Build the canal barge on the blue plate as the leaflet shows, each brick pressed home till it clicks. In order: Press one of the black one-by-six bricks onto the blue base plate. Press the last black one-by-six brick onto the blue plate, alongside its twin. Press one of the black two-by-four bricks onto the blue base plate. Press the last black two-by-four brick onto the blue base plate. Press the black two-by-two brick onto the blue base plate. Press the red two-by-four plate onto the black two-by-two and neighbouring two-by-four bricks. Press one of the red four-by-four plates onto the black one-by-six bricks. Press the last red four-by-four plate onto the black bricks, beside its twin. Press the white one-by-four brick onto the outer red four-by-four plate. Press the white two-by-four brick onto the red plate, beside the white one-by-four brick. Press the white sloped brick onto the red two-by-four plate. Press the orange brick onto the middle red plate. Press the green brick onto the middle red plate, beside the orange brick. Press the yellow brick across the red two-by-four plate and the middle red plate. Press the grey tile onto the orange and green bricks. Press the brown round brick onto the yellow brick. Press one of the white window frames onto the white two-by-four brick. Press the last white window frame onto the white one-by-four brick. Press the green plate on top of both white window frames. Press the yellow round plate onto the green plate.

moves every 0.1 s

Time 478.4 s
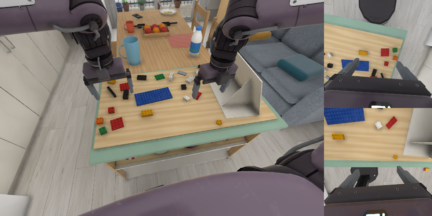C553 R545597341500600500596500528110e595501289 L457591334500600500404500472110e412511275 E484553

R499499499 L499499498
R499496499 L499497498
R500489498e498491502 L499490499e502492501
R500481498e498482502 L500481499e502483502
R499477498e498478503 L500477498e501479502
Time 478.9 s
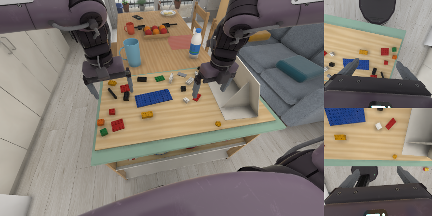C553 R545596341500600500596500528110e595502288 L457590334500600500404500472110e413511274 E484553

R499479498e497479504 L499480498e501480502
R499485499e497483504 L499486499e501485502
L499494499
R500499499
hold
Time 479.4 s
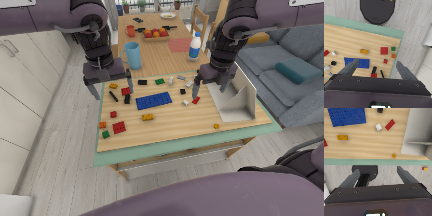C553 R545597341500600500596500528110e595501289 L457591334500600500404500472110e412511275 E484553

hold
hold
L498499499501501500500
R499498499501500500500e502504504 L495500501501504499500e500496497
R498497498e503506505 L487501504501509498500e498493494
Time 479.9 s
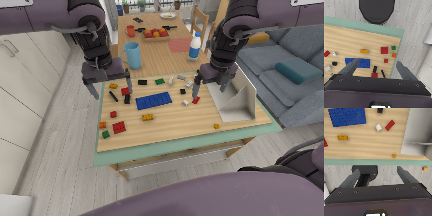C553 R545597341500600500596500528110e596502289 L455591335501600501403501476110e412510274 E484553

R498497497501499500500e502505505 L480501508502514497500e493496493
R497497497e500502503 L472503510503519496500e487501492
R496496497501499500500e498500501 L465505512504522496500e483505492
R496495497e498499501 L461507511505523497500e481509492
R497495497501499500500 L459508508505523497500e482508492
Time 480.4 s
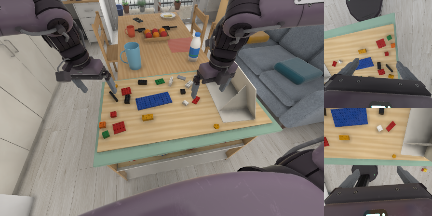C553 R543595340500600502595500530110e597503289 L438594341508599505401508515110e404511269 E484553

R497495497501499500500 L458510506505523498500e482508491
R497495497501499500500 L457511504505523500500e482511491
R497496497501499500500 L455513501505523501500e480516491
R498496497501499500500 L453515498505522501500e478519491
R498495497501499500500 L451516495505522501500e479519490
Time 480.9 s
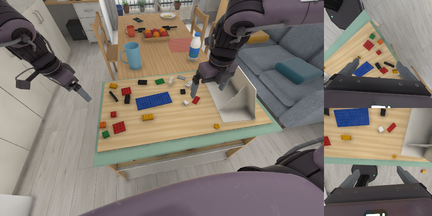C553 R542593339500600504595499532110e598503288 L413602342512599510417505555110e393517262 E484553

R497496497501499500500 L451517491505522502500e480519489
R497496496501499500500 L451518488504522503500e481520487
R498495497501499500500 L451519485504522504500e484517487
R499496497 L450521481503522504500e485518487
R498496497501499500500 L450521478503522505500e486515485
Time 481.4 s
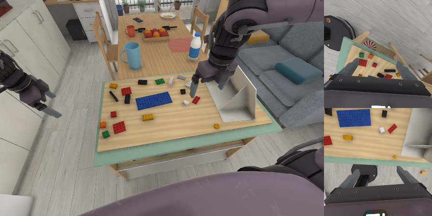C553 R541591338500600505594499533110e598502287 L386613335511599512446496584110e382527254 E484553

R498496497501498500500 L450522474502522505500e487515484
R498496497 L451522471501522505500e488516484
R499496497501499500500 L451522466500522505500e488518482
R499496497 L452522462500522505500e489516481
R499496497501499500500 L454522458499521505500e490516480
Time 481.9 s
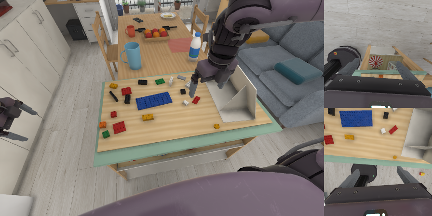C553 R540589337499600507594498535110e598502286 L362624319508599509481492598110e375536242 E484553

R499496497501499500500 L455521456498522506500e492513480
R499496497501499500500 L457521452497522505500e493514480
R499496497501499500500 L460519450497521504500e494514480
R500497498 L466517453497519504500e495514481
R500498498501499500500 L474512461497515503500
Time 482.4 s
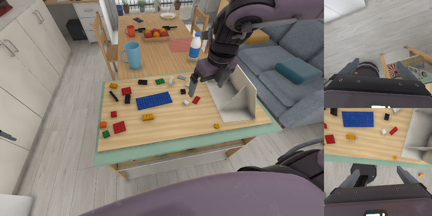C553 R539587336500600508593497537110e598501285 L339636294502600503521497598110e371544230 E484553

L485506475497510502500
L494502488498505501500
R502499500 L499500496
hold
hold
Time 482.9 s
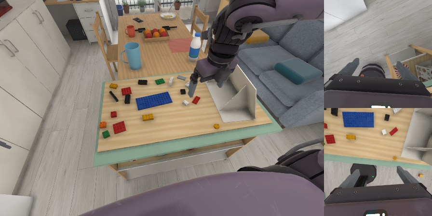C553 R539587336499600509593497538110e598501285 L334638287501600500530500595110e371545227 E484553

hold
hold
L502498499
R503500499 L503497499
hold
hold
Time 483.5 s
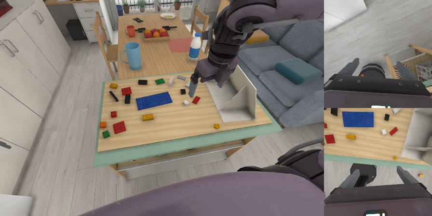C553 R539587336500600509593497538110e599501285 L335638287501600500530500595110e371545227 E484553

hold
hold
B500498500
B499494501
L502498499 B498488502
B498483503
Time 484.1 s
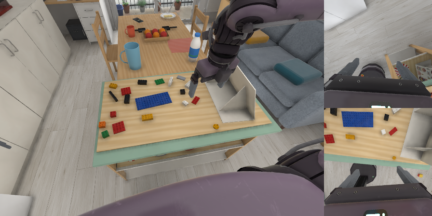C553 R539587336500600509593497538110e601501285 L335638287501600500530500595110e373545227 E484553

B498478504
B497474504
B496469505
B495465506
B495461507
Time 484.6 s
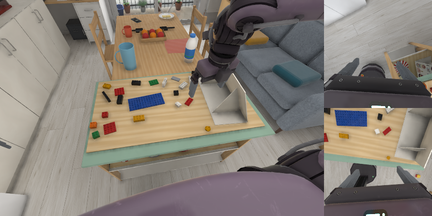C553 R539587336500600509593497538110e600501285 L335638287501600500530500595110e371545227 E484553

B495457507
B495453508
B494449508
B493446509
B493442509
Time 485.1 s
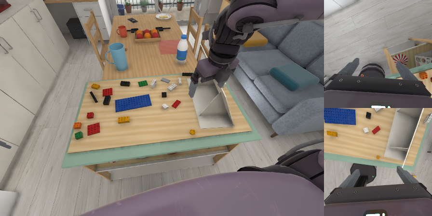C553 R539587336500600509593497538110e599501285 L335638287501600500530500595110e371545227 E484553

R502499498 B493439510
B493436511
B492434511
B492432511
B492431511
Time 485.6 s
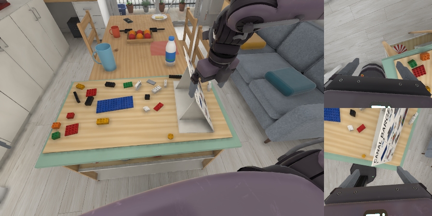C553 R539587336500600509593497538110e603501286 L335638287501600500530500595110e375545227 E484553

B492429512
B491428512
B491427513
B492427512
B492426512
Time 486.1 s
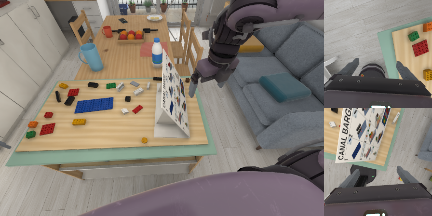C553 R539587336499600509593497538110e599501285 L335638287501600500530500595110e371545227 E484553

B491426512
B491427513
B492429512
B492429512
B492431511
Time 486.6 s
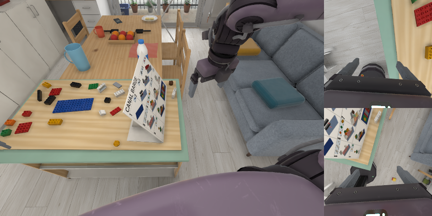C553 R539587336499600509593497538110e598501285 L334638287501600500530500596110e370545227 E484553

B492432511
B492435511
B493437511
B493440510
B493443509
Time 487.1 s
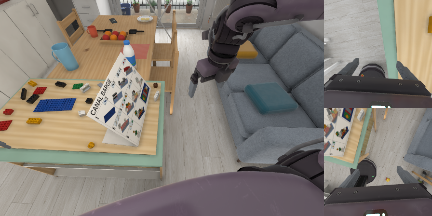C553 R539587336499600509593497538110e598501285 L334638287500600500530500596110e370545227 E484553

B493446509
B494450509
B495453508
B495457507
B495462506
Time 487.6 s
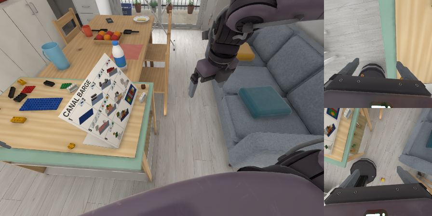C553 R539587336499600509593497538110e600501286 L334638287500600500530500596110e373545227 E484553

B496466506
B496470505
B497475504
B498480503
B498484503
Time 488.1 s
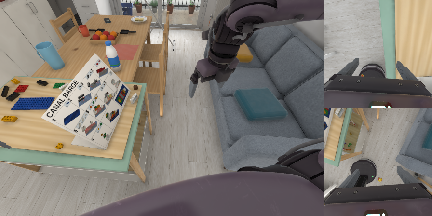C553 R539587336499600509593497538110e598501285 L334638287500600500530500596110e370545227 E484553

B498489502
B499494501
B502496501
B508491502
B516480504
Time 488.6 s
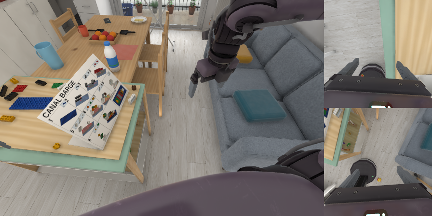C553 R539587336500600509593497538110e599501286 L335638287501600500530500596110e371545228 E484553

B525469507
R507503504499500501500 B532461508
B537455509
B538453510
B537455510
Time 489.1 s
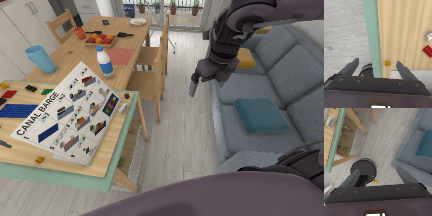C553 R539587336499600508593498538110e600501288 L335637287500600499530500595110e372545229 E484553

B534459509
B528465508
B521474506
B513485503
hold
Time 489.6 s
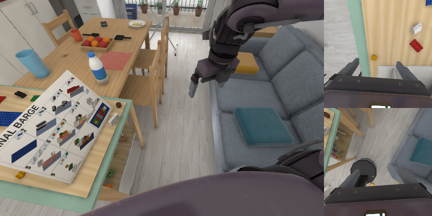C553 R539587335499600508593498538110e598501283 L334637286500600499530501596110e369545225 E484553

hold
hold
hold
hold
hold
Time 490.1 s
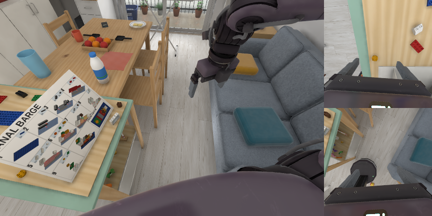C553 R539587336499600509593497538110e599501286 L335638287501600500530500596110e371545228 E484553

hold
hold
hold
hold
E504499
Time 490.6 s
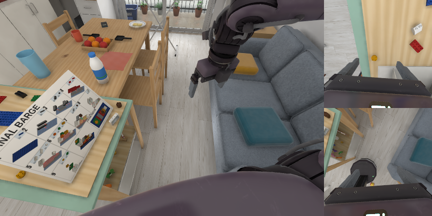C553 R539587336499600509593497538110e599501285 L335638287501600500530500596110e371545227 E484553

E523497
E554492
E588487
E613483
E624481
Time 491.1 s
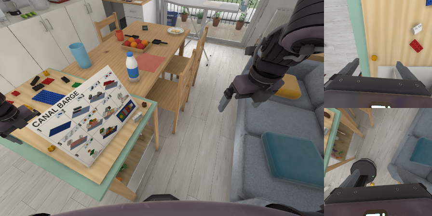C550 R569588318502600508600497507110e610502251 L360639335500600499558500582110e375546267 E502550

E616482
E592486
E557492
hold
hold
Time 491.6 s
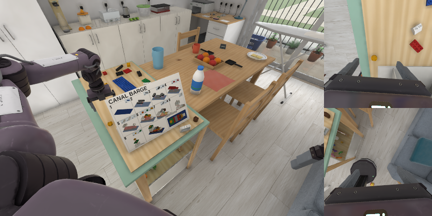C546 R600589278505600507593497462110e607503199 L420640386500600499588500548110e404547317 E528546

hold
hold
hold
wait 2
B503499500
B509496500
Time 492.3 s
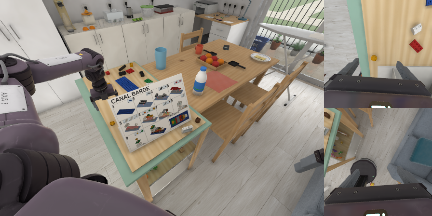C546 R601589277506600507592497461110e607503198 L422640387500600499589500547110e405547319 E529546

B516493500
B522490499
B527488499
B532486500
B537484500
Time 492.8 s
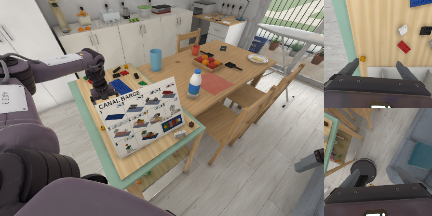C546 R601589277506600507592497461110e605503197 L422640387500600499589500547110e403547318 E529546

B541482499
B545480499
B548479499
B551478499
B552477499
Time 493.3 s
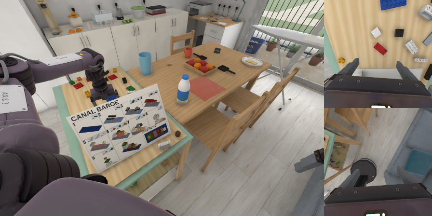C546 R601589277506600507592497461110e607503199 L422640387500600499589500547110e405547319 E529546

B553477500
B554477500
B553477499
B551477499
B549478499
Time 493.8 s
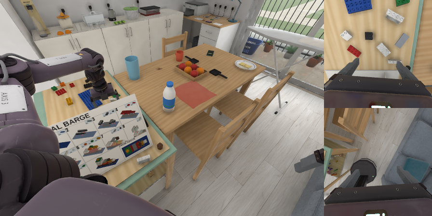C546 R600589276505600506592497461110e607503198 L421640386500600499589500547110e404547318 E529546

B547479499
B543481499
B539483500
B534485500
B529487500
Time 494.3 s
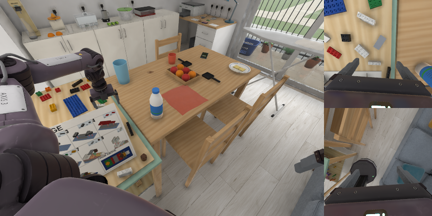C547 R600589276505600506592498461110e605503196 L421640386500600499589500547110e402547317 E529546

B524490499
B518492499
B512495500
B506497500
hold
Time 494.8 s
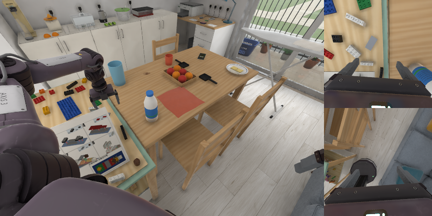C547 R600589276505600506592498461110e606503197 L421640386500600499589500547110e403547318 E529546

hold
hold
hold
hold
hold
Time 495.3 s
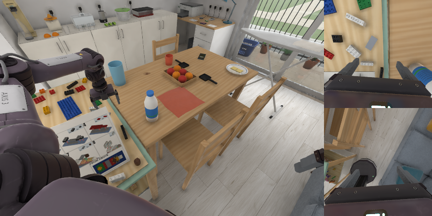C546 R600589277505600507592497461110e607503198 L421640387500600499589500546110e405547318 E529546

hold
hold
L504500494
L509503489501500500460
L518516480501501500460
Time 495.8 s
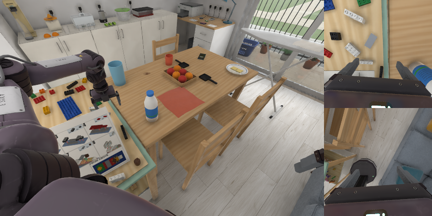C546 R600589276506600507592497461110e607503198 L424642384500600500589500546110e403547317 E529546

L525529472500501500460
L525534472500500500460
Re500499502 L521531477500500500460e499514500
L513518484499500499460
L508506488497500498466
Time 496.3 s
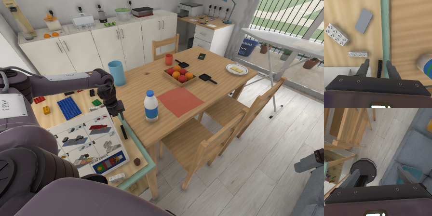C546 R600589277505600507592497461110e607503198 L434656372501600499589500546043e401553316 E529546

L511498485492500495500
L516496477487500493500
L519496474485500493500
L519497475486501493500
L513497482490500494500
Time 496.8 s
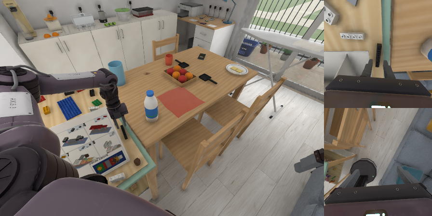C546 R600589277506600507592497461110e607503198 L443655361512596476589500545030e404554319 E529546

L506497489495500497500
L503498494498500499500
hold
hold
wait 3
L499500499
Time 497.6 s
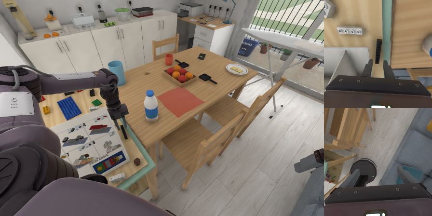C546 R600589277506600507592497461110e607503198 L444655359514595473589500546030e405554319 E529546

hold
hold
hold
L500501499
L500504499
L500511499
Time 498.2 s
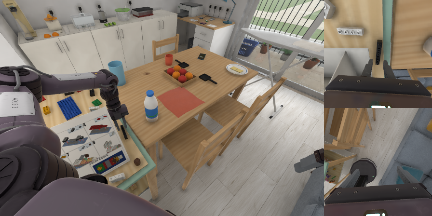C546 R600589277506600507592497461110e607503198 L444656359514595473589500546030e405554319 E529546

L500517499
L499521499
L499520500
L499513499
L500506499
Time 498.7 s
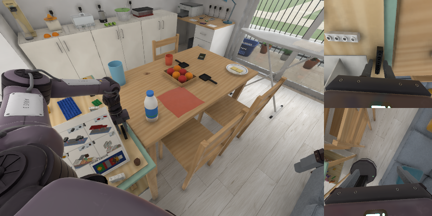C546 R600589276506600507592497461110e607503198 L443666359514595473589500546030e408557322 E529546

L500502499500500500500
hold
hold
L501499499500500500476
hold
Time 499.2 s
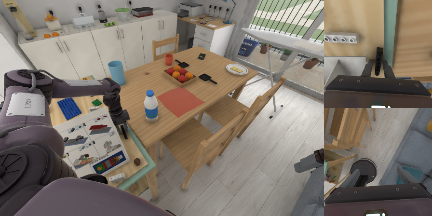C546 R600589277506600507592497461110e607503198 L443667360514595472589500546030e409558322 E529546

hold
hold
hold
hold
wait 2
L500496499
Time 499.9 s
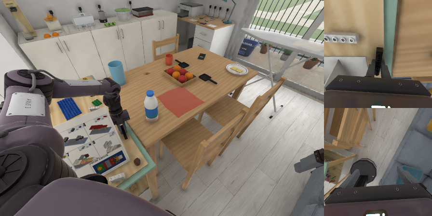C546 R600589276506600507592497461110e607503198 L443667359514595472589500546015e409558322 E529546

L500493499
L498491500
L496490503
L492493512
L487497519
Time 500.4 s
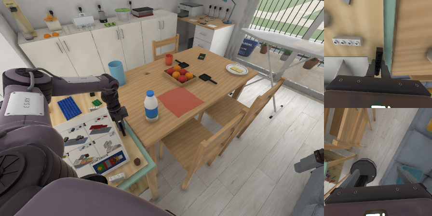C546 R600589277506600507592497461110e607503199 L441663364514595472589500546015e409557322 E529546

L485499522
L485499521
L489499514e516500509
L494500507
L498503502
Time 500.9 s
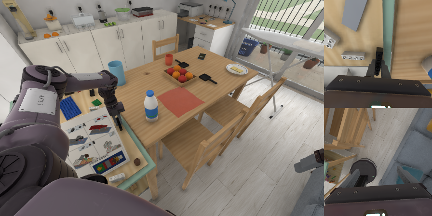C546 R600589276506600507592497461110e607503198 L435664372514595472589500546015e416557327 E529546

L500506499
L501506498
L500505499501500500515
L500503499
L500500498500500500500
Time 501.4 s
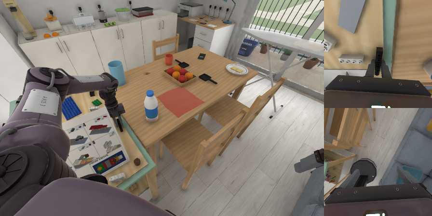C546 R600589276506600507592497461110e607503198 L435667372514595473589500546024e417559327 E529546

hold
hold
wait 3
L501495499
L501492499
L500493499502500501500
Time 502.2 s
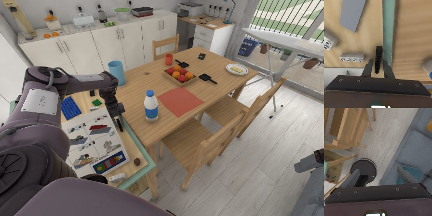C546 R600589276506600507592497461110e607503198 L435665372514595473589500546030e417558327 E529546

L500494498504500502500
L500492498508500504500
L499488499513500506500
L500486500515500507500
L500486500514500507500
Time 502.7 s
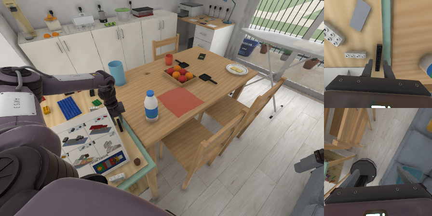C546 R600589276506600507592497461110e607503198 L435660372504600492589500545030e405554319 E529546

L501490500510500505500
L501494499506500503503
L500493499
L500491499
hold
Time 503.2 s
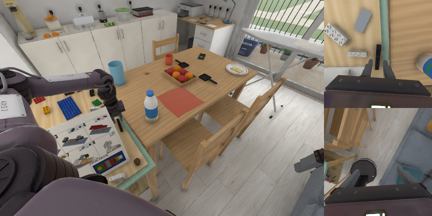C546 R600589277506600506592497461110e607503198 L435656372500600500589500545033e400553315 E529546

hold
hold
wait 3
L500502498
L500506498
L500512499
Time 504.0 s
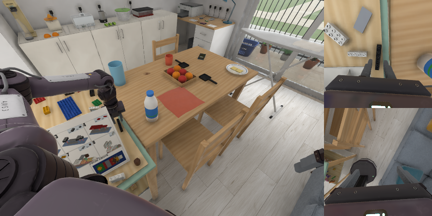C546 R600589277506600507592497461110e607503198 L435657372500600500589500545033e401554315 E529546

L500517499
L500517499
L500515499
L501510499
L500506499
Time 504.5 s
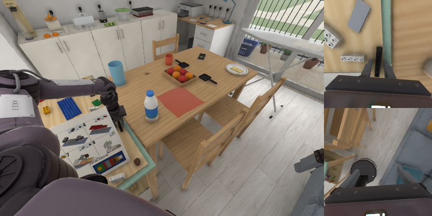C546 R600589277506600507592497461110e607503198 L435666372500600500589500545033e403556318 E529546

L500502499
hold
hold
hold
L500499499500499500474
hold
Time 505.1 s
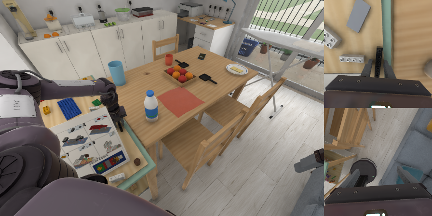C546 R600589277506600507592497461110e607503198 L434667372500600500589500546033e404556318 E529546

hold
hold
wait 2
L501498499
L500493498
L498486498500499500500
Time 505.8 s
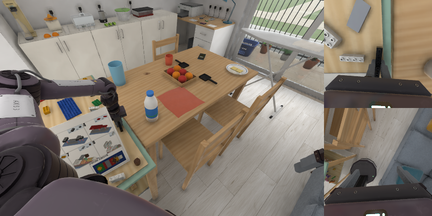C546 R600589277506600507592497461110e607503198 L435666372500600500589500546015e403556318 E529546

L490472495500491500500
L478461492500482500500
L461464486500468500500
L447474481500456500500
L439486478499449500500
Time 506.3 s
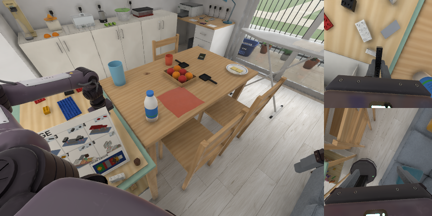C546 R600589276505600507592497461110e607503198 L418650367501600501558499581015e390555303 E529546

L437495478499447500500
Re500500503 L436500478499447501500e484509468
L438500479500448501500e487508471
L444500479500451500500e490499478
L449499481500457500500e494491484
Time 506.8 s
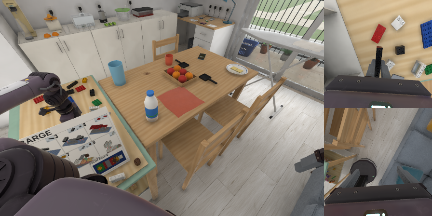C546 R601589277506600506592497461110e607503198 L388649357501600500473500596015e382557286 E529546

L461498487500467501500
L473499491500477501500
L486500494500487500500
L494499496500494500500
hold
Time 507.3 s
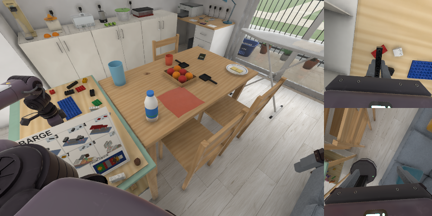C546 R601589277505600507592497461110e607503199 L372649351501600500432500573015e381555282 E529546

hold
L500499499
hold
hold
B496501498
B490503494
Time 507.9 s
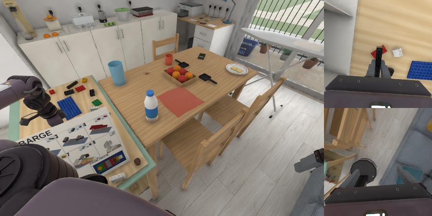C547 R601589277505600506592497461110e607503199 L371649351500600500431500573015e381555282 E529546

B483504490
B477506486
B470508482
B464510478
B459511474
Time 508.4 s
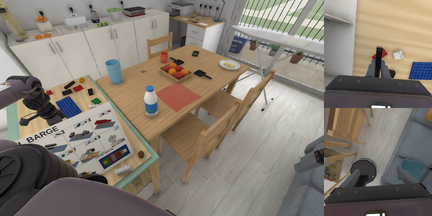C546 R600589276505600507592497461110e609503201 L371649351500600500431500573015e381555282 E529546

B454513471
B448515469
B444516466
B441517463
B438518461
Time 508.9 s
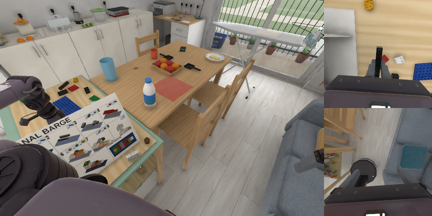C546 R600589277506600507592497461110e607503198 L371649351500600500431500573015e381555282 E529546

B435519460
B433520459
B431520458
B431520458
B432520458
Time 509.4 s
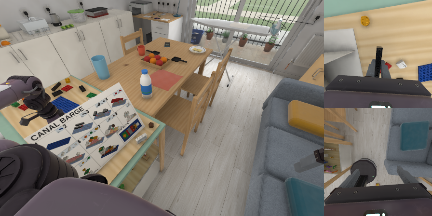C546 R601589277506600507592498461110e610503204 L371649351500600500431500573015e383555284 E529546

B433520458
B434519459
B436519460
B439518462
B442517464
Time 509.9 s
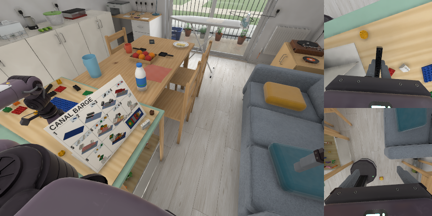C546 R601589277506600507592497461110e607503199 L371649352500600500431500573015e381555283 E529546

B446515467
B450514470
B455512473
B461511476
B467509479
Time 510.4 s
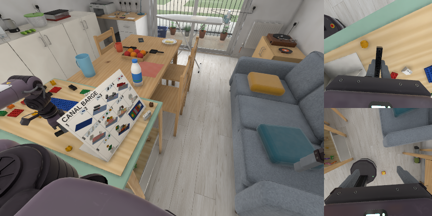C546 R601589277506600507592497461110e609503202 L372649352500600500432500573015e382556284 E529546

B473507483
B479505487
B485504491
B492502496
B497502498
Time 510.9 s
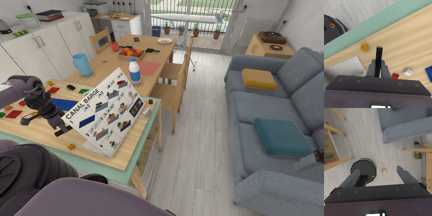C546 R601589277506600507592497461110e608503200 L372649352500600500431500573015e382556284 E529546

B497503497
B494507494
B490512491
B485516487
B481520484
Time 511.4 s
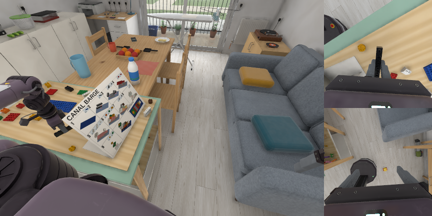C546 R600589276505600506592497461110e608503199 L371649351500600500431500573015e381555282 E529546

B479523481
B476527479
B473530476
B470534473
B468537470
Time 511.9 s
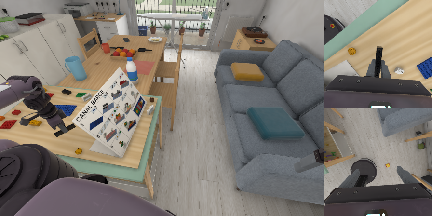C546 R600589277505600506592498461110e606503199 L371649351500600500431500573015e380555282 E529546

B465540468
B462543466
B460545464
B459547462
B458549460
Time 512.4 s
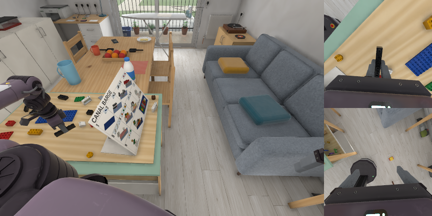C546 R601589277505600507592498461110e611503202 L371649351500600500431500573015e383555282 E529546

B456552458
B454553458
B453554457
B453555456
B453556456
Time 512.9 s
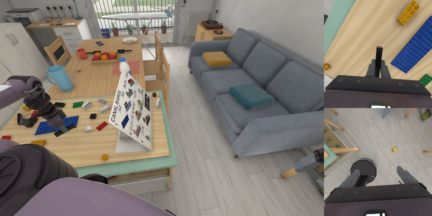C546 R601589277506600507592497461110e611503202 L371649351500600500431500573015e384555282 E529546

B452556456
B452556456
B452555456
B453554456
B454553457
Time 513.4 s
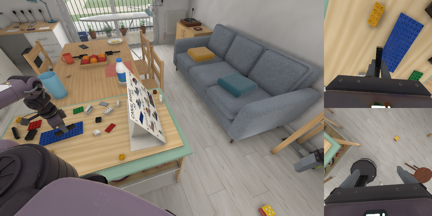C546 R601589277506600507592497461110e612503202 L372649351500600500431500573015e384555282 E529546

B455553458
B455552459
B457549461
B459547462
B461545464
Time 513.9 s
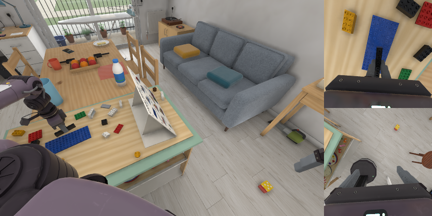C546 R601589277506600507592497461110e608503199 L372649351500600500431500573015e382555283 E529546

B463542466
B465539468
B468536471
B471534473
B474530476
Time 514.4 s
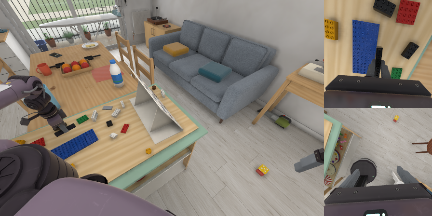C546 R601589277506600507592497461110e608503199 L372649352500600500431500573015e381555283 E529546

B476526478
B479522482
B483519485
B486515488
B490511491
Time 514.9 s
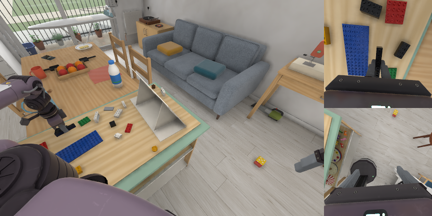C546 R601589277506600507592497461110e608503199 L372649351500600500431500573015e382555283 E529546

B494507494
B497503497
hold
hold
hold
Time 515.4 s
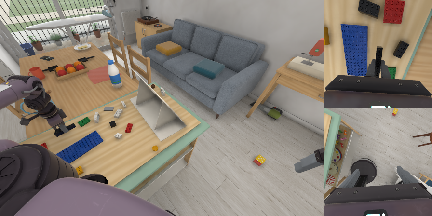C546 R601589277505600507592498461110e607503199 L372649351500600500432500573015e381555282 E529546

hold
hold
hold
hold
hold
L503499495
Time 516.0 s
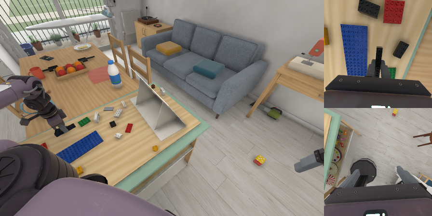C546 R601589277506600507592497461110e607503199 L371649351500600500432500573015e381555282 E529546

L507502489
L514510480500499500500e496495487
L519517473
L520519473
L517518478501499500500
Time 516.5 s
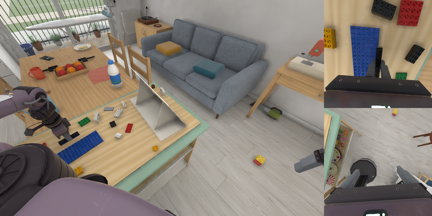C546 R601589277506600507592497461110e607503199 L378655342500600500431500572015e379554275 E529546

L511513486
L505507492
L502502496
hold
hold
hold
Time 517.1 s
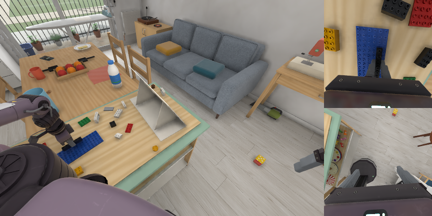C546 R601589277506600507592497461110e607503199 L382660337500600500430500572015e379554273 E529546

hold
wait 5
L504502502
L507504505
L508504506
L506503504
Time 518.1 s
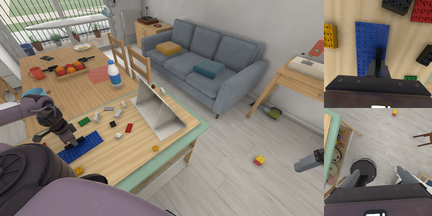C546 R601589277506600507592497461110e607503199 L384662339500600500430500572015e379554276 E529546

L503501502
L501500499
hold
hold
hold
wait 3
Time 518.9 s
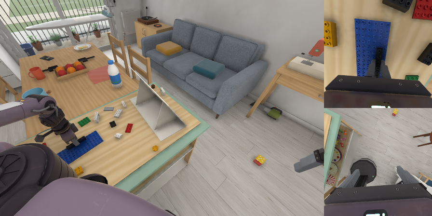C546 R601589277506600507592497461110e607503199 L385663340500600500430500572015e379554277 E529546

hold
L500500499
L499503499499500500500
L499505499
L500505499
L501503499
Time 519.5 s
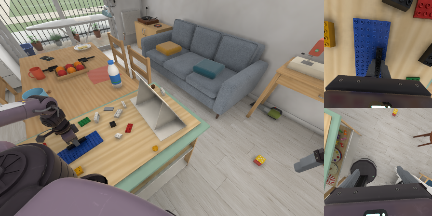C546 R601589277506600507592497461110e607503199 L385664340500600500430500572015e380555278 E529546

L502502500500500500500
L502501500
L502500500
L502501499
L500502497
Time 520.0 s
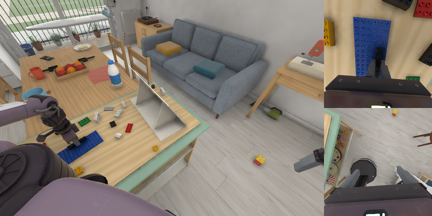C546 R601589277506600507592497461110e607503199 L385664341500600500430500572015e380555279 E529546

L499502496
L499502495
L499504496
L500507498
L500510498
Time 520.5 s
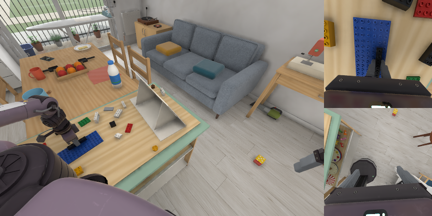C546 R600589277505600507592498461110e607503200 L384664341500600500430500572015e379555280 E529546

L500512498
hold
hold
hold
hold
L499506497
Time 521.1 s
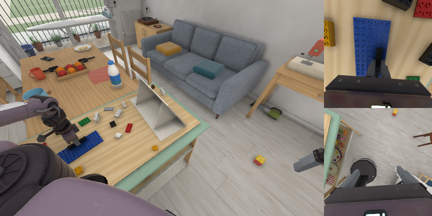C546 R601590277505600507592498461110e606503200 L384664342500600500430500572015e379555280 E529546

L499501497
L499500497
L498501496
L499501497
hold
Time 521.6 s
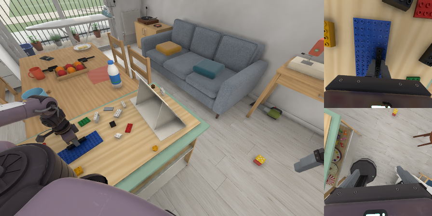C546 R601589277506600507592497461110e607503199 L384664340500600499430500572015e380554279 E529546

L501500499e500504500
hold
L502499500
hold
L501499498
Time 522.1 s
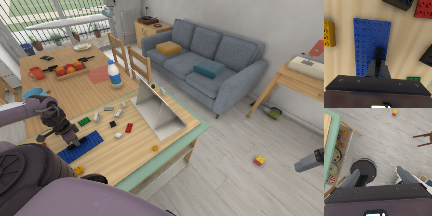C546 R601589277506600507592497461110e607503199 L385664340500600499430501572015e380555278 E529546

L499500497
L498499497
hold
L501499499
L503499501
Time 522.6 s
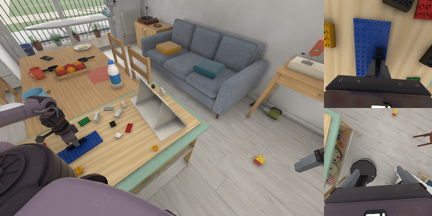C546 R601589277506600507592497461110e607503199 L385664340500600499430501572015e380555277 E529546

L503499502
L501499502
L499499500
L498499497
L497499496
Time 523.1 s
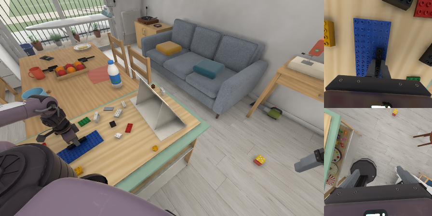C546 R601589277506600507592497461110e607503199 L385664341500600499430501572015e380555278 E529546

L498500496
L500502498
L502505499
L502508499
L502510499
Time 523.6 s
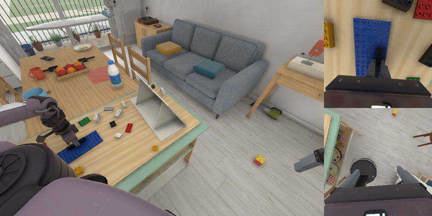C546 R601589277505600507592498461110e607503200 L384665341499600500430500572015e380555279 E529546

L502509499
hold
hold
L501503499
L500500499500500500500
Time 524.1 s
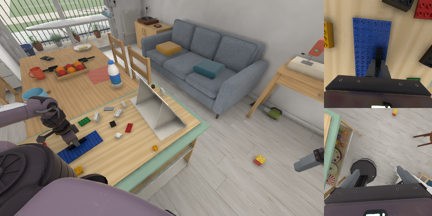C546 R601589277505600507592498461110e607503200 L384665340499600500430500572015e380555279 E529546

L501499499503500503500
L501498498507501506500
L501498498509501508500
L501498498510500509500
L501498498511500510500e497501481
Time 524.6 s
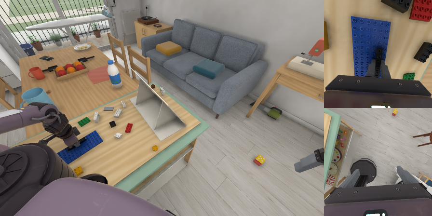C546 R601589277506600507592497461110e607503199 L385664340486598514432481571015e379554272 E529546

L501497498511500510500
L501498498507500506500
L501499499503500502500
hold
hold
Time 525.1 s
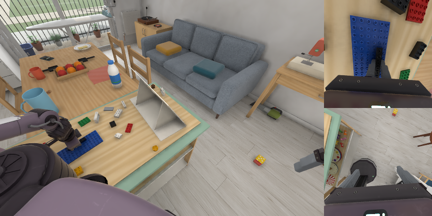C546 R601589277506600507592497461110e607503199 L385664340479595521434470569014e378554267 E529546

L500497499499500499500
L500495499497500497500
L498494498494500493500
L495495496491500490500
L494497495489500490500
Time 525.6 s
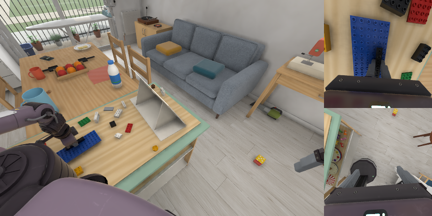C546 R601589277506600507592497461110e607503199 L384662339488598513432482571015e378554268 E529546

L494498494490500491500
L496499495492500493500
L497499496494500495500
L499499498497500497500
hold
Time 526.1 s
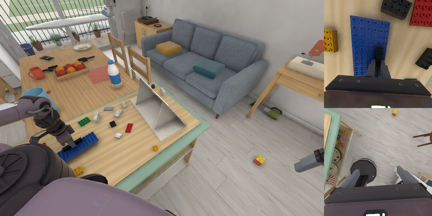C546 R601589277506600507592497461110e607503199 L382662337500600500431501572015e379554274 E529546

hold
L501498499502500502500
L502498500505499505500
L505499502507499507500
L507500504509500508500
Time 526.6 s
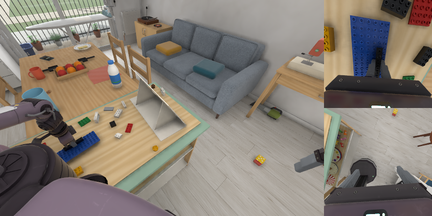C546 R601589277506600507592497461110e607503199 L383662338492599507430489571015e379553271 E529546

L507501504510501509500e499502489
L506503502510500509500
L504503501508500507500
L501503499506500506500
L501502499506500506500
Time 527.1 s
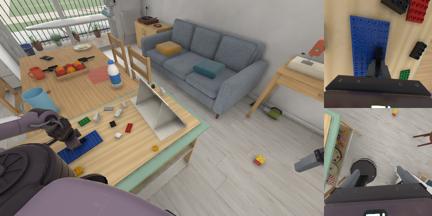C546 R601589277506600507592497461110e607503199 L385664340478595522434469568015e378553267 E529546

L501500498506500506500
L501499498506500505500
L500499498506500505500
L500498498505500504500
L501498498503500503500
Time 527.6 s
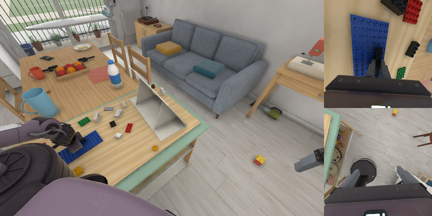C546 R601589277506600507592497461110e607503199 L385664339470590531437457564015e378552265 E529546

hold
hold
hold
L500498499501500501500
L500496499502500502500
L500495499
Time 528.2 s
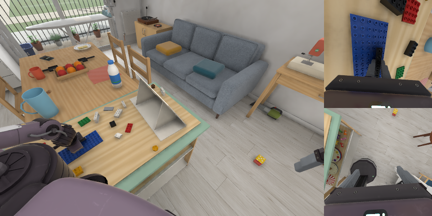C546 R601589277506600507592497461110e607503199 L385663339468589533438454563015e378552264 E529546

L500495499
hold
hold
hold
L499498499497500496500
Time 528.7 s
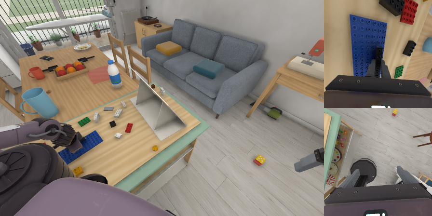C546 R601589277506600507592497461110e607503199 L385662339468589533438454564015e378552264 E529546

L498497498493500493500e500503500
L497498497489500490500
L496499496487500488500
L495499496487500488500
L495500496487500488500
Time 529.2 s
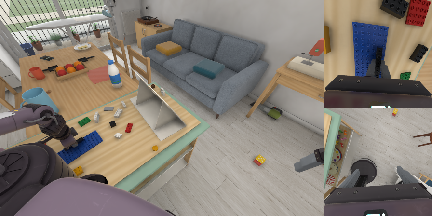C546 R601589277506600507592497461110e607503199 L383662338485598515432479570015e378553267 E529546

L496500497489500489500
L497499497491500491500
L498499498494500494500
L499499498497500497500
hold
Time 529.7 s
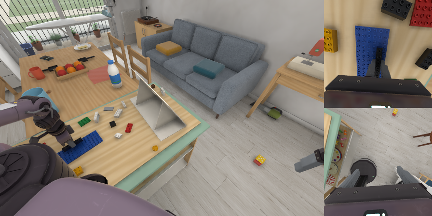C546 R601589277506600507592497461110e607503199 L382662337500600500430500572015e379553274 E529546

L500499499500500500500
hold
hold
L501499499500500500500
hold
hold
L500499499
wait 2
L500501499
L499503499
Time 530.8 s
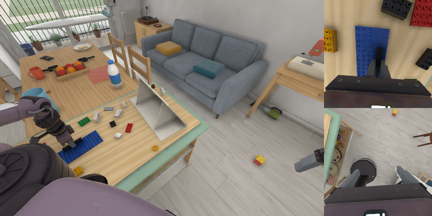C546 R601589277506600507592497461110e607503199 L381662337500600500430500572015e379553275 E529546

L499504498
L500505498
L501504500
L502501501
L503500501e500504502
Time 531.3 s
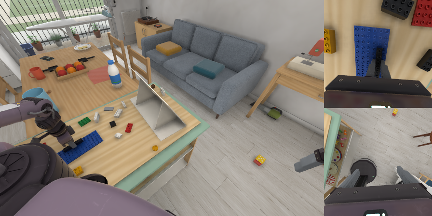C546 R601589277505600507592498461110e607503199 L381664338500600500430500572015e379553276 E529546

L503499501
L501499499
L499500497
L499500496
L498500495
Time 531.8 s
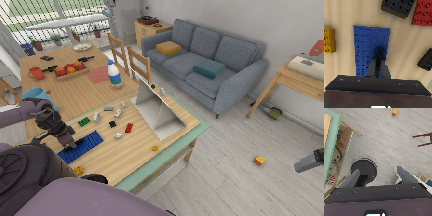C546 R601589277505600507592497461110e607503199 L382664337500600500430500572015e379554275 E529546

L499502497
L500505500
L500507500
L500510500
hold
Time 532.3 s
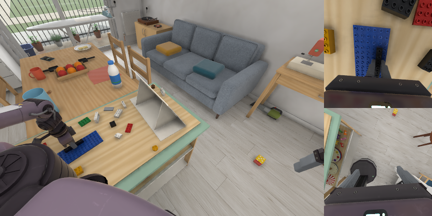C546 R601589277505600507592498461110e607503200 L381665338500600500430500572015e379554277 E529546

hold
hold
L500503500
L500500500500500500510
L500499500500500500507
hold
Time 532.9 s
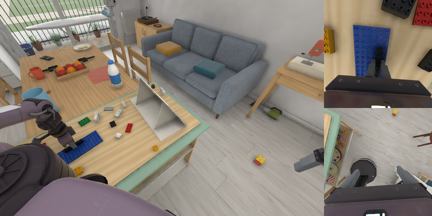C546 R601589277506600507592497461110e607503199 L382665337500600500430500572015e379554276 E529546

hold
hold
hold
L500497499
L500493499
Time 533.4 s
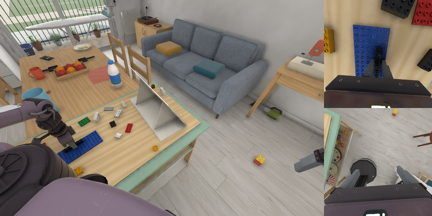C546 R601589277506600507592497461110e607503199 L381665337500600500430500572022e379554276 E529546

L500487498
L499472497500501500500
L494459496500504500500e496497481
L480457489500512500500e499487481
L465463482500521499511e500473483
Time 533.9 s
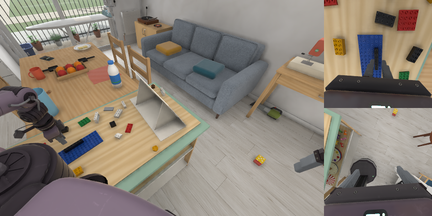C546 R601590277506600507592497461110e607503199 L375648334500600500440500580022e378551267 E529546

L451477476500530500500e502470488
L441490473500537500500e502480490
L437497471500539500500
L438503470500539500500
L443514472500536500500
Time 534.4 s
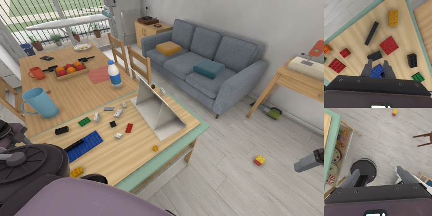C546 R601589277506600507592497461110e607503199 L346644321501600499497501600033e379540264 E529546

L451524476501531500500
L462529481501525501500
L473528486500518501500
L485518492500510501500
L494508497501505501500
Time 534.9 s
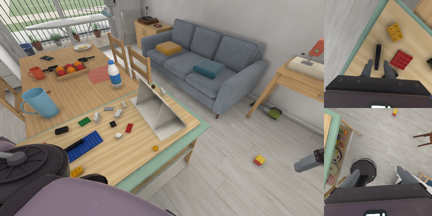C546 R601589277506600507592497461110e608503199 L327658312500600499538500592033e380545274 E529546

L499503498
L501500498500500500500
hold
hold
L500500500
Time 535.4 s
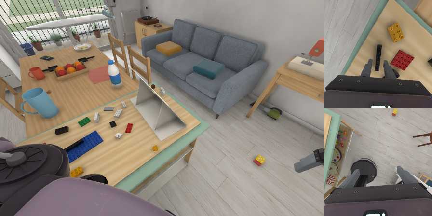C546 R601589277506600507592497461110e607503199 L327658312500600500539500592033e380545274 E529546

hold
L501502499
L501508499
L500513499
L500516499
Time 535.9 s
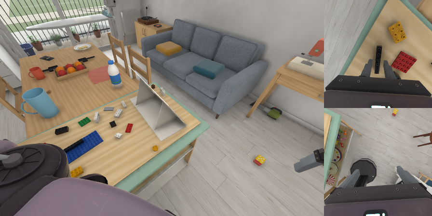C546 R601589277505600507592497461110e607503199 L327663312500600500539500592033e380548276 E529546

L500514499
L500509499
L501504499
L501501499
hold
hold
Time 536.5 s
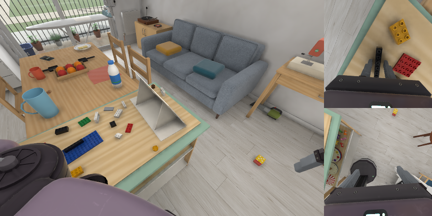C546 R601589277506600507592497461110e607503199 L327667312500600500539500592033e380551278 E529546

hold
L500499499500501500474
hold
hold
hold
hold
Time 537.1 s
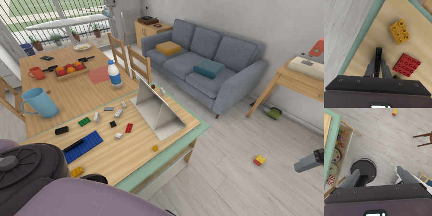C546 R601589277506600507592497461110e607503199 L327667312500600499540500592020e380551278 E529546

hold
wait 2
L501496498
L502490499
L508481500500495500500
L520471503500489500500e497484476
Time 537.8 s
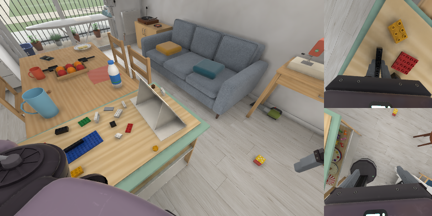C546 R601589277506600507592497461110e608503199 L329663312500600499537501593015e380548275 E529546

L539470509500480500500e498482468
L560479514500469500500e499489470
L574490518500461500500e498503473
L580497520500457499500e498512483
L578505520500458499500e498516496
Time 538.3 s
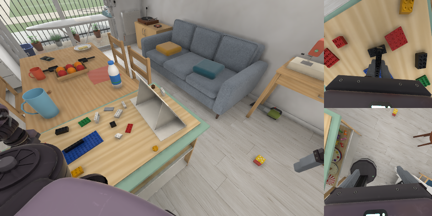C546 R601590277506600507592497461110e607503200 L361654321500600500478500598015e378545260 E529546

L570512517500462499500
L559515514500469499500
L544516509500477500500
L528512506500485500500
L514507503500492499500
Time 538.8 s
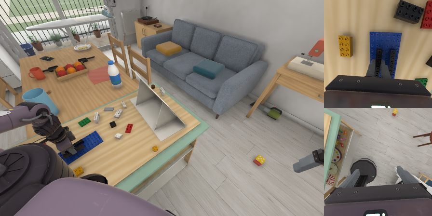C546 R601590277506600507592497461110e607503199 L388662328500600499433500574015e378552267 E529546

L506503500501496499500
hold
L500499498500500500500
hold
hold
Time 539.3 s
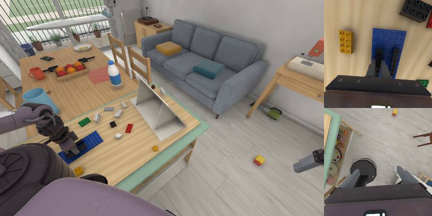C546 R601590277506600507592497461110e607503199 L390663329500600500430500572015e378553267 E529546

hold
L500499499
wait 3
L499501499
L498503498
L499505498
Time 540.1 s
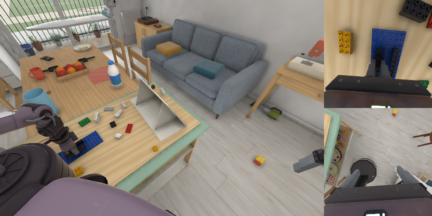C546 R601590277506600507592497461110e607503199 L389664328500600500430501572015e378553268 E529546

L500506499
L501503500
L502501500
L503500501
L502499500
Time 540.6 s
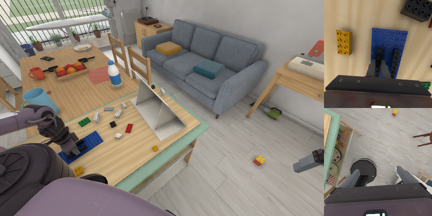C546 R601590277506600507592497461110e607503200 L389665329500600500430501572015e378553269 E529546

L501499499
L499500497e500503497
L498500496
hold
L499502498
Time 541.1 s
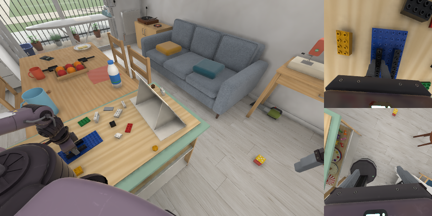C546 R601589277505600507592497461110e607503199 L389664328501600500430500572015e378553268 E529546

L500505499
L500508500
L500510500
hold
hold
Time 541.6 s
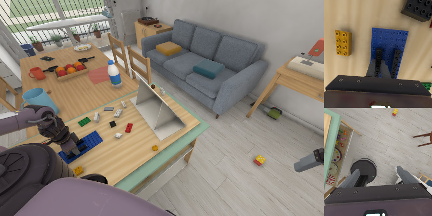C546 R601589277505600507592498461110e607503200 L389665329500600500430500572015e378553270 E529546

hold
L500503499
L500500499500500500510
L500499499500500500507
hold
hold
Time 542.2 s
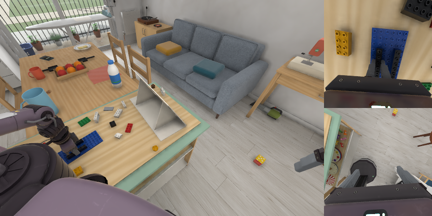C546 R601589277506600506592497461110e607503199 L390665328500600500430500572015e378553268 E529546

hold
hold
L500498500
L501492499
L501486499
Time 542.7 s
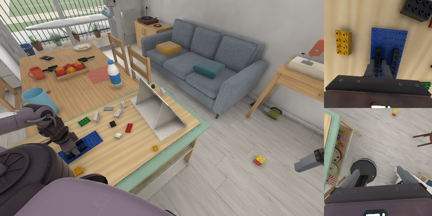C546 R601589277506600507592497461110e607503199 L390664328500600500430500572022e378552268 E529546

L500484499
L499485499500500500526
L495490504500501500500
L487496511500503500500
L474499523500507500500e501504519
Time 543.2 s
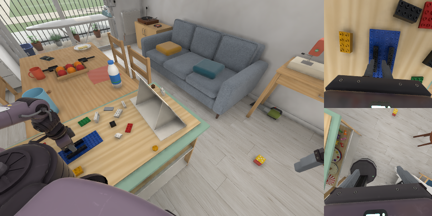C546 R601589277506600507592497461110e607503199 L387658331500600500432500573027e378551268 E529546

L461500534500510500500
L453500542500512500500
L450499544500513500500
L454499541501512501500
L459499535501511501500
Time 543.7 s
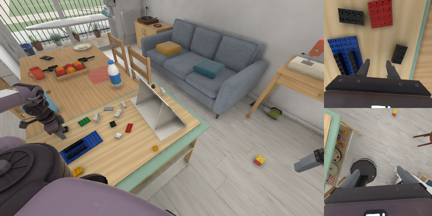C546 R601589277506600507592497461110e607503199 L365658350501600499448501585048e384554290 E529546

L468499527500508501500
L477498520500506501500
L486498511501504501500
L493498504
L497499500
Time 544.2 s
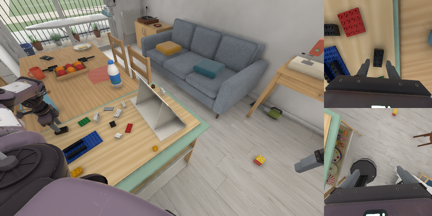C546 R601589276506600506592497461110e607503198 L351658362500600500459501591048e393558305 E529546

hold
hold
hold
hold
hold
L501498498
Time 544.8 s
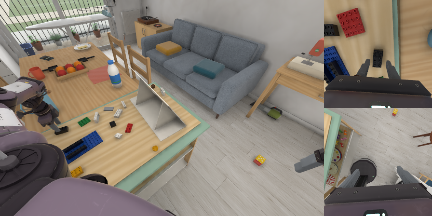C546 R601589277506600507592497461110e607503198 L351658362500600500458500591048e393559306 E529546

hold
hold
hold
L501505498
L501511498500501500500
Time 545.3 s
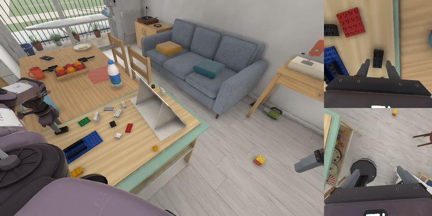C546 R601589277506600507592497461110e607503199 L351660362500600500459500591048e393559306 E529546

L501515498
L501515498
L500511498
L500506499
L500502498
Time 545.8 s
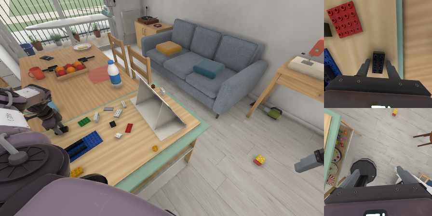C546 R601589277506600507592497461110e607503198 L351666362500600500459500591048e395562308 E529546

L501500498
hold
hold
L501499499500500500472
hold
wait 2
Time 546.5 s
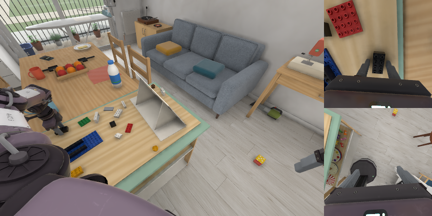C546 R601589277506600507592497461110e607503198 L351667362500600500459500591048e395562308 E529546

hold
hold
hold
hold
L500495499
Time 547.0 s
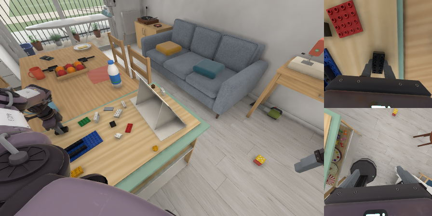C546 R601589277506600507592497461110e607503198 L351667362500600500459500591031e395562308 E529546

L500490499
L503479494501504500500
L508465485500511500500
L514460473500521499500
L521466462500531499500e471488443
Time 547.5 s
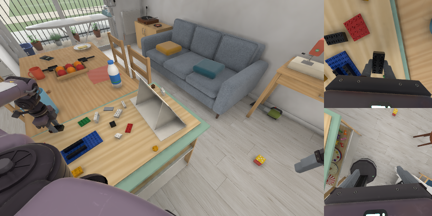C546 R601589276506600506592497461110e607503198 L355654356500600500475500597031e386554295 E529546

L525475455500538500500e477494438
L528488450500542500500
L528500449499543500500
L527511453499540499500
L523517460500534499500
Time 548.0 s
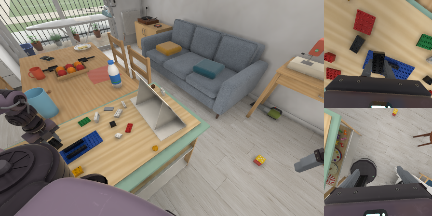C546 R601589277506600507592497461110e607503199 L369650332500600500549501587031e378549266 E529546

L517519470500526499500e500496481
L511517479500517500500e500500490
L506510488500509500500
L503504494500504500500
hold
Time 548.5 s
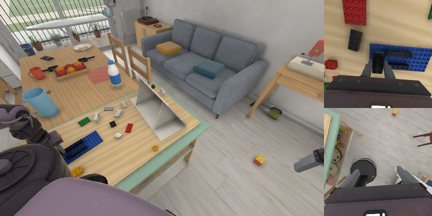C546 R601589277506600507592497461110e607503199 L374657322500600500572500569031e378548260 E529546

hold
hold
hold
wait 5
L500503499
L499507499
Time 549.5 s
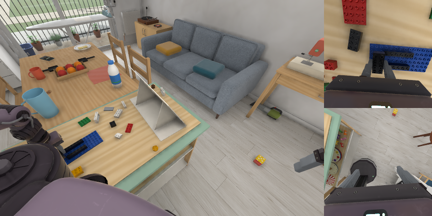C546 R601589277506600507592497461110e607503199 L374659322500600499572501569031e378548260 E529546

L499511499
L500513499
L501512499
L501508499
L501504498
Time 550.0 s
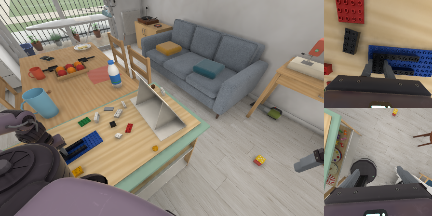C546 R601589277506600507592497461110e607503199 L374664322500600500572500569031e378549263 E529546

L502501497
L502500497
L502498498
L501499499
L499500501
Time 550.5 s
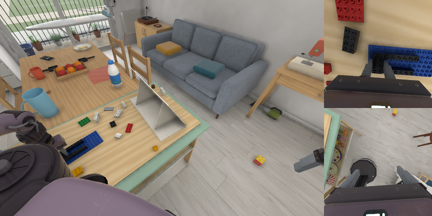C546 R601589277506600507592497461110e607503199 L375664321500600500572500569031e378549263 E529546

L498499502
hold
L500501499
L501504497
L501506497e500506501
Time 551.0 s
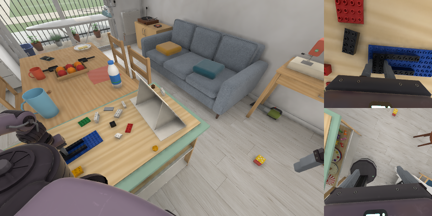C546 R601589277505600507592498461110e607503200 L374665322499600500572500569031e378549264 E529546

L501509497
L501511497
L501513497
hold
hold
hold
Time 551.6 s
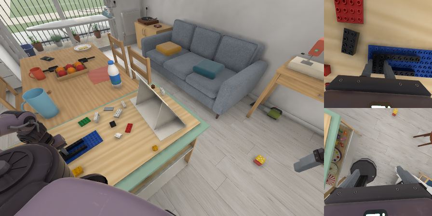C546 R601590277505600507592498461110e606503200 L373665323499600500572500569031e377550265 E529546

L501505497
L501500497500500499510
L501499497500500499507
hold
hold
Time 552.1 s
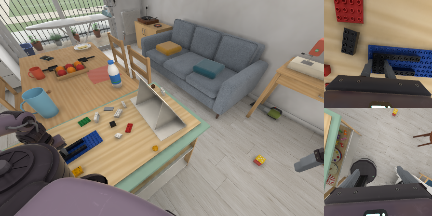C546 R601589277506600507592497461110e607503199 L374665322500600500572500569040e378550263 E529546

hold
hold
L500498500
L500492500
L501487499
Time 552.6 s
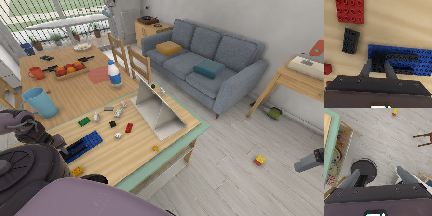C546 R601589277506600507592497461110e607503199 L374663322500600500572500569038e378549262 E529546

L501484498
L498484498500500500510
L491489497500502500500
L481496496500505500500
L467499494500509500500e500500501
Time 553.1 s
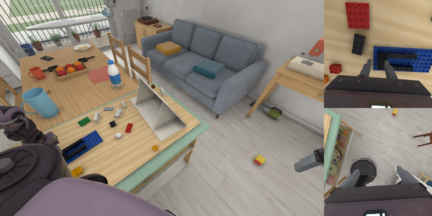C546 R601589277505600507592497461110e607503199 L368658321500600500576500565043e378547260 E529546

L458500493500512500500
L460500493500512500500
L468499494500510500500
L480499495500506501500
L490499497
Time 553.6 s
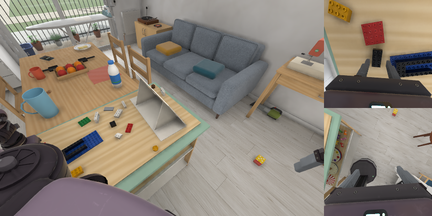C546 R601589277506600507592497461110e607503199 L352658318500600500586500552048e379546263 E529546

hold
L499499499500500500500
hold
hold
L501505498500501500500
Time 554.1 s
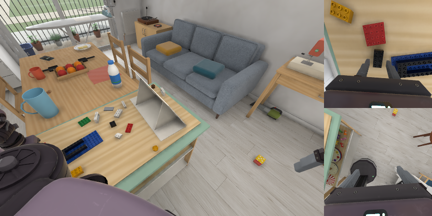C546 R601589277506600507592497461110e607503199 L351658318500600500586500551048e379546263 E529546

L501512498
L500515499501501500500
L500515500
L501512499
L501507499
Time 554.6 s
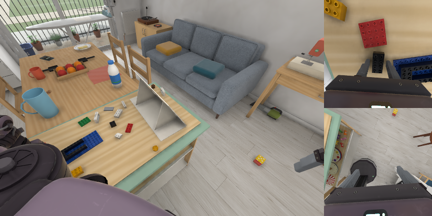C546 R601589277506600507592497461110e607503199 L351666318500600500587500550048e378548267 E529546

L500502499
L500500499
hold
hold
L501499499500500500472
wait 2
L500499499
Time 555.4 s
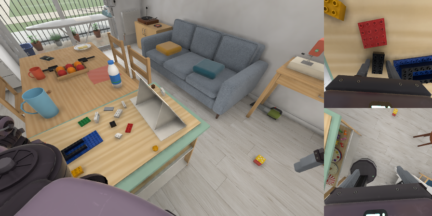C546 R601589277506600507592497461110e607503199 L351667318500600500586500550041e378549267 E529546

hold
hold
L500498499
L500494499e500502497
L502487500
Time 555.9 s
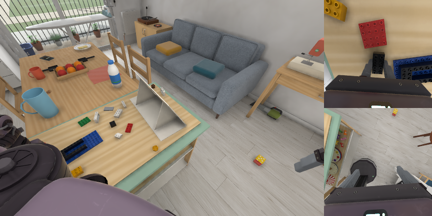C546 R601589277506600507592497461110e607503199 L351666318500600500586500550031e378548266 E529546

L511472504500499500500
L521460510500497500500
L537461519500494500500
L550470527500493500500e500500503
L558483532499492500500e499509514
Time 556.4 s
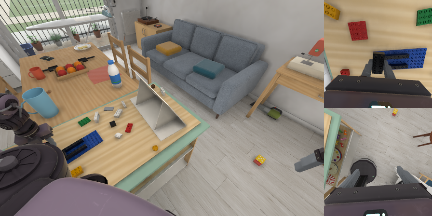C546 R601589277506600507592497461110e607503199 L366648327500600500582500557031e379544262 E529546

L559496533499491500500
L555509530500492500500
L548516525500493499500
L537519519501495499500
L526518513501496500500
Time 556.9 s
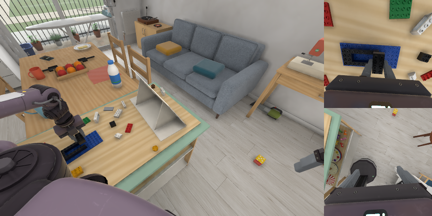C546 R601589277506600506592497461110e607503199 L393654342500600500574500567031e380549278 E529546

L515512507
L506505502500499500500
L502501500
hold
hold
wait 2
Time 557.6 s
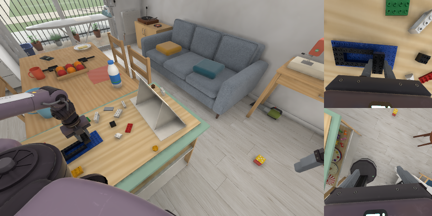C546 R601589277506600507592497461110e607503199 L397657344500600500572500569031e381551282 E529546

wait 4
L500502499
L500506500
L501511500
L500514499
L499512499
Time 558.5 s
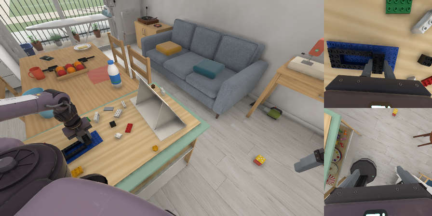C546 R601589277506600507592497461110e607503199 L397662345500600500572500569031e382551285 E529546

L500508498
L501503497
L502501497
L502500496
L501499497
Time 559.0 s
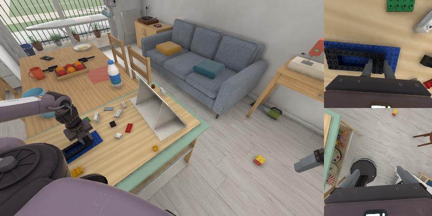C546 R601589277506600507592497461110e607503199 L397664344500600500572500569031e382551286 E529546

L499500498
L498501499
L498500500
L498500500
L499502500
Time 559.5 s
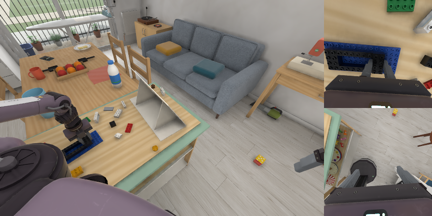C546 R601589277505600507592497461110e607503199 L397664344500600500572500569031e382551286 E529546

L501504499
L501507499
L501509499
L501511499
L500513499
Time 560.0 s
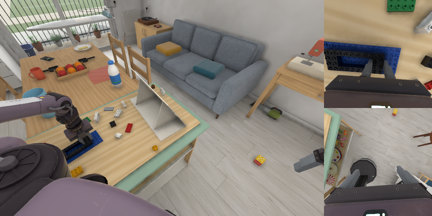C546 R601589277505600507592498461110e607503200 L396665345500600500572500569031e382551288 E529546

hold
L500511498
hold
hold
L501505499
L501500499500500500510e498502497
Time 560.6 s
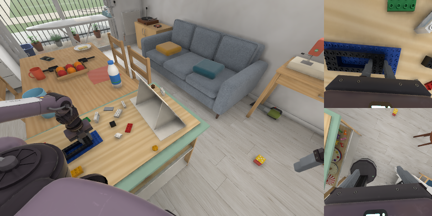C546 R601589277505600507592498461110e607503200 L397665345500600500572500569031e382551287 E529546

L501499499500500500507e498503497
hold
hold
L501497498
L500492498
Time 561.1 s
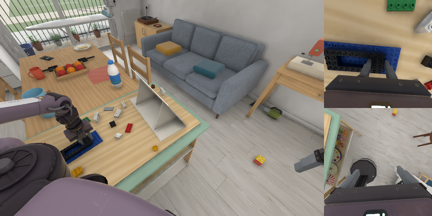C546 R601589277506600507592497461110e607503199 L397665344500600500572500569038e382552285 E529546

L500486499
L501474500500499499500
L504463503500495499500
L510466510500485500500
L518476518500475501510
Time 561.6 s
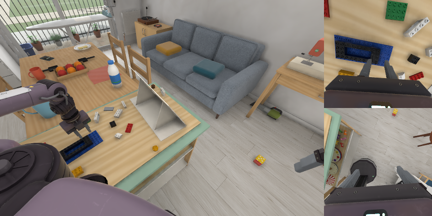C546 R601589277506600507592497461110e607503199 L399651347500600500564499577038e381551282 E529546

L525488527500465500500
L530496532500457500500
L531500534499454500500
L531502533500455500500
L528508529500459500500
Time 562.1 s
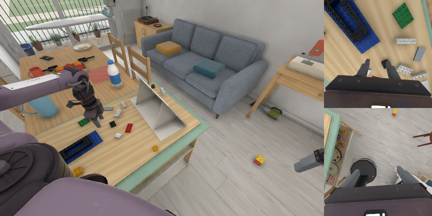C546 R601589277506600506592497461110e607503198 L416649365500600500485500599048e388554299 E529546

L525515525500463500500
L519519520501471500500
L513519514501480500500
L507512507500488500500
L504505502500494500500
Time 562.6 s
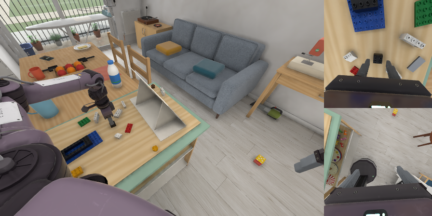C546 R600589276506600507592497461110e607503198 L423658374500600500447501585048e397558311 E529546

hold
hold
hold
hold
L500506499
L501512498500501500500e505500506
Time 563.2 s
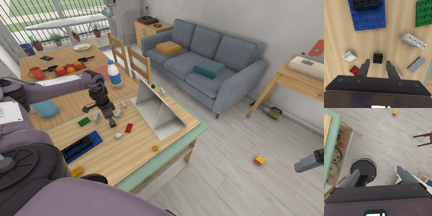C546 R600589277506600507592497461110e607503198 L423659374500600500446500584048e397559312 E529546

L501515498
L501514500
L500512498
L500507498
hold
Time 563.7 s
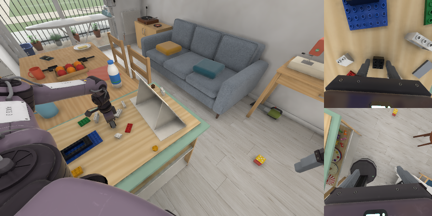C546 R600589277506600507592497461110e607503198 L423666374500600500447501585048e399559314 E529546

hold
hold
L501499499500500500472
hold
L500499499
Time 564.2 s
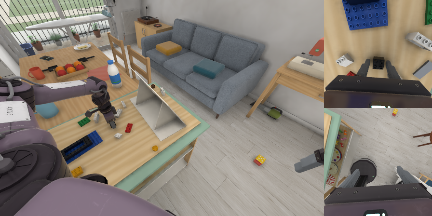C546 R600589277506600507592497461110e607503198 L424666374500600500447501585044e400559314 E529546

hold
hold
hold
L500495499
L500489499
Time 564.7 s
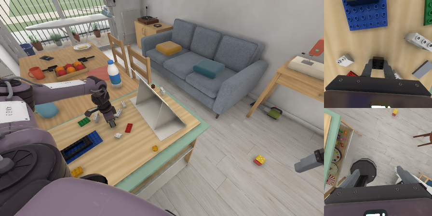C546 R600589277506600507592497461110e607503198 L423665374500600499447501585031e399559314 E529546

L495483492501498500500
L485477480500496500500
L473479468500493500500
L464489458500490500500
L464497456500490500500
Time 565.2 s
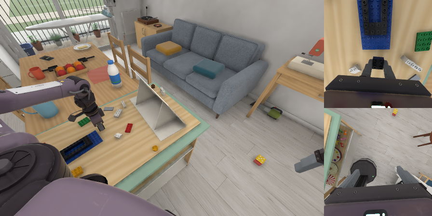C546 R600589277506600507592497461110e607503198 L411657359500600500437500578031e388555300 E529546

L470499463500491500500
L480499475500494500500
L490499487500497500500
L495500493
hold
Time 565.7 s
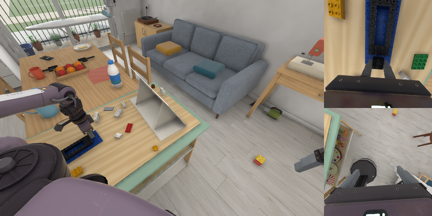C546 R601589277505600507592497461110e607503199 L403657350500600500431500572031e383552288 E529546

hold
hold
hold
hold
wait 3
L501502500
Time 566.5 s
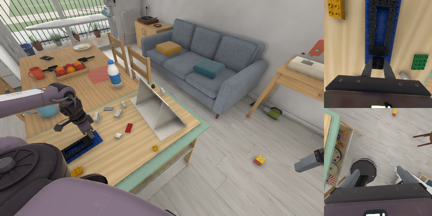C546 R601589277506600507592497461110e607503199 L403657350500600500431500573031e383552288 E529546

L501506500500499500500
L501511499
L501513499
L501511499
L500508499
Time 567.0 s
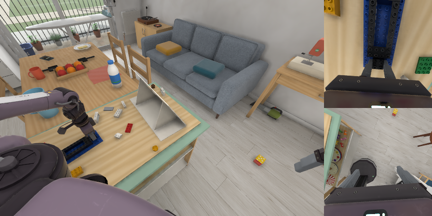C546 R601589277506600507592497461110e607503199 L403664350500600500430500572031e384552291 E529546

L499504498
L498501498
L498500497
L498499497
L501500498
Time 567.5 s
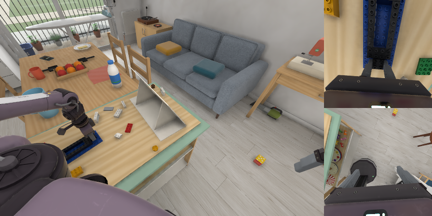C546 R601589277506600507592497461110e607503199 L402664349500600500431500572031e384552291 E529546

L502500500
L503500500
L503499501
L502501500
L500504499
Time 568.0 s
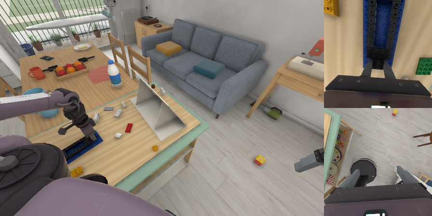C546 R601589277505600507592497461110e607503199 L403664350500600500431500572031e384553292 E529546

L500506499
L500508499
hold
hold
hold
L500502499
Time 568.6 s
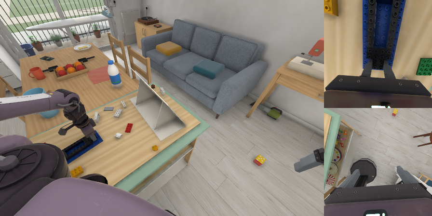C546 R601589277505600507592498461110e607503200 L402665350500600500431500572031e384553293 E529546

L500499499500500500510
L500498499500500500507
hold
hold
hold
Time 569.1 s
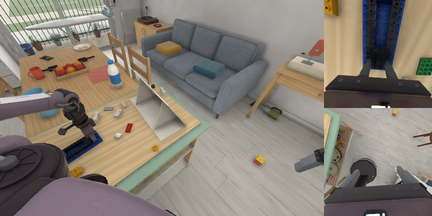C546 R601589277506600507592497461110e607503199 L403665350500600500431500572038e384553291 E529546

L501493499
L501486499
L503474500500499500500
L508464502500497500500e495501492
L523469507500490500500
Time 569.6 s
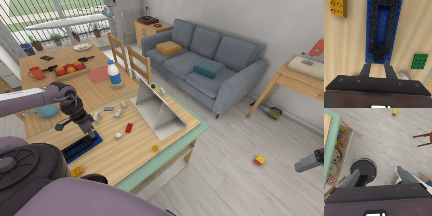C546 R601589277506600507592497461110e607503199 L404657350500600500430500571038e383552287 E529546

L540480515500483500504
L557491522499476500500
L567500526499472500500
L565509525500472500500
L558516521500475500500
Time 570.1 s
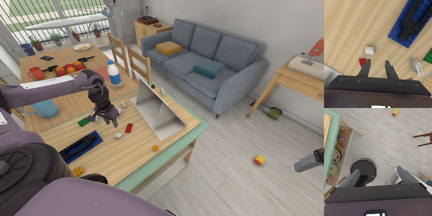C546 R601589277506600506592497461110e607503199 L434651362500600500406500534042e393556307 E529546

L544518515500480500500
L532517510501486500500
L518512505501492500500
L508506502
L502501501500499500500
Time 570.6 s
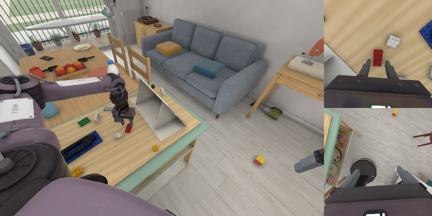C546 R600589276506600507592497461110e607503198 L449659368500600500401500511042e404560318 E529546

hold
L501499499
hold
L500500499
L500504499
L500509498
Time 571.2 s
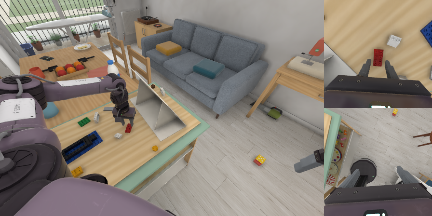C546 R600589277506600507592497461110e607503198 L449660368500600500401500511042e404560318 E529546

L500512498
L500513499
L500510499
L500505499
L500502498
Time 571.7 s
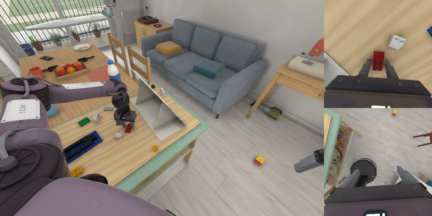C546 R600589277506600507592497461110e607503198 L449666368500600499401500511042e406562319 E529546

L500500498
hold
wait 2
L500499499501500500471
hold
hold
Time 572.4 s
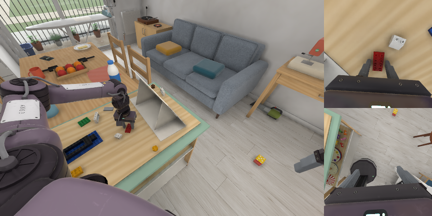C546 R600589277506600507592497461110e607503198 L449667368500600500401500511042e405562319 E529546

hold
hold
hold
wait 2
L500498499
L500493499e502495503
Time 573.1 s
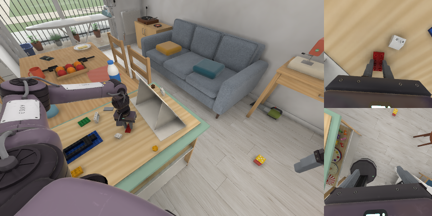C546 R600589277506600507592497461110e607503198 L449666368500600500401500511025e405562319 E529546

L498486498500501500500
L489475494500504500500
L478469489500509500500
L461476482500515500500
L447488476499521500500
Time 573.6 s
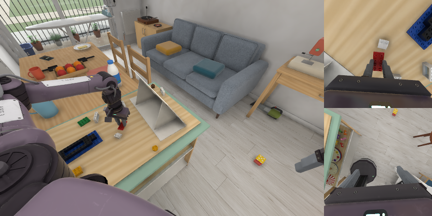C546 R600589276505600507592497461110e606503198 L439654364500600501403500524025e396557311 E529546

L439496474499524500500
L438499473500525500500
L443502474500524500500
L450504477500521500500
L462505482500516500500
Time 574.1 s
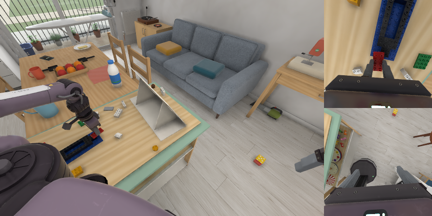C546 R601589277506600507592497461110e607503199 L408655350501600500423501563025e383552289 E529546

L473505488500511501500
L484503493500507501500
L493501496
hold
hold
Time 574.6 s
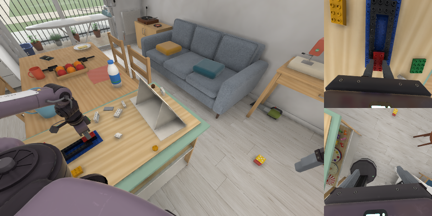C546 R601589277506600507592497461110e607503199 L400656347500600500430500572025e382551285 E529546

hold
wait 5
L499501499
L499503499
L499505498
L500505498
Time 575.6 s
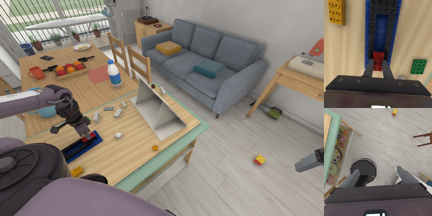C546 R601589277506600507592497461110e607503199 L400658347500600499430500572025e382551286 E529546

L501503500
L502501501
L503500501501501499500
hold
L501499499500500500500
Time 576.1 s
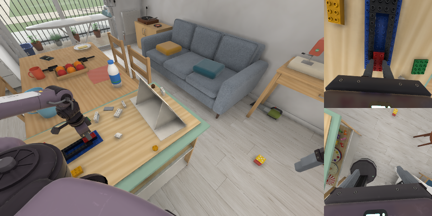C546 R601589277506600507592497461110e607503199 L400659347500600500431500572025e382551286 E529546

L500500498
L499500497
hold
L499502498
L500504499
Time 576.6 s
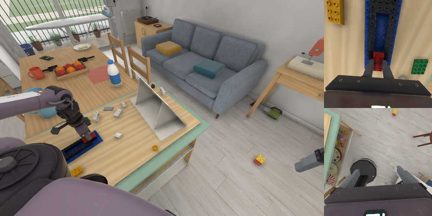C546 R601589277505600507592497461110e607503199 L400659347500600500431500572025e382551286 E529546

L500507499
L500509499
L500511499
L500513499
L500511499
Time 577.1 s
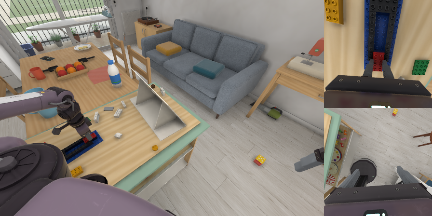C546 R601589277505600507592498461110e606503200 L400660348500600500431500572025e382551288 E529546

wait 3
L499511498
L499512498
L499513498
L499512498
L499506498
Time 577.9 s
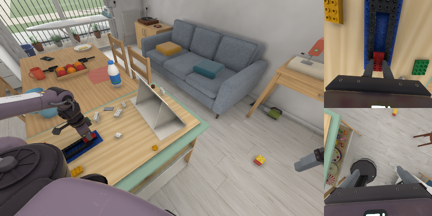C546 R601589277505600507592498461110e606503200 L399660348500600501431499572025e382552289 E529546

L500500498499500500510
L500499499499500500506
hold
hold
L500497498
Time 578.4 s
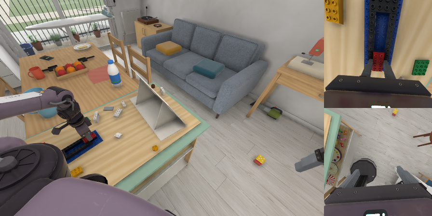C546 R601588277506600507592497461110e607503199 L400660347500600500430500572031e382551287 E529546

L500492498
L498487498
L487483496
L472483493501500500540
L450489487500500500540e494496479
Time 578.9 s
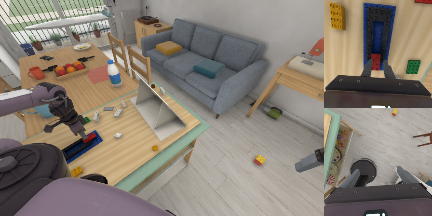C546 R601589277505600507592497461110e607503198 L394653345500600500431500572031e380549281 E529546

L433496483500499499540e496497482
L424500481500499499540e497496486
L421502481
L427505483
L437509485
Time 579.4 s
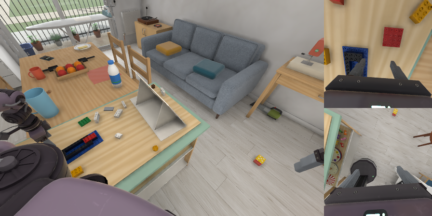C546 R601589277506600507592497461110e607503199 L358654337501600500430501571073e380548277 E529546

L451512488501499501500
L465511491
L480507494
L491503497500500501500
hold
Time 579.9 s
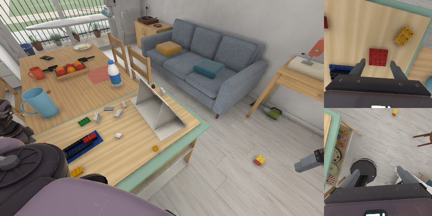C546 R601589277506600507592497461110e607503199 L337659332501600500429500571073e382551284 E529546

hold
hold
hold
L501504498
L501509498
L501513499
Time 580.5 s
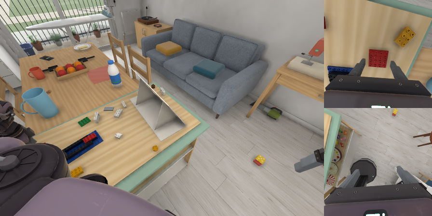C546 R601589277506600507592497461110e607503199 L337661332500600500429500571073e382552284 E529546

L501513499
L500509499
L500505499
hold
L501500498
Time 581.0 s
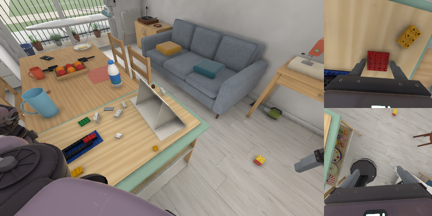C546 R601589277506600507592497461110e607503199 L337666332500600500429500571073e383553287 E529546

hold
hold
L500499499500501500472
hold
L501498499500500500500
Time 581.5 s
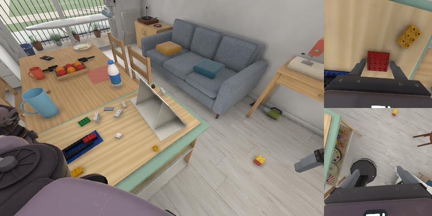C546 R601589277506600507592497461110e607503199 L337667332500600500430500571069e383553287 E529546

hold
hold
L500499498
hold
L501494499
L503486499500502500500
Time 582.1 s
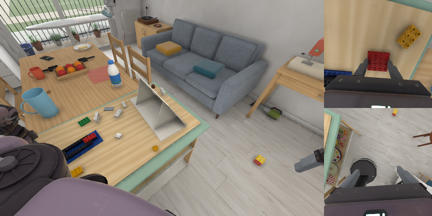C546 R601589277506600507592497461110e607503199 L337666332500600500430500571057e382553286 E529546

L510473500500507500500
L518462502500513500500
L522462502500517500500e495486478
L521471502500518500500
L515485502500513499500
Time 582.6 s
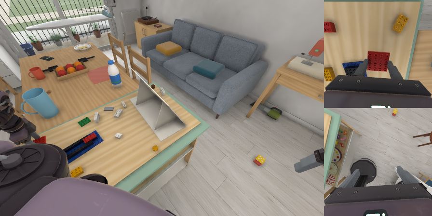C546 R601589277506600507592497461110e607503199 L345651333500600500446500584057e380546276 E529546

L508496501500506499500
L504500500500502500500
hold
hold
hold
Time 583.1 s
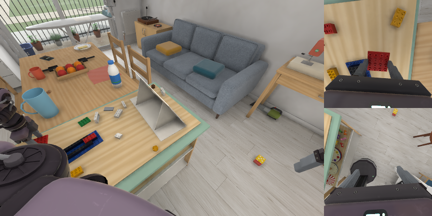C546 R601589277506600507592497461110e607503199 L348649334500600500454500589057e380545275 E529546

B501499500
B505497503
B513491508
B523484514
B533478520
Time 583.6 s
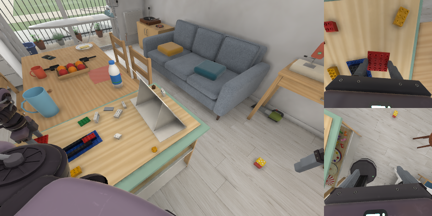C546 R602589277506600507592497461110e609503200 L349649334500600500454500589057e382545276 E529546

B540474524
B546470528
B551467531
B554466533
B555465533
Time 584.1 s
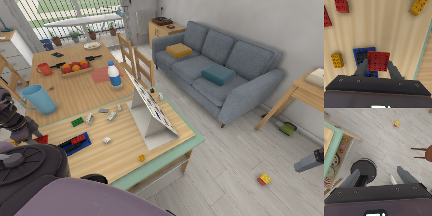C546 R601589277506600507592497461110e611503203 L348649334500600500454500589057e382545276 E529546

B554466532
B551467531
B546470529
B541473525
B534478521
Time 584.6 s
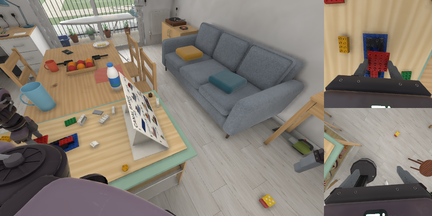C546 R600590277505600506592498461110e606503199 L347648334500600500454500589057e379545275 E529546

B526483516
B516489510
B507495504
hold
hold
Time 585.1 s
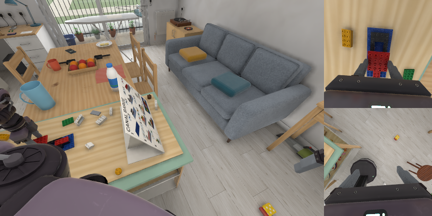C546 R600589276505600507592498461110e607503198 L347648333500600500454500589057e379545275 E529546

hold
hold
hold
hold
hold
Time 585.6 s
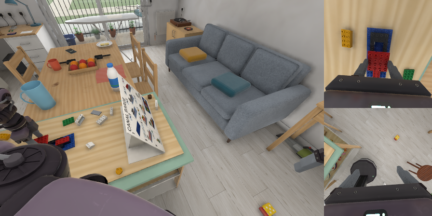C546 R601590277505600506592498461110e607503199 L348649334500600500454500589057e380545275 E529546

hold
hold
L504508500
L507516502
L507516503
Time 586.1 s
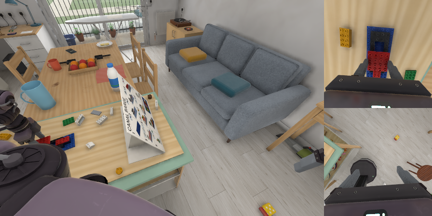C546 R601589277506600507592497461110e607503199 L349651334500600500454500589057e380546277 E529546

L505512501
L502506500500499500500
L501501499
hold
hold
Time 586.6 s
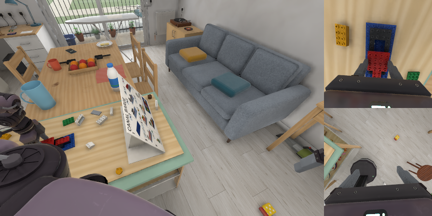C546 R601589277506600507592497461110e607503199 L351656335500600499453500588057e380547278 E529546

hold
hold
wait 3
L500501499501500500500
L499504499
L499508499
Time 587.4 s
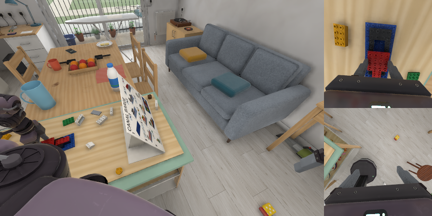C546 R601589277506600507592497461110e607503199 L350658335500600500453500588057e380548278 E529546

L500509499
L501506500
L502501500
L503500500
L503499500
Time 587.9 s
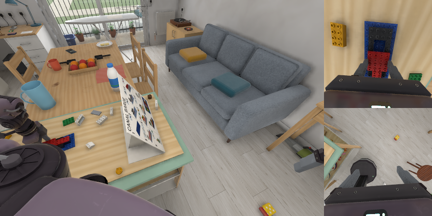C546 R601589277506600507592497461110e607503199 L351660336500600500453500589057e380548280 E529546

L501499499
L499500498
L498500497
L497500497
L498502498
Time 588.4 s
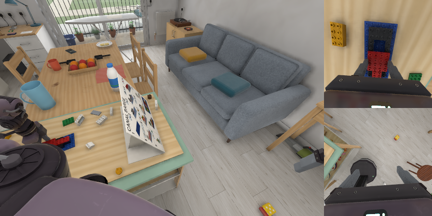C546 R601589277505600507592498461110e607503199 L350660335500600500453500588057e380548280 E529546

L499504499
L500507499
L500509499
L500511499
L500511499
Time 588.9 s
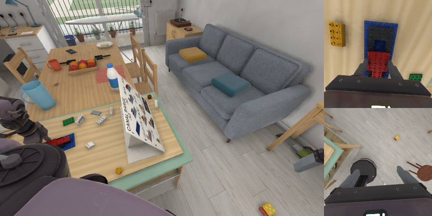C546 R600590277505600507592498461110e606503200 L350661336500600501453499588057e380549282 E529546

L499510499500501500500
hold
hold
L499504498
L499500498500501500510
L499498498500501500506
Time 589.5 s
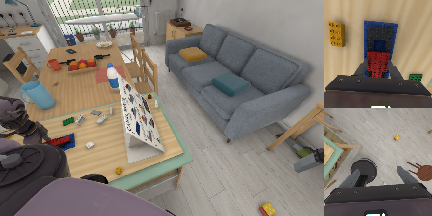C546 R601590277505600507592498461110e607503199 L350661336500600501453499588057e380548280 E529546

hold
hold
hold
L501499499
L501498499
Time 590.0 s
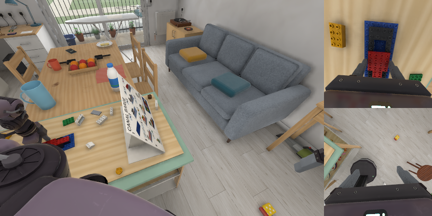C546 R601589277506600507592497461110e607503199 L350660335500600501454499589063e380548280 E529546

L500493499
L499487497
L495483489500499500500
L489483479500499500510e497494482
L479489463500498500500e497493477
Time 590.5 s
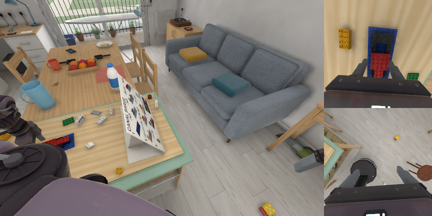C546 R601589277506600507592497461110e607503199 L348654331500600500453500588063e379545274 E529546

L471496451500498500500e497494472
L466499444500498500500
L465500442500497500500
L465500441500497500500
L466501443500497500500
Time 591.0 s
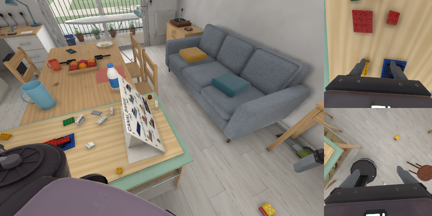C546 R601590277506600507592497461110e608503199 L330654302500600500449500586073e379542260 E529546

L468505447500497500500
L472510454
L478512464500499500500
L485511475500499501500
L492507485500499501500
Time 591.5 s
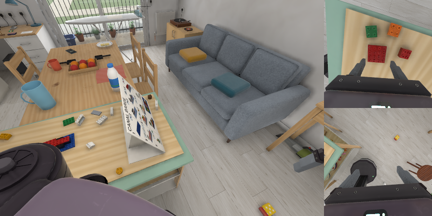C546 R601590277506600507592497461110e608503200 L317659281500600500446500584073e379548257 E529546

L497503492
hold
hold
hold
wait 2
L500500500
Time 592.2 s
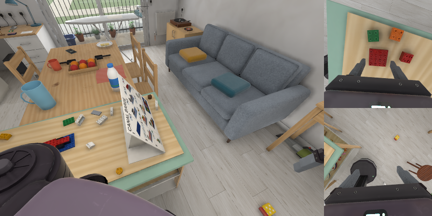C546 R601590277506600507592497461110e608503200 L316660278500600500446500584073e379549257 E529546

hold
hold
hold
L500504499
L499509499
L499512499
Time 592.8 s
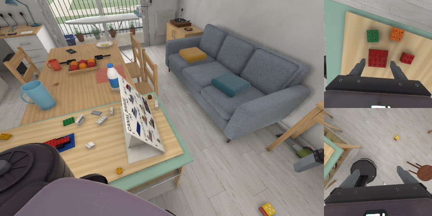C546 R601590277506600507592497461110e607503200 L315662278500600500446500584073e378551258 E529546

L500513499
L500509499
L501505499
hold
L500500499
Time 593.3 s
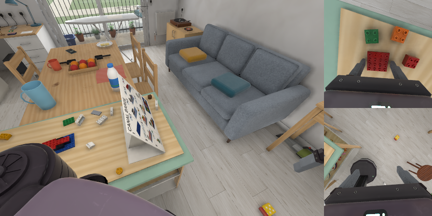C546 R601590277506600507592497461110e608503200 L315667278500600500446500584073e378555259 E529546

hold
hold
L501499499500500500472
hold
hold
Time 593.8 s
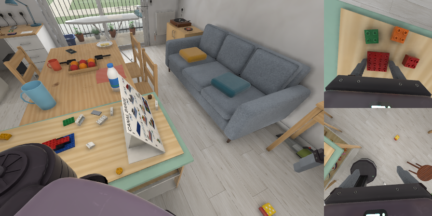C546 R601590277506600507592497461110e608503200 L315667278500600500446500584060e378555260 E529546

hold
hold
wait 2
L501493500
L502486502
L505477509500501500500
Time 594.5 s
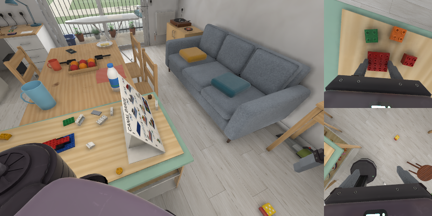C546 R601590277506600507592497461110e608503200 L315664279500600500446500584057e378552259 E529546

L510473520
L518480537500502500500
L524491553500503499500e500496515
L527498562500503499500
L527500563500503500500
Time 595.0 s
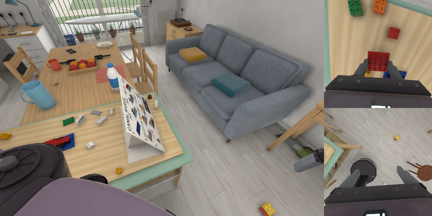C546 R601589277506600507592497461110e607503200 L325656302500600500449500586057e378546265 E529546

L526499557500503500500
L523499549
L518499537501502500500
L513499526
L507498514
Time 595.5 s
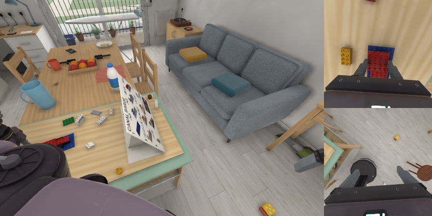C546 R601589277506600507592497461110e607503199 L336656326500600500453500588057e380548277 E529546

L503499506
L501499502
hold
hold
hold
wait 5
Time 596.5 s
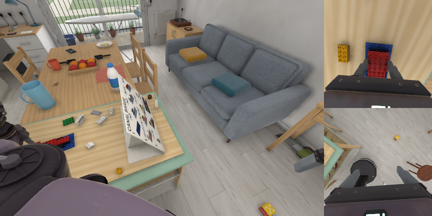C546 R601589277506600507592497461110e607503199 L337656328500600500453500588057e380548278 E529546

L498501498500501500500
L497504498
L498508498
L500509498
L501505500
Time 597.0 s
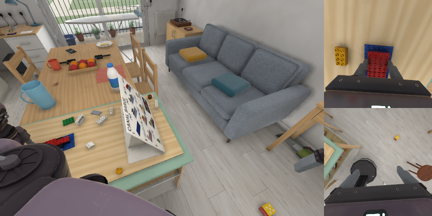C546 R601589277506600507592497461110e607503199 L336659328500600500454500589057e381550280 E529546

L502501500
L503500500
L503499500
L501500499
L499500498500500500500
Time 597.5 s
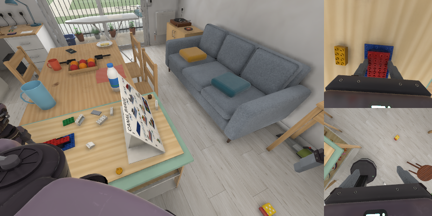C546 R601589277506600507592497461110e607503199 L336660328500600500454500589057e380549280 E529546

hold
L498500497
L499502498
L499505499
L500508499
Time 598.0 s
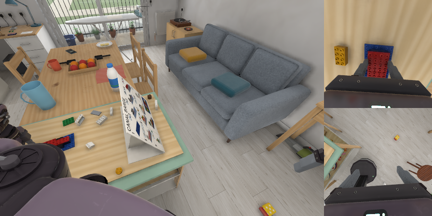C546 R600590277505600507592498461110e607503200 L335660328500600500453500589057e380550281 E529546

L500511499
L500514499
L499515499
L499514499
hold
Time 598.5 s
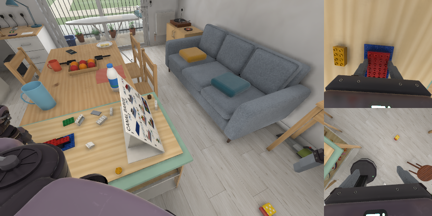C546 R600590277505600507592498461110e606503200 L335661329500600501453499588057e379551283 E529546

L499513499500500498500
L499513499501500497500
hold
hold
L500515499
L500516499
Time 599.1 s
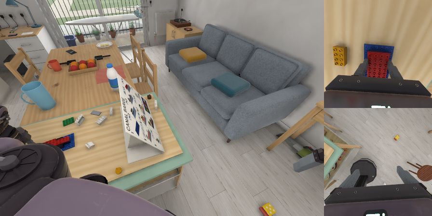C546 R600590277505600507592498461110e605503200 L334661329502600501453500588057e379551284 E529546

L500517499
L500516499
L500508499499500500500
L499501499499500502510
L500499499499500502506
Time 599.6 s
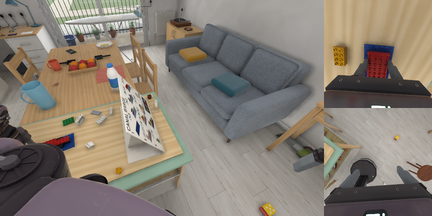C546 R600589277506600507592497461110e607503200 L336661328501600501453500588057e380550282 E529546

L500499498
hold
L500499498
hold
L500498499
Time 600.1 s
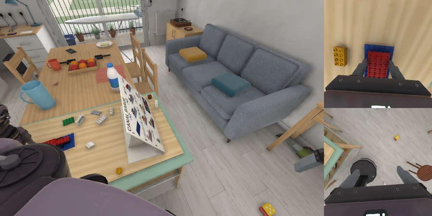C546 R601589277506600507592497461110e607503199 L336661328500600500453500588063e381550281 E529546

L501493499
L502487500500499500500
L509486507500496500500
L520489516500491500469e500502500
L534495530500484500500e500507506
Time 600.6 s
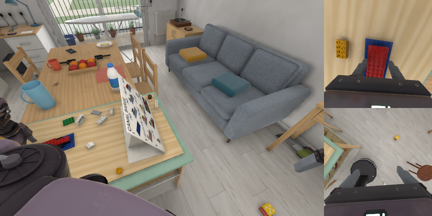C546 R601589277506600507592497461110e607503199 L340656332500600500447500585063e380549280 E529546

L546498541500478500500e505510516
L553499548500475500500e506511524
L555500549500473500500
L556499550500473500500
L555499549500473500500
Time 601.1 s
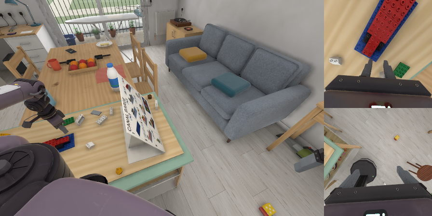C546 R601589277506600507592497461110e607503199 L368655358499600500415500552032e385554292 E529546

L555499549500473499500
L556499549501473500500
L556499549501472500500
L553500548500473500500
L550502544500476500500
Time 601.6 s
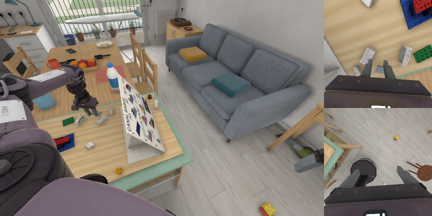C546 R601589277506600507592497461110e607503198 L397655385500600500400500503032e402559316 E529546

L544504539500479500500e556512538
L534505529501483500500e551513530
L524503521501488500500e548513521
L513503509500493500500e536510514
L506500504e520506507
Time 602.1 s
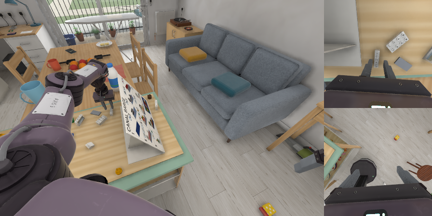C546 R600589276506600507592497461110e607503198 L414658400500600500403500475032e426565330 E529546

L502499500501499500500e509504503
Le505503501
L500499497
hold
L501499497
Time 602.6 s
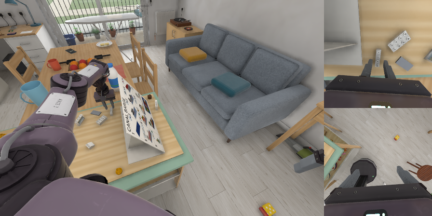C546 R600589276506600507592497461110e607503198 L414659401500600500403500474032e428566331 E529546

L501505496
L501511496500501500500
L501514497
L501515497e514513503
L501511497e507508500
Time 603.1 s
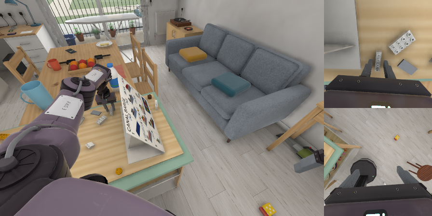C546 R600589276506600507592497461110e607503198 L414665400500600500403500475032e432570331 E529546

L501506497e503504500
Le503502500
L500499497
hold
hold
hold
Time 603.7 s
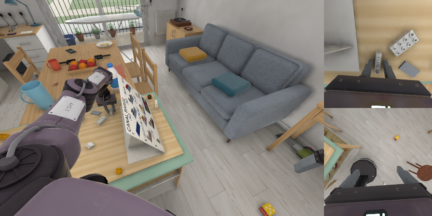C546 R600589276506600507592497461110e607503198 L414667400500600500403500475032e432571331 E529546

L501498498500500500475
hold
L501499497
hold
hold
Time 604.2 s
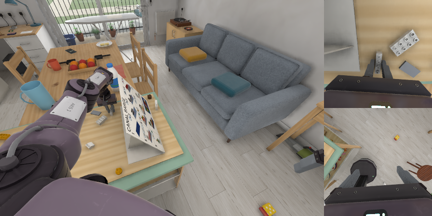C546 R600589276506600507592497461110e607503198 L414667401500600500403500475015e433572331 E529546

L500498497
L500497497
L500493497
L499486495
L492474488500499500500
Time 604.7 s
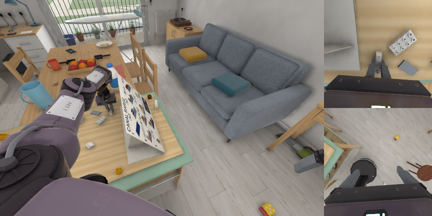C546 R600590276506600507592497461110e607503198 L414666400500600500403500475015e430569331 E529546

L482465480500498500500
L467470467500497500500
L456482456500496500500
L450492450500496499500
L449497449500496499500
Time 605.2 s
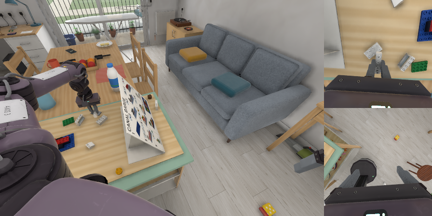C546 R600589276506600507592497461110e607503198 L395653382500600500405500469015e398558313 E529546

L448499449500496500500
L447499449499496500500
Re499499503 L447499449499495500500e478492461
L447499449500495500500e482494462
L448500449500496500500e485494465
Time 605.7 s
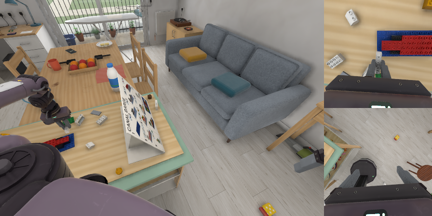C546 R601589277505600506592497461110e607503199 L369653358500600500407500462015e383553289 E529546

L447500449500496500500e490494470
L452502455500496500500
L458504460500496500500
L468505469500497501500
L478504478500498501500
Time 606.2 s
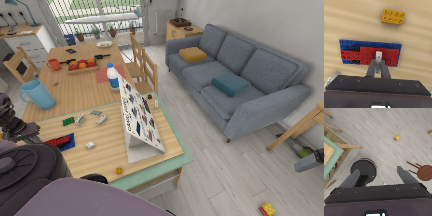C546 R601589277506600507592497461110e607503199 L342655332500600500411500455015e380550278 E529546

L488502487500499500500
L494501494
L498500497
hold
hold
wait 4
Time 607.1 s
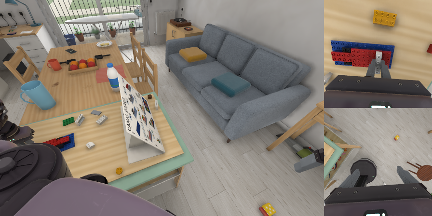C546 R601589277506600507592497461110e607503199 L338656329500600500411500454015e380550277 E529546

hold
L500501499500499500500
L500503498
L500504498
L500505499
L500503501
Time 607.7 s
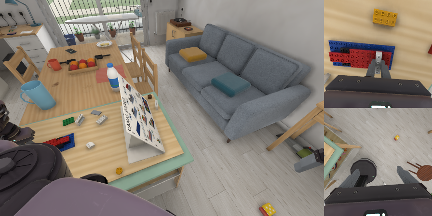C546 R601589277506600507592497461110e607503199 L338658329500600500411500453015e380551278 E529546

L499500501
L499499501
L500498501
L501499499
L502500497
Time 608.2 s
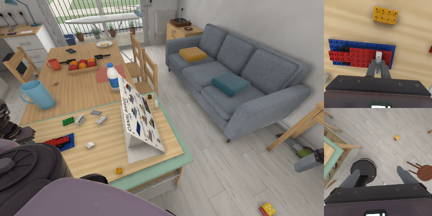C546 R601589277506600507592497461110e607503199 L338658330500600500412500453015e380551279 E529546

L503500496
L503499497
L501501498
L499503499
L499505500
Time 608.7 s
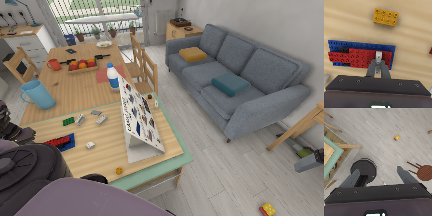C546 R601589277505600507592498461110e607503199 L338658329500600500412500453015e380551279 E529546

L499507500
L499506500
hold
hold
L499502499
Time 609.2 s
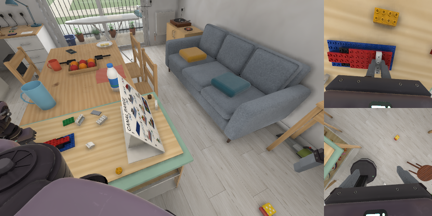C546 R601590277505600507592498461110e606503200 L337659329500600500412500453015e380552280 E529546

L499499499500500500510
L499498499500500500507
hold
hold
L501498499
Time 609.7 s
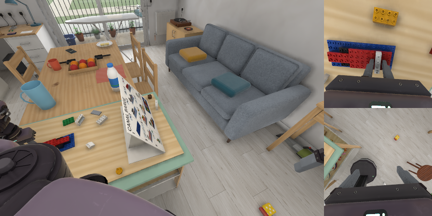C546 R601589277506600507592497461110e607503199 L338659329500600500412500453023e380551279 E529546

L501494499
L501487499
L502472500500502500500
L504459502500505500500
L514456509501515500500
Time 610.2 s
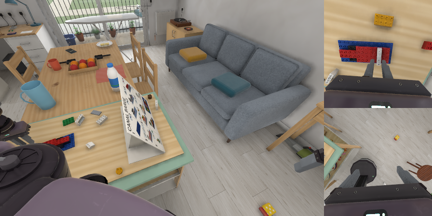C546 R601589277506600507592497461110e607503199 L339645330500600500409500459022e380547275 E529546

L525462518501527500540
L535477527500538500540e502493506
L542491532500545501540e503498515
L545498535501548501540e503501516
L544499534501549500540
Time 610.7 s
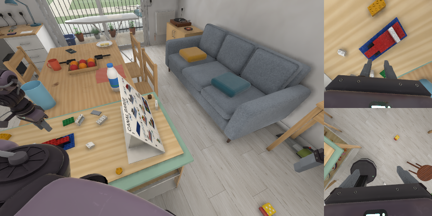C546 R601590277506600506592497461110e607503199 L360637347499600501406499535043e380543278 E529546

L544499534502549500540
L545499534503550501530
L545499535504549502500
L544499535505548502500
L544501534504548502500
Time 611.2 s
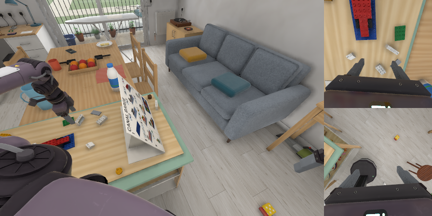C546 R601590277506600507592497461110e607503199 L384637367501600508473493596080e384546289 E529546

L543505533502547503500
L540520530501543503500
L535536526499538503500
L526541519496530502500
L519538512493521502500
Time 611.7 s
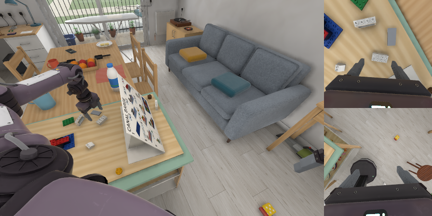C546 R601590277506600507592497461110e607503198 L402653381501600503541497591080e394559307 E529546

L510525505495512502500
L506512501499506501500
L501502499
hold
hold
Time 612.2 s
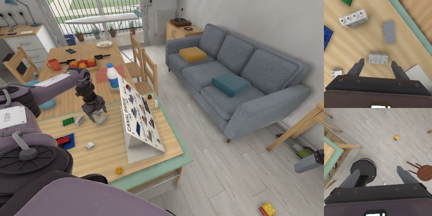C546 R601589276506600507592497461110e607503198 L404658382500600500549500587080e399565313 E529546

hold
L501506499
L501512498
L501515498
L500515498
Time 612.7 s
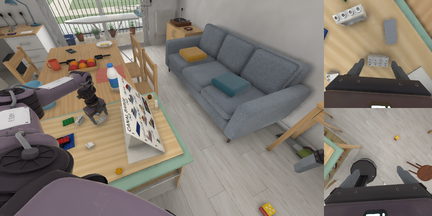C546 R601590277506600507592497461110e607503198 L404664382500600500549500587080e400566313 E529546

L500511498
L500507498
hold
hold
hold
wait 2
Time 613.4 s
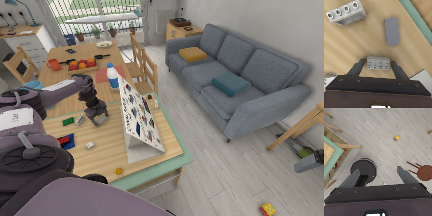C546 R601590277506600507592497461110e607503198 L404667382500600500549500587080e401568314 E529546

hold
L501498498
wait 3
L500499499500500500472
hold
hold
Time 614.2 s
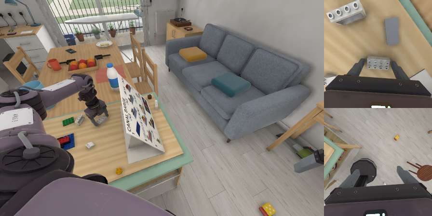C546 R601590277506600507592497461110e607503198 L404667382500600500549500587080e401568314 E529546

hold
hold
hold
L500496498
L500492498
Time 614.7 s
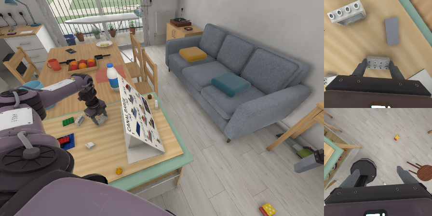C546 R601590276506600507592497461110e607503198 L404666382500600500549500587063e401568314 E529546

L495479494500498500500
L487463487500494500500
L472453476500489500500
L457451465500483499500
L447460457500479499500
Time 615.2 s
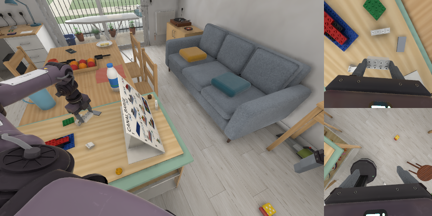C546 R600590276505600507592497461110e607503198 L392647372500600500534500594063e390555302 E529546

L443476453500477500500e479471461
L442489453500476500500e485478464
L442496453500476500500e489483467
L441499452499477500500
L442500453500477500500
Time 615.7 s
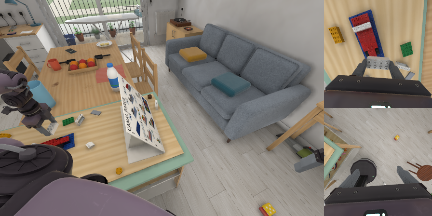C546 R601589277505600507592497461110e607503199 L357641345500600500485500599063e382542282 E529546

L445504455500478500500
L450512459500480500500
L459518467500484501500
L469519476500488501500
L481515484500492501500
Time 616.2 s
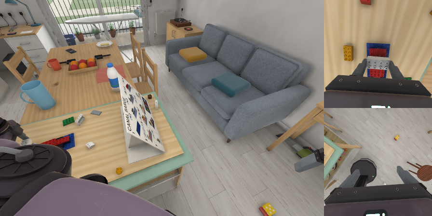C546 R601589277506600507592497461110e607503199 L335649327500600500455500589063e381542278 E529546

L491508491500496501500
L497503496
L499500498
hold
hold
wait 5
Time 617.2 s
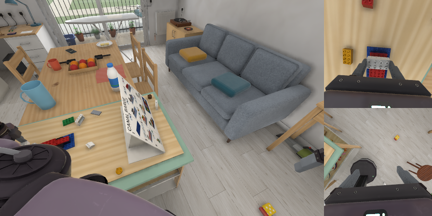C546 R601589277506600507592497461110e607503199 L333651326500600500454500589063e381544278 E529546

L499502499
L498506499
L499511499
L501514500
L501512500
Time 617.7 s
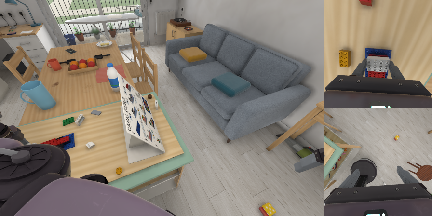C546 R601589277506600507592497461110e607503199 L332656326500600500454500589063e381546281 E529546

L500508499
L501503499
L502501500
L503500500
L503499500
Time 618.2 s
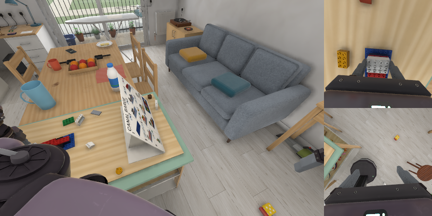C546 R601589277506600507592497461110e607503199 L333658326499600499454500589063e381547282 E529546

L501499498
L500500497
L499499497
L498499496
L499501498
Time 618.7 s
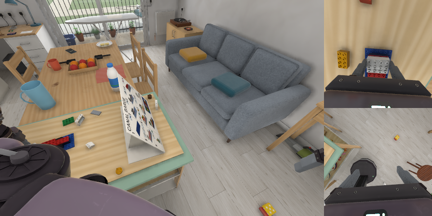C546 R601589277505600507592497461110e607503199 L332658326500600500454500589063e381547281 E529546

L501504499
L501506500500500500500
L501509500
L501511500
L501511500
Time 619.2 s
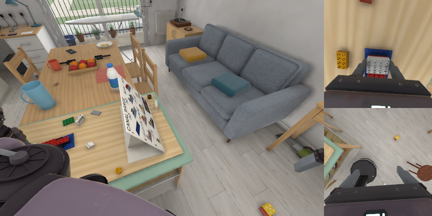C546 R600589277505600507592498461110e606503200 L332659326500600500454500589063e380548283 E529546

hold
hold
hold
L501504499
L501499499500500499510
L501498499500500499507
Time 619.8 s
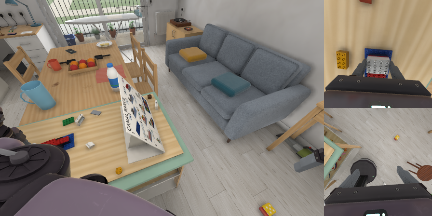C546 R601589277505600507592498461110e607503199 L332658326500600500454500589063e381547282 E529546

hold
L501498499500500500500
L502497499
L501492499e499501497
L500487499
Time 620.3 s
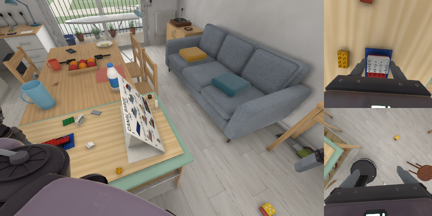C546 R601589277506600507592497461110e607503199 L333657326500600500454500589070e381547281 E529546

L500485499
L502486498
L509490500500498500500
L519496502500496500478
L538499506500493500500
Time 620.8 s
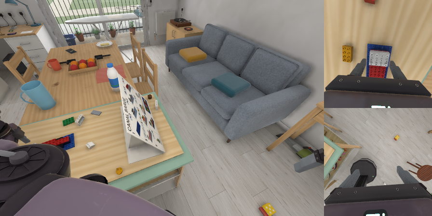C546 R601589277506600507592497461110e607503199 L337652326500600500451500587070e380544277 E529546

L555500510500490500500
L567499512500488500500
L573499512500487500500
L574499512500487500500
L572501512500487499500e499512504
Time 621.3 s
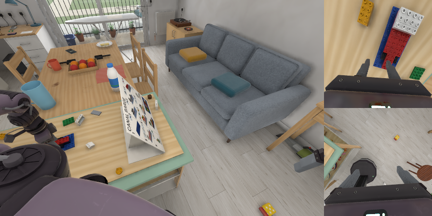C546 R601589277506600507592497461110e607503199 L372652334499600500433499574048e379544270 E529546

L566506511500488499500e500513512
L558510510500489499500
L546512507500491500500
L533511505500494500500
L519507502500497499500
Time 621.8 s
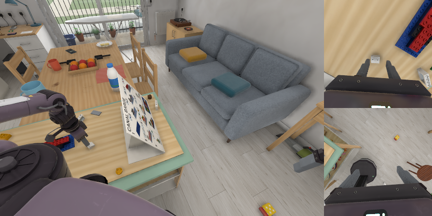C546 R601590277506600506592497461110e607503199 L399657338499600500421500561048e380549279 E529546

L508503500
hold
hold
hold
L501499499
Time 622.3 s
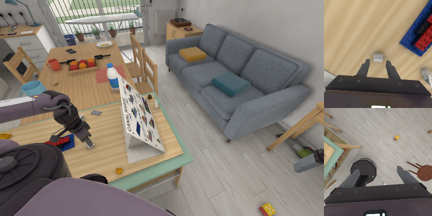C546 R601590277506600507592497461110e607503199 L402658339500600500420500560048e380549280 E529546

L501500499
L500505499
L499512498
L500515498
L500515499
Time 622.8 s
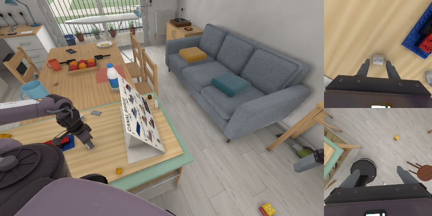C546 R601590277506600507592497461110e607503199 L402664339500600500420500560048e381550283 E529546

L500512499
L500507499
hold
L501500499
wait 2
L500499499500500500472
hold
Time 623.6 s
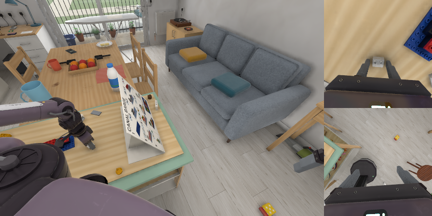C546 R601590277506600507592497461110e607503199 L402667339500600500420500560048e382551285 E529546

hold
hold
hold
hold
L500498499
L500493499
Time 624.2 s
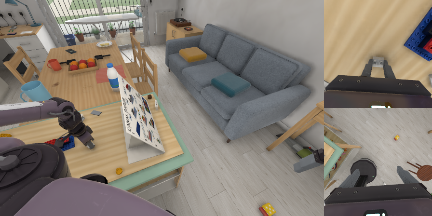C546 R601590277506600507592497461110e607503199 L402667339500600500420501560031e382551285 E529546

L498486499
L490477500501504500500
L479472502501508500500e496497484
L463479504500513501500e498498490
L451490507500518500500e500498498
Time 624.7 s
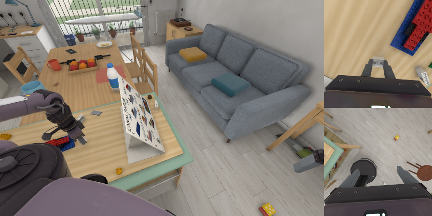C546 R601590277506600507592497461110e607503199 L395657340500600501425500567031e380549278 E529546

L449497508500519500500e501497503
L452499508500518500500e502498508
L463499505500515501500e502502509
L474499503501511501500e501501505
L485499501501506501500
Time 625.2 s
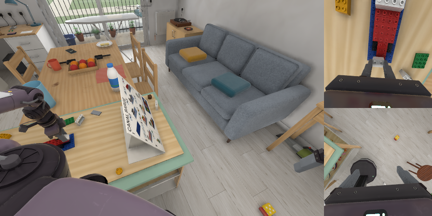C546 R601589277506600507592497461110e607503199 L370656344500600500451500587031e381548280 E529546

L493499499
L498499500500501500500
hold
L500499499
hold
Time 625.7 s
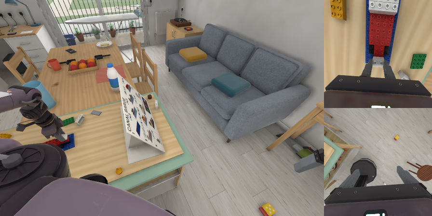C546 R601589277506600507592497461110e607503199 L368656344500600500454500589031e381548281 E529546

hold
hold
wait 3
L500501499
L499503499
L499505499
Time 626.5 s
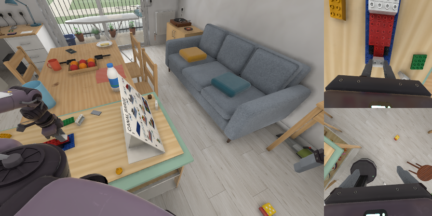C546 R601589277506600507592497461110e607503199 L368657344500600500454500589031e381548282 E529546

L500505499
L501503499
L502501500
L503500500
L503499499
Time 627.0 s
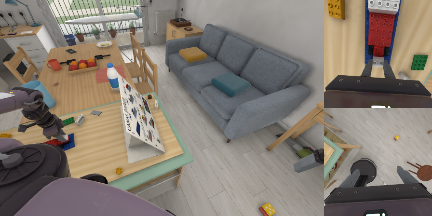C546 R601590277506600507592497461110e607503199 L368658345500600500453500588031e381548283 E529546

hold
L500500498
L499500497
hold
L499501498
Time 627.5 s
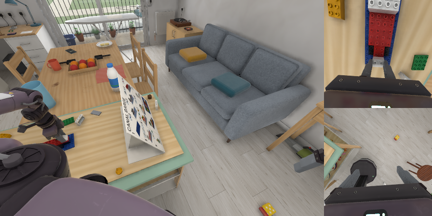C546 R601590277505600507592497461110e607503199 L368658344500600500454500589031e381548282 E529546

L500504499
L500506499
L500508499
hold
L500506499
hold
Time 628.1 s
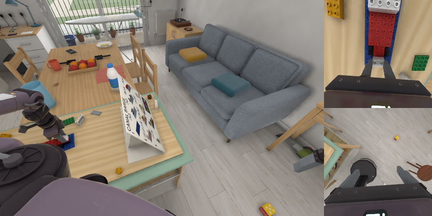C546 R601590277505600507592498461110e607503200 L367659345500600500453500589031e381549284 E529546

hold
L500502499
L500499499500500500510
L500498499500500500507
hold
hold
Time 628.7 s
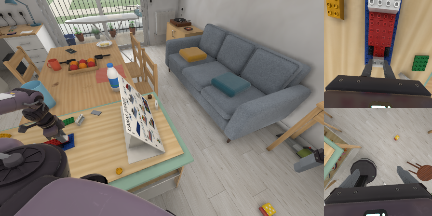C546 R601589277506600507592497461110e607503199 L368659344500600500453500588031e381548283 E529546

hold
hold
L501498499
L501493499
L500486499
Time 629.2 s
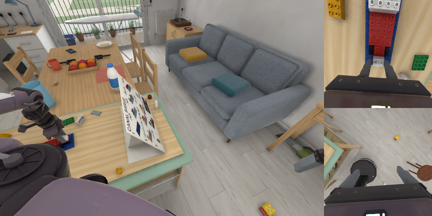C546 R601589277506600507592497461110e607503199 L368658344500600500453500589038e381548282 E529546

L500479499
L501474497500499500500
L506482492
L512492484500498500500
L523498470500496500500e495495470
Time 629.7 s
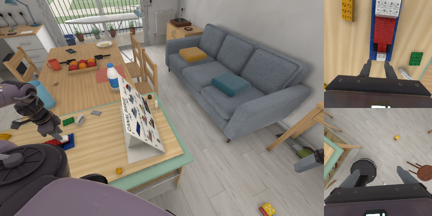C546 R601589277506600507592497461110e607503199 L370649341500600500452500588038e380545276 E529546

L531499456500494500500
L535499451500493500500
L535499453500493500500
L529500463500495499500e502495471
L521500473500497499500e502499478
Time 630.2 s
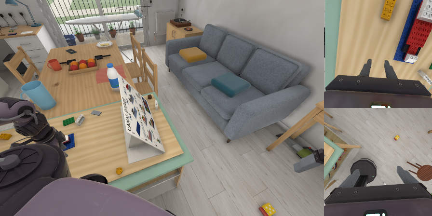C546 R601590277505600507592498461110e607503200 L387649319499600500442499582038e379541256 E529546

L512500484
L505500492500499500500
hold
L501499498
hold
L500499499
hold
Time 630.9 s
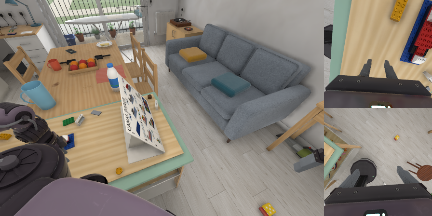C546 R601589277506600507592497461110e607503199 L391649314500600500441500580038e380541252 E529546

hold
hold
L500500499
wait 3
B499501499
B494504498
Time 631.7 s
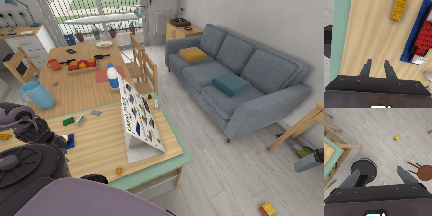C546 R601590277505600507592498461110e607503199 L391649314500600500441500580038e380541252 E529546

B487508496
B481512494
B475517492
B469521491
B463524489
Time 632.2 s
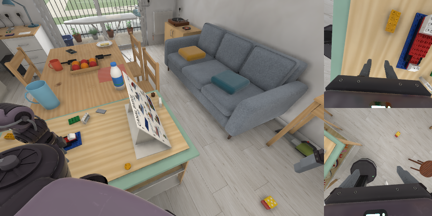C546 R600589277505600507592498461110e609503200 L390649314500600500441500580038e381540252 E529546

B459527487
B455531486
B451534485
B447535483
B445537482
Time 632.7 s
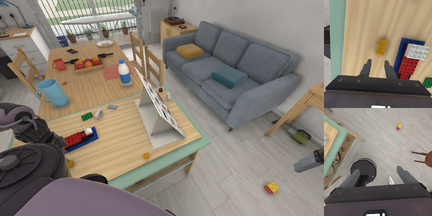C546 R601589277505600507592497461110e610503201 L391649314500600500441500580038e382540252 E529546

B443538482
B442539482
B441539482
B442539482
B443539482
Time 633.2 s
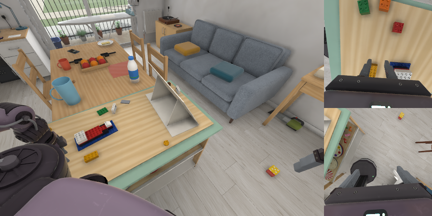C546 R601589277506600507592497461110e607503200 L391649314500600500441500580038e380541252 E529546

B445538483
B447536483
B450533484
B453531485
B458528487
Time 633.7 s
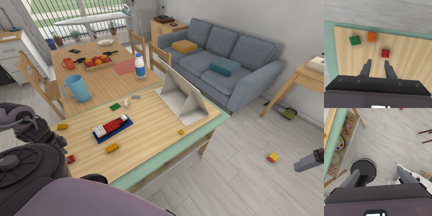C546 R601589277506600507592497461110e610503202 L391649315500600500441500580038e382541253 E529546

B463525489
B468521490
B473518491
B479514493
B486509496
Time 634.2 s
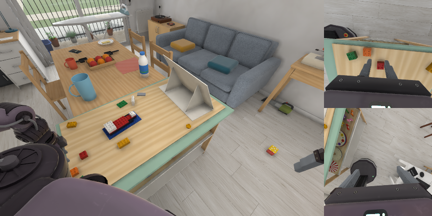C546 R601589277506600507592497461110e609503200 L391649315500600500441500580038e381541253 E529546

B493505498
hold
hold
hold
hold
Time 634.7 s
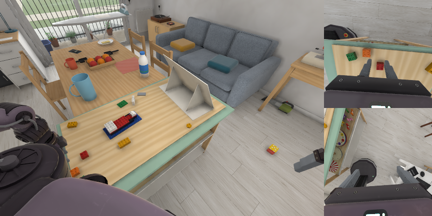C546 R601590277505600506592498461110e607503199 L391649314500600500441500580038e379541252 E529546

hold
L503505493
L508511487500500500510
L513517480
L515520476
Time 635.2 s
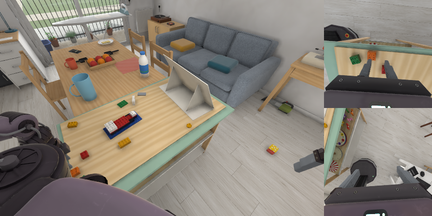C546 R601589277506600507592497461110e607503199 L394654309500600500441500580038e380541251 E529546

L512515481
L506508489
L502503495
hold
hold
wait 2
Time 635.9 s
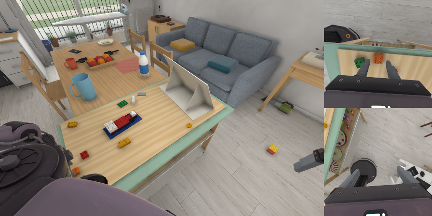C546 R601589277506600507592497461110e607503199 L397658304500600500441500580048e380541250 E529546

L500506500
L500512500e498509507
L500515500
L500516499500500499500
L500512499
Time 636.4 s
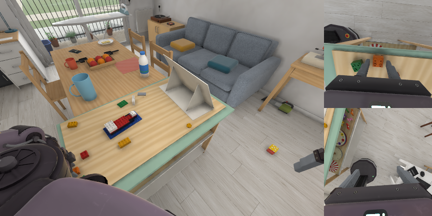C546 R601589277506600507592497461110e607503199 L397665305500600500440500580048e379544253 E529546

L500507499
hold
hold
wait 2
L500500499500500500472
hold
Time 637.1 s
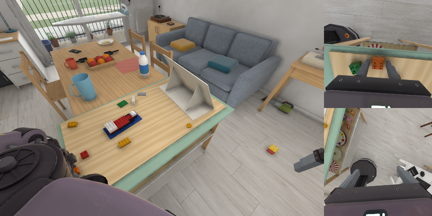C546 R601589277506600507592497461110e607503199 L397667305501600500441501580048e379544255 E529546

hold
L501499499
hold
hold
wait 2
L500498499
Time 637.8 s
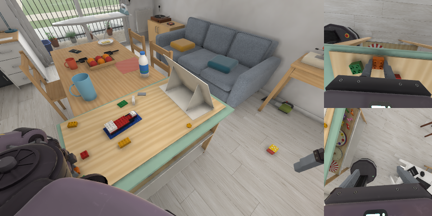C546 R601589277506600507592497461110e607503199 L397667305501600500441501580031e379545255 E529546

L500494499
L501487501
L507473509
L514462521500499500500e500498500
R501500499 L525465537500498500500e497506520
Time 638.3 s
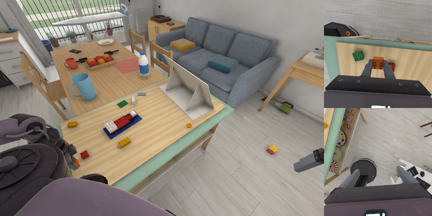C546 R601590277506600507592497461110e607503200 L401654312500600500440500580031e379543253 E529546

L534475552500498500500e496515545
L539487561500498500500e501519565
L540496564500497500500e509518573
L540499563500497500500e516517572
L540498561501497500500e524515567
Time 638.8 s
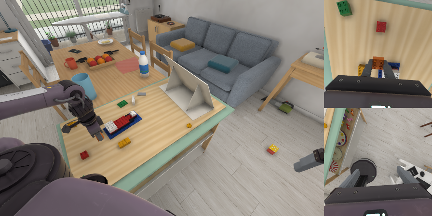C546 R601590277506600506592497461110e607503199 L422650345501600500436501577031e382552285 E529546

L539498557501497500500e529512561
L535499551
L528498542501498500500
L521500531
L512506518
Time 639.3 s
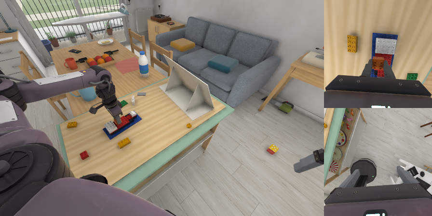C546 R600590277506600507592497461110e607503198 L437650369501600500433501574031e396556310 E529546

L506512508
L502513503
L501511500
L500506499
hold
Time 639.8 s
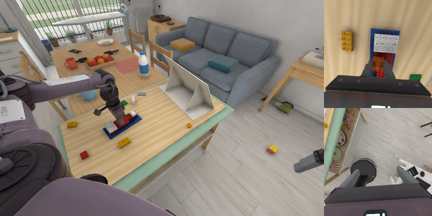C546 R600590277506600507592497461110e607503198 L438656370501600500433500574031e399558314 E529546

hold
hold
hold
hold
L501498499
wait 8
L499501498500499501500
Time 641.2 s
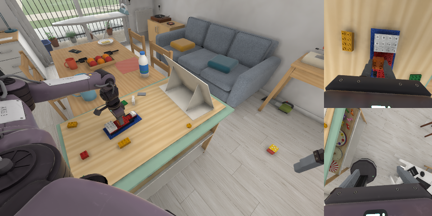C546 R600590277506600507592497461110e607503199 L438656370501600500433500574031e399558314 E529546

L498504498
L499506498
L500506499
L501503500
L501501501
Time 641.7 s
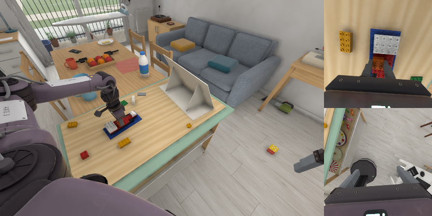C546 R600590277506600507592497461110e607503199 L438658370500600500433500574031e400559315 E529546

L502500500
L502499500
L501499498
L499499497
L498499496
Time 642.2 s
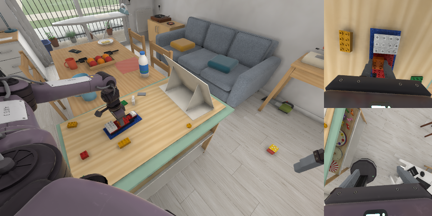C546 R600590277506600506592497461110e607503198 L438658370500600500433500574031e400559314 E529546

hold
L500501498
L501504500
L501506500
L501507500
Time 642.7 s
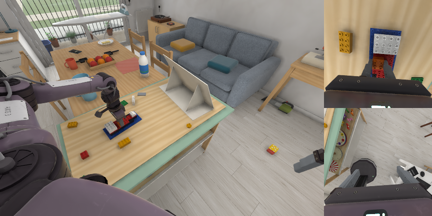C546 R600590277505600507592498461110e607503199 L438659370500600500432500574031e400559315 E529546

L500506500
hold
hold
L500502500
L500499500500500500510
L500499500500500500507
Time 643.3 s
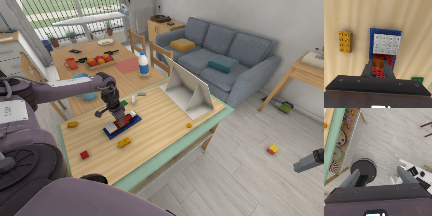C546 R601590277505600507592498461110e607503199 L438659370500600500432500574031e400559315 E529546

hold
hold
L500498498
L501493498
L501486499
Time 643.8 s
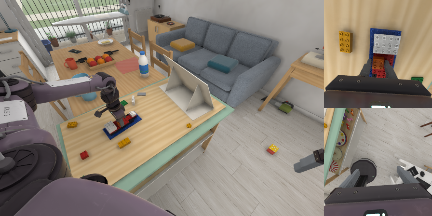C546 R600590277506600507592497461110e607503198 L438658370500600500432500574038e400559314 E529546

L500472498503501498500
L499459493506503495500
L493456477506511496500
L486462460503520499510
L481477445501528501500
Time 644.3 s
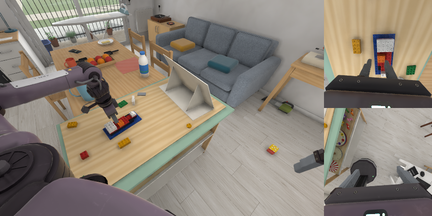C546 R600590277506600507592497461110e607503198 L435639361505600507445497584038e388554299 E529546

L477491435501533502500e474493444
L475499429500536503500e479485439
L475500427500536503500e487475437
L474501428500536503500e494472434
L475505430499536503500e500475433
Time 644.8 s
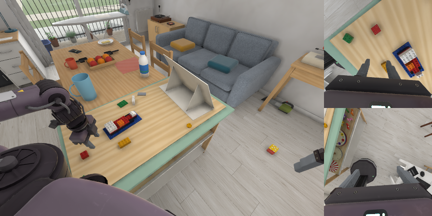C546 R601589277506600507592497461110e607503199 L422637324504600505508495600048e379543265 E529546

L478521436499533503500e506480448
L480536444499528503500e507485465
L484541457498522503500e503492486
L488538469497517502500e500500504
L493526481498510501500
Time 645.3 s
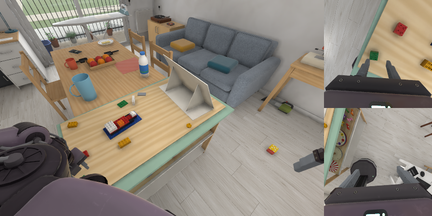C546 R601590277505600507592498461110e607503200 L412655297500600500554500584048e381537250 E529546

L496513491500504500500
hold
L500500497
L501499499500500500500
hold
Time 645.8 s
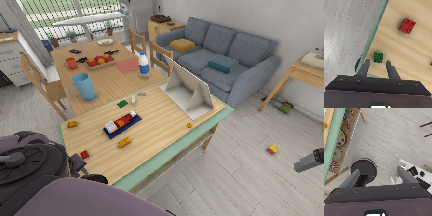C546 R601589277506600507592497461110e607503200 L411658295500600500557500582048e381537250 E529546

L500501500
L499506499
L499511499
L499515499
L499516499
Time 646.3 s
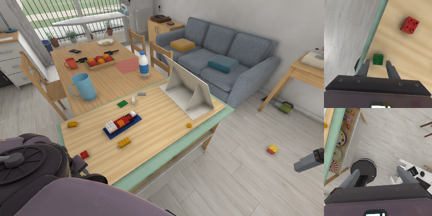C546 R601589277505600507592497461110e607503200 L411663295500600500557500582048e380539254 E529546

L500512499
L500507499
Le499503500
hold
hold
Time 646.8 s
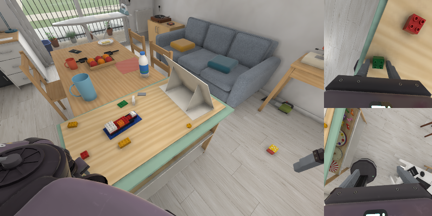C546 R601590277506600507592497461110e607503200 L411667295500600500557500582048e379541256 E529546

L500500499
hold
hold
L500500499
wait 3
L500500500500500500472
hold
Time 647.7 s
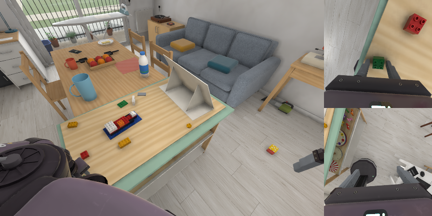C546 R601590277506600507592497461110e607503200 L411667295500600500557500582048e379542256 E529546

L500499499
hold
hold
hold
L500497499
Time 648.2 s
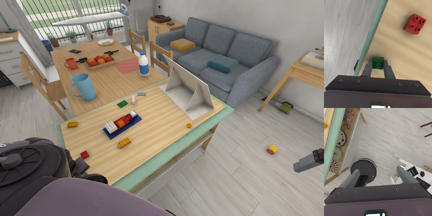C546 R601590277506600507592497461110e607503200 L411667295500600500557500582031e379541256 E529546

L500493500
L502481506500501500500
L506464516e502492489
L509453530500502500500e501497498
L513452547500504500500e497505518
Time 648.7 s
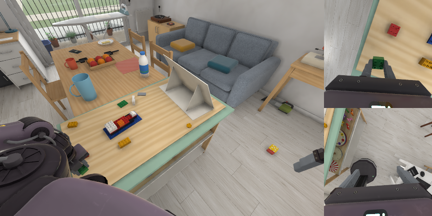C546 R601590277505600507592498461110e607503200 L414650305500600500559500581031e380539253 E529546

L516461559500505500500e496513541
L518477566501505500500e498518556
L519490568501505499500e504520563
L519496568501506499500e509520562
L520499566502506499500
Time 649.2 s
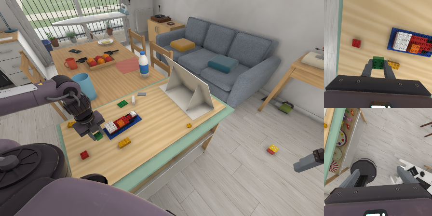C546 R601590277506600506592497461110e607503199 L423642341502600501567498574031e381548281 E529546

L520499566502505500500
L518505562501505500500
L516513556501505501500
L512518545500504502500
L509519533499503502500
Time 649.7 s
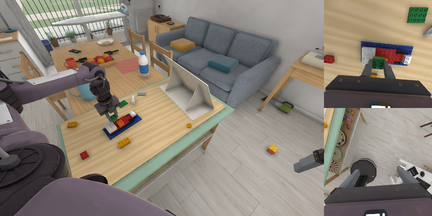C546 R601590277506600507592497461110e607503198 L432648371501600500573499568031e394557308 E529546

L505515520
L502509509
L500503503
hold
hold
hold
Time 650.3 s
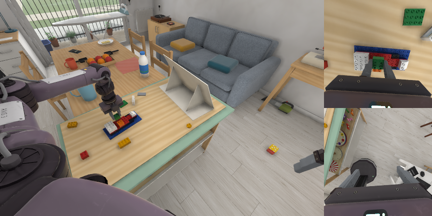C546 R600590277506600507592497461110e607503199 L433652376500600500574500568031e400560314 E529546

hold
hold
L500499498
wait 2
L500502499
L500506500
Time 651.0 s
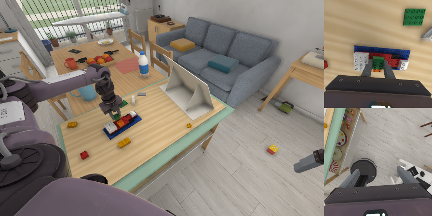C546 R600590277506600507592497461110e607503199 L433652376500600500574500568031e400560314 E529546

L500511500
L501513499
L501512498
L500508498
L501503498
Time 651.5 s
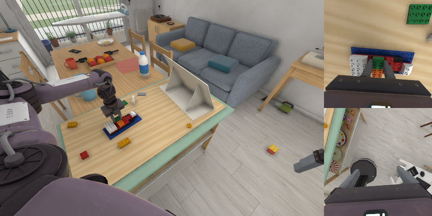C546 R600590277506600507592497461110e607503199 L433658376500600500574500568031e401562315 E529546

L502501498
L502501497
L502500497
L500499498
L499500499
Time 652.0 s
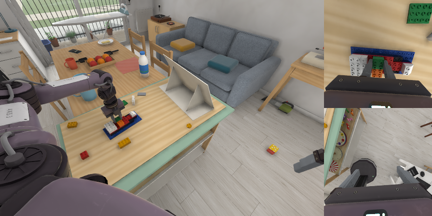C546 R601590277506600507592497461110e607503198 L433658376500600500574500568031e401562315 E529546

L498500500
hold
L499502500500500501500
L500504499
L500507499
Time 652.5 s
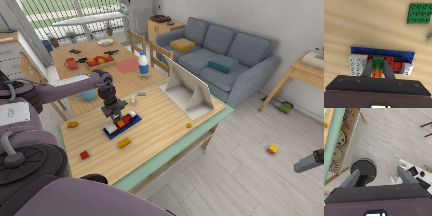C546 R600590277505600507592498461110e607503199 L433659376500600500574500568031e401562316 E529546

L500509499
hold
hold
hold
L500503499
L500500499500500500510
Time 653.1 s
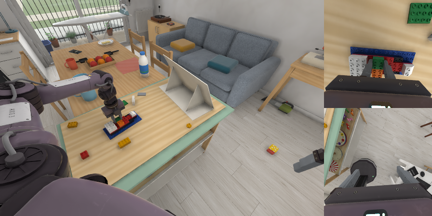C546 R601590277505600507592498461110e607503200 L433659377500600500574500568031e401563316 E529546

L500499499500500500507
hold
hold
L500498498
L500492498
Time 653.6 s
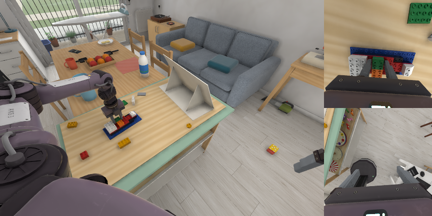C546 R600590277506600507592497461110e607503198 L433659376500600500574500568038e401562315 E529546

L500486499
L500483499
L499484499500500500510
L493490499500497500500
L482496498500492500500
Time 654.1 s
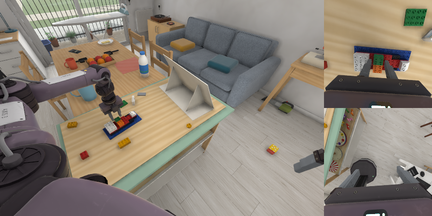C546 R600590277506600507592497461110e607503199 L431652376500600500573500569044e399560314 E529546

L462499497500484500500
L444500497500477500500
L431499496500472500500
L426499496500470500500
L426499496500469500500
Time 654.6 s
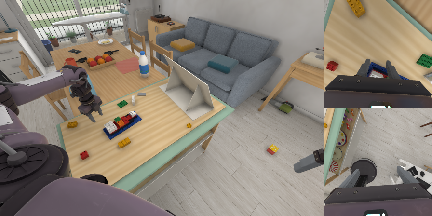C546 R601590277506600507592497461110e607503199 L401652375500600500536500593048e393557306 E529546

L427501496500470500500
L433505497501472501500
L441509497501475501500
L455511497500481501500
L468510497500487501500e520517522
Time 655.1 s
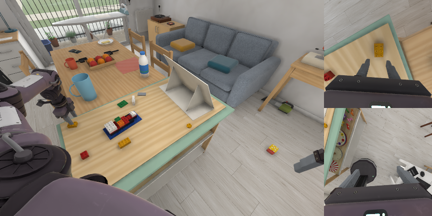C546 R601590277506600507592497461110e607503199 L367656373500600500488500599048e397562310 E529546

L482506498500493500500e518510516
L491502499501496500500e511507510
hold
L500499497500500501500
L501499498
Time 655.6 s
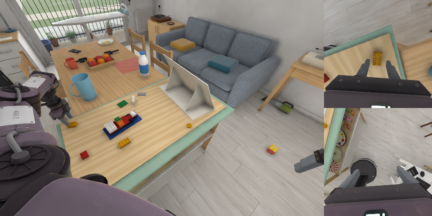C546 R601589277506600507592497461110e607503198 L361658373500600500480500598048e401565314 E529546

hold
hold
hold
L501498497
hold
L501498497
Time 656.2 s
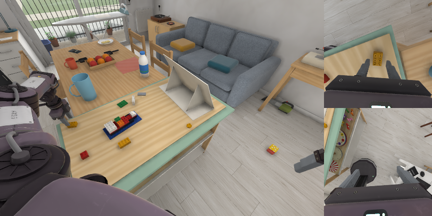C546 R601589277506600507592497461110e607503198 L361658373500600500480500598048e400564313 E529546

hold
hold
hold
L502505498
L502512497
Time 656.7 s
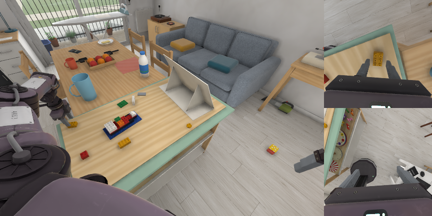C546 R601589277506600507592497461110e607503199 L362659373500600500481500598048e400565313 E529546

L502516497
L502515498
L501511499
L501506499
L501502498
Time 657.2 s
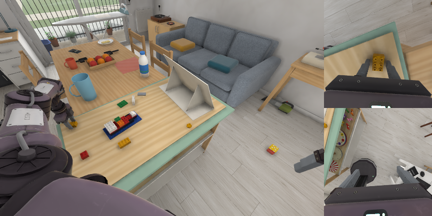C546 R601589277506600507592497461110e607503198 L362667373500600500481500598048e404570316 E529546

hold
hold
hold
L501499498500500500472
hold
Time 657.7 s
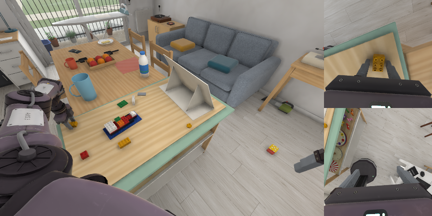C546 R601589277506600507592497461110e607503198 L362667373500600500481500598048e404570316 E529546

hold
hold
hold
hold
hold
hold
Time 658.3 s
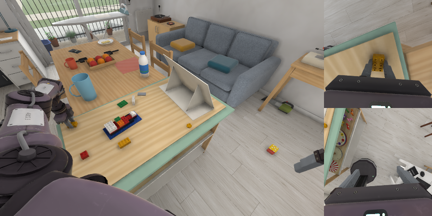C546 R601589277506600507592497461110e607503198 L362667373500600500481500598031e404570316 E529546

L501497498
L501493498
L503487498
L512474499500498500500
L522462500500496500500
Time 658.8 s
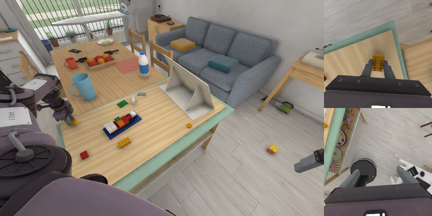C546 R601589277506600506592497461110e607503198 L365659373499600500478500598031e399565312 E529546

L538462502501494500500
L555469504501491499500
L566482506501488499500
L570493507501487499500
L572499508501487498500
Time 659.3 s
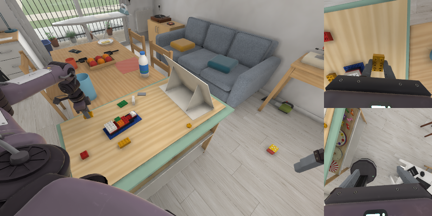C546 R601590277505600507592497461110e607503199 L397648377500600502459498591031e392557305 E529546

L571499507501487498500
L570499505500487499500
L569500505498487500500
L564502505497488500500e529511529
L557504505498489500500
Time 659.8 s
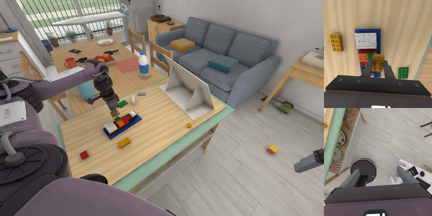C546 R601590277506600507592497461110e607503198 L433649381500600500439500579031e401562315 E529546

L545504504500492500500
L532505501500494500500
L518503500
L509501500500498500500
L503500499
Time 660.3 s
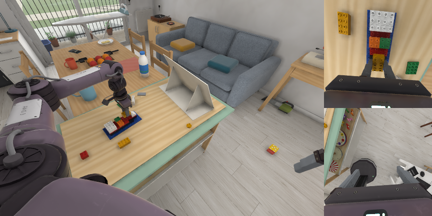C546 R600589276506600507592497461110e607503198 L446651382500600500433500574031e409565321 E529546

hold
hold
L500499499
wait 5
L500502499
L500506499
L500511498
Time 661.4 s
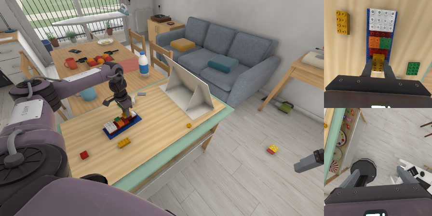C546 R600589277506600507592497461110e607503198 L446653382500600500433500574031e409565322 E529546

L500514498
L500512499
L500508499
L501503500
L501501500
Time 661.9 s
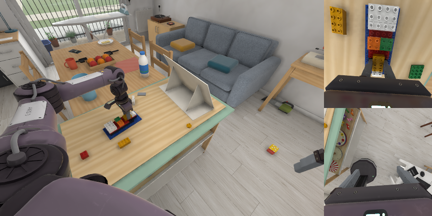C546 R600589277506600507592497461110e607503199 L446658383500600500433500574031e410567322 E529546

L502500500
L502498500
L501499499
L500499497
L499499497
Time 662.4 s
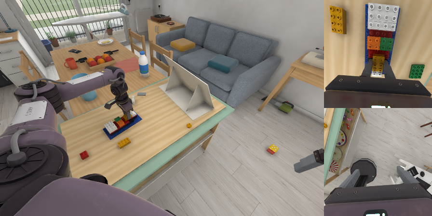C546 R600589277506600507592497461110e607503198 L446658382500600500433500574031e410567322 E529546

L498499497
L499502498
L500505499
L500507499
L500510499
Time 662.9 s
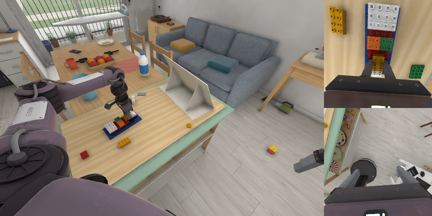C546 R600590277505600507592498461110e607503199 L446659383500600500433500574031e411568323 E529546

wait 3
L500508499
L500509499
hold
hold
L500504499
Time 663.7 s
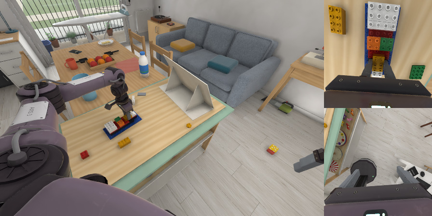C546 R601590277505600507592498461110e607503200 L446659383500600500433500574031e411568323 E529546

L500500499500500500510
L500499499500500500507
hold
hold
hold
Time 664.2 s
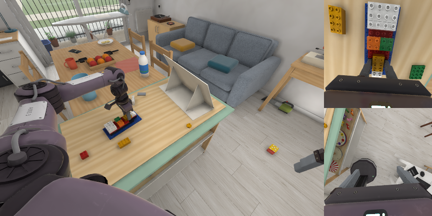C546 R600589277506600507592497461110e607503198 L446659382500600500433500574038e411567322 E529546

hold
L500498499
L500493499
L500486499501500499500
L498473500505500497500
L494463500509501495500
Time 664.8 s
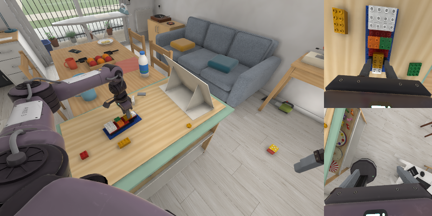C546 R600589276505600506592497461110e606503198 L445653382502600503433499574038e407565319 E529546

L478466499508507496500
L460476496505514499500
L444488495502519503500
L433497495500523505500
L428501494499525505500
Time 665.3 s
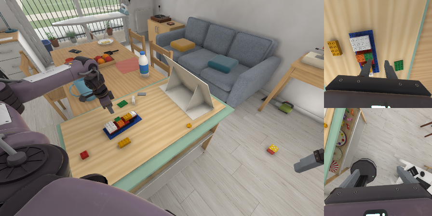C546 R601589277505600507592497461110e607503199 L422642382504599510456493589038e394557308 E529546

L428501493498525505500
L434504493498523504500
L443509493498521503500
L455512494497516503500
L469511496497511502500
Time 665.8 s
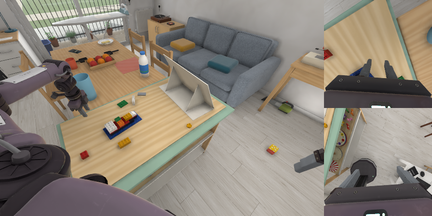C546 R601589277506600507592497461110e607503199 L390646379501600505492495600038e392556305 E529546

L483507497497506501500
L493503497497503501500
L498500498498501501500
hold
hold
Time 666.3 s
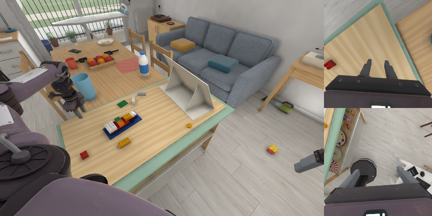C546 R601589277506600507592497461110e607503198 L383649378500600500501500600038e394559308 E529546

hold
B502499500
B506497500
B512495500
B518492500
B524489499
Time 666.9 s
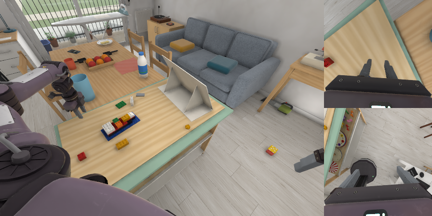C546 R601589277506600507592497461110e608503199 L384649378500600500500500600038e395559309 E529546

B530486499
B535483499
B539481500
B543480500
B547478500
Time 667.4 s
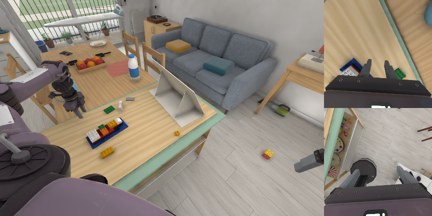C546 R601590277506600507592497461110e610503201 L384649378500600500500500600038e397559310 E529546

B550477499
B552475499
B554475499
B555474499
B556474499
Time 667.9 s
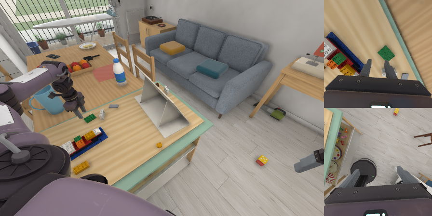C546 R601589277506600507592497461110e607503199 L384649378500600500500500600038e394559308 E529546

B555474499
L500499498 B554475499
B552476499
B550477500
B547478500
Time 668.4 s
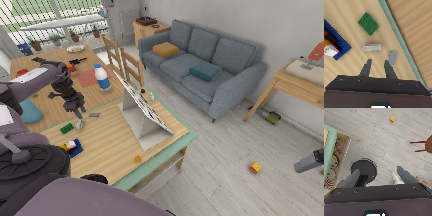C546 R600589277506600507592497461110e607503198 L383649378500600500500500600038e394559307 E529546

B543480499
B538482499
B534484500
B529486500
B524489500
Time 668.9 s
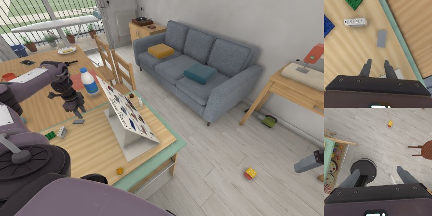C546 R600589276505600507592497461110e607503198 L383649377500600500500500600038e393558307 E529546

B517492500
B511494500
B506497499
hold
hold
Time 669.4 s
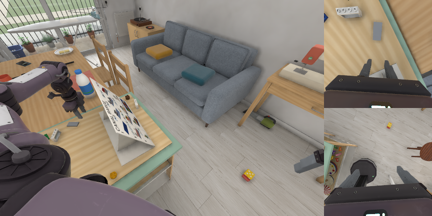C546 R600589276505600507592498461110e606503198 L383649377500600500500500600038e393558307 E529546

hold
hold
hold
hold
hold
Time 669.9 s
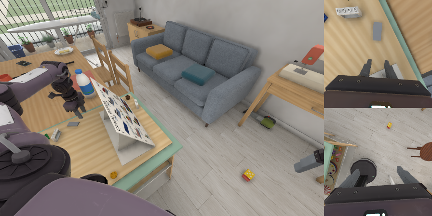C546 R601590277505600507592497461110e607503198 L383649378500600500500500600038e394559308 E529546

hold
L494500498
L485502497500500500510
L471509496
L461517494
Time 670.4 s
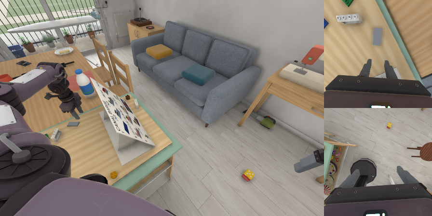C546 R601589277506600507592497461110e607503199 L376651377500600500500500600043e395560309 E529546

L465517495500499500500
L476513496e522513520
L482513495500499500500e527515521
L484508497501500500500e527517519
L489502500e518512511
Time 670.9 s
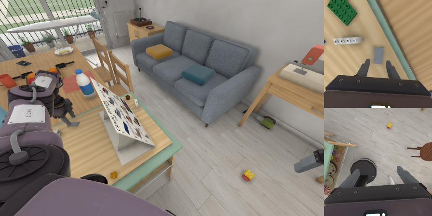C546 R601590277506600507592497461110e607503198 L362659375501600500500500600048e408568319 E529546

L494500499
L498501497500500501500
hold
L501499498
hold
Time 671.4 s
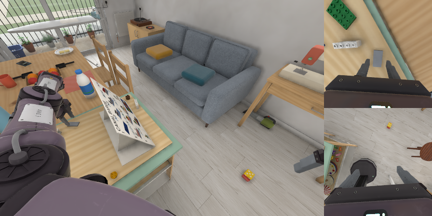C546 R601590277506600507592497461110e607503198 L361660376500600500500500600048e409570320 E529546

hold
L502505497e497501498
L502511497e496502496
L501515497
L501515497
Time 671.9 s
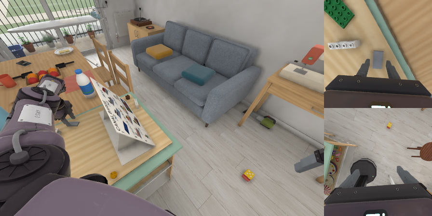C546 R601589277506600507592497461110e607503198 L361664375500600500500500600048e408571319 E529546

L502512498
L501506498
L501502498e500500499
hold
hold
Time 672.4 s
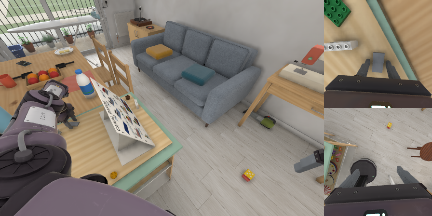C546 R601590277506600507592497461110e607503198 L361669375500600500500500600048e409573319 E529546

hold
hold
hold
L500498498
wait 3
L501498498500500500472
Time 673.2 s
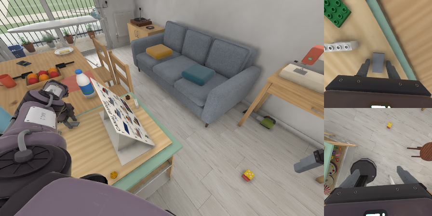C546 R601590277506600507592497461110e607503198 L361668375500600500500500600048e409573319 E529546

hold
hold
hold
hold
hold
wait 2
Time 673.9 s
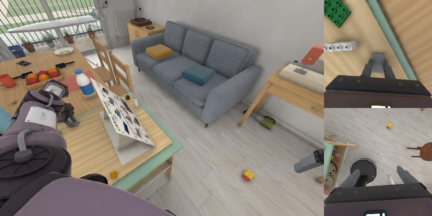C546 R601590277506600507592497461110e607503198 L361668375500600500500500600031e409573319 E529546

L501496498
L500491497
L498482491501501500500
L496470482500504500500
L493462473500508499500
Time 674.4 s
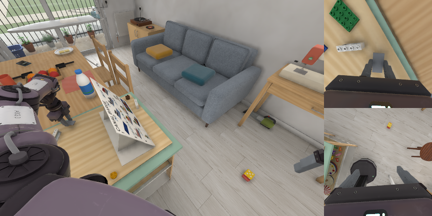C546 R601590276506600506592497461110e607503198 L359659371500600500504500600031e400564313 E529546

L489467458500513499500
L486474447500516500500
L483483438500519500500
L480492429500522499500e478478440
L478498424500524499500e485481442
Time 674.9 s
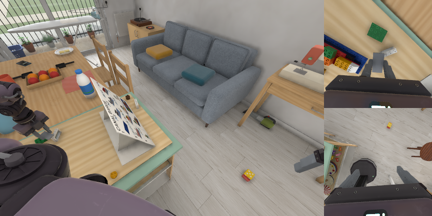C546 R601589277505600507592497461110e607503199 L350649339500600500538500592031e381547282 E529546

L478500424500524499500
L479502428500522500500
L480504435500520500500
L484504448500516500500
L488505461500512500500e502494482
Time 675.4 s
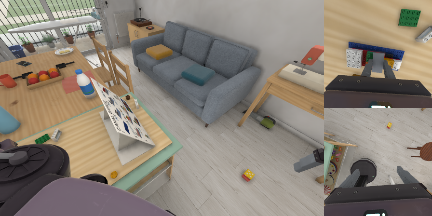C546 R601590277506600507592497461110e607503200 L339651305500600501569499572031e380537260 E529546

L493504476500508500500e501498490
L497502488500504500500e500500496
L499500494
hold
L500499499
hold
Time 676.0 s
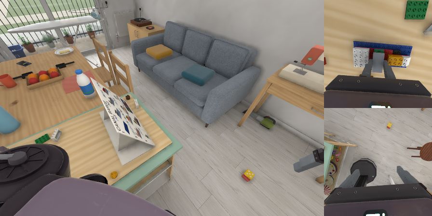C546 R601590277506600507592497461110e607503200 L338653300500600500573499568031e380537257 E529546

hold
hold
hold
L500500500
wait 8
L500501500
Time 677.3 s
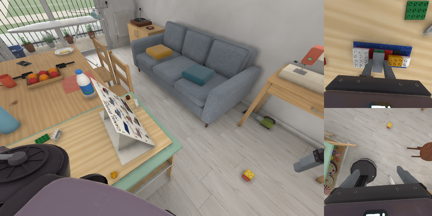C546 R601590277506600507592497461110e607503200 L338653301500600500573500568031e380537257 E529546

L500502501
L500504501
L500505499
L501503498
L502502497
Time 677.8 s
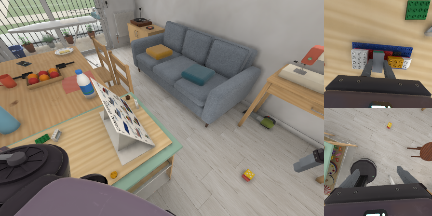C546 R601590277505600507592498461110e607503200 L338655301500600500573500568031e379538258 E529546

L502501496
L501500496500500500500
L499501498
L498501500
hold
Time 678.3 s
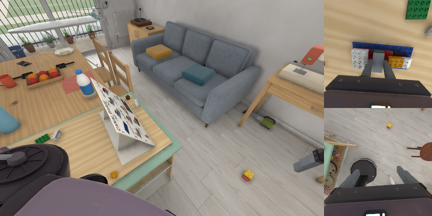C546 R601590277505600507592498461110e607503200 L337655301500600500573500568031e379538258 E529546

L499501500
L500502499
L500505499
L501507499
L501509499
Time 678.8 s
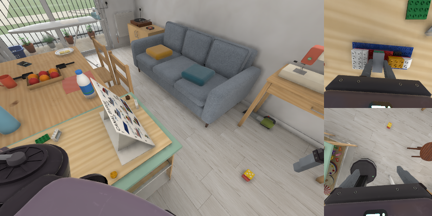C546 R601590277505600507592498461110e606503200 L337655301500600500573500568031e379539259 E529546

L501510499
hold
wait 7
L501509499
L501510499
L501511499
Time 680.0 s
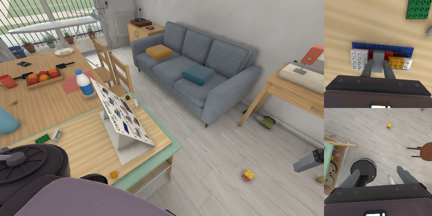C546 R601590277505600507592498461110e606503200 L337656302499600501573500568031e378539259 E529546

L501510499
L501505499
L501499499499500499510
L501498499499500499507
hold
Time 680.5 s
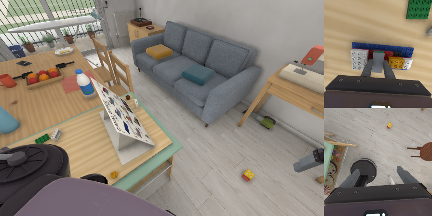C546 R601589277506600507592497461110e608503199 L338656301500600500573500568032e380538258 E529546

hold
hold
hold
L500497499
L500491500500498500500
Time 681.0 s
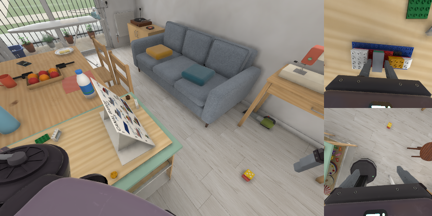C546 R601590277506600507592497461110e607503200 L338655301500600500573500568038e380538259 E529546

L501484502500495500500
L503476508501487500500
L505470514501478500500e501498493
L507467521500469500500
L508467525500462500500
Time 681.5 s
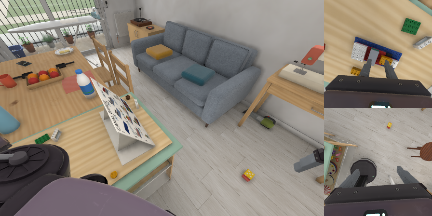C546 R601590277505600507592497461110e607503200 L339643306500600500553500585038e381535256 E529546

L508468528500459500500
L508468528500459501500
L507469528504459505500e501496501
L506471528509460509500e502495491
L505471527513462511500e501501485
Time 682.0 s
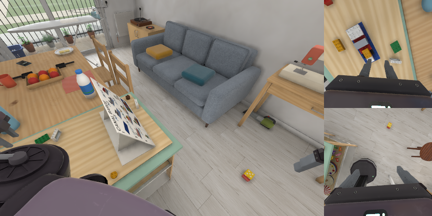C546 R601589277506600506592497461110e607503199 L343625323491600505473493596038e381534256 E529546

L504471527516462511500
L504472527519463509500
L504472528522464508500
L504471528525465506500
L505470528527467503500
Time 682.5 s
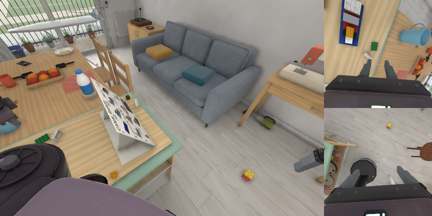C546 R601589277506600507592497461110e607503199 L345611338467591523427459555038e381538249 E529546

L506470528529468500500e498516495
L505470528531469498500e498516497
L506471527530472495500e498514501
L506472525528475492500e497513507
L506477520521480491500e497511511
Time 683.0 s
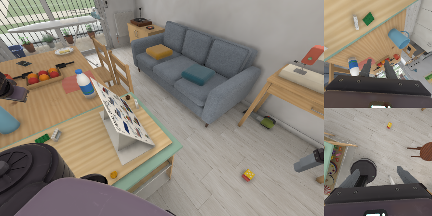C546 R601589277506600507592497461110e607503199 L348595353449574545414453481038e380546249 E529546

L505485513514486491500
L503491507507492494500
L501496501503497497500
hold
L500499498500500500500
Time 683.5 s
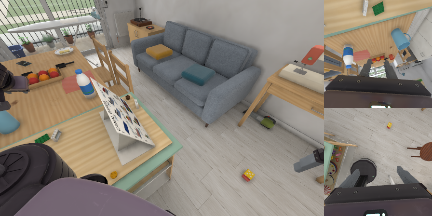C546 R601590277506600507592497461110e607503199 L349589359449571549416468457038e379548252 E529546

hold
hold
hold
B504498500
B512495499
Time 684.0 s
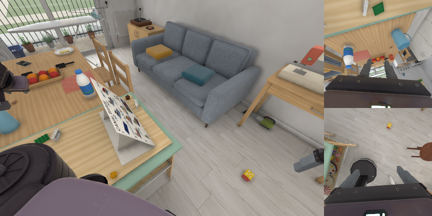C546 R601589277506600507592497461110e608503200 L349589359449571548416468457038e379548252 E529546

B521492498
B529489498
B537486497
B543483497
B548481496
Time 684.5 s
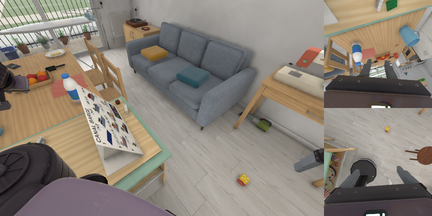C546 R601589277506600507592497461110e608503200 L350589359449571548416468457038e379548252 E529546

B551479496
B555478496
L501499499 B556477496
B557477495
B556478495
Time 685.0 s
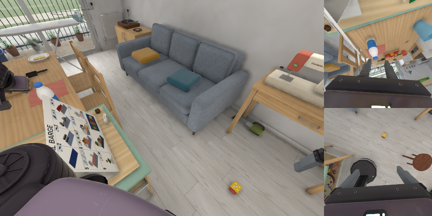C546 R601590277505600506592497461110e605503197 L349589359448571548416468457038e376548250 E529546

B554479496
B550480496
B545482496
B540484497
B533487498
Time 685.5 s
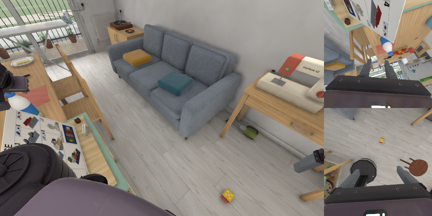C546 R600590277505600506592498461110e605503197 L349589359448571548416468457038e377548250 E529546

B526490498
B518493498
B509496499
hold
hold
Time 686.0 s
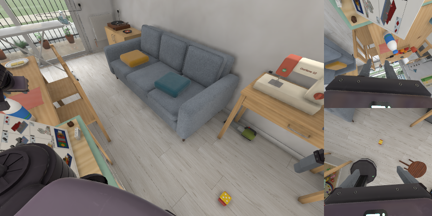C546 R600589276505600507592498461110e607503198 L349589358448571548416468457038e378548251 E529546

hold
hold
hold
hold
hold
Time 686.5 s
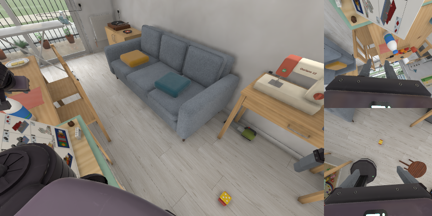C546 R601590277505600506592497461110e607503199 L349589359448571548416468457038e379548252 E529546

hold
hold
hold
L501500500502500500500
L502503501504501499500
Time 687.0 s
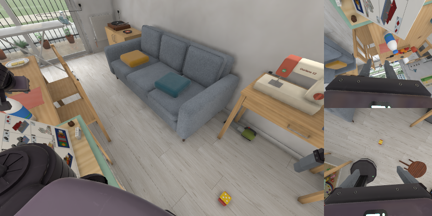C546 R601590277506600507592497461110e607503199 L349590359449570550415469457038e379548252 E529546

L503513504504501497500
L504525508502501494500
L507543513493502485500
L510557515484503476510
L511556514480503476500e501495557
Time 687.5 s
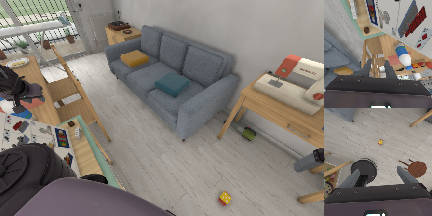C546 R601590277505600507592498461110e607503200 L353611366472587541408488462038e378550261 E529546

L510549511480502481500e506493561
L510546508480502484500
L510552510484502488500
L508560512488502493500
L505558511490502496500
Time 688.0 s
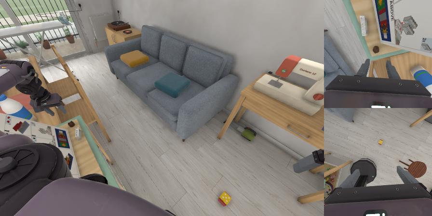C546 R601590277506600507592497461110e607503199 L358639372494599514405499468048e386552294 E529546

L504553507491501496500
L502541502492499497500
L500528498493497498500e545535543
L500512498496497499500e535527528
L501500501
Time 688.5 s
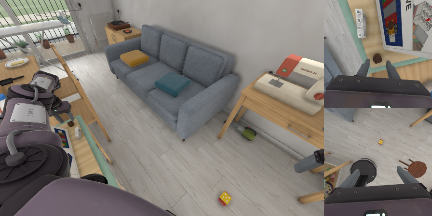C546 R601590276505600506592497461110e607503198 L359658374500600500406500467048e405567318 E529546

hold
L500499497
hold
hold
hold
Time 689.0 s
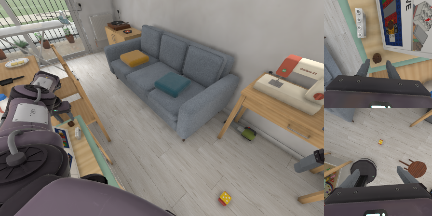C546 R601589277506600507592497461110e607503198 L358658374500600500406500466048e406567318 E529546

hold
hold
L502498497
L502498497
hold
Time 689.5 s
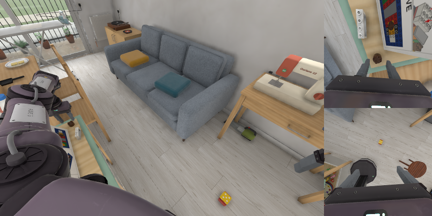C546 R601589277506600507592497461110e607503198 L359658374500600500406500466048e406567318 E529546

L501498498
hold
L501500498
L502506498
L502512498
L502515498
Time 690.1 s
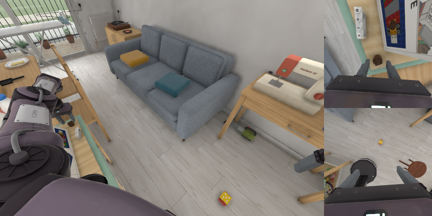C546 R601589277506600507592497461110e607503198 L359662374500600500406500466048e407569318 E529546

L502515498e505510501
L501511498e501505499
L500505498e500502499
L500501498
hold
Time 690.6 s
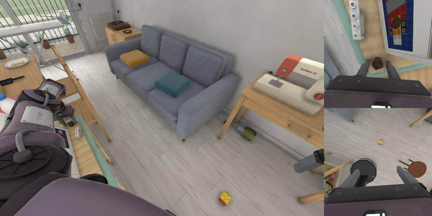C546 R601590277506600507592497461110e607503198 L359667374500600500406500466048e407571318 E529546

L501499498500501500500
hold
hold
L501498498501500500472
hold
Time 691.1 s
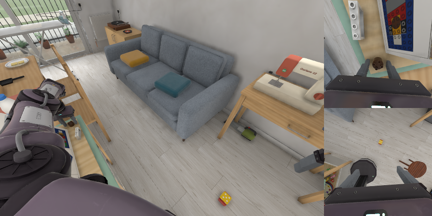C546 R601590277506600507592497461110e607503198 L359667374500600500406500467048e407571318 E529546

L501498498
hold
hold
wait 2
L501498498
L500495498
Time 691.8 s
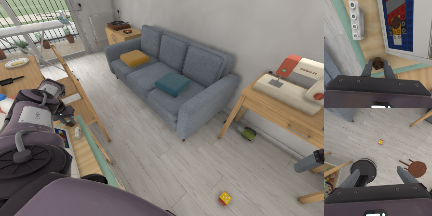C546 R601590277506600507592497461110e607503198 L359667374500600500406500467031e407571318 E529546

L500487497
L500481496
L500475495503502500500
L499469495507504501500
L497462495509504502500
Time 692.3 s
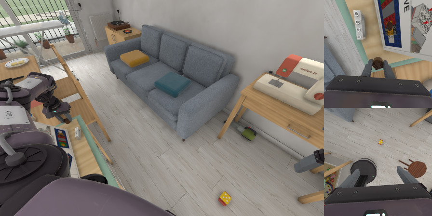C546 R601590276505600506592497461110e607503198 L358658373499600504405500469031e395560308 E529546

L497453492509503503500
L496444487509501505500
L492440481511498506500
L488441476513495508500
L484444472516495513500
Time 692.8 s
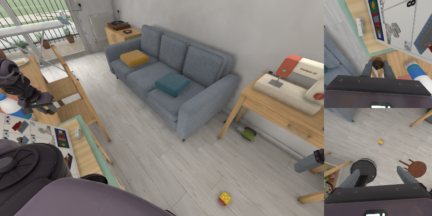C546 R601590277506600506592497461110e607503199 L354627365487596525405496468031e380548277 E529546

L482446470520496518500
L481446468519498523500
L481446465516499526500e510492433
L481450463510499525500e514493443
L481455462505499522500e515500453
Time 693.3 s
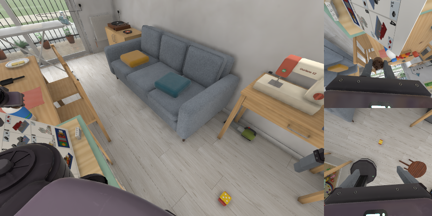C546 R601589277506600507592497461110e607503200 L344600350453573549413471459031e383542239 E529546

L484466468500499514500e507527471
L489478475496500506500e502544488
L493489484490501502500e496522507
L497497491485501500500e491493521
L501500496487501500500
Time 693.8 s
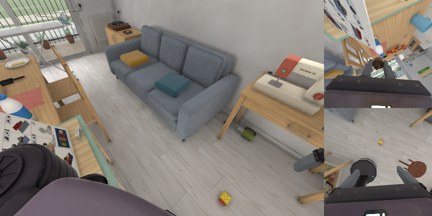C546 R601590277506600507592497461110e607503200 L338587336441569542420452465031e384551235 E529546

hold
hold
hold
hold
L500500499
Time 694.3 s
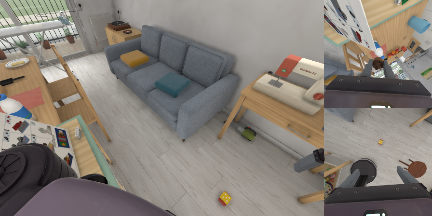C546 R601589277506600507592497461110e607503200 L338587336441571539420450468031e383549236 E529546

B499501500
B492504501
B480508503
B467513505
B457518506
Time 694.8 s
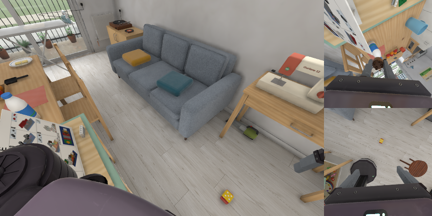C547 R600590276505600506592498461110e605503197 L337587335440570538420450468031e381549234 E529546

B449522508
L498501499500500499500 B444523509
B443523509
B445523508
B449522507
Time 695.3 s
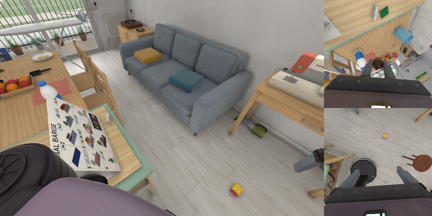C546 R601589277506600507592497461110e605503198 L338588336441571539419451468031e381549234 E529546

B456518506
B465514505
B476510504
B489505502
hold
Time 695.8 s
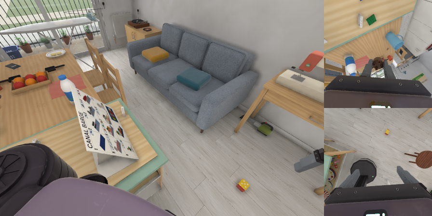C546 R602589277506600507592497461110e609503201 L339587336441571539419451467031e384550238 E529546

hold
hold
hold
hold
L498499497
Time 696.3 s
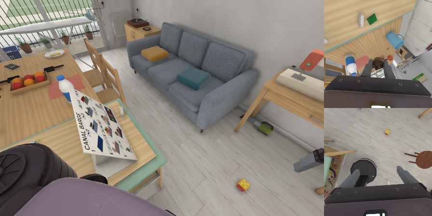C546 R601590277506600507592497461110e607503199 L338587336441571538419451468031e382549236 E529546

hold
hold
hold
L500500498501500500500
L498502495
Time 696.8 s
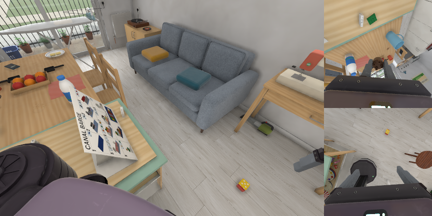C546 R601590277505600506592497461110e607503199 L338587336441571539419451467031e382550236 E529546

L496508489501499501500
L493517482500499501500
L490530472495499495500e505522487
L490542464490500486500e503537497
L490551461488500479500e501518500
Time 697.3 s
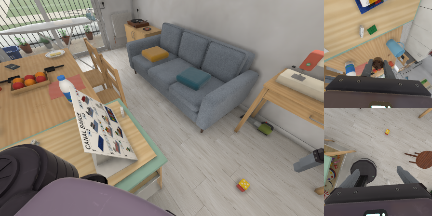C546 R601590277505600507592498461110e607503200 L334601325447578533416456470031e385560231 E529546

L490554460486501475500e497482503
Re499500500 L491553458485502473500e493460512
L492551458486502474500e492459523
L490549460490501482500e494468524
L488547462493501489500e495489519
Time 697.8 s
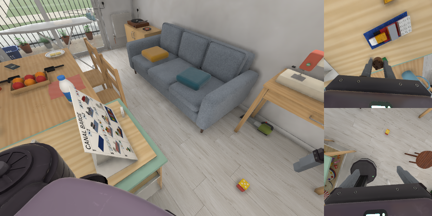C546 R601590277505600507592497461110e607503200 L329627305486598513403489479031e382545239 E529546

L489545467495500494500
L492541475495499496500
L497532484494499495500
L500521492494500495500
L501510497496500497500
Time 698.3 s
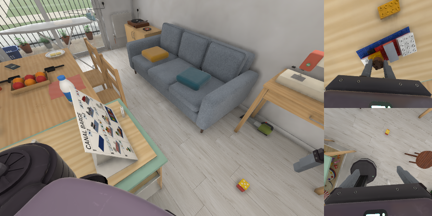C546 R601590277506600507592497461110e607503200 L325649292499600502402499479031e379550250 E529546

hold
L501499499
hold
hold
hold
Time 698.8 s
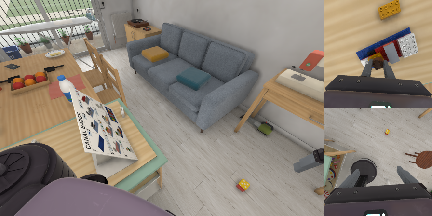C546 R601590277506600507592497461110e607503200 L325651291500600500402500479031e379551251 E529546

hold
hold
L500499499
L500500499
L500500499
hold
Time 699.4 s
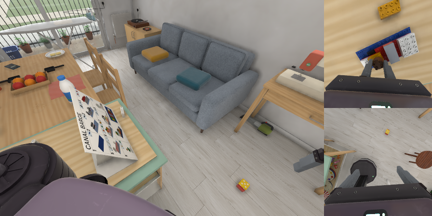C546 R601590277506600507592497461110e607503200 L325651292500600500402500479031e379551251 E529546

hold
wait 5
L501501497
L501503496
L501505497
L500505498
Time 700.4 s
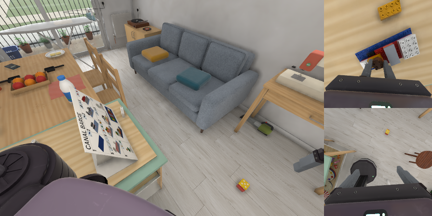C546 R601590277506600507592497461110e607503200 L325653291500600500402500479031e379552251 E529546

L499503500
L499502502
L499501502
L500499502
L501499500
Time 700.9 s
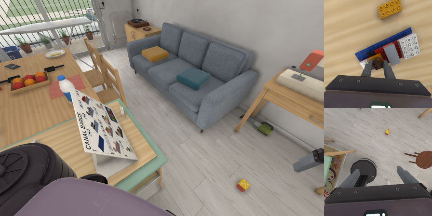C546 R601590277506600507592497461110e607503200 L325654291500600499402500479031e379552252 E529546

L501500498
L501500497
hold
L501502497
L501504498
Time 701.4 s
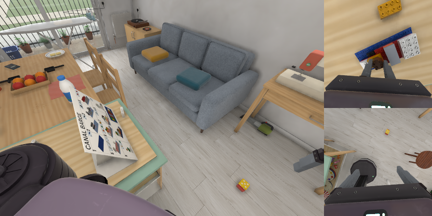C546 R601590277505600507592497461110e607503200 L325654291500600500402500479031e379552251 E529546

L500507499
L500509499
hold
hold
hold
L500503498
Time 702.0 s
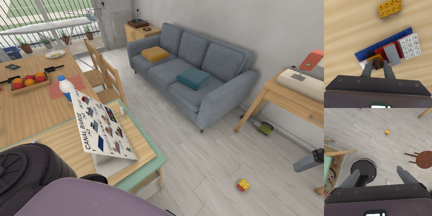C546 R601590277505600507592498461110e606503200 L324654292500600500402500479031e378553252 E529546

L500500498500500500510
L501499498500500500507
hold
hold
hold
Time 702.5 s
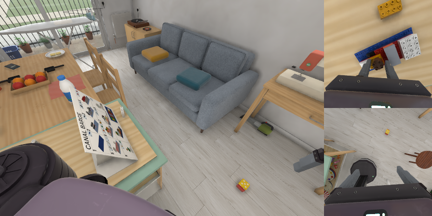C546 R601590277506600507592497461110e607503200 L325654291500600500402500479041e379552251 E529546

L500498499
L500498499
L500496499
L501492499
L503486502500503500500
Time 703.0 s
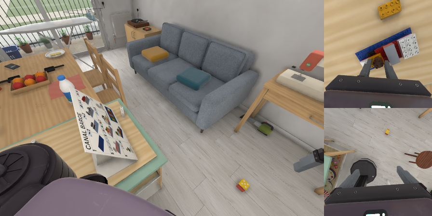C546 R601590277506600507592497461110e607503200 L325652291500600500402500479038e379551250 E529546

L506481506500507500500
L515476515500516500500
L524471525500526500540
L533467535500535500540
L539465541500541500540
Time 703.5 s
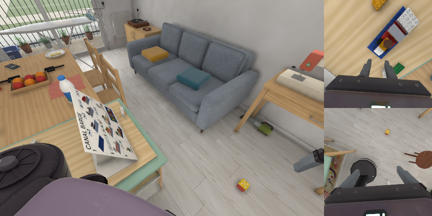C546 R601590277506600507592497461110e607503200 L337637305500600500403500525038e380541250 E529546

L541465543501543503540e503481507
L540466544503543507538
L537468543505541513500
L536469544507540518500
L536468544507540520500
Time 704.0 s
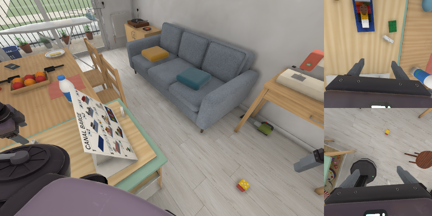C546 R601590277506600507592497461110e607503199 L356620327483598511446482582080e383530251 E529546

L536468544507539520500e503491501
L536468545507538521500e501495504
L537468546507537522500
L538467545507536523500
L539467545507536524500
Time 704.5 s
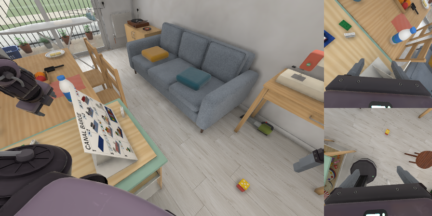C546 R601590277506600507592497461110e607503199 L378601355463581546532465588080e384526254 E529546

L541468546505536523500
L544471546502536522500e498502524
L546481545499536520500e498506529
L547493542496537518500e499508533
L544508536495536516500
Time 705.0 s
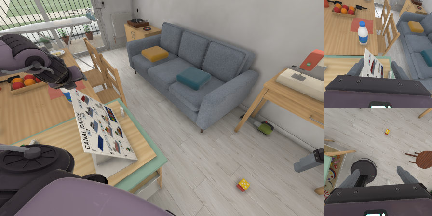C546 R601589277506600507592497461110e607503199 L402591380475569568590490543080e383527268 E529546

L540521529494535514500
L535532522490535510500
L531539516487533508500
L526541512488528506500
L522542511488524506500
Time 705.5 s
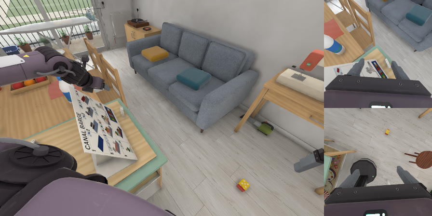C546 R601589277506600507592497461110e607503199 L419611391502580560598509485080e384534284 E529546

L519543510485521508500
L518546508482521511500
L519549508483527515500
L519550508485534518500e533563544
L519547507487538517500e539549540
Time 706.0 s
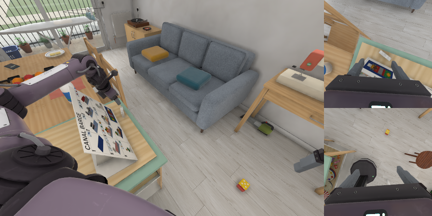C546 R601589277506600507592497461110e607503198 L429638397503595530573519434080e394562307 E529546

L517541506487537513500
L510533502486529509500
L505524498486520505500
L502515496487513502500e537501525
L500508496489508501500
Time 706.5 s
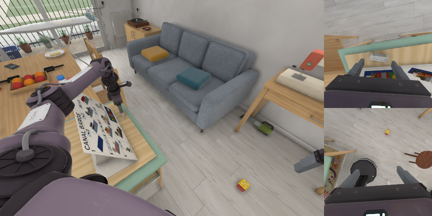C546 R600589276506600507592497461110e607503198 L433653397500600504536504407080e415572323 E529546

L499502498494504501500
L500500498498502500500
hold
L500499498500500500500
L500499498
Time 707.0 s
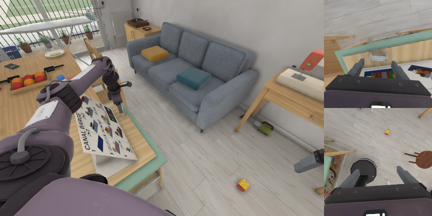C546 R600589276506600507592497461110e607503198 L433654397500600500533500406080e420572326 E529546

hold
hold
L501502498
L501507497
L501513497e506500503
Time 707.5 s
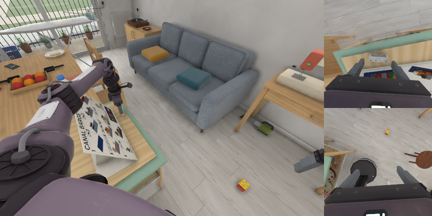C546 R600589276506600507592497461110e606503198 L433655397500600500534500406080e420572326 E529546

L501516498
L501516499
L501516498
L501510498
L500506498
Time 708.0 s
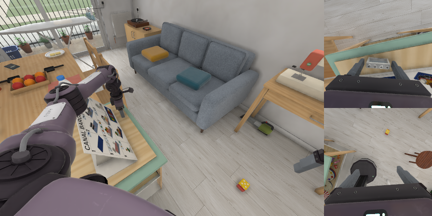C546 R600590276506600507592497461110e607503198 L434664397500600500534500406080e423574327 E529546

hold
hold
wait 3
L500498497
hold
hold
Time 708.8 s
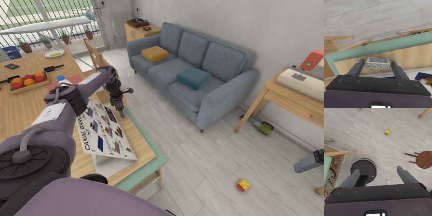C546 R600590276506600507592497461110e607503198 L433665397500600500534500406080e423575327 E529546

hold
L501499498500500500472
hold
hold
hold
hold
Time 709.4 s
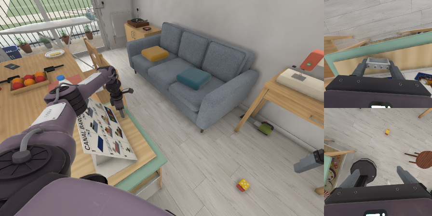C546 R600590276506600507592497461110e607503198 L434665397500600500534500406063e423575327 E529546

hold
L500498498
L500497498
L500492498500499500500
L499485498500496500500
L497476497503491499500
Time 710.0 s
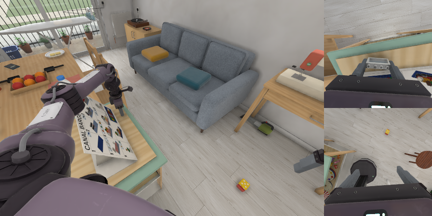C546 R600590276506600507592497461110e606503198 L433661397500600500538500407063e422574326 E529546

L496468496508483498500
L493463494512477496500
L491454493513467492500
L488445492514458488500
L487442491514457486500
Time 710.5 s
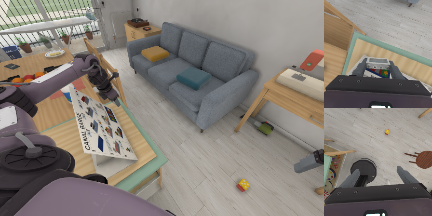C546 R601590276506600507592497461110e607503198 L428636394505596526584510446063e398564311 E529546

L486444489513460485500
L485448490514465487500
L483451490516469491500e481462461
L482454489517471493500
L481454489519471493500
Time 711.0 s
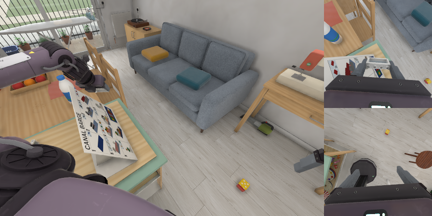C546 R601589277506600507592497461110e607503199 L419609389498583556600498507063e384541289 E529546

L479453489521470493500
L477451487521469493500
L473456482515468489500
L468463476508467483500
L461474470505465480500e498497478
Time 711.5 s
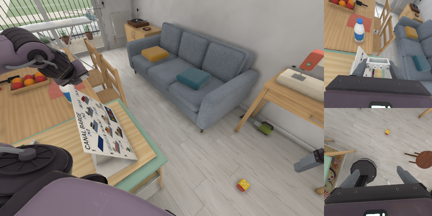C546 R601589277505600507592497461110e607503199 L406588381477569569580473554063e381532271 E529546

L453486464506464480500e499498473
L449495460507464481500e500497466
L448499457509464482500e502498464
L447500457511463483500e503501464
L448500458512463484500e504503466
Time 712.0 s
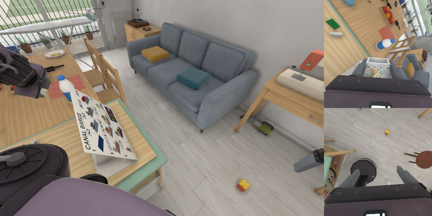C546 R601590277506600507592497461110e607503199 L375584358456570556508441580063e382531251 E529546

L450500459512465485500e505505469
L452500461513467486500
L461500468511472489500
L471499476509480492500
L484499486505488495500
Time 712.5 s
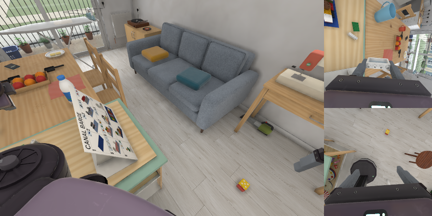C546 R601589277506600507592497461110e607503200 L354585341445571545457430557063e385534237 E529546

L493499493502495498500
hold
hold
hold
hold
B495502500
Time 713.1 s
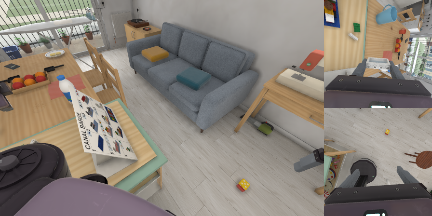C546 R601589277506600507592497461110e607503199 L353585340445571544456430556063e385534236 E529546

B486506500
B475511500
B464516500
B455519500
B448522500
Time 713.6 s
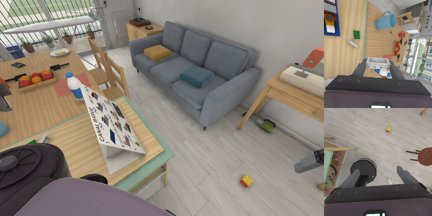C546 R600589276505600507592498461110e606503198 L353584339445571544456430556063e385534234 E529546

B444524500
B442526500
B442525500
B444524500
B449522500
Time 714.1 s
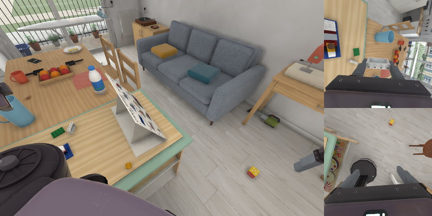C546 R601589277506600507592497461110e607503199 L354585340445571544456430556063e386534236 E529546

B456519500
B465515500
B474511500
B485507500
hold
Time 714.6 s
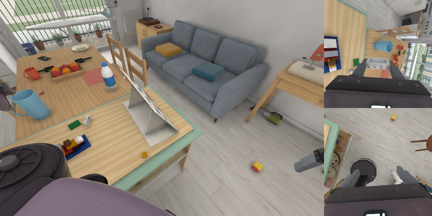C546 R601589277506600507592497461110e608503200 L354585341445571545455430556063e386534237 E529546

hold
hold
hold
hold
hold
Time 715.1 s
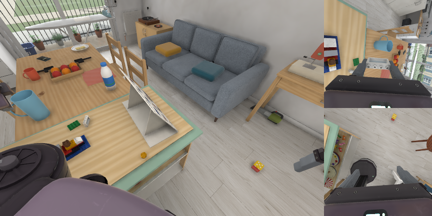C546 R601590277505600506592497461110e606503199 L353585340445571544456430556063e385534236 E529546

hold
hold
hold
L501500498
L500503496
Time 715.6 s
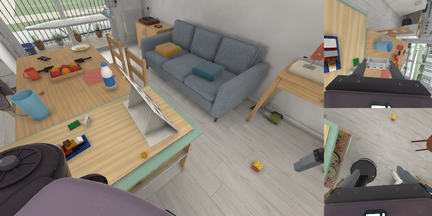C546 R601589277505600507592497461110e607503200 L354585341445571544456430556063e385534236 E529546

L499512491499499501500
L499523486497499500500
L501540480491499491500
L503554474483499481500
L505562470477499473500
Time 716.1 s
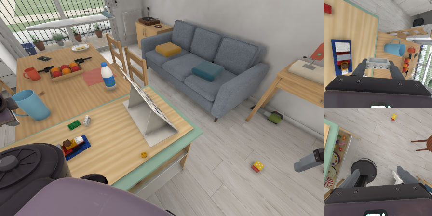C546 R601589277505600507592498461110e607503200 L354602332455583532447445565063e385535237 E529546

L508564469476499468500e491496534
L509563469479500470500e492496538
L507560471483500475500e494497536
L505555476491500485500
L503548482
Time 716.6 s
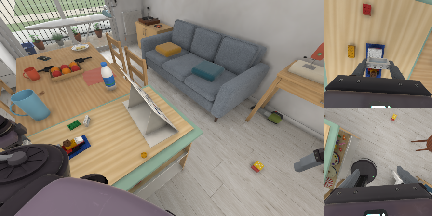C546 R601589277506600507592497461110e607503199 L358637317500600500433500574063e381535253 E529546

L502535488
L501522494
L500511497
L500504499
hold
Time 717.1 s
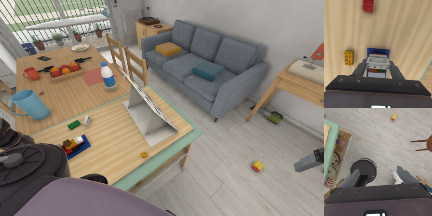C546 R601589277505600507592497461110e607503199 L358648314500600500433500574063e380539255 E529546

hold
hold
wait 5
L500501499
L499503498
L499505499
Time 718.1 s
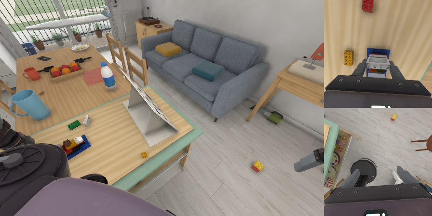C546 R601589277506600507592497461110e607503199 L357649314500600500433500574063e380539255 E529546

L500505499
L501503500
L502501500
L503500500
L503499500
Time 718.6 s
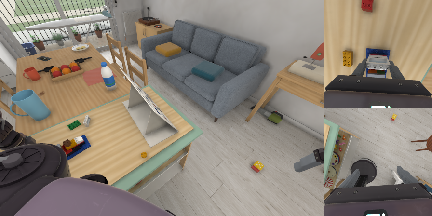C546 R601589277506600507592497461110e607503200 L358651314500600500433500574063e379539256 E529546

L501499499500500500500
L499500497
hold
L498499496
L499501497
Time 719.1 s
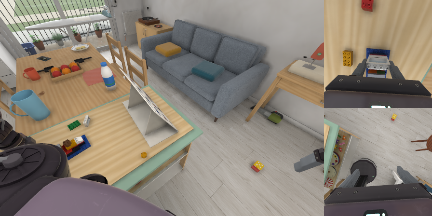C546 R601589277505600507592497461110e607503199 L357651314500600500433500574063e379539256 E529546

L500504499
L501506500
L501508500
hold
hold
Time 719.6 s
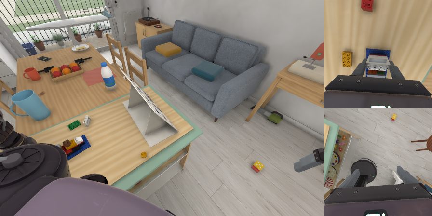C546 R601589277505600507592498461110e606503200 L357652314500600500433500574063e379540257 E529546

hold
L500502499
L500499499500500500510
L500498500500500500507
R500499498
L501498499
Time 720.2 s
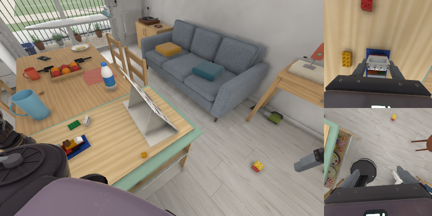C546 R601589277506600507592497461110e607503199 L357652314500600500433500574063e380539257 E529546

L501498499500500500500
L501499499
L501499499
L500493499
L500486499
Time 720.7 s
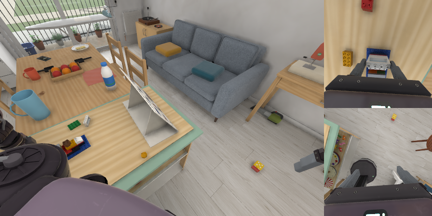C546 R601589277506600507592497461110e607503199 L358650314500600500433500574070e380539256 E529546

L501479498e502494492
L501475500500500500510e502494492
L503482506500502500500
L507492515500505500500
L514498533500509500500
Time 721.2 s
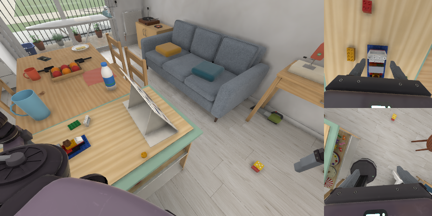C546 R601589277506600507592497461110e607503200 L359641318500600500435500576079e380537256 E529546

L521500550500513500500
L525500561500516500500
L527500565500518500500e504519555
L528500566500518500500e509524557
L527501565500518500500
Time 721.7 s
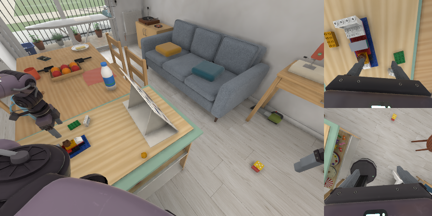C546 R601589277506600507592497461110e607503199 L372642350500600500461500592080e382544282 E529546

L525510559500516500500
L522519552501514500500
L517523540501511501500
L512521527501508501500
L506513515
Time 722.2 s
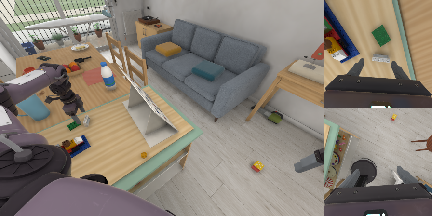C546 R601589276506600506592497461110e607503198 L382651376500600499484501599080e394559307 E529546

L502506506501502500500
hold
hold
hold
hold
hold
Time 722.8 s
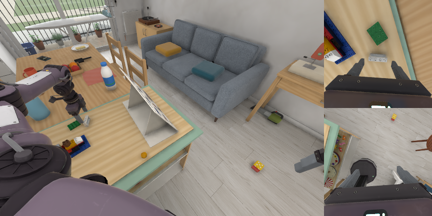C546 R601589277506600507592497461110e607503198 L383653378500600500486500599080e395560309 E529546

L501503499
L501507499
L501512499
L500516498
L500517498
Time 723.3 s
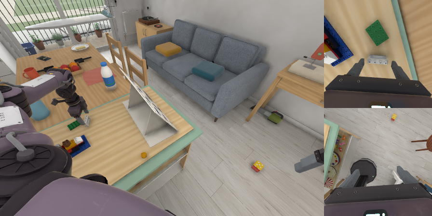C546 R601589277506600507592497461110e607503198 L383658378500600500486500599080e397563311 E529546

L501515498
L501511499
L500506499
hold
hold
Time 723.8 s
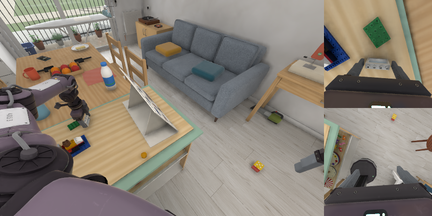C546 R601589277506600507592497461110e607503198 L383664378500600500486500599080e399565312 E529546

hold
L500499498500500500472
hold
hold
hold
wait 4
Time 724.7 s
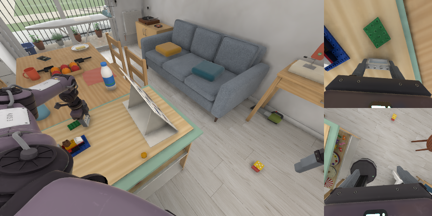C546 R601589277506600507592497461110e607503198 L383665378500600500486500599063e399565312 E529546

L501496498
L501491498
L498479492500498500500
L494463480500495500500
L487456463500490500500
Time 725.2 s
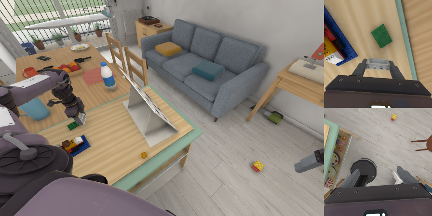C546 R601589276506600506592497461110e607503198 L381653372500600500481500598063e393559306 E529546

L482458445500484500500
L478468431500481500500e473459440
L477482425500479500500e480468436
L477497426500479499500e488477441
L478506432499480499500e495482451
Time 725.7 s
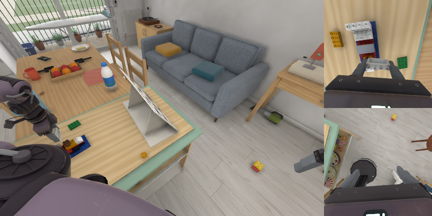C546 R601589277506600507592497461110e607503199 L369643336499600500447500584063e380540274 E529546

L482511444499484499500e498489461
L487512458500488500500
L491510472500492500500
L495506484500496500500
L498502493
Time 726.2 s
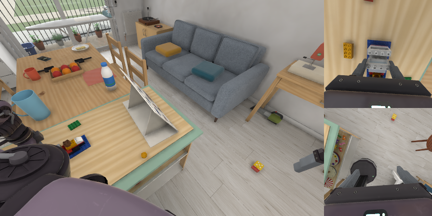C546 R601590277506600507592497461110e607503199 L363649319500600500433500574063e380537260 E529546

hold
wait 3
L501500499
L501500500
hold
hold
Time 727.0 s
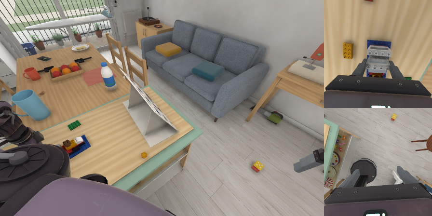C546 R601590277506600507592497461110e607503199 L363649320500600500433500574063e380537260 E529546

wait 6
L499501498
L497503497
L498505498
L500506498
L501503500
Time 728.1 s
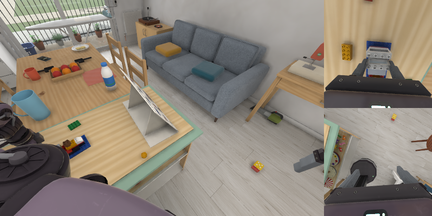C546 R601590277506600507592497461110e607503199 L363651319500600500433500574063e380537261 E529546

hold
L502500501
L502499500
L501499499
L500500498
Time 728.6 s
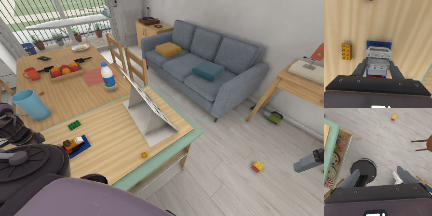C546 R601590277506600507592497461110e607503199 L363651319500600500433500574063e380537261 E529546

L499499497
hold
L499501498
L500504500
L500506500
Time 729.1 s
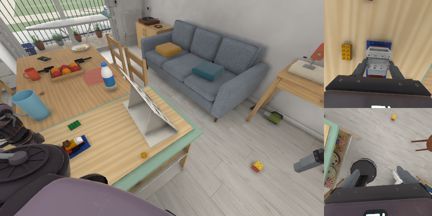C546 R601590277505600507592498461110e607503199 L363652319500600500433500574063e379538262 E529546

L500507500
L500506500
hold
hold
L500502499
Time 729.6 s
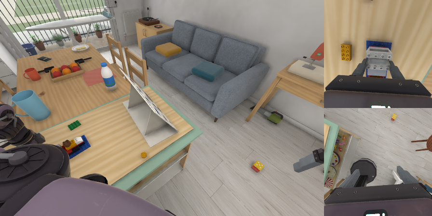C546 R601590277505600507592498461110e606503200 L362652320500600500433500574063e379538263 E529546

L500499499500500500510
L500499500500500500507
hold
L501499499
hold
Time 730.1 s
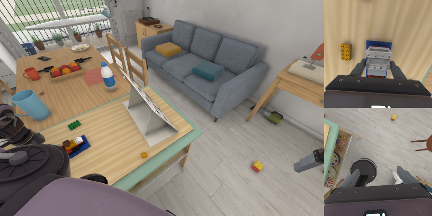C546 R601590277506600507592497461110e607503199 L363652319500600500433500574070e380538262 E529546

hold
L500498499
L500493499
L500486499
L500474499
L501465499e503490488
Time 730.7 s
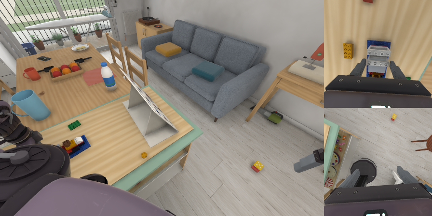C546 R601590277506600507592497461110e607503199 L363646319500600500433500574070e380535259 E529546

L501470506e502495496
L501482517500499500500
L500492538500498500500
L500498557500497500487
L501503568500496500500
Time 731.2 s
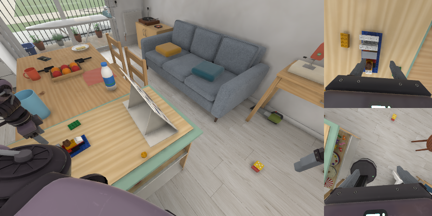C546 R601589277506600507592498461110e607503200 L363636332500600500431500573070e380536270 E529546

L501508569500496501500
L502519559500497501500
L501530549500498500500
L500535540501498500500
L500535530501498501500
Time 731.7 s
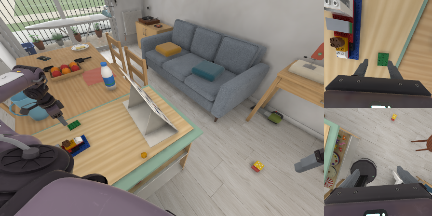C546 R601589277506600507592497461110e607503198 L363649366501600499427501568057e390556302 E529546

L499532522e534532540
L499521514e530521530
L500507508e519512518
L499501501e510506508
L499500498
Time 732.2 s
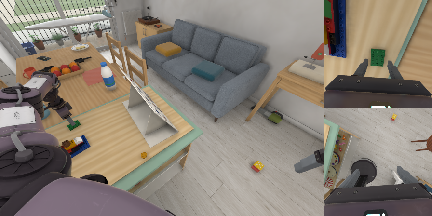C546 R601589276505600507592497461110e607503198 L363660373500600499426500568057e401566314 E529546

hold
hold
hold
hold
L502498497
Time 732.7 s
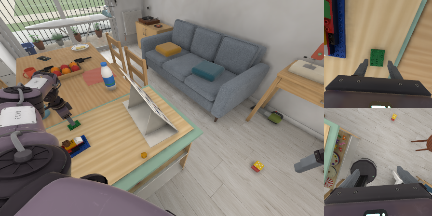C546 R601589277506600507592497461110e607503198 L363660374500600500426500568057e402566315 E529546

hold
hold
hold
hold
L501500498
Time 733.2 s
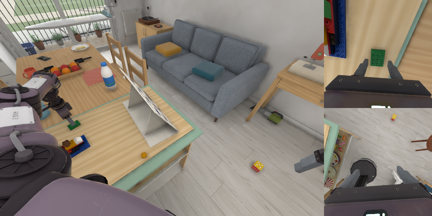C546 R601589277506600507592497461110e607503198 L363660373500600500426500568057e401566314 E529546

L501504497
L501508497
L501511498
L501513498
L501510498
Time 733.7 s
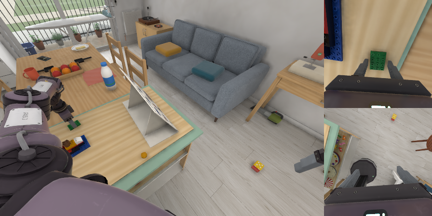C546 R601589277506600507592497461110e607503198 L363666373500600500426500568057e404569316 E529546

L501505498
hold
L501499498
hold
hold
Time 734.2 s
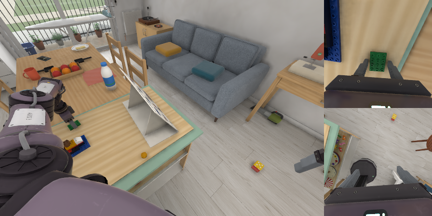C546 R601589277506600507592497461110e607503198 L363667373500600500426500568057e405571317 E529546

L501498498500500500472
hold
hold
hold
hold
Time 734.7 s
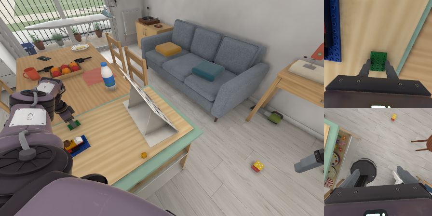C546 R601589277506600507592497461110e607503198 L363667373500600500426500568041e406571317 E529546

hold
hold
L501495497
L501489496500499500500
L500478490500494500500
L500467485501491500500
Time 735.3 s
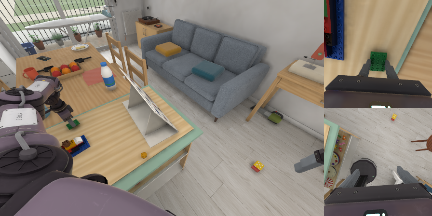C546 R601589276506600506592497461110e607503198 L363662372500600499424500565041e399566312 E529546

L499461480501487500500
L500462471500480500500
L500464463500474499500
L500470456500468499500
L499482447500462499500
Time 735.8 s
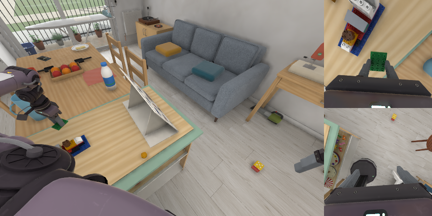C546 R601589277505600506592497461110e607503199 L362643355499600500404499528041e384545290 E529546

L498491442500458499500
L498497440500457499500
L498499444500459499500
L498500450500463500500
L498500459500470500500
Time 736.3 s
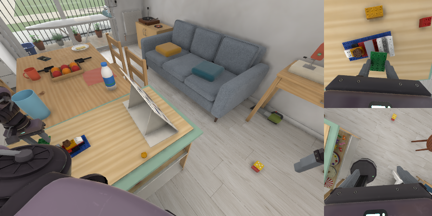C546 R601589277506600507592497461110e607503199 L361641326499600500411500453041e381535263 E529546

L499499469500477500500
L500499480499485499500
L499499490499493499500
L499499496500497500500
L500499498
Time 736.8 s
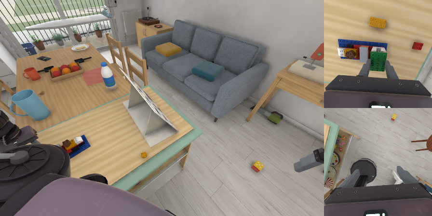C546 R601589277506600507592497461110e607503199 L360641317500600500426500433041e381534256 E529546

hold
hold
hold
hold
L499500499
hold
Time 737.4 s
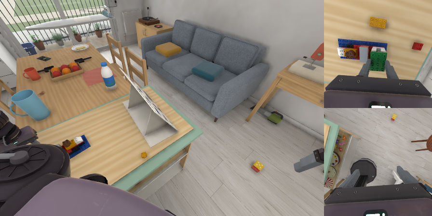C546 R601589277506600507592497461110e607503199 L360641316500600500426500433041e381534255 E529546

L500499499
hold
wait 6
L501501499
L501504499
L501506499
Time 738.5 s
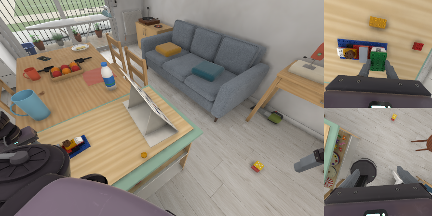C546 R601589277506600507592497461110e607503199 L360642316500600500426500433041e381534256 E529546

L500506499
L499503499
L499501500
L499500500
L499499501
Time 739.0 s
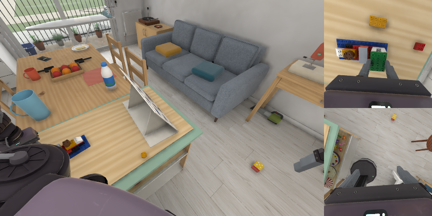C546 R601589277505600507592498461110e607503200 L360643317500600500426500433041e380535257 E529546

L500500500
L501501498
L502500498
L502500497
L501502498
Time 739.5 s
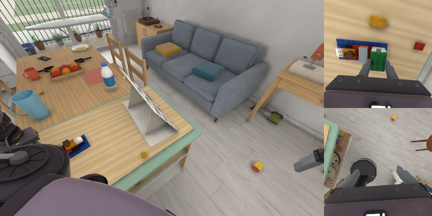C546 R601589277506600507592497461110e607503199 L360643317500600500426500433041e381535256 E529546

L500505499
L500507499
L500510499
L500512499
L500512499
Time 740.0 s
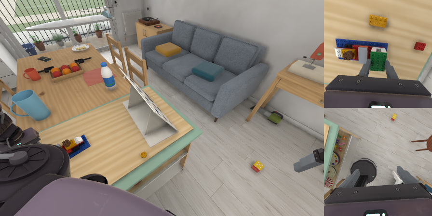C546 R601590277505600507592498461110e606503200 L359644317499600500426500433041e380535258 E529546

hold
L500510499
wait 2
L500511499
L500512499
L500513499
L500512499
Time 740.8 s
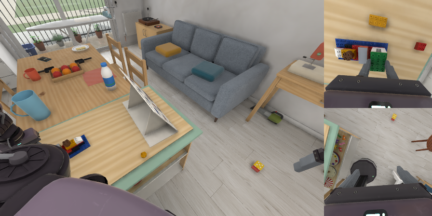C546 R600590277505600507592498461110e606503200 L359645318499600501426500433041e379536258 E529546

L500506499
L500500498499500499510
L500499498499500499506
L500499498500500500500
L501499498
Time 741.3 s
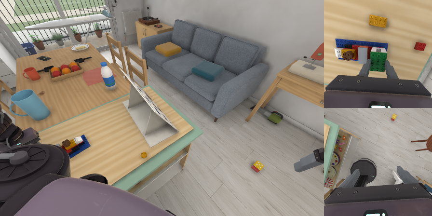C546 R601589277506600506592497461110e607503199 L360644317500600500426500433041e381535257 E529546

hold
hold
L500498500
L501493499
L503487499500501500500
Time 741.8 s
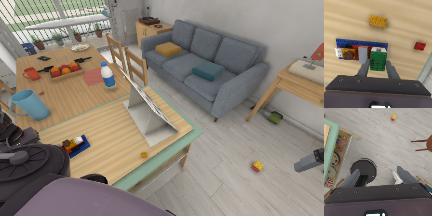C546 R601589277506600507592497461110e607503199 L360643317500600500426500433047e381534256 E529546

L512485499500506500500
L524486500500512500494
L543492502500519500500
L559497504500527500500
L567500505500531500500
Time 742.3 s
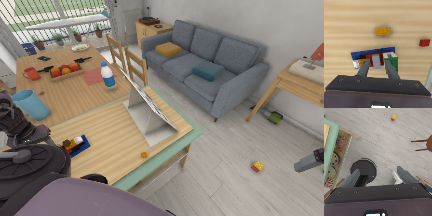C546 R601589277506600507592497461110e607503199 L378638318499600500410499457047e382531255 E529546

L570500505501532499500e498504510
L570500504501533499500
L570499504501533499500
L571500504502533498500
L572500505503533497500
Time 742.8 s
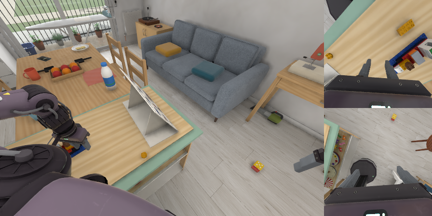C546 R601589277506600507592497461110e607503199 L412638321501600501401500512041e381534265 E529546

L572500505502532497500
L571500505502532497500
L571501505502532497500
L569506504501531498500
L564521504501528499500
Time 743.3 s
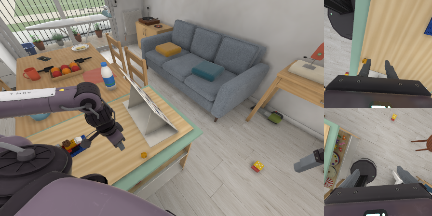C546 R601589277506600507592497461110e607503199 L451639325507600503426503567041e386549295 E529546

L556536503501525501500
L542541501500521505500e544543549
L528538500499516508500
L516525500500510505500
L507513498500504502500
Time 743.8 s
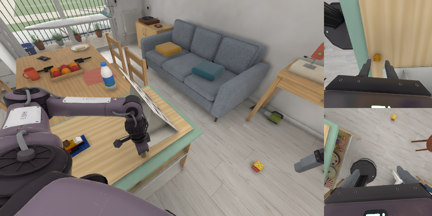C546 R600589277505600507592498461110e606503198 L475658326500600500459500591041e405569317 E529546

L501504499500501500500
L500500499
hold
hold
hold
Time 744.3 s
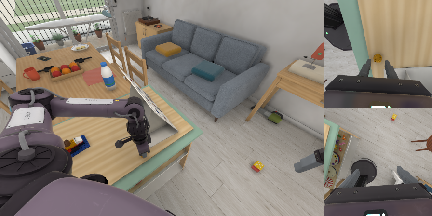C546 R600589277506600507592497461110e606503199 L476660326500600500460500592041e406570318 E529546

hold
L500505499
L500510498
L500513498500499500500
L500513499
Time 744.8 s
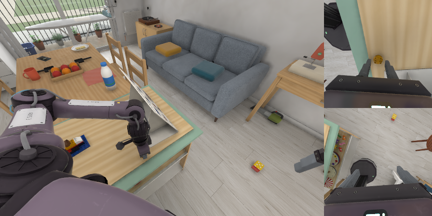C546 R600589277505600507592497461110e606503199 L476663326500600500460500591041e407572318 E529546

L500509499
L499506499
hold
hold
hold
L500499499500500500472
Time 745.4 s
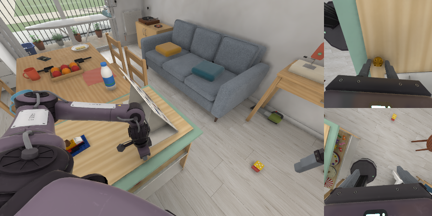C546 R600589277505600507592498461110e606503199 L476667326500600500459500591041e407573318 E529546

hold
hold
hold
hold
hold
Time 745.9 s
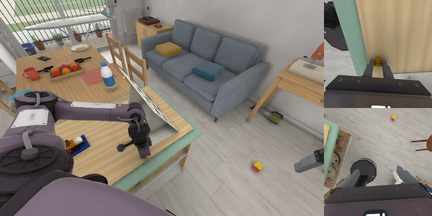C546 R600589277505600507592498461110e606503199 L476666326500600500459500591025e407573318 E529546

L500497500
L499492500
L493480499501502499500
L483464497501504497500
L467453496501509497500
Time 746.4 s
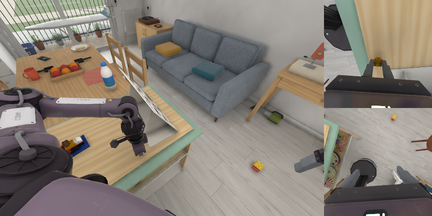C546 R600589277505600507592498461110e606503198 L472658325502600501462500593025e401567315 E529546

L448450495501516498500
L435458493501520499500
L430473493501522501500
L428487493501522502500
L428496493500522502500e487464439
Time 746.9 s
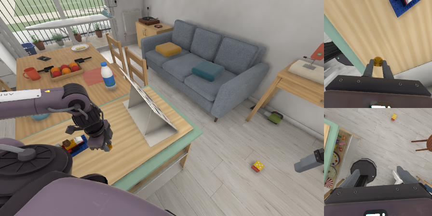C546 R601589277505600507592498461110e607503199 L435639323503600502501498600025e382542283 E529546

L428499493500522502500e496471448
L428500493500523502500e501475457
L427499493500523502500e504478465
L428499493500522502500
L429499492500522501500
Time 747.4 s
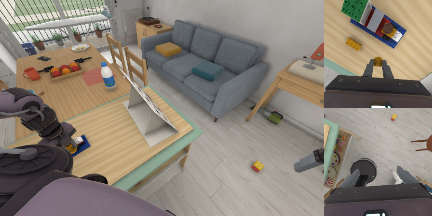C546 R601589277505600507592498461110e607503199 L396640319500600500542500591025e382528260 E529546

L429499493500523501500
L434499493500521501500
L440499494500519500500e502496504
L451499495500516500500e500500505
L463499495500512501500
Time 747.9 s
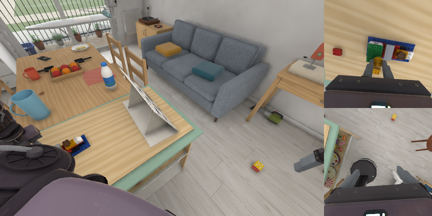C546 R601589277505600507592497461110e607503199 L365639316501600500569500573025e384523260 E529546

L477499496500508501500
L489499498
L496499499
hold
hold
hold
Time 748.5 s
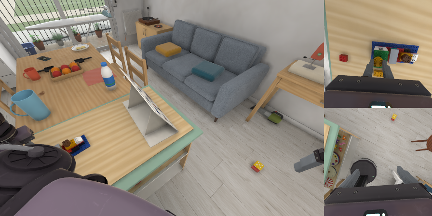C546 R601589277506600507592497461110e607503199 L358639316500600500574500568025e384523261 E529546

L500499498500501500500
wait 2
L501499499
hold
L500500499
L500502499
L500504500500499500500
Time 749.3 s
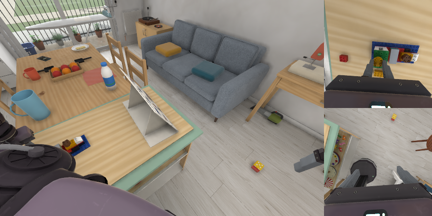C546 R601589277506600507592497461110e607503199 L358640315500600500574500567025e384523262 E529546

L500506500
L501505499
L502502498
L502500497
L502499496
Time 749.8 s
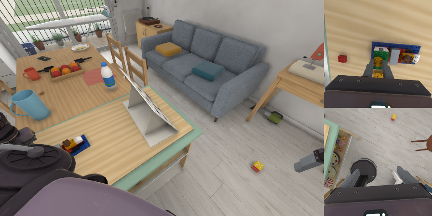C546 R601589277506600507592497461110e607503199 L358642316499600500574501568025e384524262 E529546

L501499497
L500500498
L499500499
L498500499
L499500499
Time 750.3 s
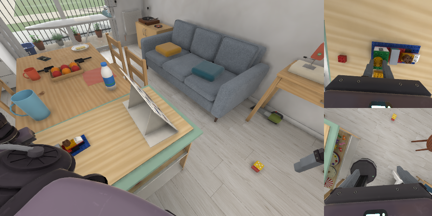C546 R601589277506600507592497461110e607503199 L358642315500600500574500568025e384524262 E529546

L500503498
L501505498
L501507498
L500508498
hold
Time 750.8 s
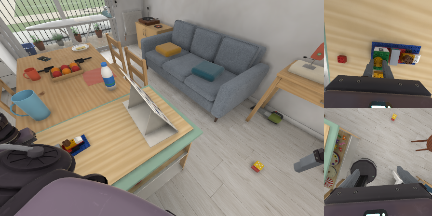C546 R601589277505600507592498461110e606503200 L358643316499600500574500568025e383525263 E529546

hold
hold
L500509498
L500512498
L500515498
L500516498
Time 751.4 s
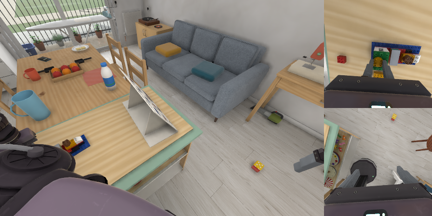C546 R600590277505600507592498461110e606503200 L357643316499600501574500568025e382525264 E529546

L500516498
L500515498
L500507498
L500499498499500499510
L501498498499500499506
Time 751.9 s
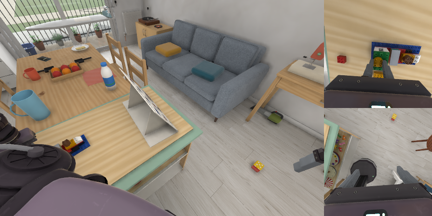C546 R600590277505600507592498461110e606503200 L358643316499600500574500568025e383525263 E529546

hold
L501498498
hold
hold
L500498499
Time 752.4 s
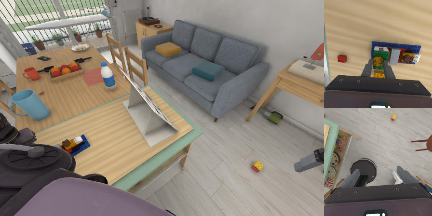C546 R601589277505600507592497461110e607503199 L358643315500600500574500568031e384524263 E529546

L500494499
L500487500
L502472502
L505459508502500501500e507485488
L510458522506500507500e507487487
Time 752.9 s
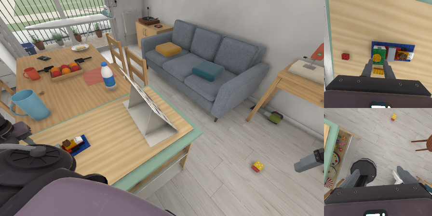C546 R601589277506600507592497461110e607503199 L359631317499600501573500568031e386519259 E529546

L515465536509501513540e505491492
L517478538507500510540
L515491533504500503540
L510499522502500500540
L505500510501500500540
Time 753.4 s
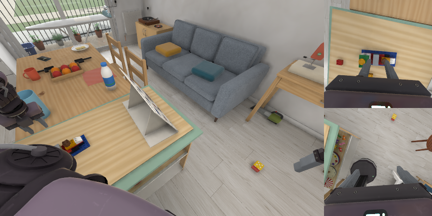C546 R601589277505600507592497461110e607503199 L366621334487599511574503568040e386518261 E529546

L502499502501500500540
L501498498501500500528
hold
hold
hold
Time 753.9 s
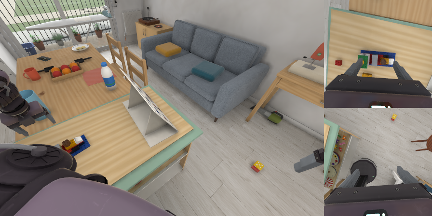C546 R601589277505600507592498461110e607503199 L367621336487598512574502568090e386518262 E529546

hold
hold
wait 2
L500499499
hold
hold
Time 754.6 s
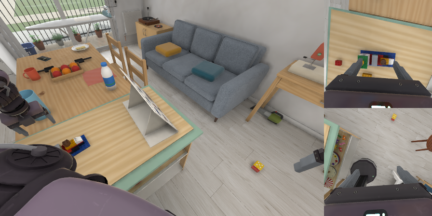C546 R601589277506600507592497461110e607503199 L367621336487598512574502568090e386519262 E529546

hold
hold
hold
hold
hold
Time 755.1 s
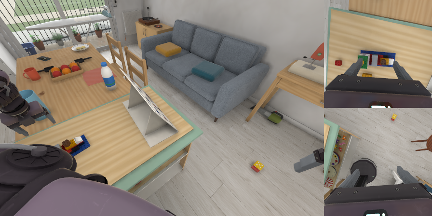C546 R601589277506600507592497461110e607503199 L367621336487598512574502568090e386519262 E529546

hold
hold
hold
hold
hold
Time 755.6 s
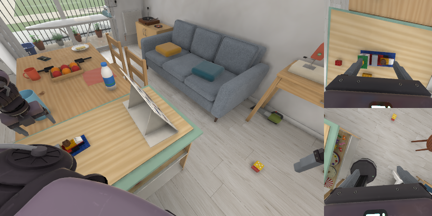C546 R601589277506600507592497461110e607503199 L367621336487598512574502568090e386519262 E529546

done
